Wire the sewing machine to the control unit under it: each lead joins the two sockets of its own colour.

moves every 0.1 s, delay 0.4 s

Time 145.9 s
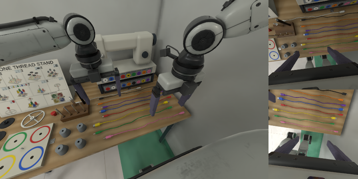C545 R535582303500600500594500534128e594476276 L467582316500600500594500534128e407522270

hold
B495500498
B484500495
B469500490
B456501485
B447501482
B444501482
B447501483
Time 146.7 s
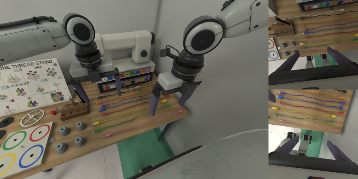C545 R535582302500600500594500534128e593476278 L467582316500600500594500534128e407522271

B455501485
B466500488
B480500493
B494500500
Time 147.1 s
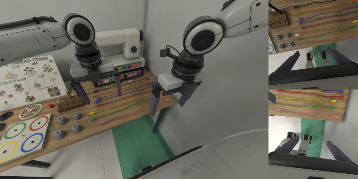C545 R535582303500600500594500534128e592476280 L467582316500600500594500534128e406522273

B501500510
B502500524
B501500537
R499499499 L499499499 B500500548
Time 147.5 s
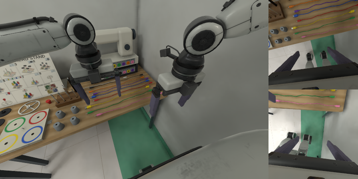C545 R535582303500600500594500534128e593476277 L467582316500600500594500534128e407522271

B499500558
B499500566
L500500499 B499500570
R499500500 B500500572
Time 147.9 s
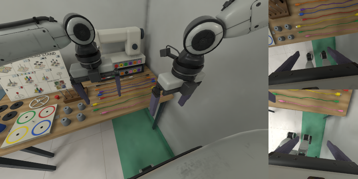C545 R535582303500600500594500534128e595476275 L467582316500600500594500534128e408522272

B500500572
B500500569
B500500563
R501500500 B500500554
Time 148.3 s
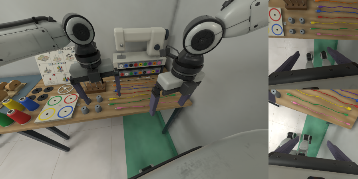C545 R534582303500600500594500534128e595476274 L466582316500600500594500534128e409522273

B500500544
B500500532
B500500519
R501500499 B502500506
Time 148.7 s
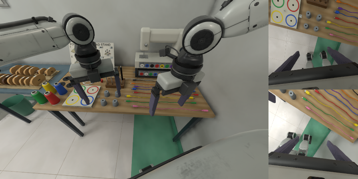C545 R534582303500600500594500534128e593475277 L466582316500600500594500534128e407522270

L501500501 B512500500
B527500499
B541500500
L499502502 B548500501
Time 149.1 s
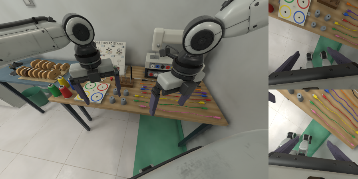C545 R535582303500600500594500534128e594476277 L466582316500600500594500534128e407522270

B548500501
B540500501
B526500501
hold
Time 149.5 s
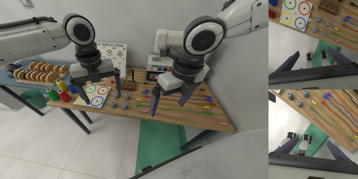C545 R535582302500600500594500534128e595476274 L467582316500600500594500534128e408522268

R501499498
hold
hold
hold
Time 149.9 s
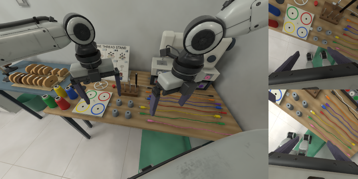C545 R535582302500600500594500534128e594475275 L467582316500600499594500534128e408522269

hold
hold
hold
R503499503501501500500
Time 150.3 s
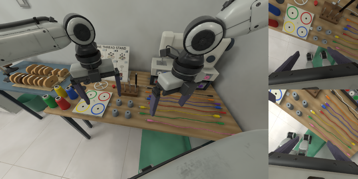C545 R535582303500600500594500534128e594476277 L467582316500600500594500534128e407522270

R507496506502503500500
R512494509502506501500
R516492512503508501500e519507490
R520491514504509501500e522510488
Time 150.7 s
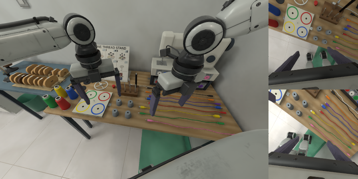C545 R535582303500600500594500533128e594476276 L467582316500600500594500534128e407522270

R524491516505511501500e525512486
R527491516504513501500e527515484
R529492514504514502500e529519483
R531494513504514502500e531524483
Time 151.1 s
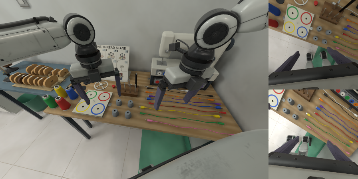C545 R541579307499600504597500524128e600477273 L467582316500600500594500534128e407522270

R531497511503514503500e530529485
R529501510502514503500e529533487
R527505509502514503500e527537491
R523508507501513503500e524540495
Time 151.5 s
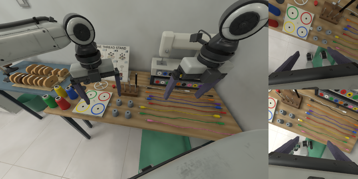C545 R553575314496599511600503504128e612485266 L467582316500600500594500534128e407522270

R518512506499511503500e520543502
R512515506499509502500e516544507
R506515507499508501500e511543513
R502515507499506500500e507542517
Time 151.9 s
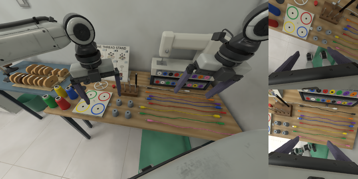C545 R565576318493599515598509483128e626500260 L467582316500600500594500534128e407522270

R497515508499504499500e502538522
R493513510500503498500e498534526
R491510511501502497500e493529528
R489507511502501496500e490524528
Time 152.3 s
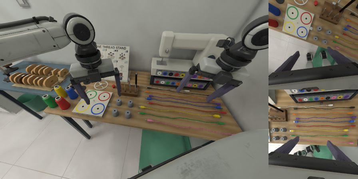C545 R569581321491599515595513471128e633519263 L467582316500600500594500534128e407522270

R488505511502500496500e488519528 Le501500500
R489502512503500495500e488514527
R490499512504500494500e488507525
R491498510503499495500e486504522
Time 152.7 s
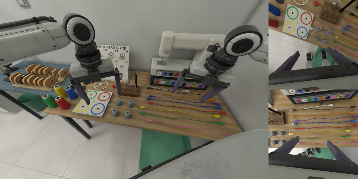C545 R566588326495599515594510466128e632535273 L467582316500600500594500534128e407522270

R492497509503499496500e488503518
R493497507503500496500e490501515
R495496506503500497500e492499511
R497498504502500498500e495499507
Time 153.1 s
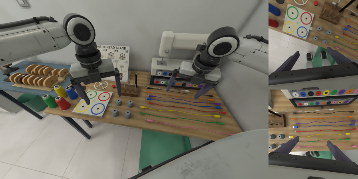C545 R562588331503598520594504467128e626541285 L467582316500600500594500534128e407522270

R499499502501500499500
R499499501
hold
hold
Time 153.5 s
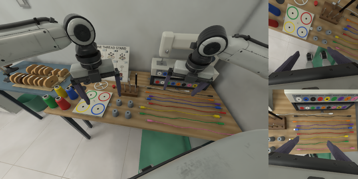C545 R559587334508597523594501467128e622542292 L467582316500600500594500534128e407522270

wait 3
R501500499
hold
hold
R506504505 L498492498
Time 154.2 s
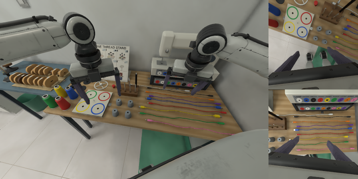C545 R558586334508597524594500467128e621541293 L467582316500600500594500534128e407522270

R513508511500500500460 L495483496
R521513516501504501460 L491472492
R527516520501508502460 L486465488
R525515519502512504460 L482461485
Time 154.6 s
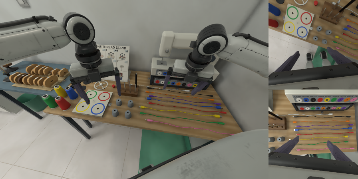C545 R559586334508597524594500467128e621541293 L467581316500600500594500534128e407522270

R521512516502516505460 L479462481e485474479
R518510514502517505460 L475465478e482472474
R517510514502517505460 L472468476e481475470
R517511513502517504463 L469473474e480480467
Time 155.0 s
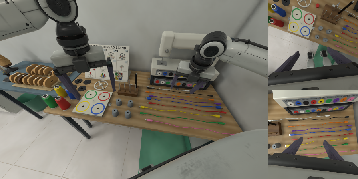C545 R569593342508597524591502459088e625541287 L462568312500600500594500534128e404517267

R517511513502517504500 L467477472e479484464
R517510514502516505500 L465481470e478489462
R518510514502516505500 L465485470e479492460
R518511513502517505500 L464489469e480496460
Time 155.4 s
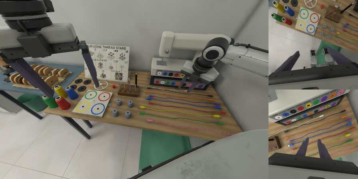C545 R577598348507597525577510437029e628540282 L450553302500600501594500534128e396506256

R517511514502517505500 L463490469e481501461
R517511514502517505500 L463490469e484502460
R517511514502517505500 L464490469e486504461
R518510513502517504500 L466491470e489505462
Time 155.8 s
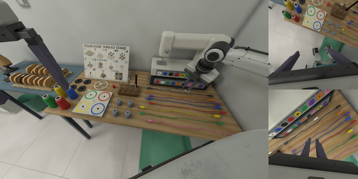C545 R585603355506597525557517420021e629540280 L435545288500600501594499534128e386501238

R517510513502516504500 L468492473e492506467
R517511514503516505500 L475493479e495505476
R518511514503517505500 L483496486e498501483
R518511514502517505500 L492498494
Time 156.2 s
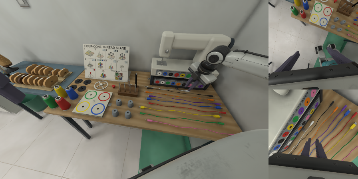C545 R592607360505596526536523409021e629540280 L420541276501600501594499534128e379503220

R517513514501516504500
R518518517501514504500
R519523518502512503500 L500500500
R515524515502507502500
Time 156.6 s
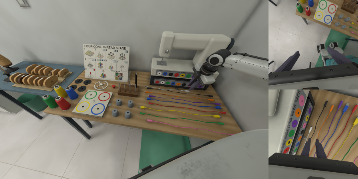C545 R601613367505596528506528404021e629541280 L409539266501600500594499534128e376505207

R509521511
R504514506
R501506502
R500502501
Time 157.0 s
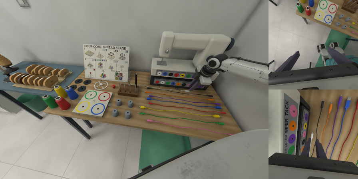C545 R608622374505596528485529405021e627544284 L409539266500600500594500534128e376505207

hold
hold
hold
R499506502
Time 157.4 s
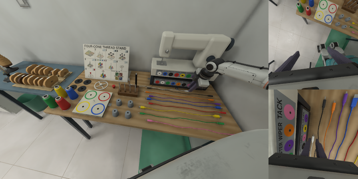C545 R610627377505596529485530406021e626546286 L409539266500600500594500534128e376505207

R499513505499500500500
R499517506
R500516506
R500512504 L500500500
R500507502
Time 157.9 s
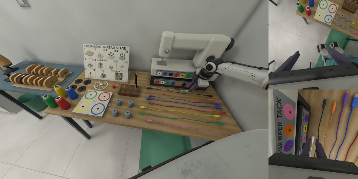C545 R610627377505595529485530406021e625547287 L409539266500600500594500534128e376505207

R500503501
R500503501500500500479
hold
hold
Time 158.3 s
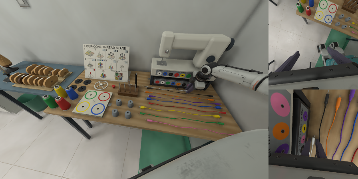C545 R610635379505596528485529405021e622550290 L409539266500600500594500534128e376505207

hold
hold
hold
hold
hold
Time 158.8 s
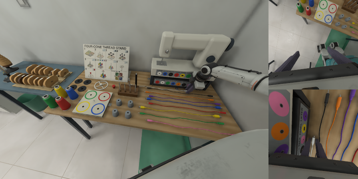C545 R610635380505596528485528405021e622550290 L409539266500600500594500534128e376505207

R504502499
R509502497
R517502493
R525501490
R530501488
R531501488
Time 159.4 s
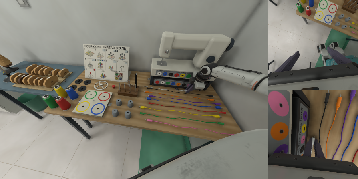C545 R610635380505596529485529406012e623550290 L409539266500600500594500534128e376505207

R530501488
R528501488
R526501489
R521501492
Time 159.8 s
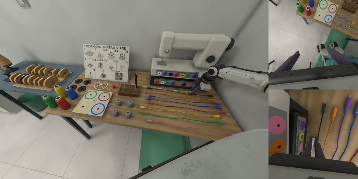C545 R619635376505596529485529406012e626548286 L409539266500600500594500534128e376505207

R515501494
R510501496
R506501498
hold
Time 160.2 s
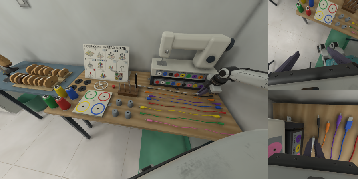C545 R630635371505596529485529406012e628545281 L409539266500600500594500534128e376505207

hold
hold
R500501500500500500510
hold
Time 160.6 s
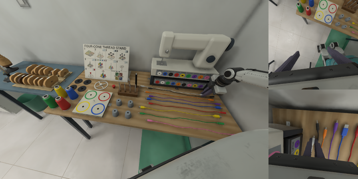C545 R636635369505596528485529405012e629544280 L409539266500600500594500534128e376505207

hold
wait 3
R499497497
R498489495
R493477495500498500500
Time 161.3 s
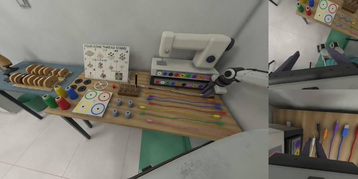C545 R637635369505596529485529406021e629544280 L409539266500600500594500534128e376505207

R483468495500495499500
R475470498500490497500
R472481502500485497500
R473491505500483497500
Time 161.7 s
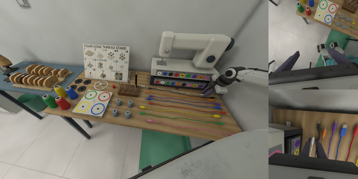C545 R636633368505596528485529406022e630542278 L409539266500600500594500534128e376505207

R475497506500482496500
R477499506500482496500
R479500505500482496500
R479500505500482496500
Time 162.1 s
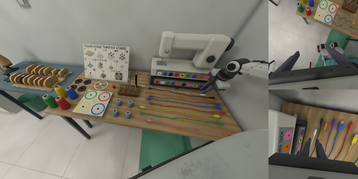C545 R628622367505596529496529404022e632538275 L409539266500600500594500534128e376505207

R479500505500483496500
R478500505500483497500
R479499506500482497500
R480499506500482496500
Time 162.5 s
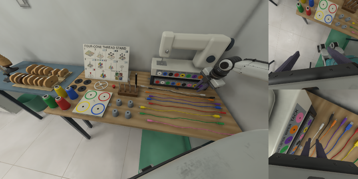C545 R616620370502595530528529408022e630540277 L409539266500600500594500534128e376505207

R479499505500483496500
R479499505500483496500
R479500505501482496500
R479500505501482496500
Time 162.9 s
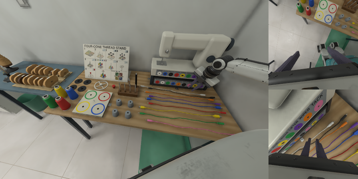C545 R607620372499595530553526420022e629543281 L409539266500600500594500534128e376505207

R479499505500483496500e494502510
R479499505500483496500
R480499505500482496500
R479500504500482496500
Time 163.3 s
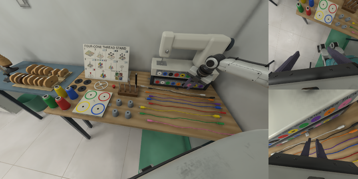C545 R597620374497595530575522438022e627545284 L409539266500600500594500534128e376505207

R480500505500483496500
R479500505500482497500
R479499505500482497500
R480499505500483496500
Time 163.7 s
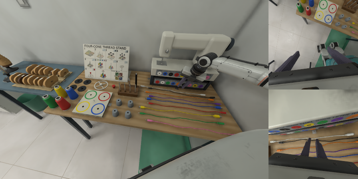C545 R588619376495595529590517461022e623547289 L409538266500600500594500534128e376505207

R479499505500483496500
R479500504500483496500
R480500505501482496500
R480499505501482496500
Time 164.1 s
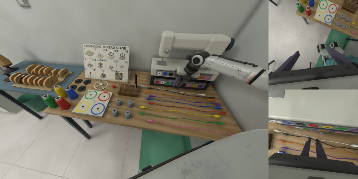C545 R579619378492596528598512487022e619549294 L409538266500600500594500534128e376505207

R479499504500483496500
R479500504500483496500
R480500505500482496500
R480499505500482496500
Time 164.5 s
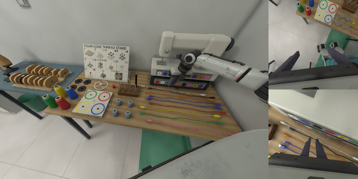C545 R569619381491596526599505514022e614551299 L409538266500600500594500534128e376505207

R479499504500483496500
R480500505501483496500e486498511
R480500505501482496500
R480499505500482496500
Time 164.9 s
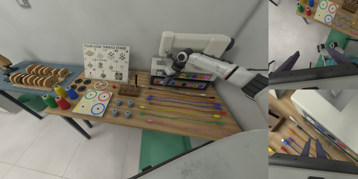C545 R561618382490597524593500537022e608553304 L409538266500600500594500534128e376505207

R479499505500483496500
R480499505500483496500
R480500504500482496500
R480500504501482496500
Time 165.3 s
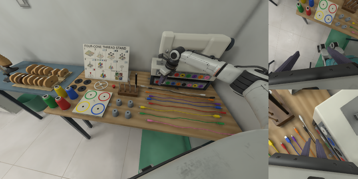C545 R551618385490597521577494564022e601553309 L409538266500600500594500534128e376505207

R480499505501483496500
R478499505500483496500
R475499506500482496500
R470502508501484497500
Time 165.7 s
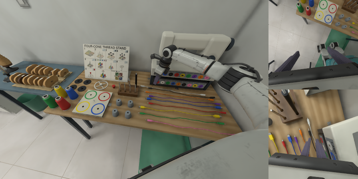C545 R542618387491598518556490583022e593553314 L409538266500600500594500534128e376505207

R464506510501487497500
R466512510500491498500
R478517508500496499500
R490517505
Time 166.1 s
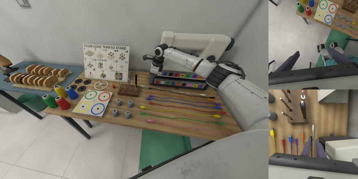C545 R532617389492598516530487594022e583552318 L409538266500600500594500534128e376505207

R497512503
hold
R500502500
hold
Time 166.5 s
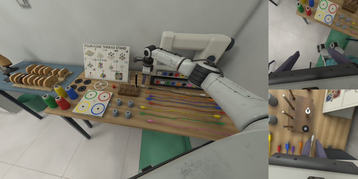C545 R519621392493599515516486598022e567553321 L409538266500600500594500534128e376504207

hold
hold
R502504500499501500500
R503509500497502500500
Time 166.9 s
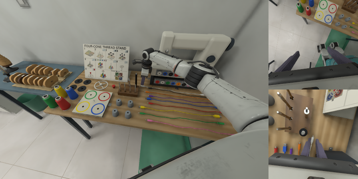C545 R518626394493599515516486598022e565555321 L409538266500600500594500534128e376505207

R502514500495502501500
R502517500495502501500
R502515500497502500500
R500512500
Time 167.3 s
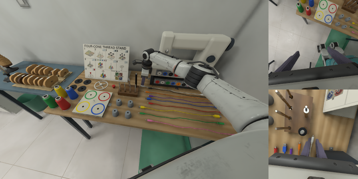C545 R518627394494599514517487598022e564555321 L409538266500600500594500534128e376505207

R500509501
R500506501
hold
R500502500
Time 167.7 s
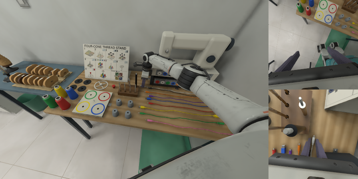C545 R519634393493599508520493598022e557557321 L409538266500600500594500534128e376505207

R500502500500500500478
hold
hold
hold
hold
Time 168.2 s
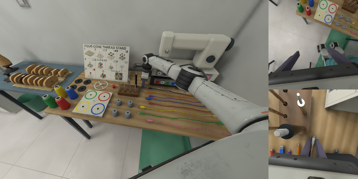C545 R519635394493599508520493598022e555557321 L409538266500600500594500534128e376505207

hold
R500493500
R500483500501501500500
R501473498500505501500e516487504
R502468497499510501500
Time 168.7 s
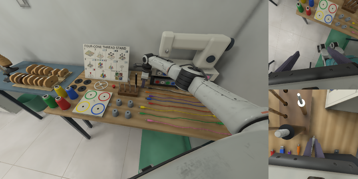C545 R519636394493599508520493598012e555557321 L409538266500600500594500534128e376505207

R502471497499514501500
R502478497499517501500
R503482497499518500500
R505482497499518500500
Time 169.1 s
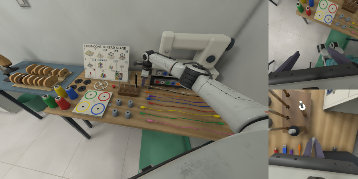C545 R519629393493599509524493597012e560555321 L409538266500600500594500534128e376505207

R507483495499518501500
R508484494500517501500
R508484495500517501500
R508484495499518501500
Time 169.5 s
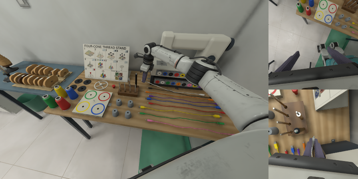C545 R520618392494599510547494588012e565550322 L409538266500600500594500534128e376505207

R508484494498518501500
R508484494499517500500
R508484494499517500500
R509485494499518501500
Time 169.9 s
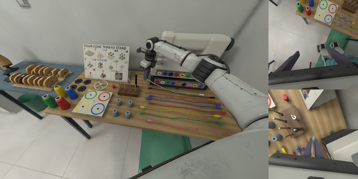C545 R523610390496599511569495572012e571548322 L409538266500600500594500534128e376505207

R511486493499518501500e512493498
R512488492499517501500
R513490491499517501500
R514493490499518500500
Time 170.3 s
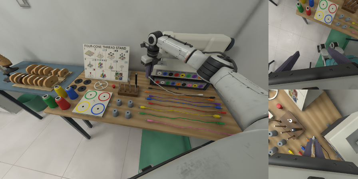C545 R527603387498599511586496551012e574546321 L409538266500600500594500534128e376505207

R515496489499518500500
R516498490499517501500
R518499489499517501500
R519502490499517501500
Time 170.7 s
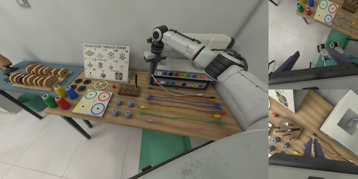C545 R532597384499599510597498526012e580544320 L409538266500600500594500534128e376504207

R520511500499513500500
R520519511499508500500
R514517518
R507511519
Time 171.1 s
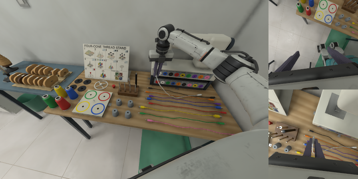C545 R540596379501600509600499499012e588545318 L409538266500600500594500534128e376504207

R502505514
R500501508
hold
hold
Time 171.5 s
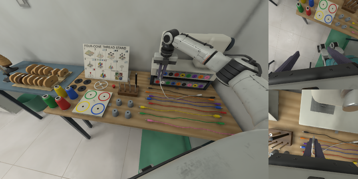C545 R548602382501600507599500485012e589547317 L409538266500600500594500534128e376504207

hold
R501500503
R501500505
R500500506
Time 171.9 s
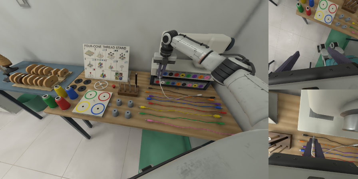C545 R548603387502600508599500485012e586547318 L409538266500600500594500534128e376504207

R501500506
R501499506
R501499507
R501500508
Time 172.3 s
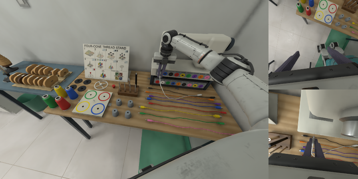C545 R548604388502600508599500485012e585547318 L409538266500600500594500534128e376504207

R502501508
R502500509502500500500
R502499511504500500500
R502498513505501499500
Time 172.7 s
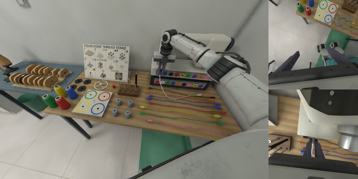C545 R549603391502600508599500485012e583546319 L409538266500600500594500534128e376504207

R502497513505501499500
R502497513
R502497512
R501498507503500500500
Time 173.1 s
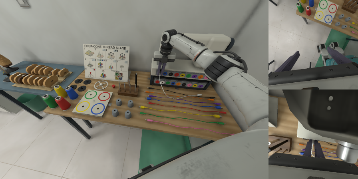C545 R549604393502600508599500485012e580546320 L409538266500600500594500534128e376504207

R501499502502500500500
R500499501
R500499502501500500500
hold
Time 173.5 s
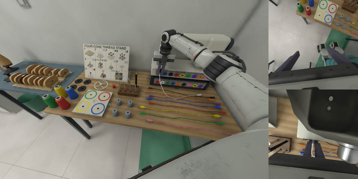C545 R549604393502600508599499485012e579546321 L409538266500600500594500534128e376504208

hold
R500500500500500500500
hold
hold
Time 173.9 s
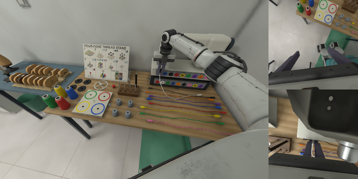C545 R549604393502600508599499485012e580546320 L409538266500600500594500534128e376504207

hold
R500500500500500500510
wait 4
R500495495501500500500
R500488488
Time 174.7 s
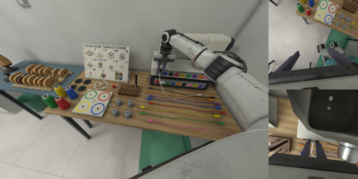C545 R549604393502600508599499485022e580546320 L409538266500600500594500534128e376504207

R507483478501503500500
R516481471501506500500
R527489474501511500500
R534500483502516499500
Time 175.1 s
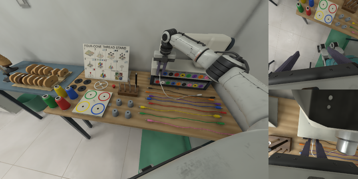C545 R549602391502600509599499485022e582546320 L409538266500600500594500534128e376504207

R536508490503518498500
R535510493503518498500
R535510494503518498500
R536509494503518498500
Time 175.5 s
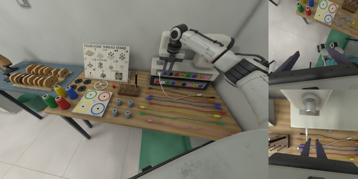C545 R558596381504599512596499472022e595546314 L409538266500600500594500534128e376504207

R536510494503517498500
R535510494503517498500e517498485
R535510494503518498500e516496485
R535509493503518498500
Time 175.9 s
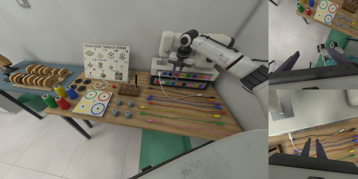C545 R574600378511598515584499447022e606547307 L409538266500600500594500534128e376504207

R535510493503518498500
R535510494504518498500
R535510493503517498500
R535509493503517498500
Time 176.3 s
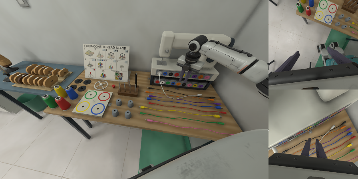C545 R590605375518597516567500426022e614547300 L409538266500600500594500534128e376504207

R535509493504518497500
R535510493503518497500
R537514493503516498500
R539520493503513499500
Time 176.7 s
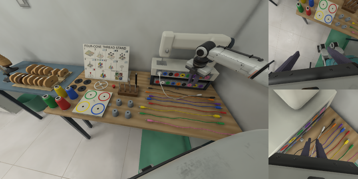C545 R605609372525596515544502410022e619547294 L409538266500600500594500534128e376504207

R531523495502507499500
R517524497
R507518499500500500500
R502510500
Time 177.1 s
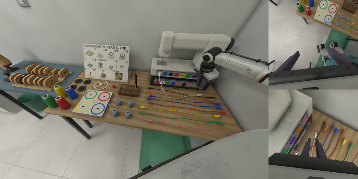C545 R622615369532594512520506402022e623546290 L409538266500600500594500534128e376504207

R500504500
hold
hold
hold
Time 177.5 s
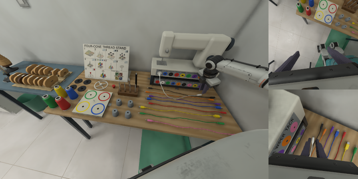C545 R629624368533594512515507401022e624547288 L409538266500600500594500534128e376504207

R500500501
R500503500
R501511500500501500500
R502518500
R501520500
R500518500
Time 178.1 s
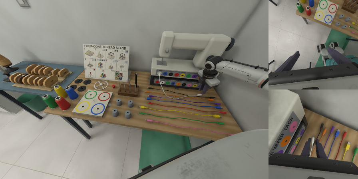C545 R629625368533594512516507401022e624548288 L409538266500600500594500534128e376504207

R500512501
R500507500
R500504500
hold
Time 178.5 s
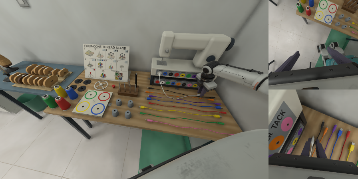C545 R629632368533594511515507401022e623550289 L409538266500600500594500534128e376504207

hold
R500504500500500500478
hold
hold
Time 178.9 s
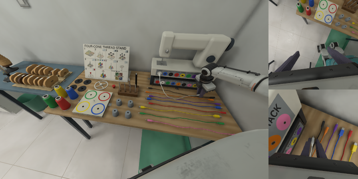C545 R630634368533594512515507401022e622551290 L409538266500600500594500534128e376505207

hold
hold
hold
hold
hold
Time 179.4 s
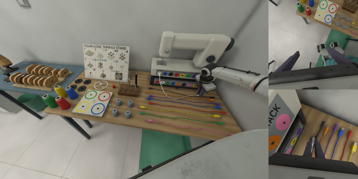C545 R630634368533594511514507401012e622551290 L409538266500600500594500534128e376505207

R499496500
R498486499
R494471499500498500500
R486461499500494500500
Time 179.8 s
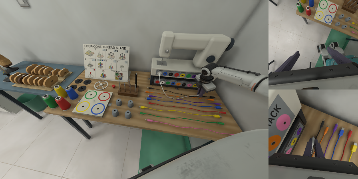C545 R630634368533594511514507401011e622551290 L409538266500600500594500534128e376505207

R477464500499489499500
R469472502499485499500
R464480503499483499500
R463485503499483499500e498497504
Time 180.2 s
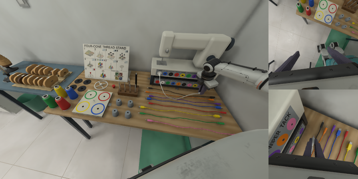C545 R627625368533594513517507402011e624549288 L409538266500600500594500534128e376504207

R462488504499483500500e496497507
R462488504499483500500
R462487503499482499500
R462487503499482499500
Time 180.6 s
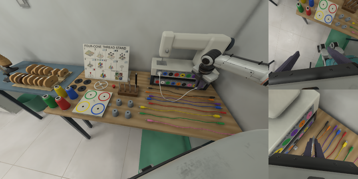C545 R615614368531593518537506407011e625546287 L409538266500600500594500534128e376504207

R461488504499483500500
R461488504499483500500
R462487503499483499500
R462487503499483499500
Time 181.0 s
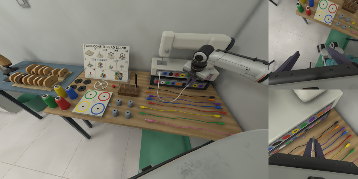C545 R596607370526593526563504423011e623545290 L409538266500600500594500534128e376504207

R461488503499483500500
R461491504499482500500
R463499506500482500500
R467510509500483500500
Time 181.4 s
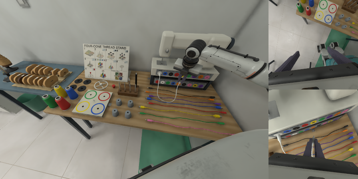C545 R579602371519593530581502442011e618546296 L409538266500600500594500534128e376504207

R478527512499484499500
R490539515499485499500e494510503
R498543516500490500500e496510501
R502541517e495512501
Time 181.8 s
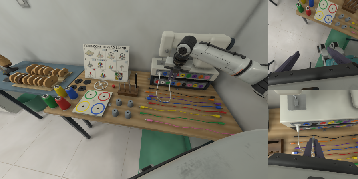C545 R564599373512594533593501463011e612548302 L409538266500600500594500534128e376504207

R503532517501499500500e492510504
R504521516
R503510512
R502503507
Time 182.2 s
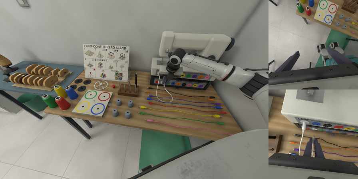C545 R558616380506594534599500484011e608552305 L409538266500600500594500534128e376504207

hold
hold
hold
hold
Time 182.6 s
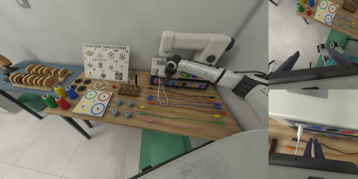C545 R559624386506594534599500485011e605556306 L409538266500600500594500534128e376504207

hold
R500500500
R500500501
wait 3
R500499502
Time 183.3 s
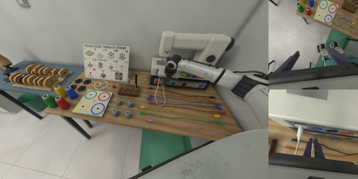C545 R559624386506594535599500484011e604556307 L409538266500600500594500534128e376504207

R500499505
R501500506
R501500507
R501500508
R501499508
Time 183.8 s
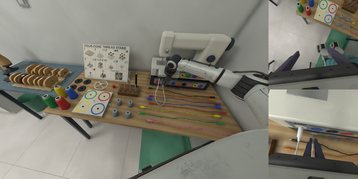C545 R559624387506594535599500484011e604556307 L409538266500600500594500534128e376504207

R502499510502500500500
R502498513504500500500
R502497516505500500500
R502497517505500500500
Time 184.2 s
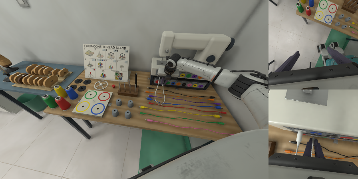C545 R559624390506594534599499484011e602556308 L409538266500600500594500534128e376504207

R502496516506500500500
R502497515
R501497510504501500500
R501498505502501500500
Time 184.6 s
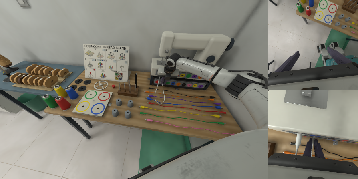C545 R560625392506594534599499485011e601556309 L409538266500600500594500534128e376504208

R500498504
hold
hold
R500500500500500500500
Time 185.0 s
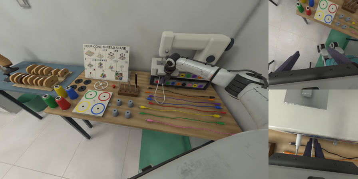C545 R560625392506594533599499485011e600556310 L409538266500600500594500534128e376504208

hold
hold
hold
R500500500500500500510
hold
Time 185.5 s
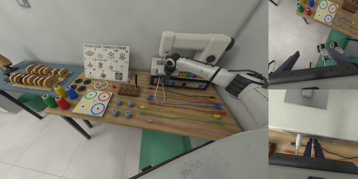C545 R560624392506594533599499484011e601556309 L409538266500600500594500534128e376504207

hold
hold
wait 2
R500497499501500500500
R499489497502500500500
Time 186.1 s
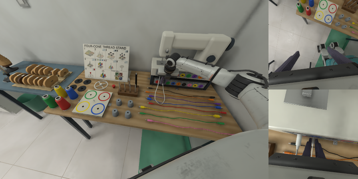C545 R560624392506594533599499484021e601556309 L409538266500600500594500534128e376504207

R499478492
R498467485500503501500
R497461479500507501500
R499459477500512500500
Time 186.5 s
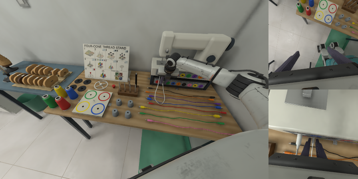C545 R560624391506594534599499484021e601556309 L409538266500600500594500534128e376504207

R504462477499516500500
R514470478499518500500
R526480481499519500500
R536493486499519500500
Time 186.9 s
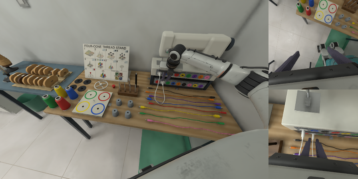C545 R559608384508593535597500477021e605552307 L409538266500600500594500534128e376504207

R540503491499518500500e515495487
R541509493499518500500e515496486
R541510494500518500500e513498487
R540510495500518500500e511498489
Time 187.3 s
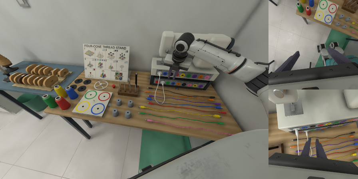C545 R567597375517593531587500451021e609548305 L409538266500600500594500534128e376504207

R540510495500518500500
R541510494500518500500
R541510494500518500500
R540510494500519500500
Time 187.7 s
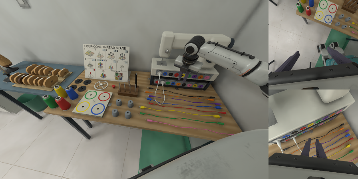C545 R586601372525594525570500429021e616547298 L409539266500600500594500534128e376505207

R540510494500519500500
R540509494500518500500
R540510494500518500500
R540510494500518499500
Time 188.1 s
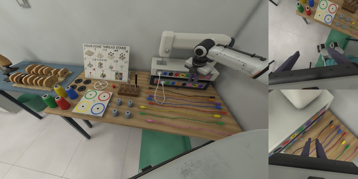C545 R604605370530594517547500412021e620546294 L409538266500600500594500534128e376504207

R540510494500518499500
R541510494500518500500
R542512494500516500500
R542517494500512500500
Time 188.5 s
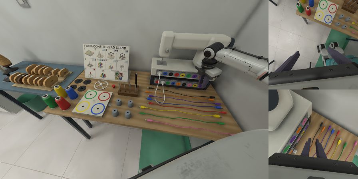C545 R622609367534594507520500402021e622546291 L409538266500600500594500534128e376504207

R537522495500507500500
R524523497500503499500
R512520499
R504513500
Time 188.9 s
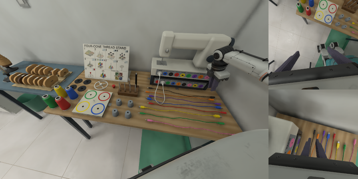C545 R638614364534594499497500400021e622547291 L409538266500600500594500534128e376504207

R501507500
hold
hold
hold
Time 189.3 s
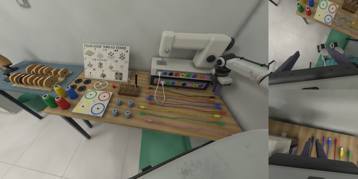C545 R650624363534594496490499401021e621549292 L409538266500600500594500534128e376504207

R502507500
R504515500501500501500
R503520500
R502519500e497502503
R501514500
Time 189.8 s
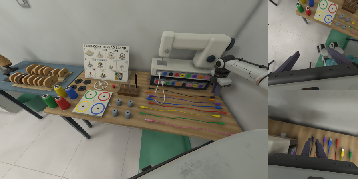C545 R650625363535594496490499401021e621550292 L409538266500600500594500534128e376504207

R500509499
hold
R500501500
R500501500500500500479
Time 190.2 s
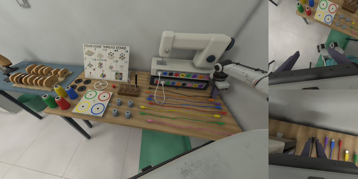C545 R651632363534594497490500401021e620552293 L409538266500600500594500534128e376504207

hold
hold
hold
hold
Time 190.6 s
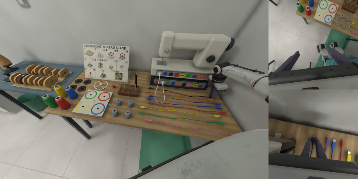C545 R651635363534594497490500401021e620552293 L409538266500600500594500534128e376504207

hold
R500492501
R499483501500499500500
R496473501500495500500
R491469501500490500500
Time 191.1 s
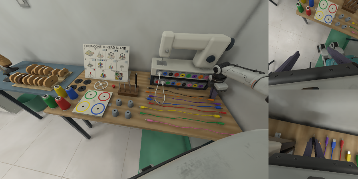C545 R651635363534594497490500401011e620552293 L409538266500600500594500534128e376504207

R488474502500486500500
R486482502500483500500
R484489502499482500500
R482492503499482501500
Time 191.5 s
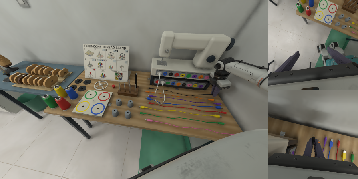C545 R650626363534594499496501400011e622549291 L409538266500600500594500534128e376504207

R480494504500483501500
R480496503500483500500
R480497503500482500500
R480497503500482500500
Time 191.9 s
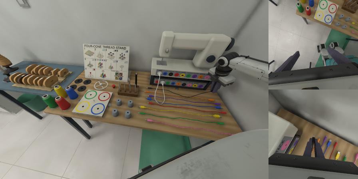C545 R643619364533594508522500402011e626545285 L409538266500600500594500534128e376504207

R479498502500483501500
R479498503500483501500
R479498503500482500500
R479498503500482500500
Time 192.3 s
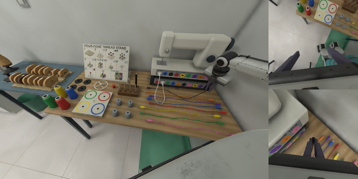C545 R634617366530594517548500412011e628543282 L409538266500600500594500534128e376504207

R479497502500483500500
R479497502499483501500
R479498502499482501500
R479498503500482500500
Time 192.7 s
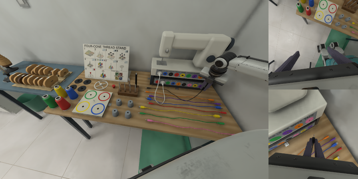C545 R625616367524594524570500428011e629541279 L409538266500600500594500534128e376504207

R479498502500483500500
R478499503500483501500
R477501504500482501500
R477505506500483500500
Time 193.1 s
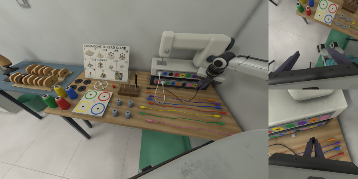C545 R616615368518594528585500447011e630540278 L409538266500600500594500534128e376504207

R481517512500488500500
R488527517500493500500
R495525519
R501516518
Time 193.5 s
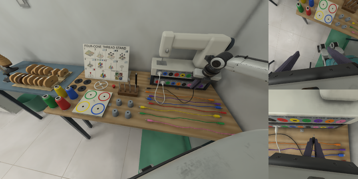C545 R605615369508594533597501475011e630541279 L409538266500600500594500534128e376504207

R502507513
R501501507
R501499503
hold
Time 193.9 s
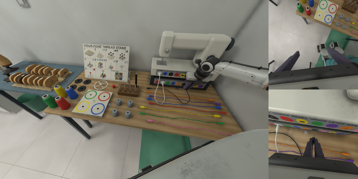C545 R601624376505594533599501485011e626546285 L409538266500600500594500534128e376504207

hold
hold
R501499502
R501499504
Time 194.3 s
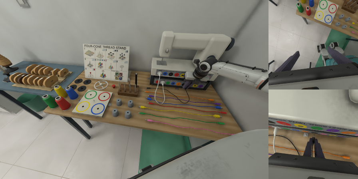C545 R601625379505594533599500484011e624548288 L409538266500600500594500534128e376504207

R501500506
R501500507
R501500508e496499506
R502500509501500500500
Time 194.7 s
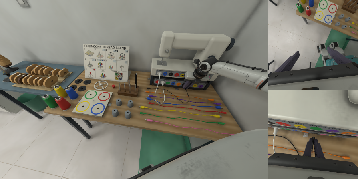C545 R602625380505594533599500484011e624548288 L409538266500600500594500534128e376504207

R502499511502500500500
R502499512503500499500
R503498515505500499500
R503498517506500499500
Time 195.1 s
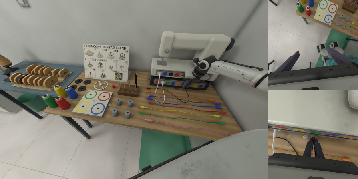C545 R602625383505594532599500484011e622549290 L409538266500600500594500534128e376504207

R503497515
R503497514
R502498509504500500500
R501499504502500500500
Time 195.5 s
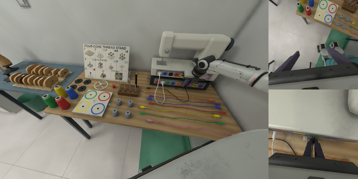C545 R602625385505594533599500485011e621549292 L409538266500600500594500534128e376504208

R501499503
hold
hold
R500500500500500500500
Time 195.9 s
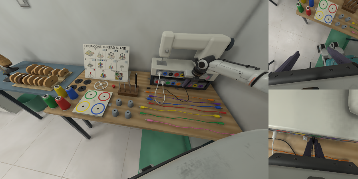C545 R602625385505594533599500485011e621549292 L409538266500600500594500534128e376504207

hold
hold
hold
R500500500500500500510
hold
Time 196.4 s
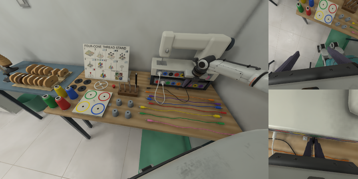C545 R602625384505594533599500485011e621549292 L409538266500600500594500534128e376504207

hold
hold
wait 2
R500497498501500500500
R499490494502500500500
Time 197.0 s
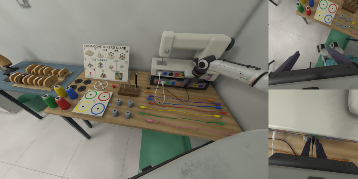C545 R602625384505594533599500485021e621549292 L409538266500600500594500534128e376504207

R497480489501499500500
R491469482500495500500
R485463481500491499500
R481466487500486498500
R477471494500482498500
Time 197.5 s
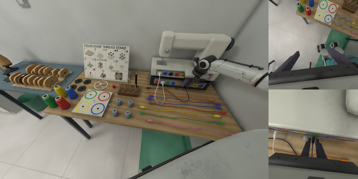C545 R602623383505594534599500485021e623548290 L409538266500600500594500534128e376504207

R474476500500481498500
R472479503500481497503
R471482504501482497500
R469485505501482498500
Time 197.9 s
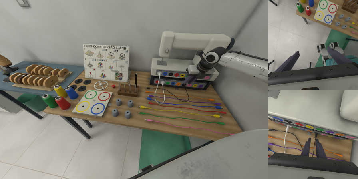C545 R596609376502594535600498498021e627543285 L409538266500600500594500534128e376504207

R468489505500482498500
R467493506500481497500
R466496506501481497500
R466498505501482497500
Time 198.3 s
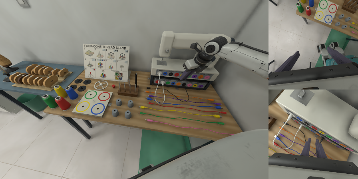C545 R584599377496593536596494527024e625543288 L409538266500600500594500534128e376504207

R466499505501482498500e485500517
R466500505500482498500e484500517
R466500505500482497500
R466501505501481497500
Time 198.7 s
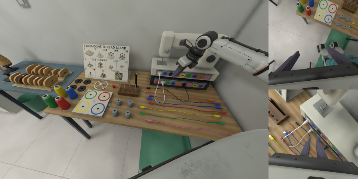C545 R569595379490593534584490553024e619546295 L409538266500600500594500534128e376504207

R466501505501481498500
R467504504501482498500
R468510504501482498500
R472516504501482497500
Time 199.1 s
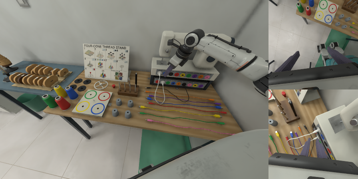C545 R556594381485594531568487572024e611546303 L409538266500600500594500534128e376504207

R478524503501482497500
R484532502501482498500
R488540502500485498500
R492543503500489499500
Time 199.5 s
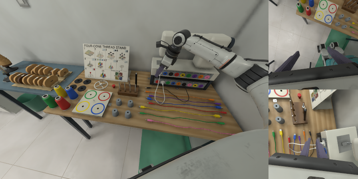C545 R541596383480594527544484588024e602548310 L409538266500600500594500534128e376504207

R495538503501494500500
R498527503
R500515503
R501507502
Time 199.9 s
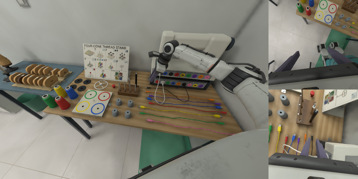C545 R531611384477595521515482597024e595553313 L409538266500600500594500534128e376504207

hold
hold
hold
R501504501500502498500
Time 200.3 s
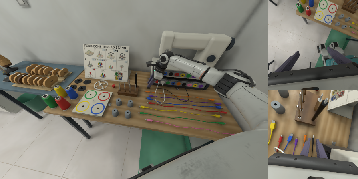C545 R530623386476595520509481598024e593558313 L409538266500600500594500534128e376504207

R502508502499505496500
R503511503499507495500
R504512503500508495500
R503515503500507496500e492500503
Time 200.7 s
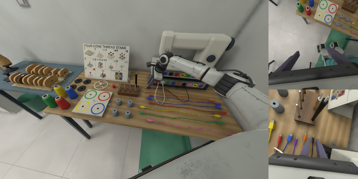C545 R530624386476595521510481598024e593559313 L409538266500600500594500534128e376504207

R501516503
R501512503500501499500
R501508501
R500504501
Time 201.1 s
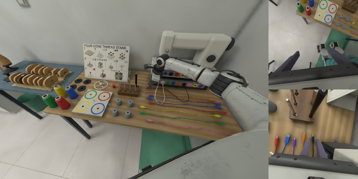C545 R532629387485596522519481596024e589560314 L409538266500600500594500534128e376504207

hold
hold
R500502500500500500476
hold
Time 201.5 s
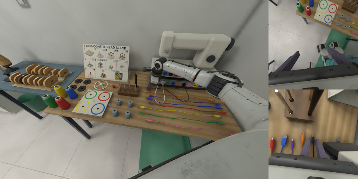C545 R532634388487597522521481596024e587561315 L409538266500600500594500534128e376504207

hold
hold
hold
hold
hold
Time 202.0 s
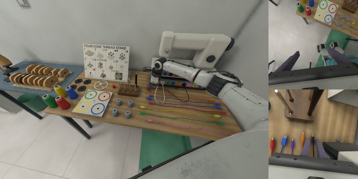C545 R532634388487597522521481596020e587561315 L409538266500600500594500534128e376504207

hold
R499492497
R497482493
R491473485500501500500
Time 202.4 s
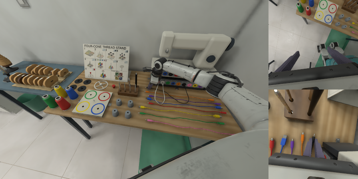C545 R532634388487597522521481596012e587561315 L409538266500600500594500534128e376504207

R485471475499503500500
R478476468499506501500
R473483462499510502500
R471488459498514502500
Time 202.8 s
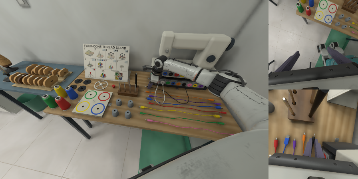C545 R531629386487597522521481596012e588560314 L409538266500600500594500534128e376504207

R471490459498516502500
R472490458498517502500
R476490456498517502500e488500505
R486490453498517502500
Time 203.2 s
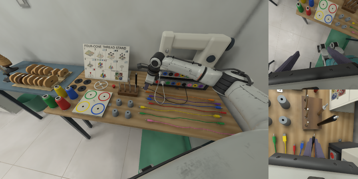C545 R521620371488597523533481593012e591558314 L409538266500600500594500534128e376504207

R497491451497517502500
R510493452497517502500
R521495454497517502500
R528493456497517502500
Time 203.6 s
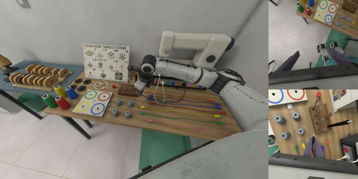C545 R509615351492597524556484581012e587559315 L409538266500600500594500534128e376504207

R531489462498517502500
R533481481498517501500
R535474502497518501500
R533472520497518502500
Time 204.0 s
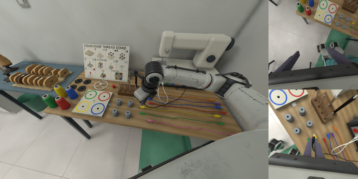C545 R515612330494597523575489565012e591560313 L409538266500600500594500534128e376504207

R531476532498517502500e521481489
R531483538498517501500
R532490539499517501500
R533495540500517502500
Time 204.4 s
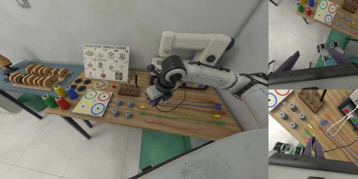C545 R530602325497598522590493543012e603556308 L409538266500600500594500534128e376504207

R533498541500517502500
R533500541499516501500
R532501540499516501500
R532500540500514501500
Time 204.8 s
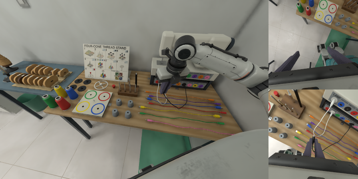C545 R544595342500598519598496518012e610550303 L409538266500600500594500534128e376504207

R531501541501510501500
R525509541501506500500
R518516539501503500500
R510517534
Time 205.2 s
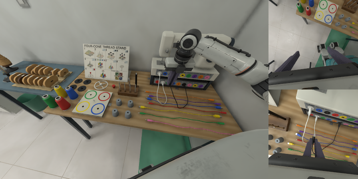C545 R558595360502599516600499493012e612549302 L409538266500600500594500534128e376504207

R506514527501500499500
R502507518
R500502510
R500500505
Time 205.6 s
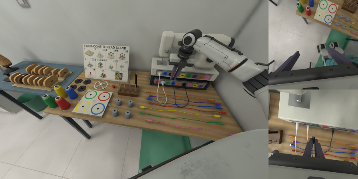C545 R569600377502599516599501484012e609550305 L409538266500600500594500534128e376504207

hold
hold
hold
R500500502
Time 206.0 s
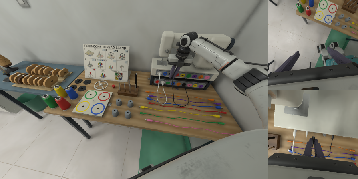C545 R570603384503599517599500484012e604551308 L409538266500600500594500534128e376504207

R500500504
R500500506
R501500507
R501500508
R502500510
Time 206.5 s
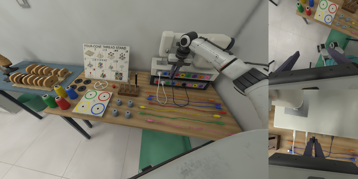C545 R570603385503599517599500484012e603551309 L409538266500600500594500534128e376504207

R502500511502500500500
R502500513e497497502
R502499515504500499500e497497502
R503499517506500499500e500498500
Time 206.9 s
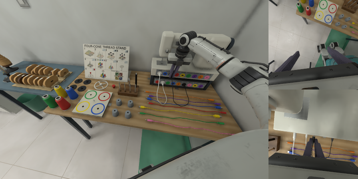C545 R570603387503599516599500484012e601551310 L409538266500600500594500534128e376504207

R503498517
R502498515
R501499509505500500500
R500500504503500500500
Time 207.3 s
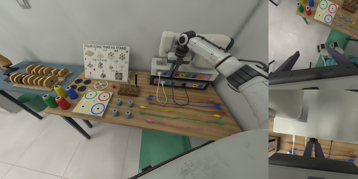C545 R570603389503599515599499485012e599550312 L409538266500600500594500534128e376505208

R500500503
hold
hold
R500500500500500500500
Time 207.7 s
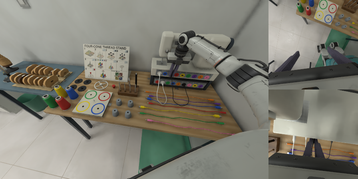C545 R570603390503599516599499485012e599550312 L409538266500600500594500534128e376504208

hold
hold
hold
R500500500500500500510
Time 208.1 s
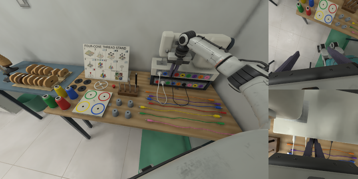C545 R570603389503599516599499485012e599550311 L409538266500600500594500534128e376504207

hold
hold
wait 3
R500498498
R499492493501500500500
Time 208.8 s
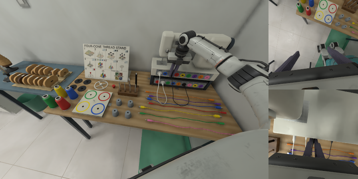C545 R570603389503599516599499485020e599550311 L409538266500600500594500534128e376504207

R501484485502502500500
R510478475501506500500
R519478472500510500500
R525486477500514499500
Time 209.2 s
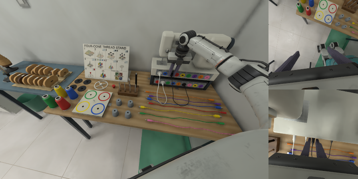C545 R570602388503599516599499485022e600550311 L409538266500600500594500534128e376504207

R528493484500517498500
R530498489501519498500
R531500491501519498500
R530500491501518499500
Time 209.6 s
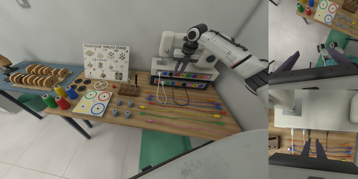C545 R576593378506598518596499473022e609548305 L409538266500600500594500534128e376504207

R530500492501518499500
R530501492501519498500
R530503491501519498500
R530505491501518498500
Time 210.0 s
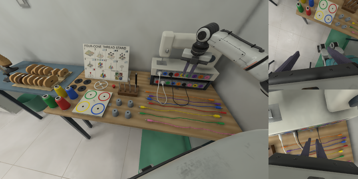C545 R589592373513598517585498447022e615546299 L409538266500600500594500534128e376504207

R529507491501518498500
R528508491501518498500
R528510491501518498500
R527512492501518498500
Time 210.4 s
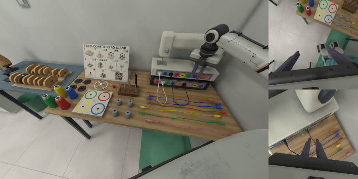C545 R601593370519597515569497428022e620545294 L409538266500600500594500534128e376504207

R527513492501519498500
R526514492501519498500
R526514491501518498500
R526514491501518498500
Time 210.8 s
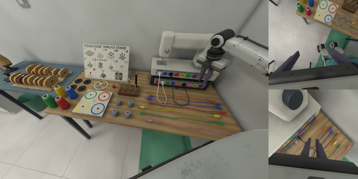C545 R614597366526596510546497411022e623545290 L409538266500600500594500534128e376504207

R525514492501518498500
R525515492501518498500
R525518491501518498500
R526525491501516498500
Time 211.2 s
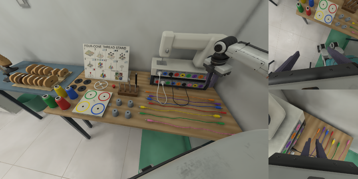C545 R627603362531595502515497401022e624545288 L409538266500600500594500534128e376504207

R523531493501512499500
R513531496e500502500
R505525499
R501515500
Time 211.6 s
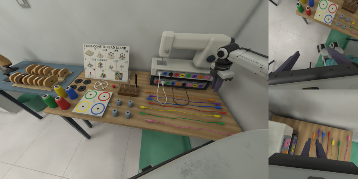C545 R639611358533594494487499401022e625546287 L409538266500600500594500534128e376504207

R499508500
R500502500
hold
hold
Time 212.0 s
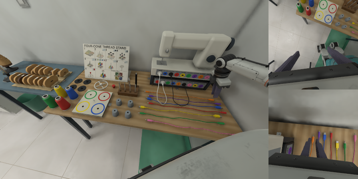C545 R644623356533594493479500402022e624547287 L409538266500600500594500534128e376504207

R500500500
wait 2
R502508500500500499500
R504516499
R504520499
R502519500
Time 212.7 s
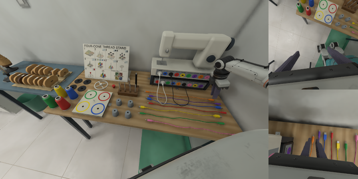C545 R644625356533594493479500402022e624548287 L409538266500600500594500534128e376504207

R500515500
R500509500
hold
R500501500
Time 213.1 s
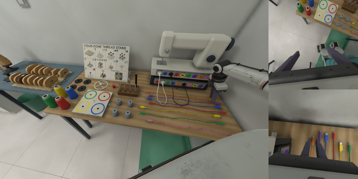C545 R645630356534594493479500402022e624550288 L409538266500600500594500534128e376504207

R500501500500500500478
hold
hold
hold
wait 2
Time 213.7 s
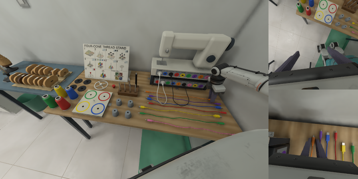C545 R645635356534594493479500402022e623551289 L409538266500600500594500534128e376504207

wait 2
R500491500
R500482500500499500500
R498475501500494500500
R496475502500488500500
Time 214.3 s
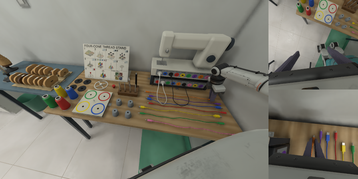C545 R645635356534594493479500402011e623551289 L409538266500600500594500534128e376504207

R497479502500484500500
R497484502500482500500
R495487503500482500500
R494488503500482500500
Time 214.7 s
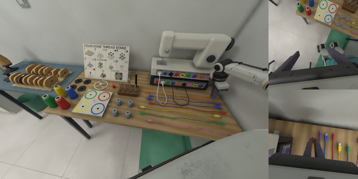C545 R645626357534594495486500401011e625548287 L409538266500600500594500534128e376504207

R494488502500482500500
R494488503500482501500
R493489503500482501500
R492489503500482500500
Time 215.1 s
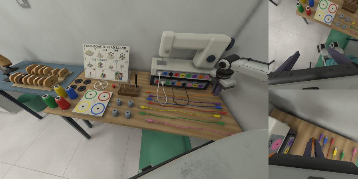C545 R643619358534594505514500401011e628543281 L409538266500600500594500534128e376504207

R492489503500482500500
R491489503500482500500
R490490503500481500500
R490490503500482500500
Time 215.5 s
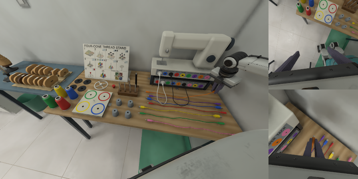C545 R640614359531594515541501409011e631539276 L409538266500600500594500534128e376504207

R490490504500482500500
R490490503500482500500
R489491503500482501500
R489491503500482500500
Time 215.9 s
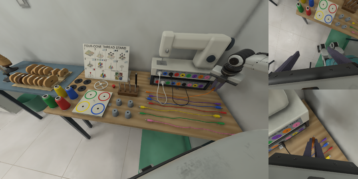C545 R636609360526594523565500424011e632535272 L409538266500600500594500534128e376504207

R489491503500481500500
R489490503500482500500
R489490504500482500500
R488492506500482500500
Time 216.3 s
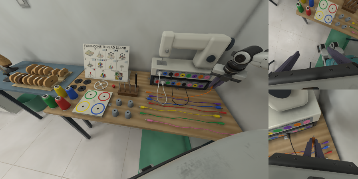C545 R632606361520594529582501442011e633533269 L409538266500600500594500534128e376504207

R487496514500485500500
R487502522500490500500
R494507525500495500500
R501509524
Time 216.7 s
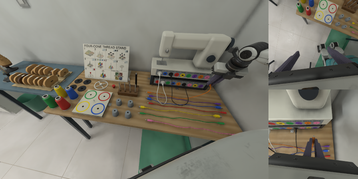C545 R627601363511594533595500468011e634531267 L409538266500600500594500534128e376504207

R503506516
R501502508
hold
hold
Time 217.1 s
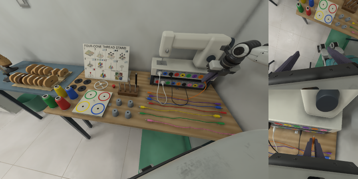C545 R622602372505594534599500484011e632537274 L409538266500600500594500534128e376504207

R500500500
hold
hold
R501500502
R501500504
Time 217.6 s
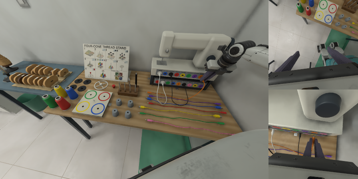C545 R623603376505594535599500484011e630540278 L409538266500600500594500534128e376504207

R501500506
R501500507
R501499508
R502499509
R502499509501500500500
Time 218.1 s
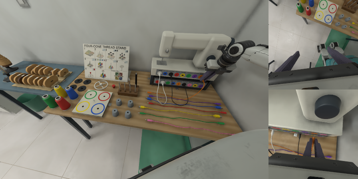C545 R623603377505594535599500484011e630540279 L409538266500600500594500534128e376504207

R502499511503500499500
R503499514504500499500
R503498515505500499500
R503498513
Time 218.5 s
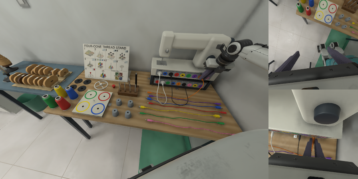C545 R623603380505594534599500484011e628542282 L409538266500600500594500534128e376504207

hold
R502499508503500500500
R501500503502500500500
R501500502
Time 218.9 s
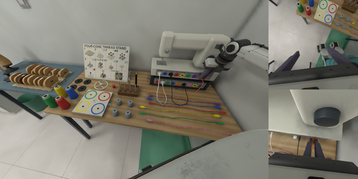C545 R624603382505594534599500485011e627544285 L409538266500600500594500534128e376504208

hold
hold
R500500500500500500500
hold
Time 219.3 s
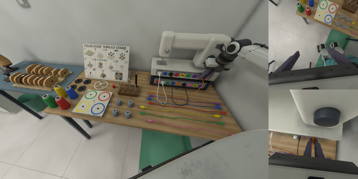C545 R624603381505594534599500485011e627543284 L409538266500600500594500534128e376504207

hold
hold
R500500500500500500510
hold
hold
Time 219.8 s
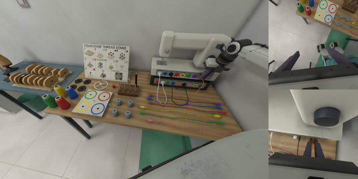C545 R624603381505594534599500485011e627543283 L409538266500600500594500534128e376504207

hold
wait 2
R500498498
R499492493
R494485486501500500500
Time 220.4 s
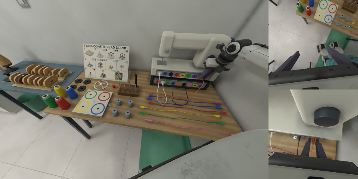C545 R624603381505594535599500485021e627543283 L409538266500600500594500534128e376504207

R483479479501497500500
R473478479500493500500
R463484487500488500500
R457492495500484499500
R458498499500482499500
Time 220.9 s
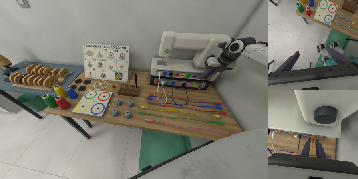C545 R622600378505593535599500485021e629540280 L409538266500600500594500534128e376504207

R459500502500482500500
R459500502500482500500
R460501502500482499500
R460501502500482499500
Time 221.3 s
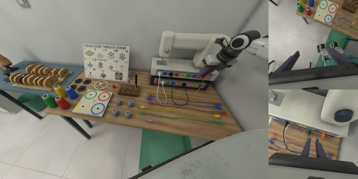C545 R607592372500593536600499502021e631538276 L409538266500600500594500534128e376504207

R460501502500482500500
R460501502501482500500
R460501502501482499500
R460501501500482499500
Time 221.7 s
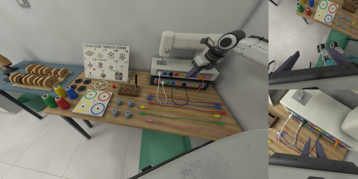C545 R589593372492593535596498529021e628542282 L409538266500600500594500534128e376504207

R460502501500482500500e484507520
R461503501500482500500
R461502501501482500500
R461503501501482499500
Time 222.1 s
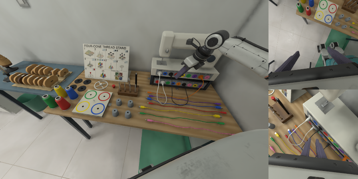C545 R573593373484593533586496552021e623547290 L409538266500600500594500534128e376504207

R462506501501482499500
R463511501500482500500
R467518501500482499500
R474527500501482499500
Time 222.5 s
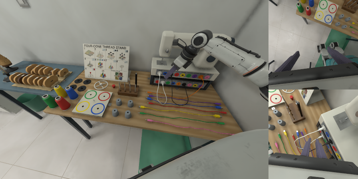C545 R553594373475593527565495576021e615550298 L409538266500600500594500534128e376504207

R481536500501484500500
R488543500501488500500
R492544501500492500500
R496536501
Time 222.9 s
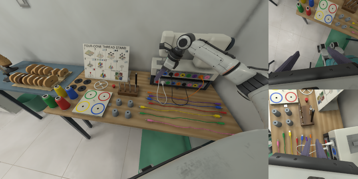C545 R537599374470594519541494591021e605554306 L409538266500600500594500534128e376504207

R499525501
R500513501501500500500
R500506501
hold
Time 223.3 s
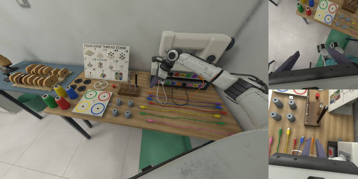C545 R531617374468594513522494597021e601561307 L409538266500600500594500534128e376504207

hold
hold
R501507499503500499500e505498497
R503514499505500498500
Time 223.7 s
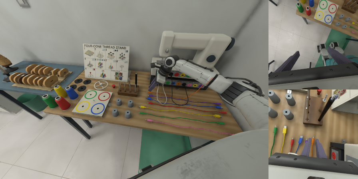C545 R530624374467594514521493597021e600564307 L409538266500600500594500534128e376504207

R503518500504499499500
R503519502503499499500
R501515502
R500509501501500500500
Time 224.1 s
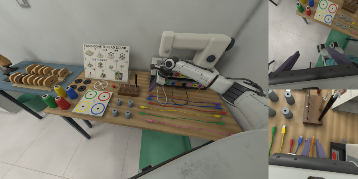C545 R531627374469594516521490597021e601564306 L409538266500600500594500534128e376504207

R500504501
hold
hold
R501501500500500500479
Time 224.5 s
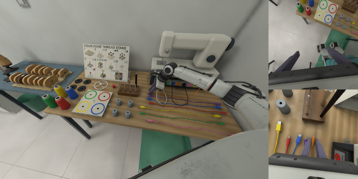C545 R531633374470593519520486597021e601566305 L409538266500600500594500534128e376504207

hold
hold
hold
hold
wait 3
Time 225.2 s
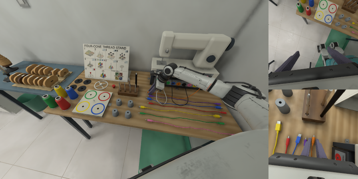C545 R531634375469593520520486597021e602567305 L409538266500600500594500534128e376504207

R499491498
R498481494
R495471484500502500500
R492466472500504501500
R491470462499508501500
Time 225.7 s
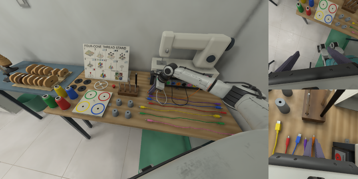C545 R532634375469593520520486597012e602567304 L409538266500600500594500534128e376504207

R491477455498512501500
R494482451498515501500
R499484450498517502500
R508486450498518502500
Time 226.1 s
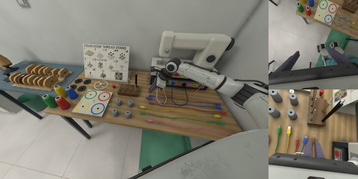C545 R529621365470593522525485596012e606563303 L409538266500600500594500534128e376504207

R516485453498518502500
R520475465498518502500
R521463480498518501500
R520458500497518501500
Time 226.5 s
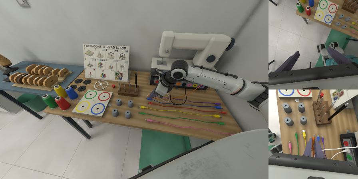C545 R528613344474592528548488587012e614559297 L409538266500600500594500534128e376504207

R521458516498518501500
R528467528498519501500
R534480535499519502500
R538491538500518502500
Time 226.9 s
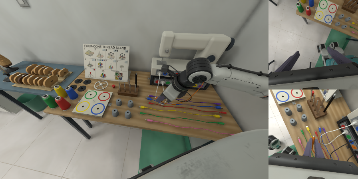C545 R537600331480592532570491571012e622551290 L409538266500600500594500534128e376504207

R540498538500518501500
R541500539499518501500
R541500538499518501500
R542503534500518501500
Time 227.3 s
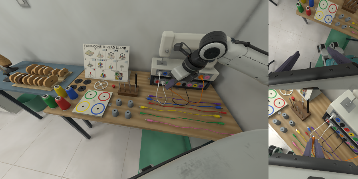C545 R550588344487593534588495548012e623547290 L409538266500600500594500534128e376504207

R544508529500519501500
R544519518500519501500
R541530509500517500500
R530540509500515500500
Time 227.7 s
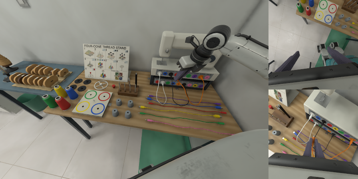C545 R568588361494594535597498522012e624545288 L409538266500600500594500534128e376504207

R516548511499512501500e498506503
R507550515500508501500
R504546517501504500500
R503538517
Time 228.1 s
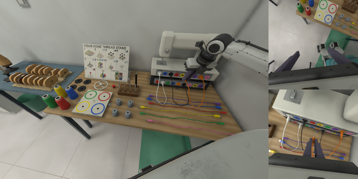C545 R587598368503594535600499495012e627544284 L409538266500600500594500534128e376504207

R502527517500500500500
R501514513
R501505509
hold
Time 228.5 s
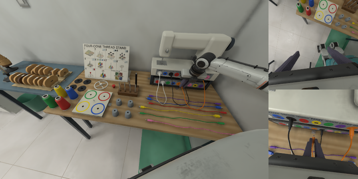C545 R590619375505594533599500484012e624549287 L409538266500600500594500534128e376504207

hold
hold
hold
R500499502
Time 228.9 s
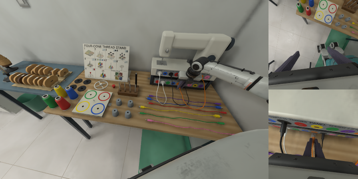C545 R591625380505594533599500484012e621554291 L409538266500600500594500534128e376504207

R500499505
R500499507
R501500507
R501500507
R502499508
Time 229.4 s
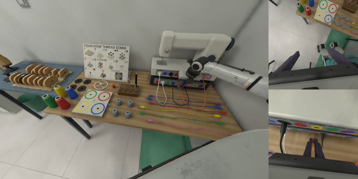C545 R591624380505594534599500484012e621554291 L409538266500600500594500534128e376504207

R501499509502500500500
R502498512
R502498514504500499500
R503497517506500499500
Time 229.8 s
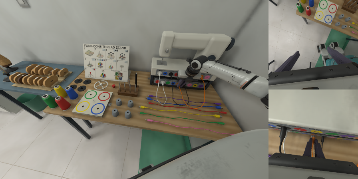C545 R591624384505594533599500484012e619555293 L409538266500600500594500534128e376504207

R502497514
R502497512
R501498507503501500500
R500499502502500500500
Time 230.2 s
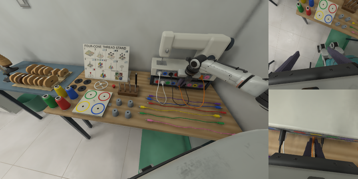C545 R592624386506594533599500485012e617556295 L409538266500600500594500534128e376504208

R500499501501500500500
hold
hold
R500500500500500500500
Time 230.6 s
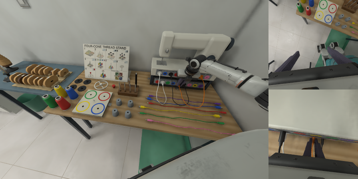C545 R592624386506594534599499485012e617556295 L409538266500600500594500534128e376504208

hold
hold
hold
R500500500500500500510
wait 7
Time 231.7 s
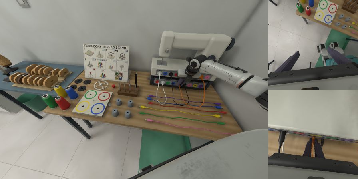C545 R592624386506594534599499484012e617556294 L409538266500600500594500534128e376504207

hold
R499493497501500500500
R499484493
R498473486500502500500
R497464480500506501500
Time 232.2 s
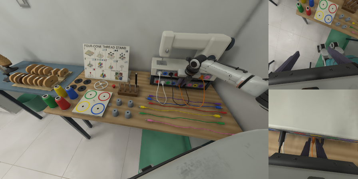C545 R592624386506594534599499484022e617556294 L409538266500600500594500534128e376504207

R498462479500511501500
R499464480500515500500
R503468481499518500500
R509472481499519500500
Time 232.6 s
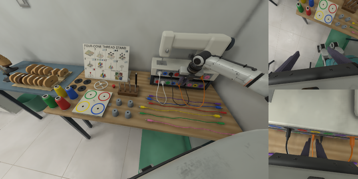C545 R591615381507594534598500482022e620553292 L409538266500600500594500534128e376504207

R517478481500518500500
R524484482500518500500
R529491484499518500500
R532496487499518500500
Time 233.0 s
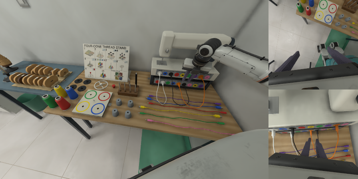C545 R592600372514594532591500459022e623548289 L409538266500600500594500534128e376504207

R534499488499518500500
R534500488500518500500
R534501488500518500500
R534501487500518500500
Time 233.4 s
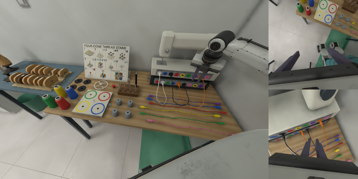C545 R601594366522594528578500438022e626544285 L409538266500600500594500534128e376504207

R533503487500518500500
R533505488500518500500
R533506488499518500500
R532508488499518500500
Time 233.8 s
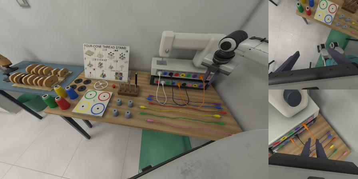C545 R618594360529594519555500417022e630540279 L409538266500600500594500534128e376504207

R531512488500518500500
R529515489500518500500
R526519490500518500500
R523525491500517500500
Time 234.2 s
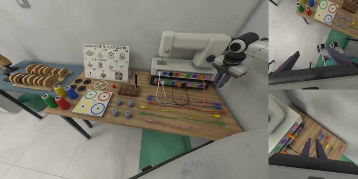C545 R633596354532594510530500404022e631537275 L409538266500600500594500534128e376504207

R518533493500515499500
R513541495500512499500
R508539497500507500500
R504531498
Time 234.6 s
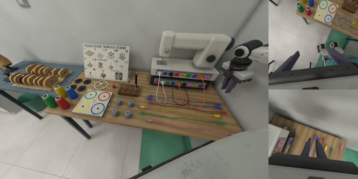C545 R645604349534594500502500400022e632536274 L409538266500600500594500534128e376504207

R501519499
R500510500
hold
hold
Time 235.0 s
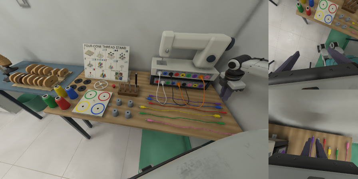C545 R650619347533594495487499401022e631540277 L409538266500600500594500534128e376504207

R500500500
hold
hold
R501508500500501500500
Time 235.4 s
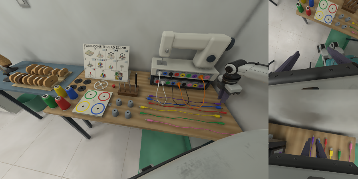C545 R651624347534594495487500401022e630542278 L409538266500600500594500534128e376504207

R503516500501502499500
R502520500501502499500
R501519499
R500514500
R500508500
R500504500
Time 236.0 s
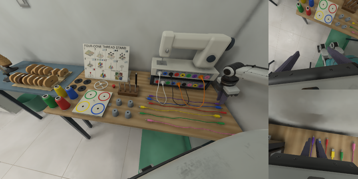C545 R652629347534594495485500401022e630543278 L409538266500600500594500534128e376504207

hold
hold
R500501500500500500479
hold
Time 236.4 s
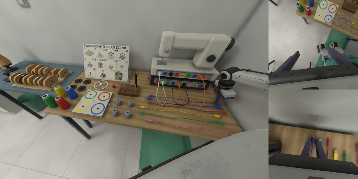C545 R652634347534594495484501401022e629545280 L409538266500600500594500534128e376504207

hold
hold
hold
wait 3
R500492501
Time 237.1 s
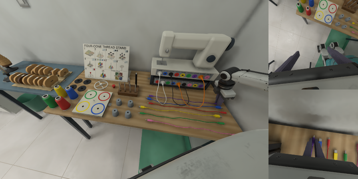C545 R652634347534594495484501401011e629545280 L409538266500600500594500534128e376504207

R500481501500499500500
R498472502500494500500
R496469503500489500500
R495473504500485500500
R495480505499483501500
R494483506499482500500
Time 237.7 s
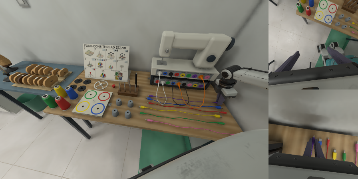C545 R652631347535594495485501401011e630544279 L409538266500600500594500534128e376504207

R493484506500482500500
R492484505500482500500
R491485506500482501500
R490486507500482501500e502494493
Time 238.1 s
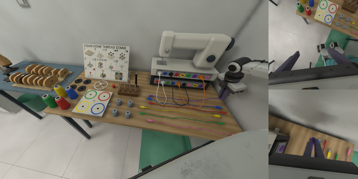C545 R650619349534594503507500400011e632537274 L409538266500600500594500534128e376504207

R490486507500482500500e502496493
R490486507500483500500e502496492
R489486508500483500500
R488488508500482500500
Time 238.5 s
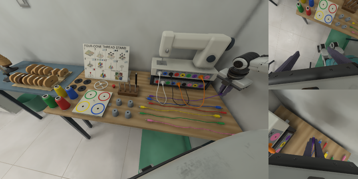C545 R646612351532594512534500406011e633532270 L409538266500600500594500534128e376504207

R487489509500482500500
R487490510500482500500
R487494511500482500500
R488502512500482500500
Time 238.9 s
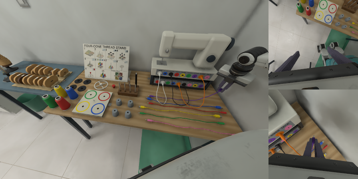C545 R641606355528594520559500419011e634530268 L409538266500600500594500534128e376504207

R491509512501482500500
R494514510501482500500
R496516509500482500500
R498518507500482500500
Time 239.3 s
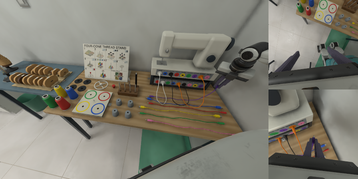C545 R635602359521594527579500439011e634530267 L409538266500600500594500534128e376504207

R500520507500483500500
R501528511500486500500
R501535515500491500500
R502531516500496500500
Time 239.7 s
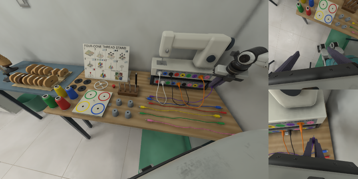C545 R632607364513594532593500463011e634531268 L409538266500600500594500534128e376504207

R503520516
R502509512
R501502507
hold
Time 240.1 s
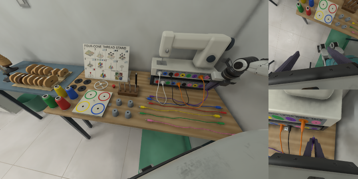C545 R632619369505594534599501483011e632536273 L409538266500600500594500534128e376504207

R500500501
hold
hold
R501499502
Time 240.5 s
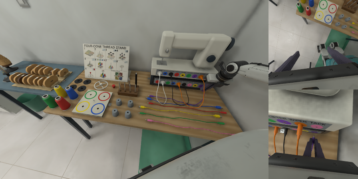C545 R633625374505594534599501484011e630542278 L409538266500600500594500534128e376504207

R501499504
R501500506
R501500507
R501500508
R502500508
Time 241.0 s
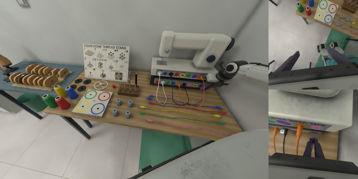C545 R633625374505594534599501484011e630542279 L409538266500600500594500534128e376504207

R501499509501500499500
R502498512503500499500
R503498514505500499500
R503498516506500499500
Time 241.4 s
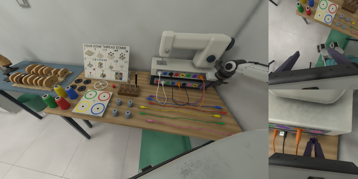C545 R634625377505594534599501484011e628545281 L409538266500600500594500534128e376504207

hold
hold
R501498507503500500500
R500499503502500500500
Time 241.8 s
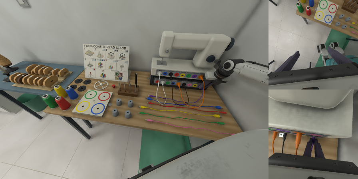C545 R634625380505594534599500485011e627546283 L409538266500600500594500534128e376504207

R500499501501500500500
hold
hold
R500500500500500500500
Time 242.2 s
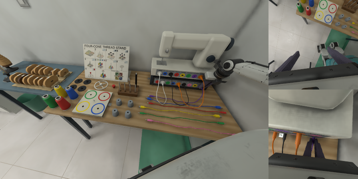C545 R634625380505594534599500485011e627546284 L409538266500600500594500534128e376504208

hold
hold
hold
R500500500500500500510
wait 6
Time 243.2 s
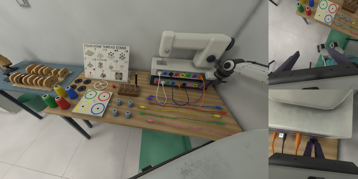C545 R634625380505594534599500485011e627546283 L409538266500600500594500534128e376504207

R499493497501500500500
R499484493
R498473487500499500500
R496464481500497500500
R494458477500492500500
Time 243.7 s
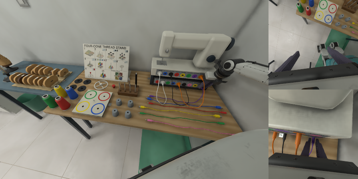C545 R634625380505594534599500485021e627546283 L409538266500600500594500534128e376504207

R492457476500487501500
R483462479499484501500
R472469484499482500500
R462480491500482500500
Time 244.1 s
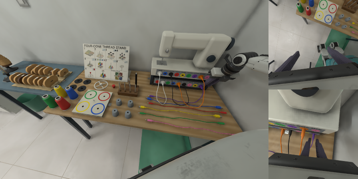C545 R633611373505593536599500488021e631539276 L409538266500600500594500534128e376504207

R456491496500482501500
R453497500499481501500
R453499502499481500500
R453500502500482500500
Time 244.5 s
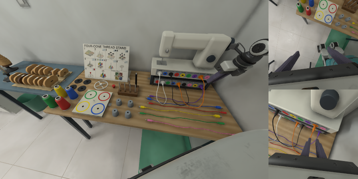C545 R624596364496593536599499513021e634529266 L409538266500600500594500534128e376504207

R453500502500482500500
R453501502500482500500
R453501502500482500500
R453500501499482501500
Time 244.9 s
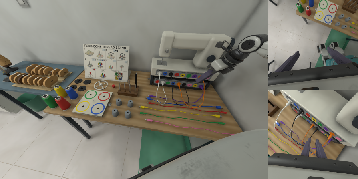C545 R603594364486594532591500540021e633532269 L409538266500600500594500534128e376504207

R453500501499482500500
R453501501500482500500
R454501501500482500500e482513526
R454501501500482500500e480511526
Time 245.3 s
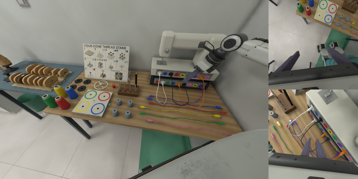C545 R582594365478594527577500564021e630539278 L409538266500600500594500534128e376504207

R454500501500482501500e477514526
R455505501500482501500e475515525
R457511501500482500500e474514523
R463523500500483500500e477514518
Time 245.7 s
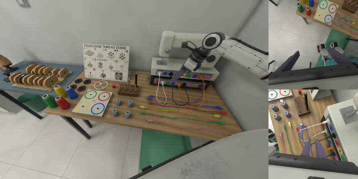C545 R561595365472594519556500583021e623547290 L409538266500600500594500534128e376504207

R471536500500484500500e482515511
R481544500500488500500
R489546500500492500500
R495539500
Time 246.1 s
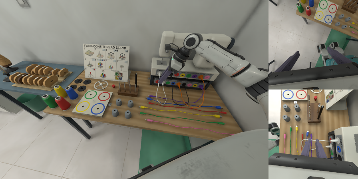C545 R541598365467594510530500595021e611553302 L409538266500600500594500534128e376504207

R498530500
R499518500
R500509500501500500500
hold
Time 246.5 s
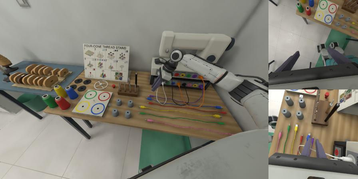C545 R534617365466594504514501599021e604561305 L409538266500600500594500534128e376504207

R500501500
hold
R500500500
hold
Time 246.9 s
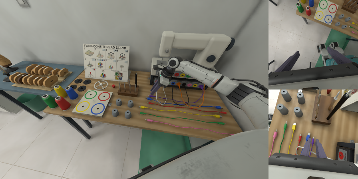C545 R533624365466594504514500599021e604564304 L409538266500600500594500534128e376504207

hold
R502508500
R503516500500499500500
R503519499
R502519499
R501515500
R500509500
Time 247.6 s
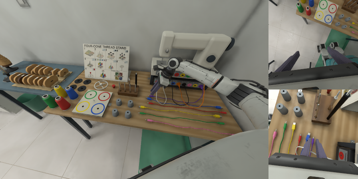C545 R533626365466594505514500599021e604564304 L409538266500600500594500534128e376504207

R500504500
hold
R500501500500500500490
R500501500500500500490
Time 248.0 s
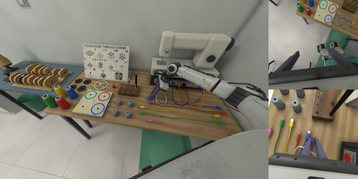C545 R534634365466594504513500599021e604567303 L409538266500600500594500534128e376504207

R500501500500500500490
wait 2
R500501500500500500494
R500501500500500500494
R500501500500500500494
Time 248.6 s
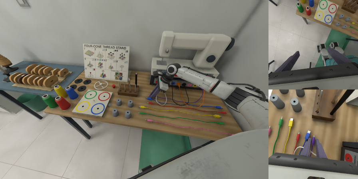C545 R534635365466594505513500599021e603567303 L409538266500600500594500534128e376504207

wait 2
R500491499
R500481497
R501470488500502500500
R502465477499506500500
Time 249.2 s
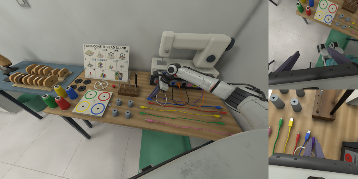C545 R534635365466594505513500599011e603567303 L409538266500600500594500534128e376504207

R503469468500511500500
R504477461499515501500
R506482461499517501500
R508486462499517500500
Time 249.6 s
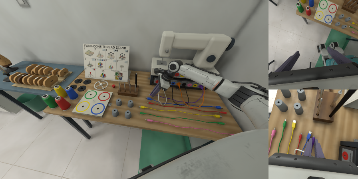C545 R535627362466594505515500599011e606564302 L409538266500600500594500534128e376504207

R511488463499518500500
R515489466499518501500
R523489475499518501500
R531487488499518500500
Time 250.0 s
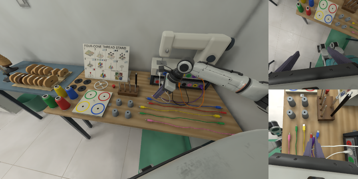C545 R537616347468594513536499593011e618557293 L409538266500600500594500534128e376504207

R533486505499518500500
R533486518499518500500
R532487526500519500500
R531487528500519500500
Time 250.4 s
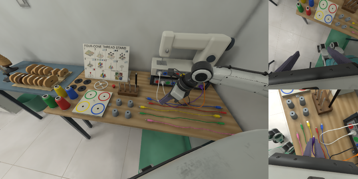C545 R544610332472594521560500580011e628545281 L409538266500600500594500534128e376504207

R531487528500518500500
R531488528500518499500
R531488528501518499500
R532489526501518499500
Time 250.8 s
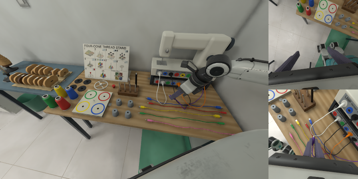C545 R559604339479594527580501560011e632536274 L409538266500600500594500534128e376504207

R535490524501518500500
R537493521500518500500
R539495517500519499500
R541497515500518499500
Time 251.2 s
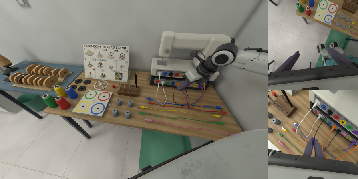C545 R572598351487594532594501535011e632536274 L409538266500600500594500534128e376504207

R546499513501517500500
R547502512501515500500
R538511517500510499500
R527520523500504499500
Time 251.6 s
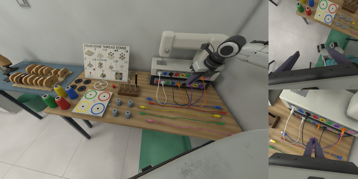C545 R589595360497594534600501507011e632536274 L409538266500600500594500534128e376504207

R515520525
R506513523
R501505516
R500501508
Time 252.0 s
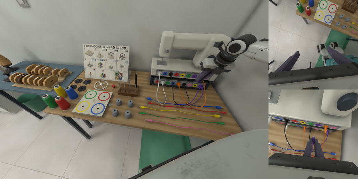C545 R608597367504594534599501486011e632535274 L409538266500600500594500534128e376504207

R500500503
hold
hold
hold
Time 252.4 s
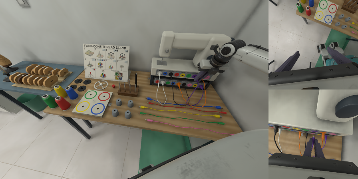C545 R612603376505594534599500485011e629543281 L409538266500600500594500534128e376504207

hold
R500500502
R501500505
R501500507e497502506
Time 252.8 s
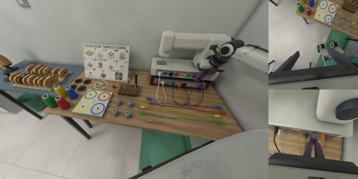C545 R612603377505594535599500485011e628544281 L409538266500600500594500534128e376504207

R501500507
R501500507
R501500508
R501499509501501500500
R502499510502501500500
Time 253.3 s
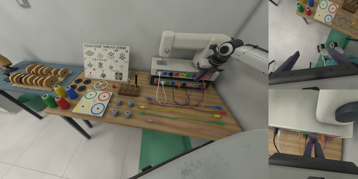C545 R612603379505594534599500485011e627545283 L409538266500600500594500534128e376504207

R502498513504500499500
R502498514505500499500
R502498513
R502498512
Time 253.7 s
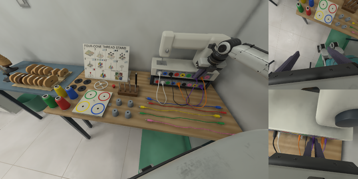C545 R613603382505594534599500484011e625547286 L409538266500600500594500534128e376504207

R501499507503500500500
R500499503502500500500
R500500502
R500500501501500500500
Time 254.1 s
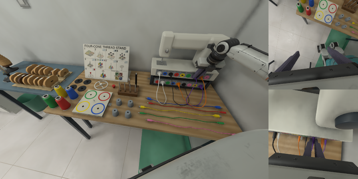C545 R613603384505594534599500484011e625548288 L409538266500600500594500534128e376504208

hold
R500500502
R500500502501500500510
hold
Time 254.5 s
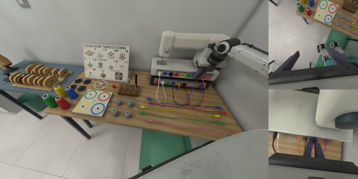C545 R613603383506594534599500484011e625547287 L409538266500600500594500534128e376504207

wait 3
R500500500
R500499498
R499494493
R495487486500499500500
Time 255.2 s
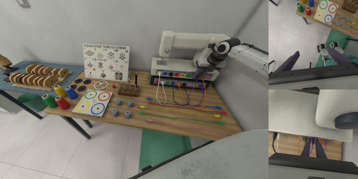C545 R613603383506594535599500484021e625547286 L409538266500600500594500534128e376504207

R486480477500497500500
R475477473500494500500
R465483478499489500500
R457491485499484501503
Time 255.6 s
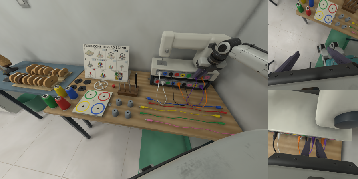C545 R613602382506593535599500484021e626546285 L409538266500600500594500534128e376504207

R454497490499481501500
R454499492499481500500
R454500493500481500500
R455501494500481500500
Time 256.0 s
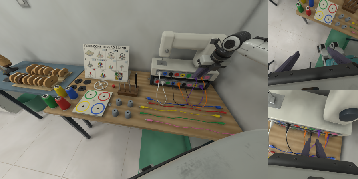C545 R603593372503593536600499494021e630540279 L409538266500600500594500534128e376504207

R455501493499481501500
R455501493499482501500
R455502493500482500500e487509518
R455503493500481500500e485508519
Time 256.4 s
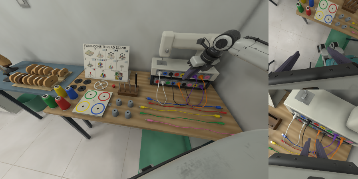C545 R582592368492594535597499523024e628543283 L409538266500600500594500534128e376504207

R455502493500481500500e483512519
R456504493500481500500
R457508493500482501500
R459514493499482501500
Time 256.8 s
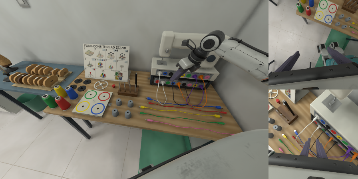C545 R562593365483594530587500550024e622548290 L409538266500600500594500534128e376504207

R466524494500481500500
R474534495500482500500
R482542496500485500500
R489547497500489500500
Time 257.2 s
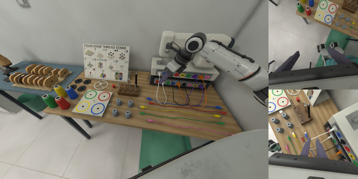C545 R542595361475594524569500572024e614554299 L409538266500600500594500534128e376504207

R494541499
R498531500
R499518500
R500509500
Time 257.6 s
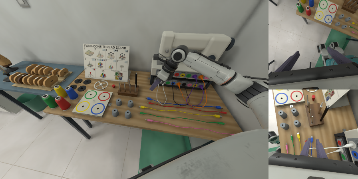C545 R530609359470594516547500588024e608561302 L409538266500600500594500534128e376504207

R500503500500500500500
hold
R500499500
hold
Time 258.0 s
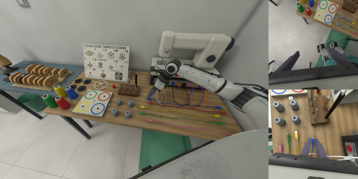C545 R528623358469594514543500590024e606566301 L409538266500600500594500534128e376504207

hold
R494503502500498500500
R488507505500496500500
R483512507500495500500
R482516507501495500500
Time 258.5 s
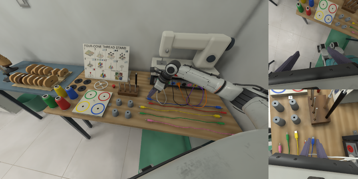C545 R528624358469594514543500590024e607566301 L409538266500600500594500534128e376504207

R488517505501496500500
R496515501
R502510499
R506505498
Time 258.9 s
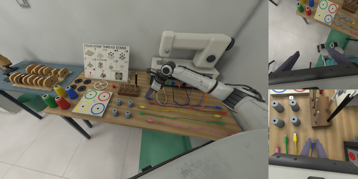C545 R522628361468594512537500593024e602569303 L409538266500600500594500534128e376504207

R509502497
R509501496
R508500497
R508500497
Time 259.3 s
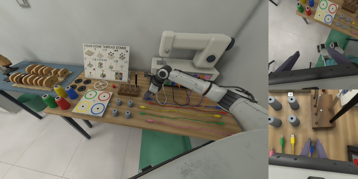C545 R521634361468594512535500594024e599571304 L409538266500600500594500534128e376504207

R509500496
R509500496
R508500497
R508500497
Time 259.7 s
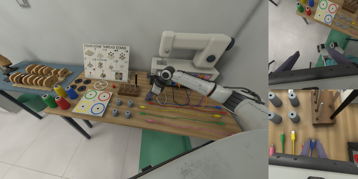C545 R525634360468594512535500594024e602571302 L409538266500600500594500534128e376504207

R505501498
hold
hold
R500501500500500500476
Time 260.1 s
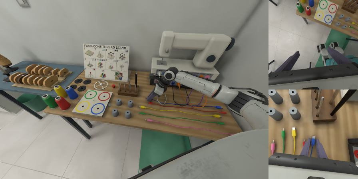C545 R529634358468594512535500594024e606570300 L409538266500600500594500534128e376504207

hold
hold
hold
hold
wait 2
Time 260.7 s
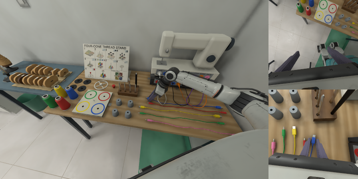C545 R529635358468594512535500594023e607569299 L409538266500600500594500534128e376504207

hold
R501492500
R501481498500501500500
R502469491500504500500
R503463482500507500500e515482495
R505468475499512500500e518482491
R506476470499516500500e518485488
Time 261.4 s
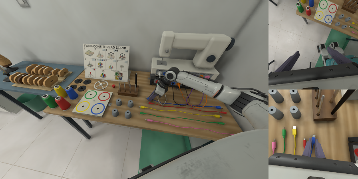C545 R530633358468594512535500594015e607569299 L409538266500600500594500534128e376504207

R507482469499518500500e518486487
R509483470499518500500
R512483473499518500500
R515481479500518500500
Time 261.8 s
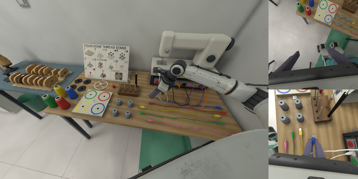C545 R531619351470594517546499589015e613562297 L409538266500600500594500534128e376504207

R515476495500518500500
R513471510499518501500
R512471519499518500500
R511472523500518500500
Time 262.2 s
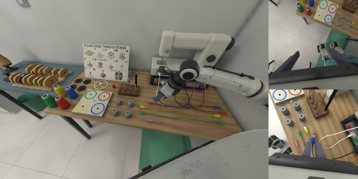C545 R535612339474594523566499575015e620555291 L409538266500600500594500534128e376504207

R511475525500518500500
R513478527500518500500
R514483530500519500500
R515488532500519500500
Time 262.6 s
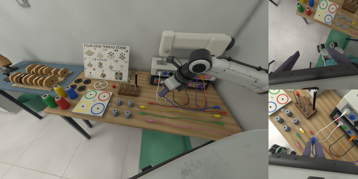C545 R542599340483594530586500551015e621552291 L409538266500600500594500534128e376504207

R515494534501518499500
R516500534501518499500
R516510534501518500500
R515519533501516500500
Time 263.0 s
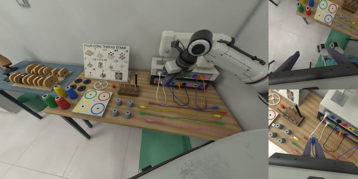C545 R547589352491594533597501525015e616552297 L409538266500600500594500534128e376504207

R512527533501511499500
R508532532501506500500
R506526529501502500500
R504515525
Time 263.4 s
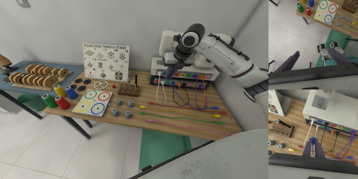C545 R554589367501594534600500496015e610554303 L409538266500600500594500534128e376504207

R502507516
R501502508
R501500504
hold
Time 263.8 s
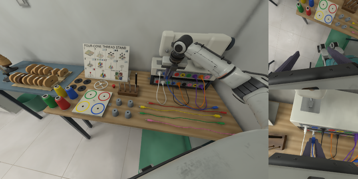C545 R558601381505594534599500485015e605558306 L409538266500600500594500534128e376504207

hold
hold
R500500502
R500500505
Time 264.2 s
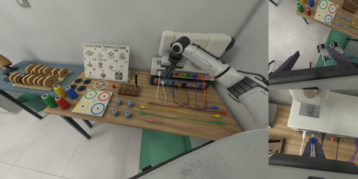C545 R559603386505594534599500485015e602559307 L409538266500600500594500534128e376504207

R500500506
R500500507
R501500508
R501500508
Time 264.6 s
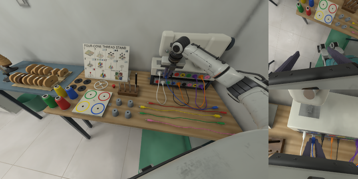C545 R559603386505594534599500485015e602559307 L409538266500600500594500534128e376504207

R501500510502500500500
R502499511503500500500
R502498514504500500500
R502498515505501499500
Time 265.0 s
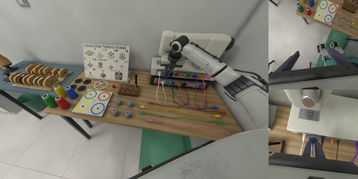C545 R559603389505594534599500485015e600559309 L409538266500600500594500534128e376504207

R502498514
R502498513
R501499508503500501500
R501499503502500501500
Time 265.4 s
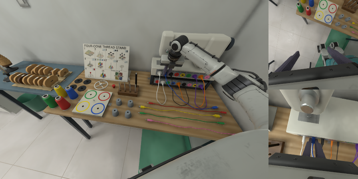C545 R560603392506594534599499485015e599559310 L409538266500600500594500534128e376504208

R500500502
hold
hold
R500500500500500500500
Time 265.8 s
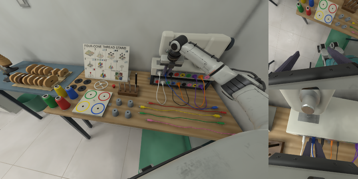C545 R560603391506594534599499485015e598559310 L409538266500600500594500534128e376504208

hold
hold
hold
R500500500500500500510
hold
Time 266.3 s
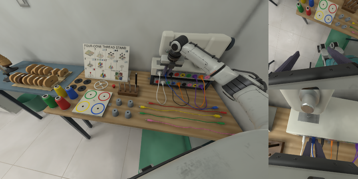C545 R560603391506594535599499485015e599559309 L409538266500600500594500534128e376504207

hold
hold
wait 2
R500498498
R499491492
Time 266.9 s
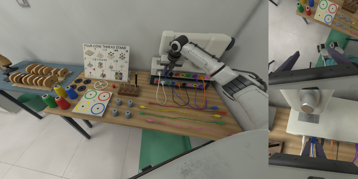C545 R560603391506594535599499485025e599559309 L409538266500600500594500534128e376504207

R501484484
R509478473501503500500
R520479466500507500500
R532486467499512501500
R541494472499516501500
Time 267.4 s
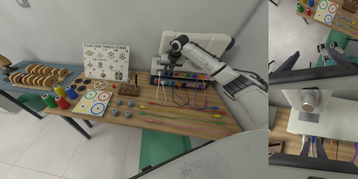C545 R560601389506594535599499485025e600558309 L409538266500600500594500534128e376504207

R545498475499518500500
R545500476499519500500
R545501477499519500500
R545501478499519500500
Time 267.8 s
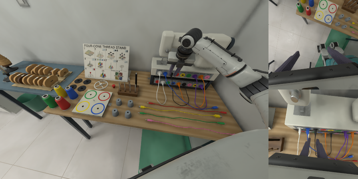C545 R568593377509593535597500474025e611555302 L409538266500600500594500534128e376504207

R545501478499519500500
R544502477500518500500
R544502477500518500500
R544502477499519500500
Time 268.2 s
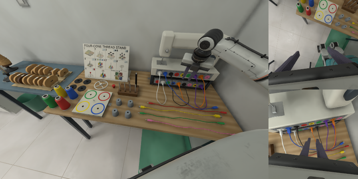C545 R588592366518594531586500448025e622549290 L409538266500600500594500534128e376504207

R544503477499519500500
R544505477499518500500e507477474
R543507478500518500500
R539515480500519500500
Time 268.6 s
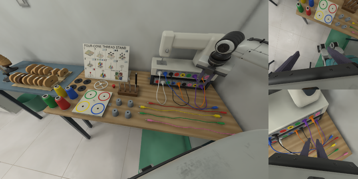C545 R608593356526594524567501426025e631538277 L409538266500600500594500534128e376504207

R532528482499519500500
R524538486500517500500
R516545491500512500500
R509545495500508500500
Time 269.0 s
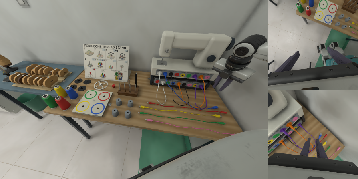C545 R628595346531594515543500410025e634527266 L409538266500600500594500534128e376504207

R504538498
R501527499
R500515499
R500507500
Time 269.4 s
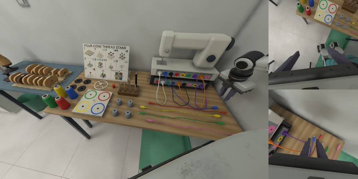C545 R639611340534594507520500402025e634526265 L409538266500600500594500534128e376504207

hold
hold
hold
R500507499
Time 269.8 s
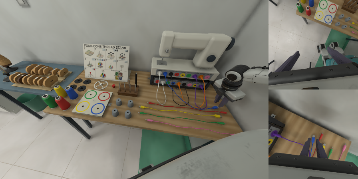C545 R640624339534594505516500401025e633530268 L409538266500600500594500534128e376504207

R500516499500501500500
R500520500
R500519500
R500513499
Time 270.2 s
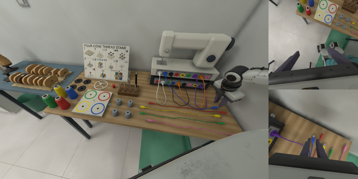C545 R640624339534594506516500401025e633530268 L409538266500600500594500534128e376504207

R500508500
R500504500
hold
hold
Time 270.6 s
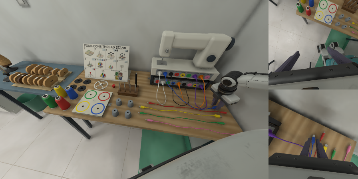C545 R640632339534594505515500401025e633533271 L409538266500600500594500534128e376504207

R500500500500500500475
hold
hold
hold
hold
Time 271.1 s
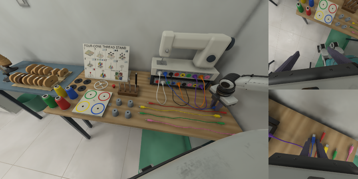C545 R640634338534594505515500401025e633534271 L409538266500600500594500534128e376504207

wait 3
R500491500
R499480497
R496469488500498500500
R493464478500496500500
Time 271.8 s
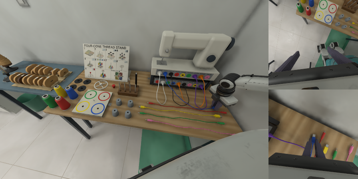C545 R640634338534594505515500401015e633534271 L409538266500600500594500534128e376504207

R490467468499493500500
R485474460499489501500
R478480458499486501500e495466460
R472481461499484500500e492471463
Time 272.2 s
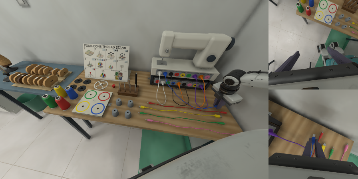C545 R639626336534594506517500401015e633528267 L409538266500600500594500534128e376504207

R465479476499483500500
R461475494499483501500
R465472514499483501500
R470472530500483500500
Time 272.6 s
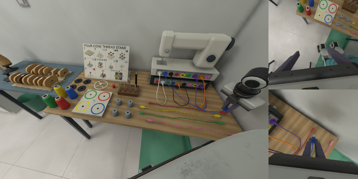C545 R633614320533594512532500405015e632512252 L409538266500600500594500534128e376504207

R471477539500484500500
R470483542500484500500
R469491544500483500500
R468496545501483500500
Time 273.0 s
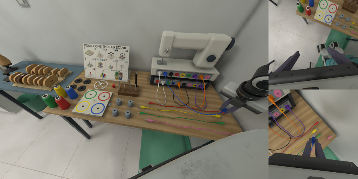C545 R617602316529594519556500417015e630506244 L409538266500600500594500534128e376504207

R468499545501483500500
R468500545501483500500
R468501545501484500500
R468502544501484500500e476561543
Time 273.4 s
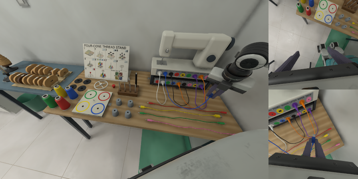C545 R604594334523594525575499434015e633516259 L409538266500600500594500534128e376504207

R470507542501483500500e473540537
R475516539501484500500
R485531531501486500500
R495544522501489500500
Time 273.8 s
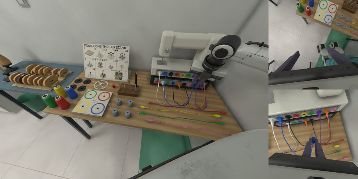C545 R589594354515594530589500455015e629542279 L409538266500600500594500534128e376504207

R501549518501493500500
R503547517501496500500
R503537517
R503524517
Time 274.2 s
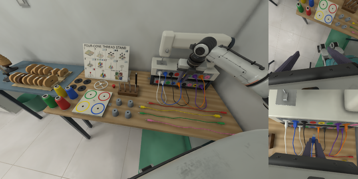C545 R579602371508594532597500478015e619557292 L409538266500600500594500534128e376504207

R503512512
R501504507
R501500503
hold
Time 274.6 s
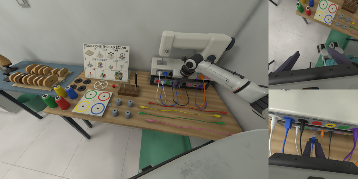C545 R579621379505594533599500485015e616564293 L409538266500600500594500534128e376504207

hold
R500500500
hold
hold
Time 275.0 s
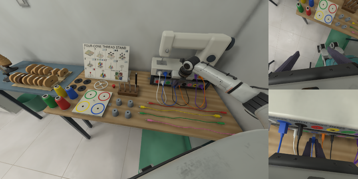C545 R580625382505594534599500485015e614566294 L409538266500600500594500534128e376504207

R500500501
R500500503
R500501506
R501501507
R501500507
R501500508
R502500511502500500500
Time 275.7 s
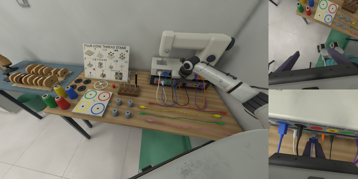C545 R580624383505594534599500485015e613566295 L409538266500600500594500534128e376504207

R502499513503500500500
R503499515504500499500
R503498518506500499500
R503498518
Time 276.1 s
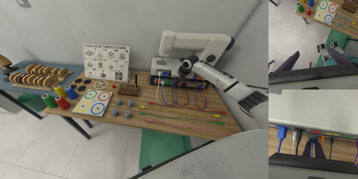C545 R581625386505594533599500485015e611567297 L409538266500600500594500534128e376504208

hold
R502498511
R501499506503500500500
R501499504502500501500
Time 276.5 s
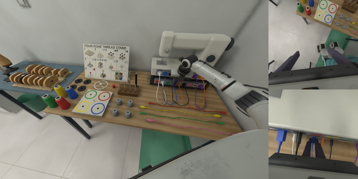C545 R581625388506594534599499485015e610567298 L409538266500600500594500534128e376504208

hold
hold
R500501500500500500500
hold
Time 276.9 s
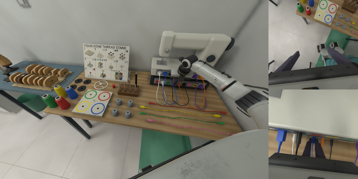C545 R581625388506594534599499485015e610567298 L409538266500600500594500534128e376504208

hold
hold
R500500500500500500510
hold
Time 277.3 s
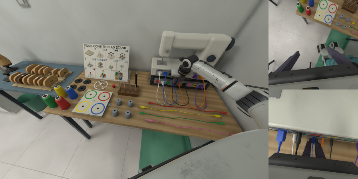C545 R581625387505594534599500485015e610567297 L409538266500600500594500534128e376504207

hold
hold
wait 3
R500492498501500500500
R499482494
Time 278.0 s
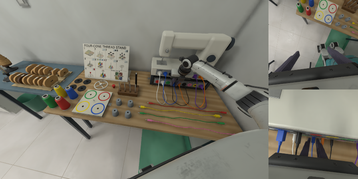C545 R581625387505594534599500485025e610567297 L409538266500600500594500534128e376504207

R498471486501503500500
R497461480500506500500
R498458477500510500500
R500460475499515500497
R506466473499518500500
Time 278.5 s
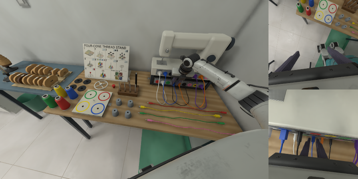C545 R581621386505594535599500485025e612565296 L409538266500600500594500534128e376504207

R513473471499519500500
R520481470499519501500
R526489469499519501500
R530496469499520500500
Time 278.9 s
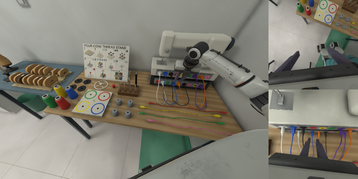C545 R580603376511593534595500470025e616560295 L409538266500600500594500534128e376504207

R531499469499519500500
R531500470499519500500
R531500470500519500500
R532501471500519500500e512448470
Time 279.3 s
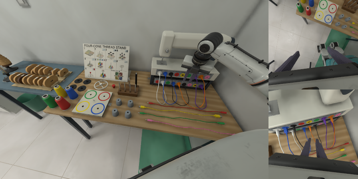C545 R588594363519594529583501444022e622554289 L409538266500600500594500534128e376504207

R533502473499519501500
R535503476499518501500
R537505479499518500500
R538506482500519500500
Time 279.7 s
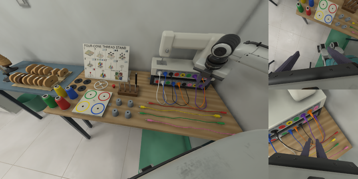C545 R602594349527593522562500422022e631537276 L409538266500600500594500534128e376504207

R539507485500519500500
R539508486500518500500
R538510487500518500500
R537516489500519500500
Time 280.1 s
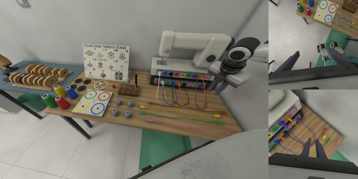C545 R618596339532594513538500407022e632520265 L409538266500600500594500534128e376504207

R534524490499518500500
R526535494499515500500
R517543498500511500500
R509540500
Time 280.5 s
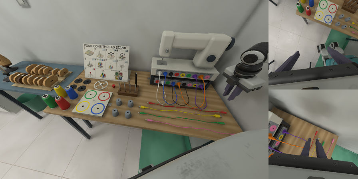C545 R635599332534594504509501400022e632515260 L409538266500600500594500534128e376504207

R504531500500501499500
R501519501
R500510500
R500503500
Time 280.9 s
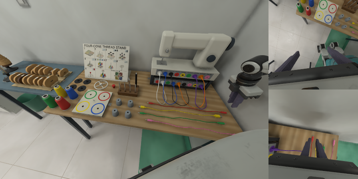C545 R647614329533594495486499401022e633520265 L409538266500600500594500534128e376504207

hold
hold
R500500500
hold
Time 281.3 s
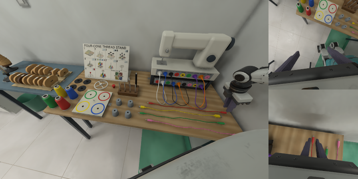C545 R648624330534594494485499401022e633525268 L409538266500600500594500534128e376504207

hold
R501508500
R502516499501501500500
R501520499
R501519499
R500515500
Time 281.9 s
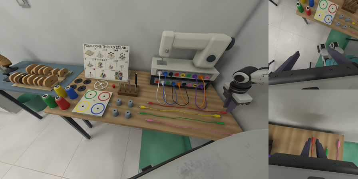C545 R648624330534594495485500401022e633525268 L409538266500600500594500534128e376504207

R500509500
R500504500
hold
hold
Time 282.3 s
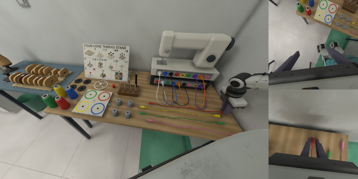C545 R649633329534594495484500401022e633528270 L409538266500600500594500534128e376504207

R500501500500500500478
hold
hold
hold
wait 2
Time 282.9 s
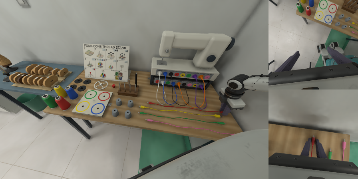C545 R649634329534594495484500401022e633529270 L409538266500600500594500534128e376504207

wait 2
R500492501
R500481501500499501500
R499467500500497500500
R498458500500494500500
R496457500500489500500
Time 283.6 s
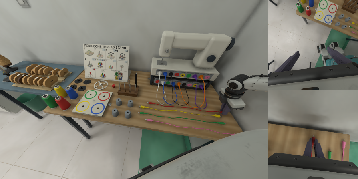C545 R649634329534594495484500401011e633529270 L409538266500600500594500534128e376504207

R494460501500484500500
R490465502499483500500
R485470503499483500500
R478476505500482500500
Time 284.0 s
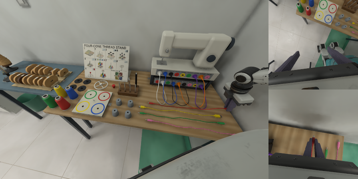C545 R648621329534594497489501401011e633521266 L409538266500600500594500534128e376504207

R473481508500482500500
R470486510500483500500
R468491510500483501500
R466494510500482501500
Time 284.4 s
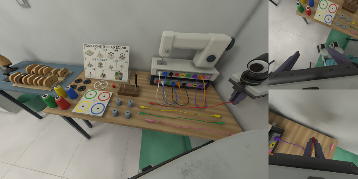C545 R644605330534594505515500401011e631512258 L409538266500600500594500534128e376504207

R466495511500482500500
R467495513500483500500
R467496515500483500500
R468497517500482500500
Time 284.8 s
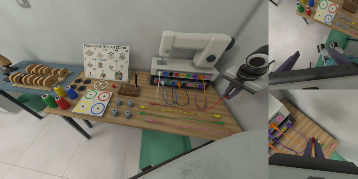C545 R631598334531594515541501409011e631510257 L409538266500600500594500534128e376504207

R469497518500482501500
R471498520500482501500
R471499523500482500500
R472500524500483500500
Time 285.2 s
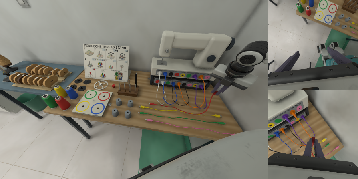C545 R616596340527594522564500423011e632513260 L409538266500600500594500534128e376504207

R473500524500483500500
R473500524500482500500
R473501525501483500500
R472501529501484500500e481547530
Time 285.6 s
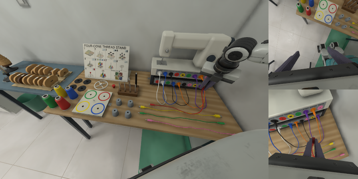C545 R602595348519594528583500444011e632523268 L409538266500600500594500534128e376504207

R471503533501485500500
R476511536501489499500
R485517536500495499500
R495516531
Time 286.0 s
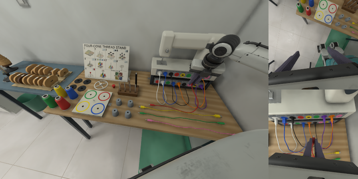C545 R590595359510594532595501468011e629544280 L409538266500600500594500534128e376504207

R501511524501500500500
R503505515
R502502508
hold
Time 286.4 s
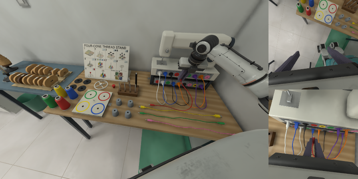C545 R580599374505594533599500484011e617559294 L409538266500600500594500534128e376504207

R501500501
hold
hold
hold
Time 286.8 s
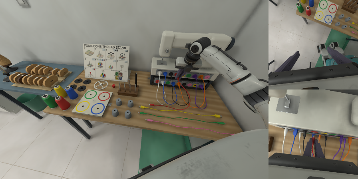C545 R580603382505594533599500485011e612562297 L409538266500600500594500534128e376504207

R501500502
R501500504
R501500506
R501500507
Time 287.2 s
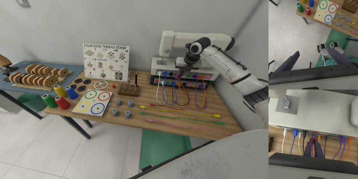C545 R580603382505594534599500484011e612562297 L409538266500600500594500534128e376504207

R501500508
R501500508501500500500
R501499509502500500500
R502499511
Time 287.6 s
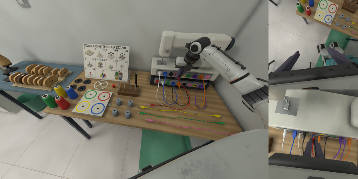C545 R581603384505594534599500484011e612562298 L409538266500600500594500534128e376504207

R503498513504500499500
R503498515505500499500
hold
hold
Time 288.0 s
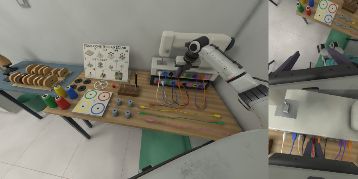C545 R581603387505594534599500485011e610562300 L409538266500600500594500534128e376504208

R502498506503501500500
R501499501502501500500
R501499500
R501499500501500500500
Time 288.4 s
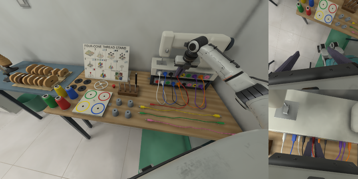C545 R581603389505594534599500485011e608562302 L409538266500600500594500534128e376504208

hold
hold
R500499501500500500510
hold
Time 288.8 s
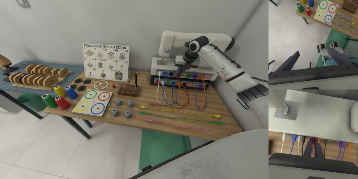C545 R581603388505594534599500484011e609562300 L409538266500600500594500534128e376504207

hold
hold
R500497496
R499492489
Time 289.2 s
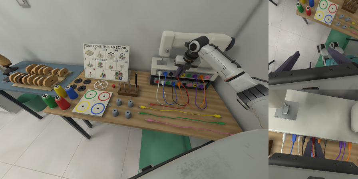C545 R581603388505594534599500485015e609562301 L409538266500600500594500534128e376504207

R496485481501498500500
R493478474501494500500
R489479471500489501500
R486487475500485501500
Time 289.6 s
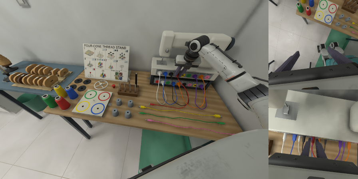C545 R581601387505594534599500485021e609562300 L409538266500600500594500534128e376504207

R483495480501482501500
R481501483501482502500
R479503484500482501500
R478504485500482501500
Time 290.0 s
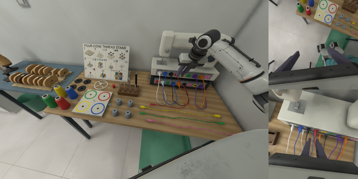C545 R577593376500593536600501497021e616559295 L409538266500600500594500534128e376504207

R478505485501482501500
R478505485501482502500
R478504486501482502500
R479504486501482501500
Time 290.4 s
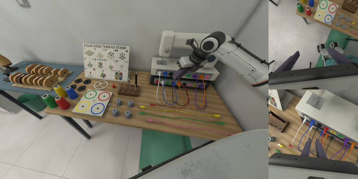C545 R569593368489593536597502524021e621556290 L409538266500600500594500534128e376504207

R478505485501482501500
R478505485501482501500
R478505486501482501500
R478506485501482501500e500500500
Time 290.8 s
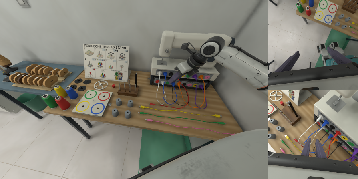C545 R560595362479592534588503547021e623555287 L409538266500600500594500534128e376504207

R479506485501482502500e500501500
R480506485501482502500
R479509486501482501500
R480512488502483501500
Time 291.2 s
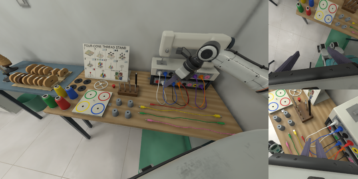C545 R549598355468591527569503572021e623556286 L409538266500600500594500534128e376504207

R483515489501483501500
R486519491501482501500
R489525495501483501500
R491534498501485501500
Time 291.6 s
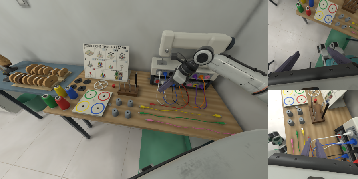C545 R540601348460590519546502589021e622558287 L409537266500600500594500534128e376504207

R494535499501489501500
R497531499
R499522500
R500512500
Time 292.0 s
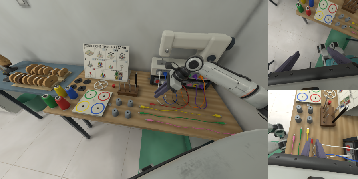C545 R534611345455589509521501598021e619564288 L409537266500600500594500534128e376504207

R501505501
hold
R500500500
hold
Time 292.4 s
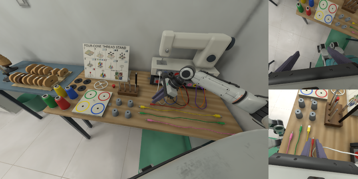C545 R533622345453588506514501599021e617569288 L409537266500600500594500534128e376504207

hold
R501508500500499500500
R501516500
R501520499500499500500
R501519499501499499500
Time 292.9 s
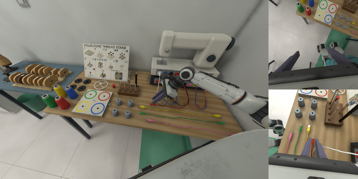C545 R533624345453588507515500599021e617570287 L409537266500600500594500534128e376504207

R500514500
R500509500500500500500
hold
R500501500
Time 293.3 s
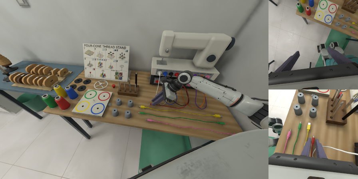C545 R533630345453588506513500599021e617571287 L409537266500600500594500534128e376504207

hold
R500501500500500500479
hold
hold
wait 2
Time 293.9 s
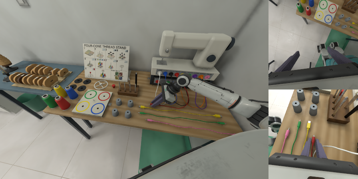C545 R533634345454588506513500599021e616573286 L409537266500600500594500534128e376504207

hold
hold
hold
R500491501
R500479501
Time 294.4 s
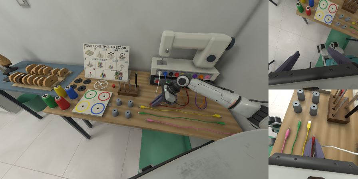C545 R533634345454588506513500599012e616573286 L409537266500600500594500534128e376504207

R500465503500504500500
R500458504500510500500
R500459506500514500500
R501465507500517500500
R501468509499518500500
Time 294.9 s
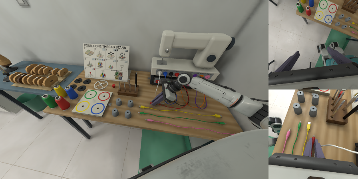C545 R533631345454588506513500599012e617571286 L409537266500600500594500534128e376504207

R501469509499519500500
R501470510500519500500
R501470511500519500500
R501471512500519500500
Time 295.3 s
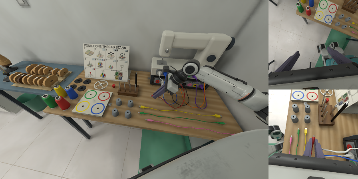C545 R533612347456588516533499594012e619565288 L409537266500600500594500534128e376504207

R501473514500518500500
R500476519500518500500
R500481523500519500500
R499491527500519500500
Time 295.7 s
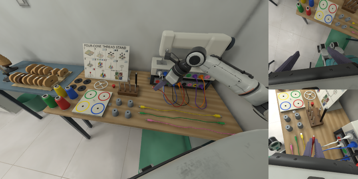C545 R534598352463589527559500581012e617563292 L409537266500600500594500534128e376504207

R498502529500519500500
R498514524501519500500
R499524517501518500500
R501529511501518500500
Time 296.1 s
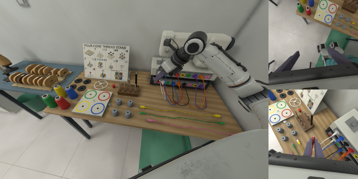C545 R534587360472589537580500561012e609563300 L409537266500600500594500534128e376504207

R503530509500519500500
R504530508500519500500
R505530508500518500500
R506531509500518500500
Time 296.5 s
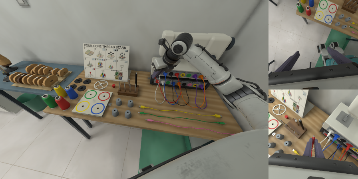C545 R533593370484589543594500535012e601567305 L409537266500600500594500534128e376504207

R509533511500518500500
R517535515501514500500
R524533518501508500500
R525522519500503500500
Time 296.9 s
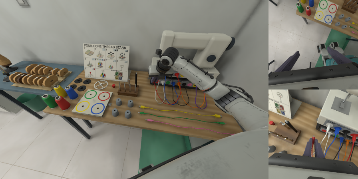C545 R535606374497589546600500507012e596573305 L409537266500600500594500534128e376504207

R522510518500501500500
R513503513
R505501508
R501500504
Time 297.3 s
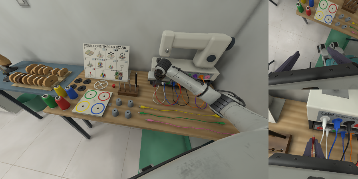C545 R541620380506589546599500487012e594578303 L409537266500600500594500534128e376504207

hold
hold
R500500502
R500500505
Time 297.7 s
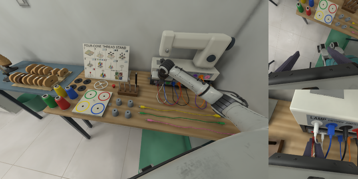C545 R548624387507589546599500485012e595577303 L409537266500600500594500534128e376504207

R500500507
R501500507
R501499508
R501499509
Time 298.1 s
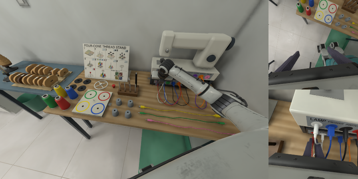C545 R549624388507589546599500485012e595577303 L409537266500600500594500534128e376504207

R501499510502500500500
R502498512503500500500
R503497515504500499500
R503496518505500499500
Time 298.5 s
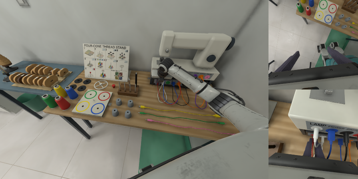C545 R549624390507589545599500485012e593577304 L409537266500600500594500534128e376504207

R502496515
R502496514
R501498509503500500500
R501499504502500501500e504496500
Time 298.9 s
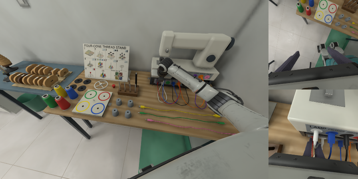C545 R549624393508588546599499485012e592577305 L409537266500600500594500534128e376504208

R500499503501500501500
hold
hold
R500500500500500500500
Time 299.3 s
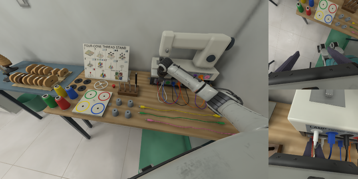C545 R549624393508588546599499485012e591577305 L409537266500600500594500534128e376504208

hold
hold
hold
R500500500500500500510
hold
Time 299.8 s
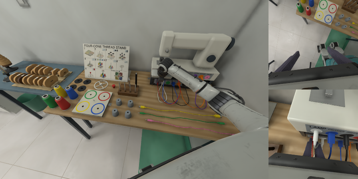C545 R549624392507588546599500485012e593576305 L409538266500600500594500534128e376504207

hold
R500500500499500500500
R500497499
R499489496501500500500
R498478492501501500500
R497466484500502500500
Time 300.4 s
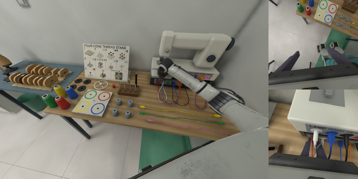C545 R549624392507588547599500485021e593576305 L409538266500600500594500534128e376504207

R497457477500506500500
R499455474499511500500
R504458472499515500503
R512466467499518500500e504488504
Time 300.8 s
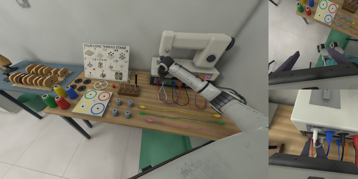C545 R549620390508588547599500484022e594575305 L409538266500600500594500534128e376504207

R521476464499519500500e516481500
R530487464499519500500e526477494
R535495464499519500500e531477488
R537499463499519500500e531475485
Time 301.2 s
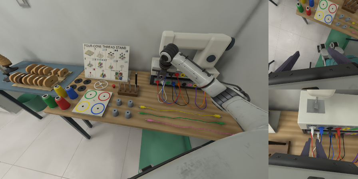C545 R549601379514588545595500470022e594571307 L409538266500600500594500534128e376504207

R537501463499520500500e531475482
R538502465499520500500e528477480
R539504467499519500500e527477477
R541506469499519500500e526477474
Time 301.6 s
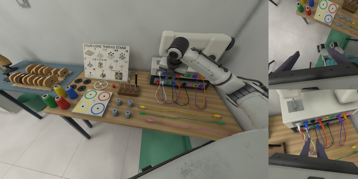C545 R561593364526588540583501444025e605562304 L409538266500600500594500534128e376504207

R542509472499519500500e525480471
R543512476499519500500
R543512479499519500500
R543513480499519500500
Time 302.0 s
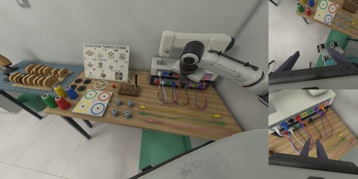C545 R577594349536588531563501422025e618552295 L409538266500600500594500534128e376504207

R543513480499518500500
R543513480500518500500
R543514481500519500500
R544516481500518500500
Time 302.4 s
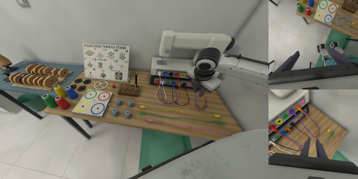C545 R596599338543588518538500407025e628543282 L409538266500600500594500534128e376504207

R543519483500515500500
R537526488500511500500
R527531494500507500500
R515531498
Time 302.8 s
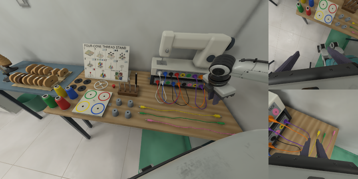C545 R616605329547588504510500400025e633533270 L409538266500600500594500534128e376504207

R505525500
R500514500
R499506501
hold
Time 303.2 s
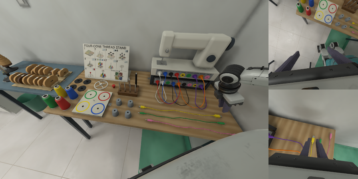C545 R632616323547588496491500400025e634528265 L409538266500600500594500534128e376504207

hold
hold
R499508499500502500500
R499516498500504500500
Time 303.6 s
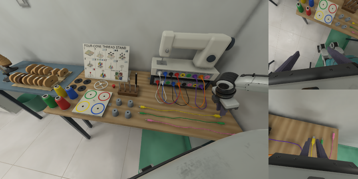C545 R633624324547588496491500400025e634530267 L409538266500600500594500534128e376504207

R499520498500503500500
R499519499500502500500
R500514500
R500509500
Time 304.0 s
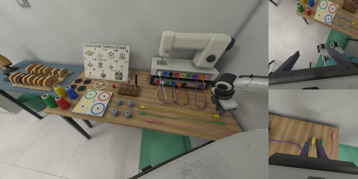C545 R633625323547588495490500401025e634531268 L409538266500600500594500534128e376504207

hold
hold
R500500500500500500475
hold
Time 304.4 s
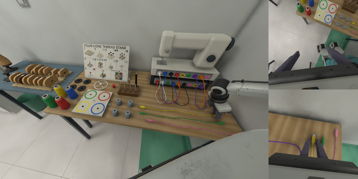C545 R633633323546588493486500401025e633534271 L409538266500600500594500534128e376504207

hold
hold
hold
hold
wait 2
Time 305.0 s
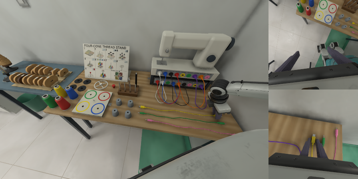C545 R633634323546588493486500401021e633535271 L409538266500600500594500534128e376504207

R500491500
R500480500500499500500
R500466502500496500500
R500457504500492500500
R501458506500487500500
R501463508500483500500
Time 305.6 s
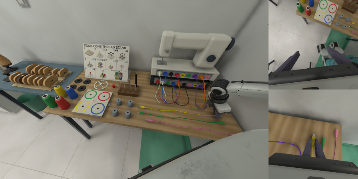C545 R633632323546588493486500401015e633534271 L409538266500600500594500534128e376504207

R500466510500482500500
R500468510499482500500
R500468511500481500500e500490482
R500468512500481500500
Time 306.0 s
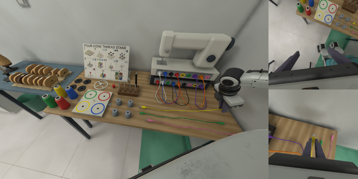C545 R633616324547588500499500400015e634526264 L409538266500600500594500534128e376504207

R501470515500482500500
R500473519500482500500
R500478525500482500500
R500485530500482500500
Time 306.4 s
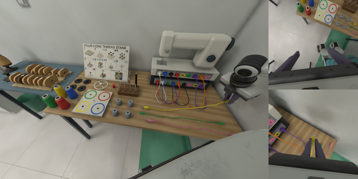C545 R633601329545588513528500404015e634519255 L409538266500600500594500534128e376504207

R500494533500481500500
R499502533500481500500
R498512528501481499500
R498521523501481499500
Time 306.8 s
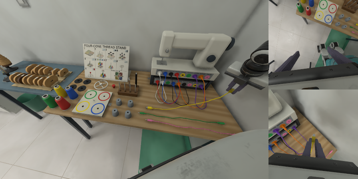C545 R633588338539589525553500415015e634518252 L409538266500600500594500534128e376504207

R498527516500482500500
R497531511500482500500
R497532510501481500500
R497532510500481500500
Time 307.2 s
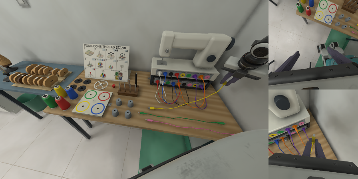C545 R633589351531589535575500434015e635521257 L409538266500600500594500534128e376504207

R497534511500482500500
R495536514500483500500
R489535520500488500500
R483532525500493500500
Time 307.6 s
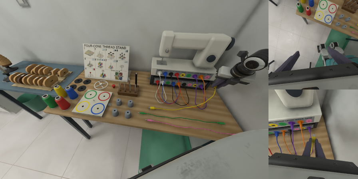C545 R631602358520588542591500459015e635523258 L409538266500600500594500534128e376504207

R482521526
R486509523
R493503516
R498501509
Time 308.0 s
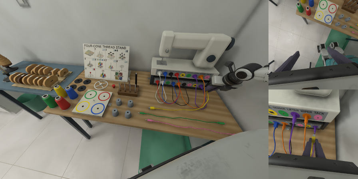C545 R629618365508589546598500482015e634529265 L409538266500600500594500534128e376504207

hold
R500499501
hold
R500500500
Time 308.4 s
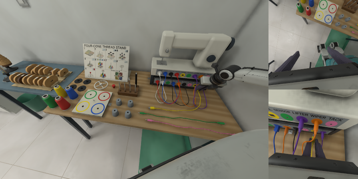C545 R623624374507589546599500484015e632538274 L409538266500600500594500534128e376504207

hold
R500501500
R501501503
R501501505
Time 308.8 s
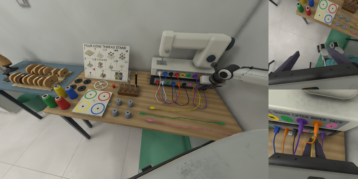C545 R623624375507589546599500484015e632539275 L409538266500600500594500534128e376504207

R501500506
R501500507
R501500508
R501500509
R502500511502500500500
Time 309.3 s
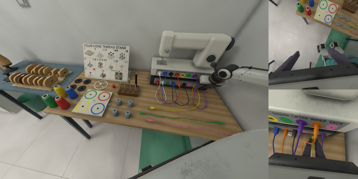C545 R623624377507589546599500484015e631539276 L409538266500600500594500534128e376504207

R502499513503500500500
R503498516504500499500
R503497518505500499500
R503497516
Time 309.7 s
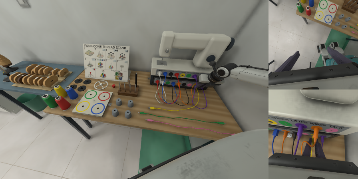C545 R623624379507589545599500484015e630542278 L409538266500600500594500534128e376504208

R502497512504500500500
R502499507502500501500
R501500503501500501500
R500500502
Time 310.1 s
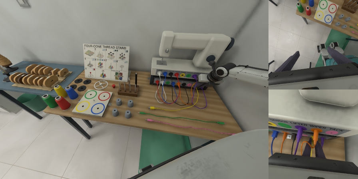C545 R623624381508588546599499485015e630543279 L409538266500600500594500534128e376504208

hold
R500500503
hold
R500500500500500500500
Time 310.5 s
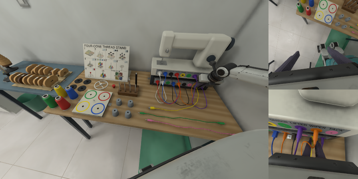C545 R624624380507588546599500485015e630542279 L409538266500600500594500534128e376504207

hold
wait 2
R500500500500500500510
hold
hold
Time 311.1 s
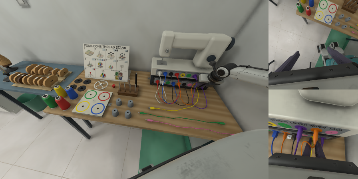C545 R623624380507588547599500485015e630542278 L409538266500600500594500534128e376504207

hold
R500499500
R499492497
R498483493
R498470486500498500500
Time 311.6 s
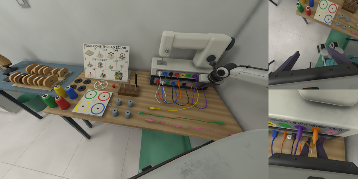C545 R623624380507588547599500485025e630542278 L409538266500600500594500534128e376504207

R497461479499495500500
R495458477499489500500
R493459477499484499500
R491463477498482499500
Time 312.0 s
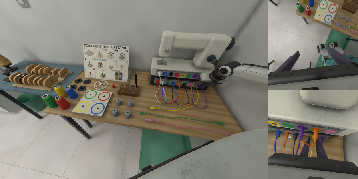C545 R623619378507588547599500485025e631540276 L409538266500600500594500534128e376504207

R487469477498482500500
R478483477498481500500
R469495478498481499500
R465502480498482499500
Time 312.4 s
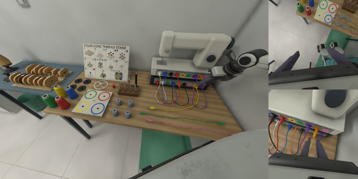C545 R621601368500588547600498503025e634529265 L409538266500600500594500534128e376504207

R463504482498482499500
R462505483498481499500
R462506483498481499500
R462506483498482499500
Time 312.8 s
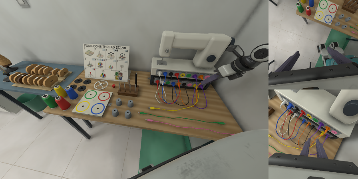C545 R610595358489590543595497532025e635523257 L409538266500600500594500534128e376504207

R462505483498482500500
R462505483499482500500
R463506483499482499500
R463507484498482499500
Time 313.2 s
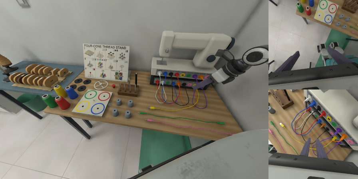C545 R593597350479591536582496557025e635523257 L409538266500600500594500534128e376504207

R462508486498481499500
R462510489498481499500
R462511492498482499500
R462513495498482499500
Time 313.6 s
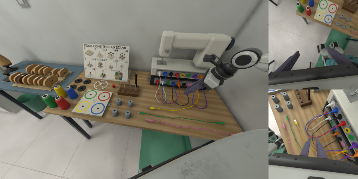C545 R576599342472592527563496578025e635526260 L409538266500600500594500534128e376504207

R463515497499482499500
R461516499499482500500
R460518499499483500500e479529534
R460522500499487499500e476526533
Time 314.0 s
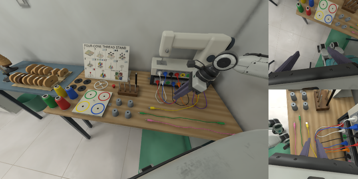C545 R559604338468593515538498593025e633534271 L409538266500600500594500534128e376504207

R463526501499491499500
R474527501500495500500
R487525500
R495516500
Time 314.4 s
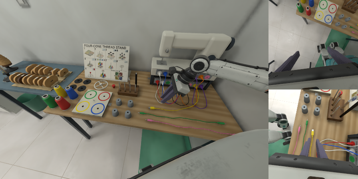C545 R542612337466594504512500599025e625547286 L409538266500600500594500534128e376504207

R499508500
R500503500
hold
hold
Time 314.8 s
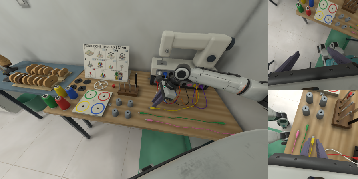C545 R532623337466594502505500600025e617556294 L409538266500600500594500534128e376504207

R502508500
R503516500
R503519500
R501519500
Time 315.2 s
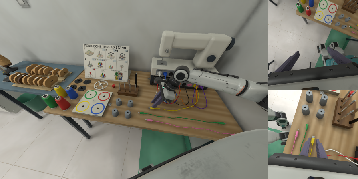C545 R532624337466594502506500600025e617557294 L409538266500600500594500534128e376504207

R501515500
R500508501
R500504500
hold
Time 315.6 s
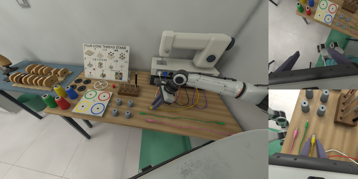C545 R533631337466594502506500600025e617558294 L409538266500600500594500534128e376504207

R501500500500501500475
hold
hold
hold
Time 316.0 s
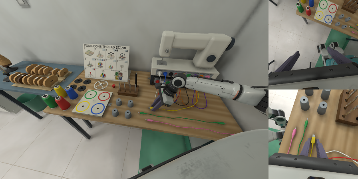C545 R533634337466594502506500600025e617560294 L409538266500600500594500534128e376504207

hold
hold
hold
hold
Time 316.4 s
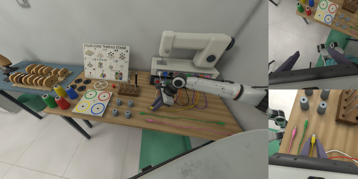C545 R533634337466594502507500600021e617559293 L409538266500600500594500534128e376504207

R500491500
R501481500
R504469500500504500500
R507462501500509500500
R510465501500513500500
R511472500499516500500
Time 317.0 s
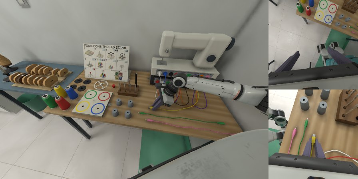C545 R533633337466594502507500600015e617559293 L409538266500600500594500534128e376504207

R513476499499518500500
R515478500500518500500
R517480500500518500500
R519482501499518500500
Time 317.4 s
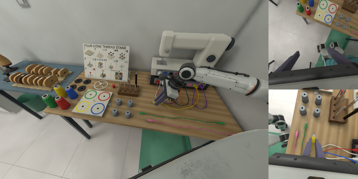C545 R536618338467594507519499598015e621553291 L409538266500600500594500534128e376504207

R520484504499518500500
R521486507500518500500
R522487510500517500500
R523490512500517500500
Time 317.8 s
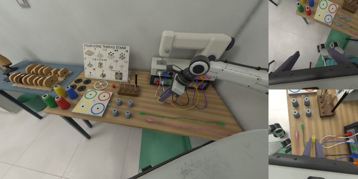C545 R543608338470594516546500589015e626546285 L409538266500600500594500534128e376504207

R523493514500518500500
R523494516500518499500
R523495517500518499500
R522496516500518500500
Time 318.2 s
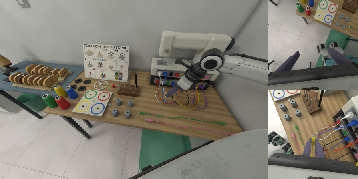C545 R552601340475594523568500573015e629541280 L409538266500600500594500534128e376504207

R523497516500518500500
R522497516500518499500
R522497516501518499500
R522497517501518500500
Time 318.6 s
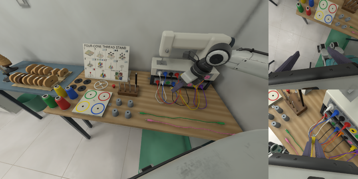C545 R562598347483594529586500551015e630539278 L409538266500600500594500534128e376504207

R523496516500518500500
R522496516500517500500
R524497519500517500500
R524499522500517500500
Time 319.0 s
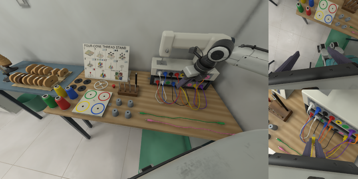C545 R572597354492594533597500525015e630539278 L409538266500600500594500534128e376504207

R521508528500513499500
R516517533501508499500e489511518
R511518531
R506512526
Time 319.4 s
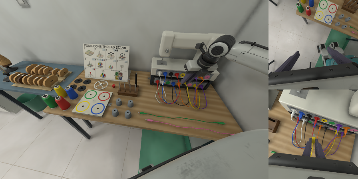C545 R583595362500594534600501498015e629541281 L409538266500600500594500534128e376504207

R502506516
R501502508
R501500503500500500500
R500500501
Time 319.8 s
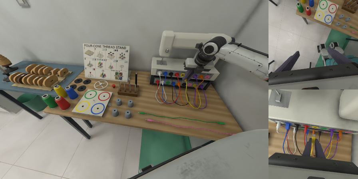C545 R590601375505594533599500484015e624546288 L409538266500600500594500534128e376504207

hold
hold
R500500502
R501500505
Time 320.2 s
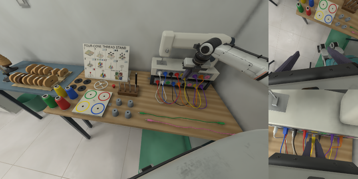C545 R591603380505594533599500485015e622548291 L409538266500600500594500534128e376504207

R501500507
R501500507
R501499507
R501500508
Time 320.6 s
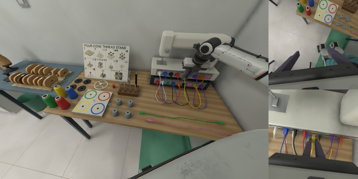C545 R591603381505594533599500485015e621548292 L409538266500600500594500534128e376504207

R502500511502500500500
R502499513503500500500
R503499515505500499500
R503498518506500499500
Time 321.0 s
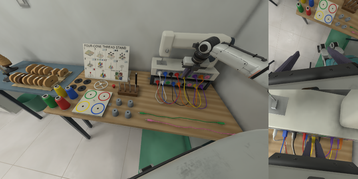C545 R591603384505594532599500485015e620549294 L409538266500600500594500534128e376504207

hold
hold
R502499508503500500500
R501499503502500500500
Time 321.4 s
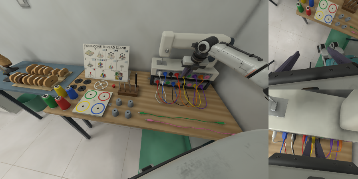C545 R592603386506594533599499485015e618550296 L409538266500600500594500534128e376504208

R501500502
hold
R500500503501500500500
hold
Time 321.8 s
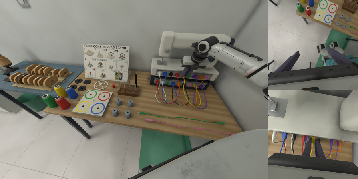C545 R592603386506594533599500485015e618550296 L409538266500600500594500534128e376504208

hold
R500500500500500500500
hold
hold
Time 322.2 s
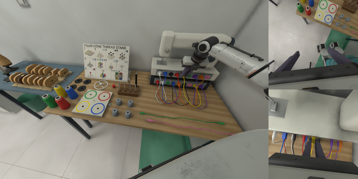C545 R592603386506594533599500485015e618550295 L409538266500600500594500534128e376504207

hold
R500501500500500500510
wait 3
R500499500
R499494496501500500500
R498488490
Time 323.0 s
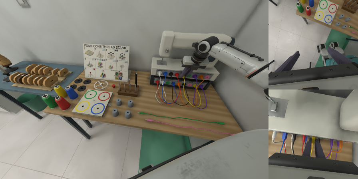C545 R592603386506594533599500485015e618550295 L409538266500600500594500534128e376504207

R499481479500503500500
R499475470500506500500
R502481467500511501500
R507492467499516501500
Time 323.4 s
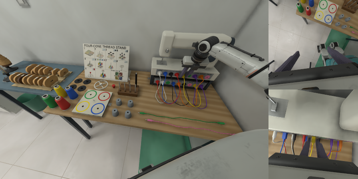C545 R591602385506594534599500485025e619549294 L409538266500600500594500534128e376504207

R511500469499518500500
R513503471500518500497
R514506472499518500500
R514507473499518500500
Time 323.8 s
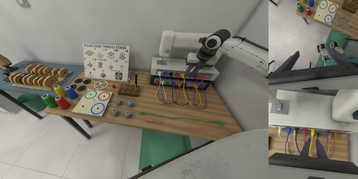C545 R591593373509594534597500475025e625545288 L409538266500600500594500534128e376504207

R513507473499518500500
R513507472500518501500
R514507472500517501500
R514507472499517500500
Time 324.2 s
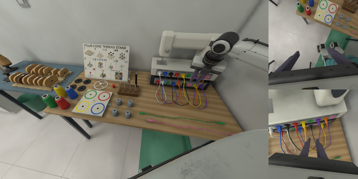C545 R597594360518594530586500449025e629540280 L409538266500600500594500534128e376504207

R514508473499518500500
R514508474500518500500
R515508474500518500500
R517510475499518500500
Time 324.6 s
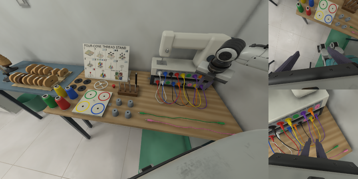C545 R603597348524594525569501428022e633534272 L409538266500600500594500534128e376504207

R518511477499518501500e503493485
R518511477500518501500
R519511478500517500500
R519512479499517500500
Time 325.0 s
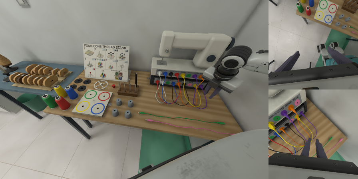C545 R610601336530594517547501412022e634529265 L409538266500600500594500534128e376504207

R520513480499518500500
R521514480500518500500
R522519479500516500500
R523525478500513500500
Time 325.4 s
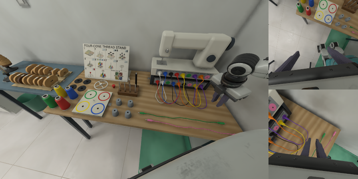C545 R618606326533594508521501402022e635525259 L409538266500600500594500534128e376504207

R519527483500507500500
R510525490500502500500
R504518495
R501509499
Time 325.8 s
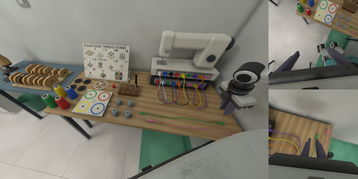C545 R627613316534594498494500400022e635522255 L409538266500600500594500534128e376504207

R500503500
hold
hold
R498509500
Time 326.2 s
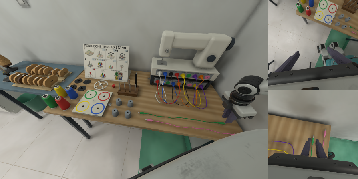C545 R633623311533594496487500401022e635521254 L409538266500600500594500534128e376504207

R498517500500501499500
R499520500
R499519500
R500514500
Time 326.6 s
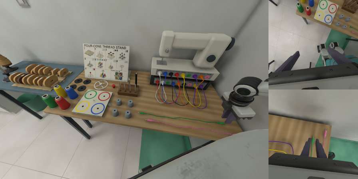C545 R633624311533594496487500401022e635521255 L409538266500600500594500534128e376504207

R500508500
R500504500
hold
hold
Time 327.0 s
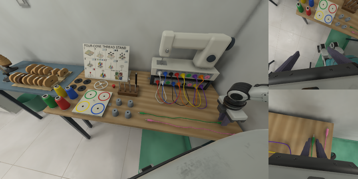C545 R632632311534594495486500401022e635525259 L409538266500600500594500534128e376504207

R500501500500500501478
hold
hold
hold
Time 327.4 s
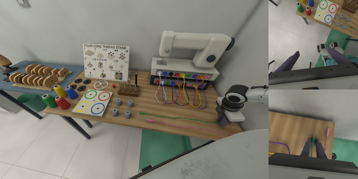C545 R632634311534594495487500401022e635525260 L409538266500600500594500534128e376504207

hold
hold
hold
hold
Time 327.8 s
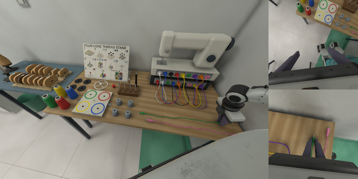C545 R632634311534594495487500401012e635525260 L409538266500600500594500534128e376504207

R500492501
R500481501
R498468504500496500500
R495461508500490500500e500492484
R494465511500486500500
R494472513500483499500
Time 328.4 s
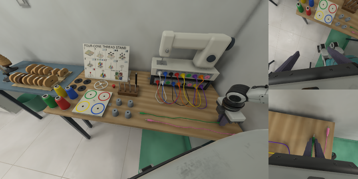C545 R632633311534594496487500401012e635525259 L409538266500600500594500534128e376504207

R493477515499482499500
R491479517499482500500
R490481518500482500500
R490482520501482500500
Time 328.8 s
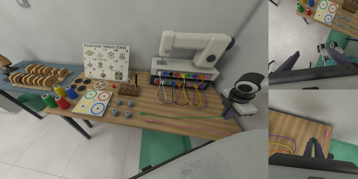C545 R631619314534594499497501400012e635521253 L409538266500600500594500534128e376504207

R489484521500482500500
R488486522500482500500
R487487522500482500500
R487488523500482500500
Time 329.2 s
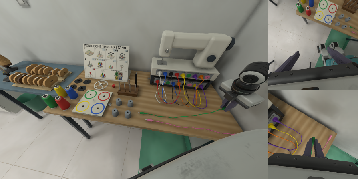C545 R627608321533594509528500404012e635520251 L409537266500600500594500534128e376504207

R486490524500482500500
R486491524500482501500
R485493524500482501500
R485494524501482500500
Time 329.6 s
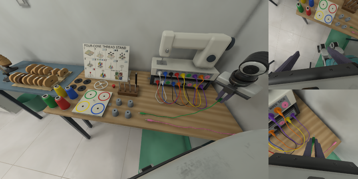C545 R621601331529594518553500415012e635521254 L409538266500600500594500534128e376504207

R485495525501481500500
R485496525500481500500
R485497524500482500500
R485498525501482500500
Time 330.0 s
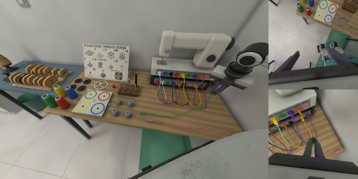C545 R615597342522594525575500434012e635525259 L409538266500600500594500534128e376504207

R484499526501482500500
R484502529500483500500
R487510535500487500500
R491516539501492500500
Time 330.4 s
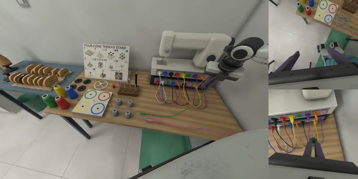C545 R609596351515594530589500455012e634530266 L409538266500600500594500534128e376504207

R497516534
R502512526501499499500
R504506516
R503502509
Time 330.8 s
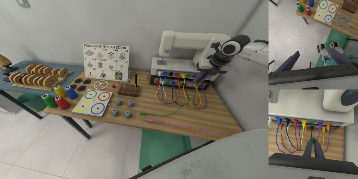C545 R601597366506594533598500481012e631538277 L409538266500600500594500534128e376504207

hold
hold
hold
R501500502
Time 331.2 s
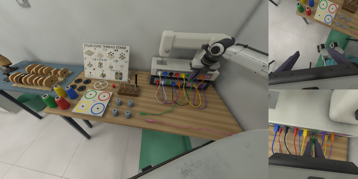C545 R601603378505594533599500485012e626546286 L409538266500600500594500534128e376504207

R501500505
R501499506e497499505
R501500507
R501500508
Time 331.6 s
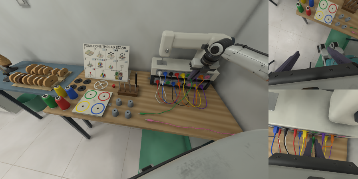C545 R601603379505594534599500485012e625546286 L409538266500600500594500534128e376504207

R501500509
R502499511502500500500
R503499512503500500500
R503499515505501499500
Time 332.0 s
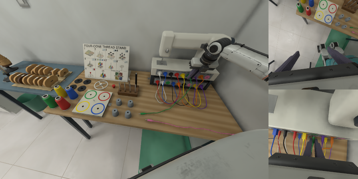C545 R602603382505594533599500485012e624547288 L409538266500600500594500534128e376504207

R503498517506501499500
R503498515
R503498513
R502499508504500499500
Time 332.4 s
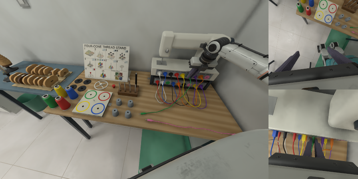C545 R602603384505594533599500485012e622548291 L409538266500600500594500534128e376504208

R501499503502500500500
R501499502
hold
hold
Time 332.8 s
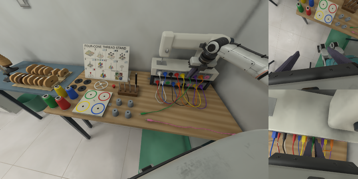C545 R602603385505594533599500485012e622548292 L409538266500600500594500534128e376504208

R500500500500500500500
hold
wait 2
R500500500500500500510
hold
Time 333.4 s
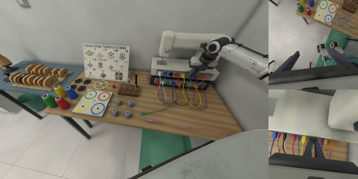C545 R602603384505594534599500485012e622548290 L409538266500600500594500534128e376504207

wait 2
R500498498
R499492493501500499500
R495484485501499500500
R488478474501496500500
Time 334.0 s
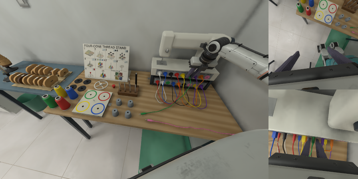C545 R602603384505594534599500485022e622548291 L409538266500600500594500534128e376504207

R481478469500492501500
R474485473500486501500
R470493479500482501500
R470499483501482502500
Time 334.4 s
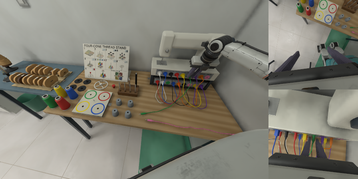C545 R601599381505594535599500485022e624546288 L409538266500600500594500534128e376504207

R471502485501482502500
R471504486500481501500
R470505486500481501500
R470506485501481502500
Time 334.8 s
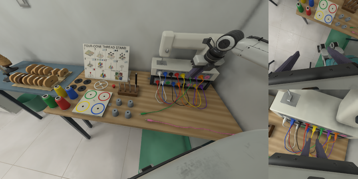C545 R591592369498593536600501505022e629540280 L409538266500600500594500534128e376504207

R472507485501482502500
R472507486501482501500
R472508486501482501500
R472508485501482501500
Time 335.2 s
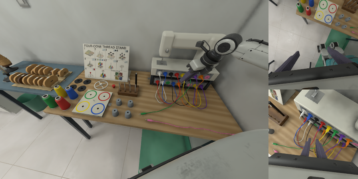C545 R577594362486593535594502533022e630539278 L409538266500600500594500534128e376504207

R472507484501482502500
R472507485501481502500
R472508485500481501500
R472508485501482501500
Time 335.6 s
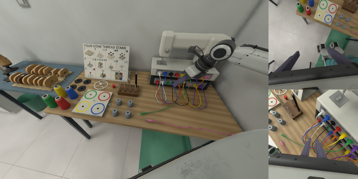C545 R565597356475592531581503558022e630539278 L409538266500600500594500534128e376504207

R472507485501482501500
R473507484501482501500
R473507484501482501500
R473507484501482501500
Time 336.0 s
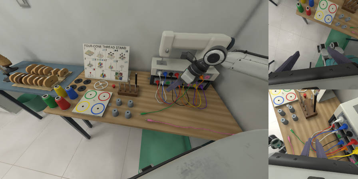C545 R552600349465591523561503579022e629542280 L409538266500600500594500534128e376504207

R473507485501482502500e489511514
R473507485501482502500e489510514
R473508485501482501500e488511515
R473509484501481501500e485514516
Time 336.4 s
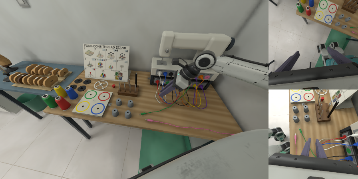C545 R540604342459590514537502593022e626546285 L409538266500600500594500534128e376504207

R473514483501483501500
R472523483501486501500
R476530486500489501500
R487530493
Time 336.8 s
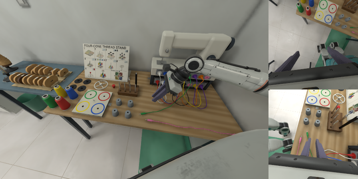C545 R529606336455589505513501599022e621551291 L409538266500600500594500534128e376504207

R496525498500499500500
R500515499
R500507500
hold
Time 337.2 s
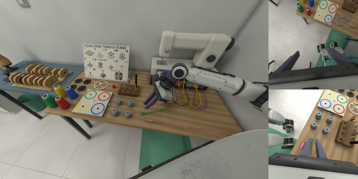C545 R516616328454588493486500599022e614560297 L409538266500600500594500534128e376504207

hold
hold
R503507500500499500500
R505515500501498500500
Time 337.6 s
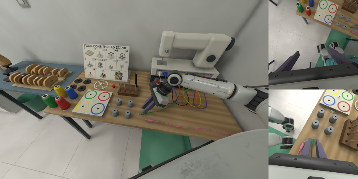C545 R515624327454588493485500599022e613562297 L409538266500600500594500534128e376504207

R504519500500498500500
R502519500500499500500
R501515500
R500508500
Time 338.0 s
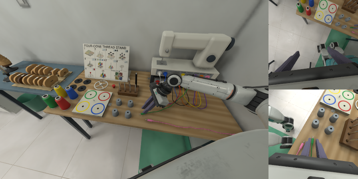C545 R515625327454588493485500599022e613563297 L409538266500600500594500534128e376504207

R500503500
hold
hold
R500500500500500500478
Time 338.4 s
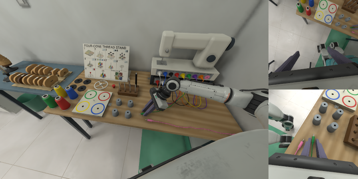C545 R517633327454588492483500599022e613565295 L409538266500600500594500534128e376504207

hold
hold
hold
hold
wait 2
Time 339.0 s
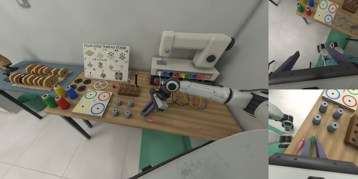C545 R517634327454588492483500599013e613565295 L409538266500600500594500534128e376504207

hold
R501491501
R503481502
R509470505500503500500
R514463507500508500500
R517466508500513500500
R519473508500516500500
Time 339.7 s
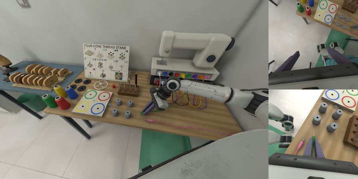C545 R517631327454588492483500599012e613565295 L409538266500600500594500534128e376504207

R520479509500517500500
R521483510499517500500
R522486510499518500500
R523487509500518500500
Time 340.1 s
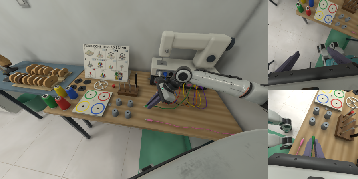C545 R523617331453588500498499600012e618557293 L409538266500600500594500534128e376504207

R524487509500517500500
R524487510500517500500
R524487511500518500500
R524488512500518500500
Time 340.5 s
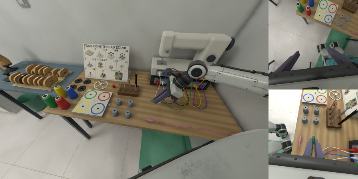C545 R533609335455588512526500597012e625549286 L409538266500600500594500534128e376504207

R523488515500518500500
R523489516500518500500
R523491517500517500500
R522491519500517500500
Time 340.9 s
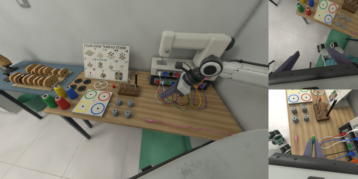C545 R542604339459588522548500588012e630540278 L409538266500600500594500534128e376504207

R521492520500518499500
R520493521500518499500
R519494522501518500500
R519495522501518500500
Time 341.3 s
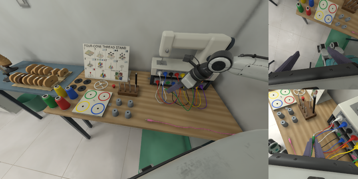C545 R554599347467588534572500569012e632536274 L409538266500600500594500534128e376504207

R520497521500518500500
R519501521500518500500
R514510518500517499500
R509519515500517499500
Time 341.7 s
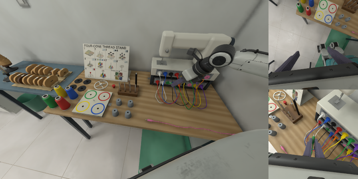C545 R563596356478588542589500546012e631537275 L409538266500600500594500534128e376504207

R507525512501518500500
R505527510501518500500
R504531509500518500500e489517515
R502534512500517500500e487517517
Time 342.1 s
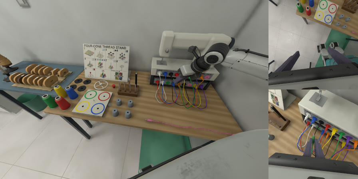C545 R570598365491589545598500521012e629541280 L409538266500600500594500534128e376504207

R498536519500512500500e484521518
R494534524500506500500e481525518
R493524524e482520516
R495511523
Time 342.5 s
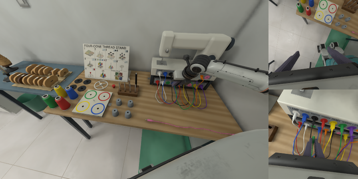C545 R572611370503588547600500493012e625549286 L409538266500600500594500534128e376504207

R497503516
R499501508
R501500503
hold
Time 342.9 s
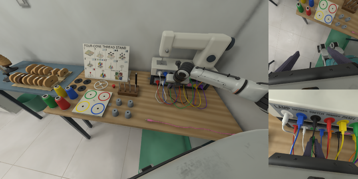C545 R570624380508589546599500484012e617558294 L409538266500600500594500534128e376504207

R500500500
hold
hold
hold
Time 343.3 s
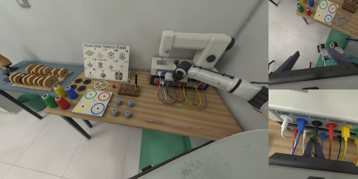C545 R570624383507588546599500485012e615560296 L409538266500600500594500534128e376504207

R500501502
R500501505
R500501507
R501500507
R501500508
R501500510
R502499512502500500500
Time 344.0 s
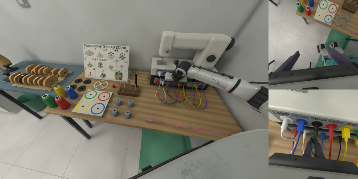C545 R570624384507588546599500485012e614560297 L409538266500600500594500534128e376504207

R502498513503500500500
R503496516505500499500
R503496519506500499500
R503496518
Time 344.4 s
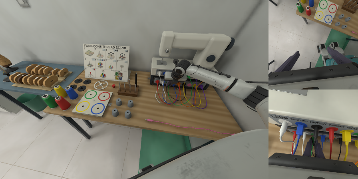C545 R570625387507589545599500485012e612561298 L409538266500600500594500534128e376504208

R502497512
R501498506503500500500
R500499502502500500500
R500499501
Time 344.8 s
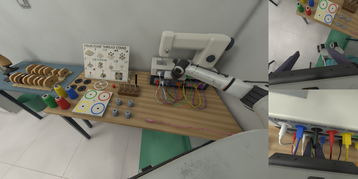C545 R570625390508588546599499485012e611561299 L409538266500600500594500534128e376504208

R500499501
hold
hold
R500499501500500500510
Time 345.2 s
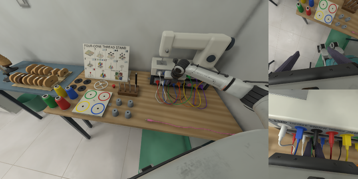C545 R570624389508588546599499485012e611561299 L409538266500600500594500534128e376504207

hold
hold
R500500500501500500500
R500497497
R499490493
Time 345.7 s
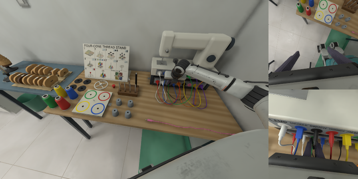C545 R570624389508588547599499485012e611561299 L409538266500600500594500534128e376504207

R498478488500501500500
R497466482500503501500
R498460477499506501500
R499458475499511501500
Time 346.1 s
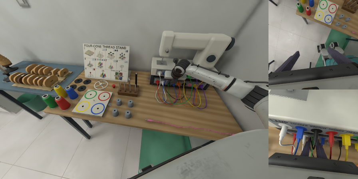C545 R570624389508588547599500485022e612561298 L409538266500600500594500534128e376504207

R502461472498515501500
R509466470498517501500
R517476468498518502500
R526488467498519502500e515485485
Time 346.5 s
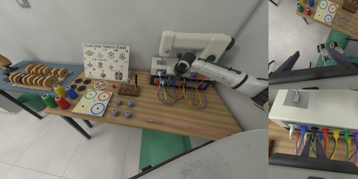C545 R569610381509588547598500480022e616556296 L409538266500600500594500534128e376504207

R531498466498519501500
R533504466498518501500
R533507466498518502500
R532508467498518502500
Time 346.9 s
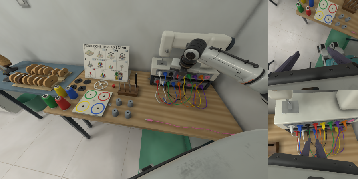C545 R573595368518589542590502457022e619552294 L409538266500600500594500534128e376504207

R531509467498518501500
R532510467498518501500
R532510467499518502500
R531510466499518502500
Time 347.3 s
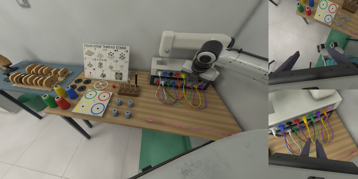C545 R588596353527590534574503433022e627544283 L409538266500600500594500534128e376504207

R531510466498518501500e505478472
R531510467498518501500
R531510468499518502500
R531510467498518502500
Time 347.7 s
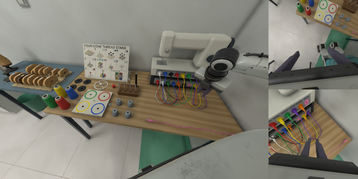C545 R602600338533591524553503415022e633532270 L409538266500600500594500534128e376504207

R530510466498518502500
R530510467499518501500
R531511466499518501500
R532512465499517501500
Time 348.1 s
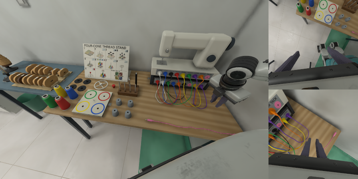C545 R614604325536592514530503405022e635521257 L409538266500600500594500534128e376504207

R531516466499514501500e497491480
R529521469499509501500e498495484
R523524476499505501500
R513524487
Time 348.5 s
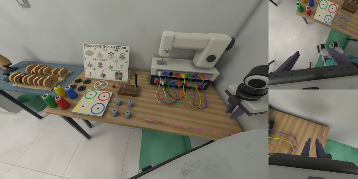C545 R630609309535594501499501400022e633513246 L409538266500600500594500534128e376504207

R505519495
R501511499
R500505500
R500501500
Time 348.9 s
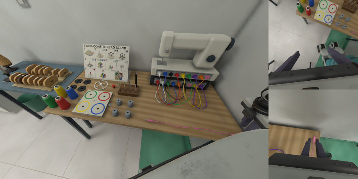C545 R642619295533594494483500401022e632511240 L409538266500600500594500534128e376504207

hold
hold
R499508500
R499516499500500499500
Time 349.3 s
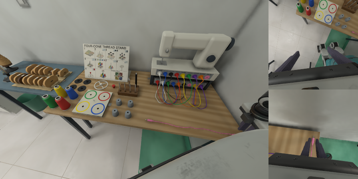C545 R643624294533594494483500401022e633512242 L409538266500600500594500534128e376504207

R499520499
R499519500
R500514500501500500500
R500508500
R500504500
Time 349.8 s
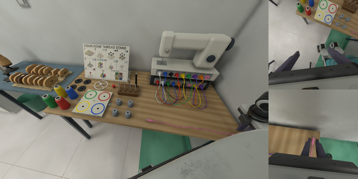C545 R643628294534594494483500401022e633513244 L409538266500600500594500534128e376504207

hold
R500500500500500500478
hold
hold
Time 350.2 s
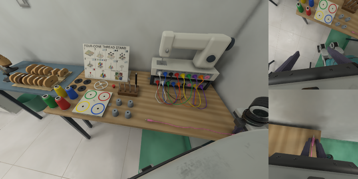C545 R643634294534594494483500401022e634516248 L409538266500600500594500534128e376504207

hold
hold
hold
hold
hold
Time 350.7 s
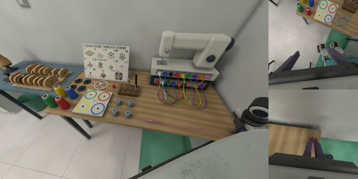C545 R643635293534594494483500401012e634516248 L409538266500600500594500534128e376504207

R500491501
R500480502500499500500
R499468505500495500500
R499462511500490500500e494487481
R498467517500486500500e496492485
R497476521500483500500
R497483524500482500500
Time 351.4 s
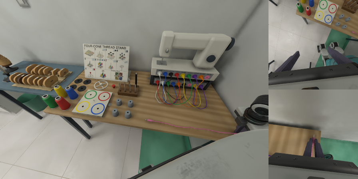C545 R643630294534594495484501401011e633514246 L409538266500600500594500534128e376504207

R497486526500481500500
R497487527500481500500
R496488527500482500500
R496488527500482500500
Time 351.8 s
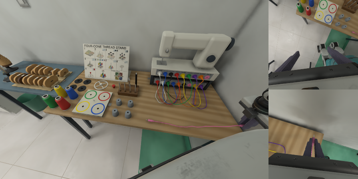C545 R642616301535594502504501400011e632510239 L409538266500600500594500534128e376504207

R496488526500481500500
R496488526501481500500
R495487527501482500500
R496487527500482500500
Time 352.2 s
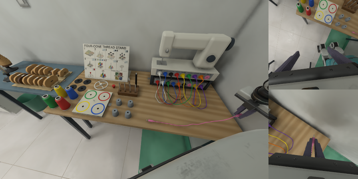C545 R640610313533594511532500405011e632510241 L409538266500600500594500534128e376504207

R495488526500481500500
R495488526501481500500
R495488527501482499500
R495490527500482499500e504513511
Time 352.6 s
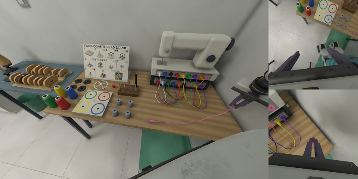C545 R639605323529594519555500417011e632511243 L409538266500600500594500534128e376504207

R496491527500481500500
R495492528501481500500
R494495528500481500500
R494498530500482500500
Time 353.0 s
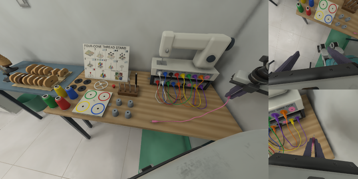C545 R636599337521594528579501438011e633514247 L409538266500600500594500534128e376504207

R495502532501483499500
R497509538501486499500
R499515542500491500500
R502517537500496500500
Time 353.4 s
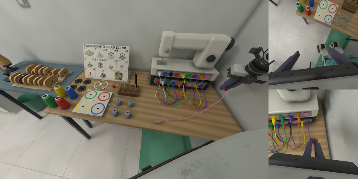C545 R634595349512594532593501464011e635520253 L409538266500600500594500534128e376504207

R504514527
R503507516
R502501509
hold
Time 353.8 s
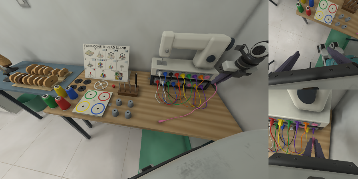C545 R632599365504594534599501484011e634531267 L409538266500600500594500534128e376504207

R500500501
hold
hold
R501500502
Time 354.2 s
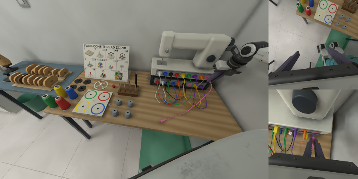C545 R633603374505594535599501485011e631537275 L409538266500600500594500534128e376504207

R501501504
R501501506
R501500507
R501499508
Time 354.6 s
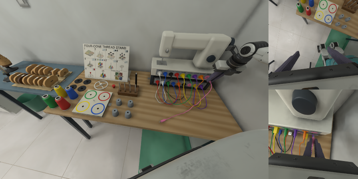C545 R633603374505594535599500485011e631538276 L409538266500600500594500534128e376504207

R501499509
R502500511501500499500
R502499512503500499500
R502499514505500499500
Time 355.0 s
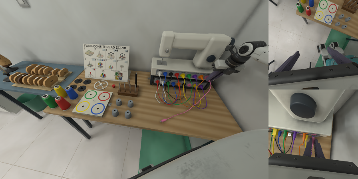C545 R634603377505594534599501485011e630540278 L409538266500600500594500534128e376504207

R503498517506500499500
hold
R502498512
R501499508503500500500
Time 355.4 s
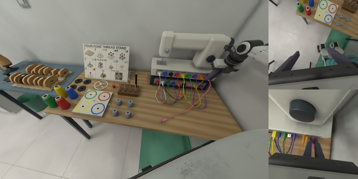C545 R634603379505594534599500485011e629542282 L409538266500600500594500534128e376504208

R500500503502500500500
R500500501501500500500
R500500502501500500500
R500500502
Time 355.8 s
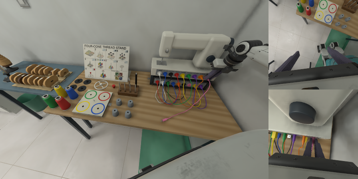C545 R634603380505594534599500485011e628542282 L409538266500600500594500534128e376504208

hold
R500500500500500500500
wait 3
R500500500500500500510
hold
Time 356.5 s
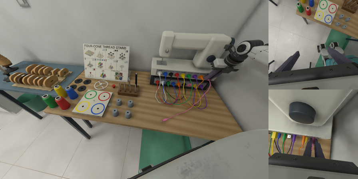C545 R634603380505594535599500485011e629542281 L409538266500600500594500534128e376504207

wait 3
R499495495
R498488489501500500500
R495480480501497500500
R491475471500494500500
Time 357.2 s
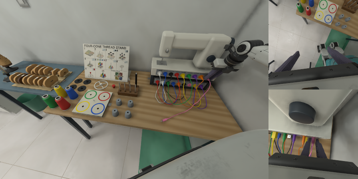C545 R634603380505594535599500485021e629542281 L409538266500600500594500534128e376504207

R483481472500489501500
R476493478500484502500
R473501483500482502500
R474504485501482502500
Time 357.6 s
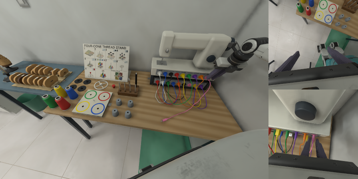C545 R633598375505593536599500487021e631537275 L409538266500600500594500534128e376504207

R475504486501482502500
R476504486501482501500
R476504486500482501500
R475504486500482501500
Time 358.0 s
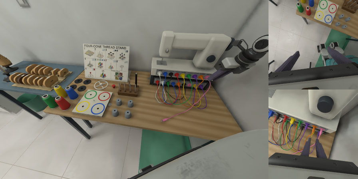C545 R624593364496593536600501508021e634529265 L409538266500600500594500534128e376504207

R475504486500482501500
R475504486501482502500
R476504486501482502500
R476504486501482501500
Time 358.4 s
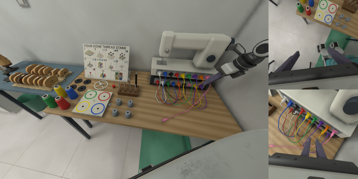C545 R613595358484592535594503535021e635526260 L409538266500600500594500534128e376504207

R476505485500482501500
R476505485500482501500
R476504485501482501500
R477504485501483501500
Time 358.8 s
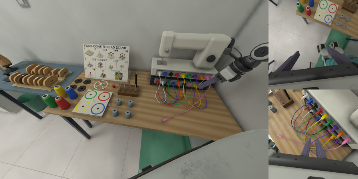C545 R602597352473591530580503560021e635525258 L409538266500600500594500534128e376504207

R477505485500483501500
R476506485500482502500
R476507485501482502500
R477507485501482501500
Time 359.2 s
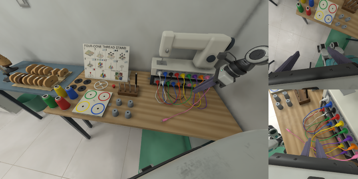C545 R591599345465591523560503580021e635526258 L409538266500600500594500534128e376504207

R478507485500482501500
R478508485500482501500
R478509485501482501500
R478510485501483501500
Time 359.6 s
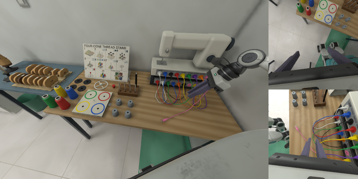C545 R580602338458590513536503593021e635528260 L409538266500600500594500534128e376504207

R479510485501483501500
R479509485501482501500
R479510485500482501500
R477511485500482501500
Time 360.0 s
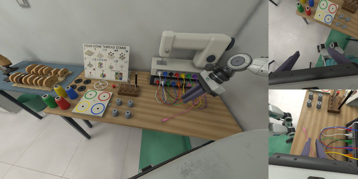C545 R570605331455589502509502600021e635530264 L409538266500600500594500534128e376504207

R474517483501484501500
R472523481501488501500
R478525485500493501500
R487524492
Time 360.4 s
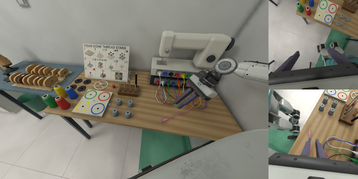C545 R562609325455589492485501599021e633535270 L409538266500600500594500534128e376504207

R495518497
R499509499
R500503500
hold
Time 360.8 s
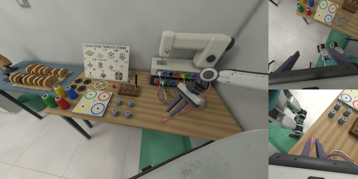C545 R550619317456588482463500593021e631540277 L409538266500600500594500534128e376504207

hold
R501508500
R502517500
R502520501501501499500
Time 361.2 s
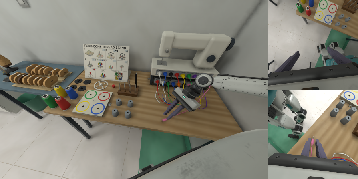C545 R548624316456588482463500593021e630542278 L409538266500600500594500534128e376504207

R501519501
R500514500500500500500
R500509500
hold
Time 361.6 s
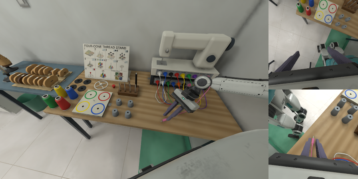C545 R549628316456588482463500593021e630543279 L409538266500600500594500534128e376504207

hold
R500501500500500500479
hold
hold
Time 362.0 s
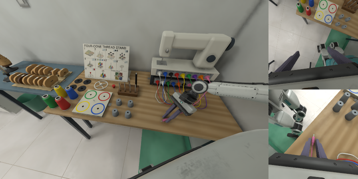C545 R549634316456588483463500593021e629545280 L409538266500600500594500534128e376504207

hold
hold
hold
hold
hold
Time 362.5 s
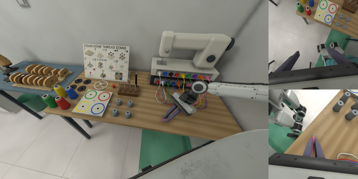C545 R549634316456588483463500593012e629545280 L409538266500600500594500534128e376504207

R502492501
R505482503
R511470507500504500500
R517463510500508500500
R521466511500513500500
R521473510500517500500
R521479509500518500500e507483476
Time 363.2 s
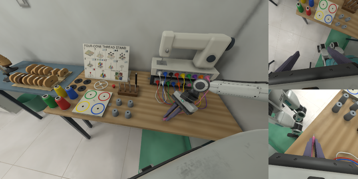C545 R550630317457588483464500593012e629544279 L409538266500600500594500534128e376504207

R522483509500518500500
R522486509500518500500
R523487508499518500500
R524487509500518500500
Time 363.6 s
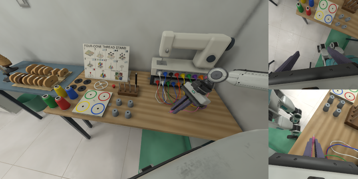C545 R558617321455589490479500598012e633534270 L409538266500600500594500534128e376504207

R525487509500518500500
R524488510500518500500
R524488512500518500500
R524489513500518500500
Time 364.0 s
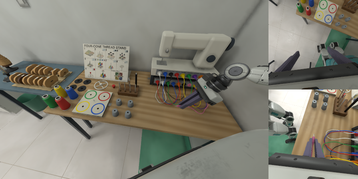C545 R569609325454589505510500599012e635527260 L409538266500600500594500534128e376504207

R524490514500518500500
R524491516500518500500
R524492518500519500500
R523494518500519499500
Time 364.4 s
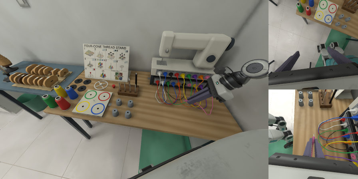C545 R580603330457588517538500593012e635522251 L409538266500600500594500534128e376504207

R523494519501518499500
R522494520501518500500
R522495520500518500500
R522496520500518500500
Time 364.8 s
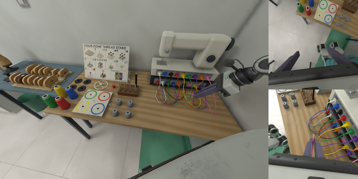C545 R590599337463588529562501578012e635519248 L409538266500600500594500534128e376504207

R522496520500518500500
R522497521500518500500
R521499521500518499500
R517508518500519499500
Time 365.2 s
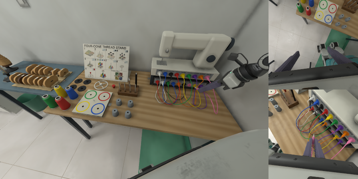C545 R600597346473588538582500558012e634517249 L409538266500600500594500534128e376504207

R512518515501519500500
R508523513501518500500
R505526511500518500500
R504531510500519500500
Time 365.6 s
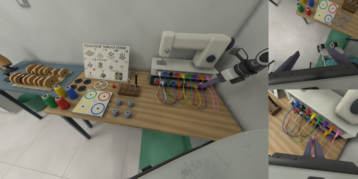C545 R610596355485589544594500533012e634517254 L409538266500600500594500534128e376504207

R502535512500518500500
R499537518500512500500
R495536524500507499500
R494525526
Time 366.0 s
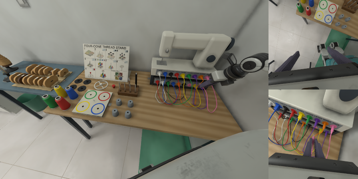C545 R614605361498589546600500505012e633520261 L409538266500600500594500534128e376504207

R495512524501501500500
R497504516
R499501508
R500499504
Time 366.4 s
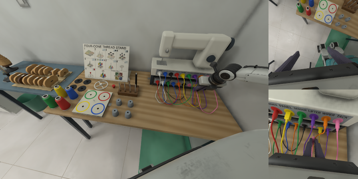C545 R613621369507589546599500486012e632534272 L409538266500600500594500534128e376504207

hold
hold
hold
R500501502
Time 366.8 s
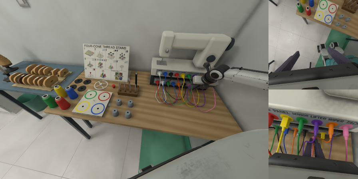C545 R612625376507588546599500485012e630542278 L409538266500600500594500534128e376504207

R500501505
R501500507
R501500507
R501501507
R501500508
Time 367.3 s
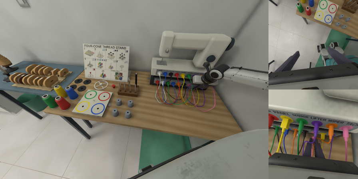C545 R612625377507588546599500485012e630543278 L409538266500600500594500534128e376504207

R501499511
R501499512502500500500
R502498514504500500500
R502497515505500499500
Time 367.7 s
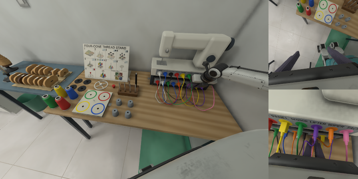C545 R612625380507589546599500485012e629545280 L409538266500600500594500534128e376504207

R502496514
R502497513
R501498508502499501500
R500499503501499501500
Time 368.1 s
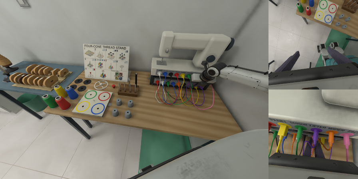C545 R613625383507588546599500485012e628547282 L409538266500600500594500534128e376504208

R500500502501500501500
hold
hold
hold
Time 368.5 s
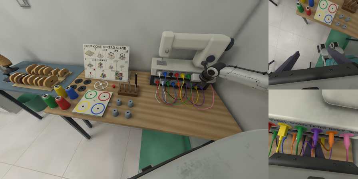C545 R613625383508588546599499485012e628547282 L409538266500600500594500534128e376504208

R500501500500500500500
hold
hold
hold
R500501500499500500510
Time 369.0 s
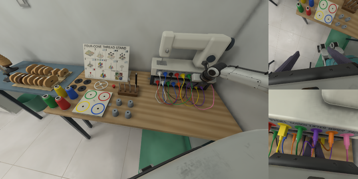C545 R613625382507588547599500485012e628547281 L409538266500600500594500534128e376504207

hold
hold
hold
hold
hold
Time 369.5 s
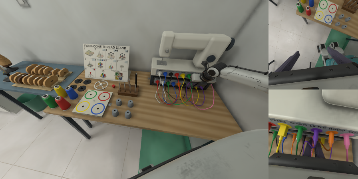C545 R613625382508588547599499485012e628547281 L409538266500600500594500534128e376504207

R499496499
R499488496
R498478491501500500500
R497466483
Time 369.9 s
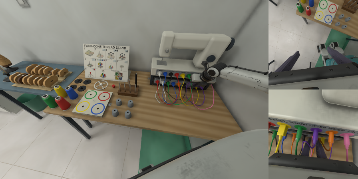C545 R613625382508588546599499485022e628547281 L409538266500600500594500534128e376504207

R498458477
R496454475
R495454472
R495456469
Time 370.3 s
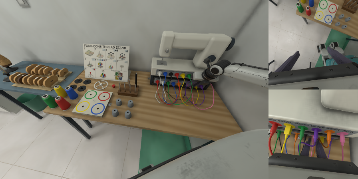C545 R612618379508588547599500485022e630543279 L409538266500600500594500534128e376504207

R494459466499500501528
R494463463
R494465461
R494467461e497480462
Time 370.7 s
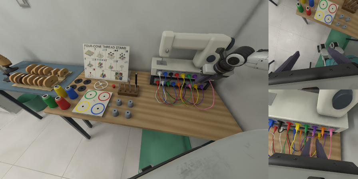C545 R610598367508588547599499485022e633528268 L409538266500600500594500534128e376504207

R494472465
R495480473
R497487483
R499494493
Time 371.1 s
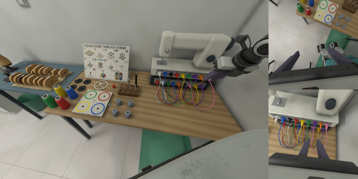C545 R608581351508588547599500484041e633514253 L409538266500600500594500534128e376504207

hold
hold
hold
hold
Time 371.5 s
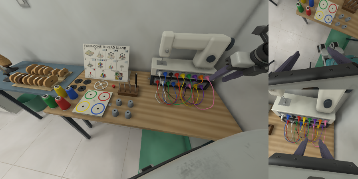C545 R606573341507588547599500484050e632509241 L409538266500600500594500534128e376504207

hold
hold
hold
hold
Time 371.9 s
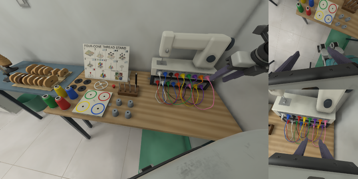C545 R606573341507588547599500485050e631509240 L409538266500600500594500534128e376504207

hold
hold
hold
hold
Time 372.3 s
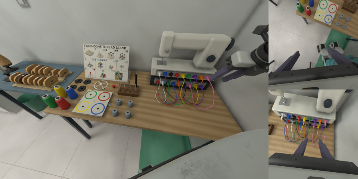C545 R606573341507588547599500485050e631509240 L409538266500600500594500534128e376504207

hold
hold
hold
hold
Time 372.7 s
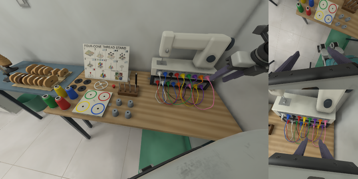C545 R606573341507588547599500485050e631509240 L409538266500600500594500534128e376504207

done
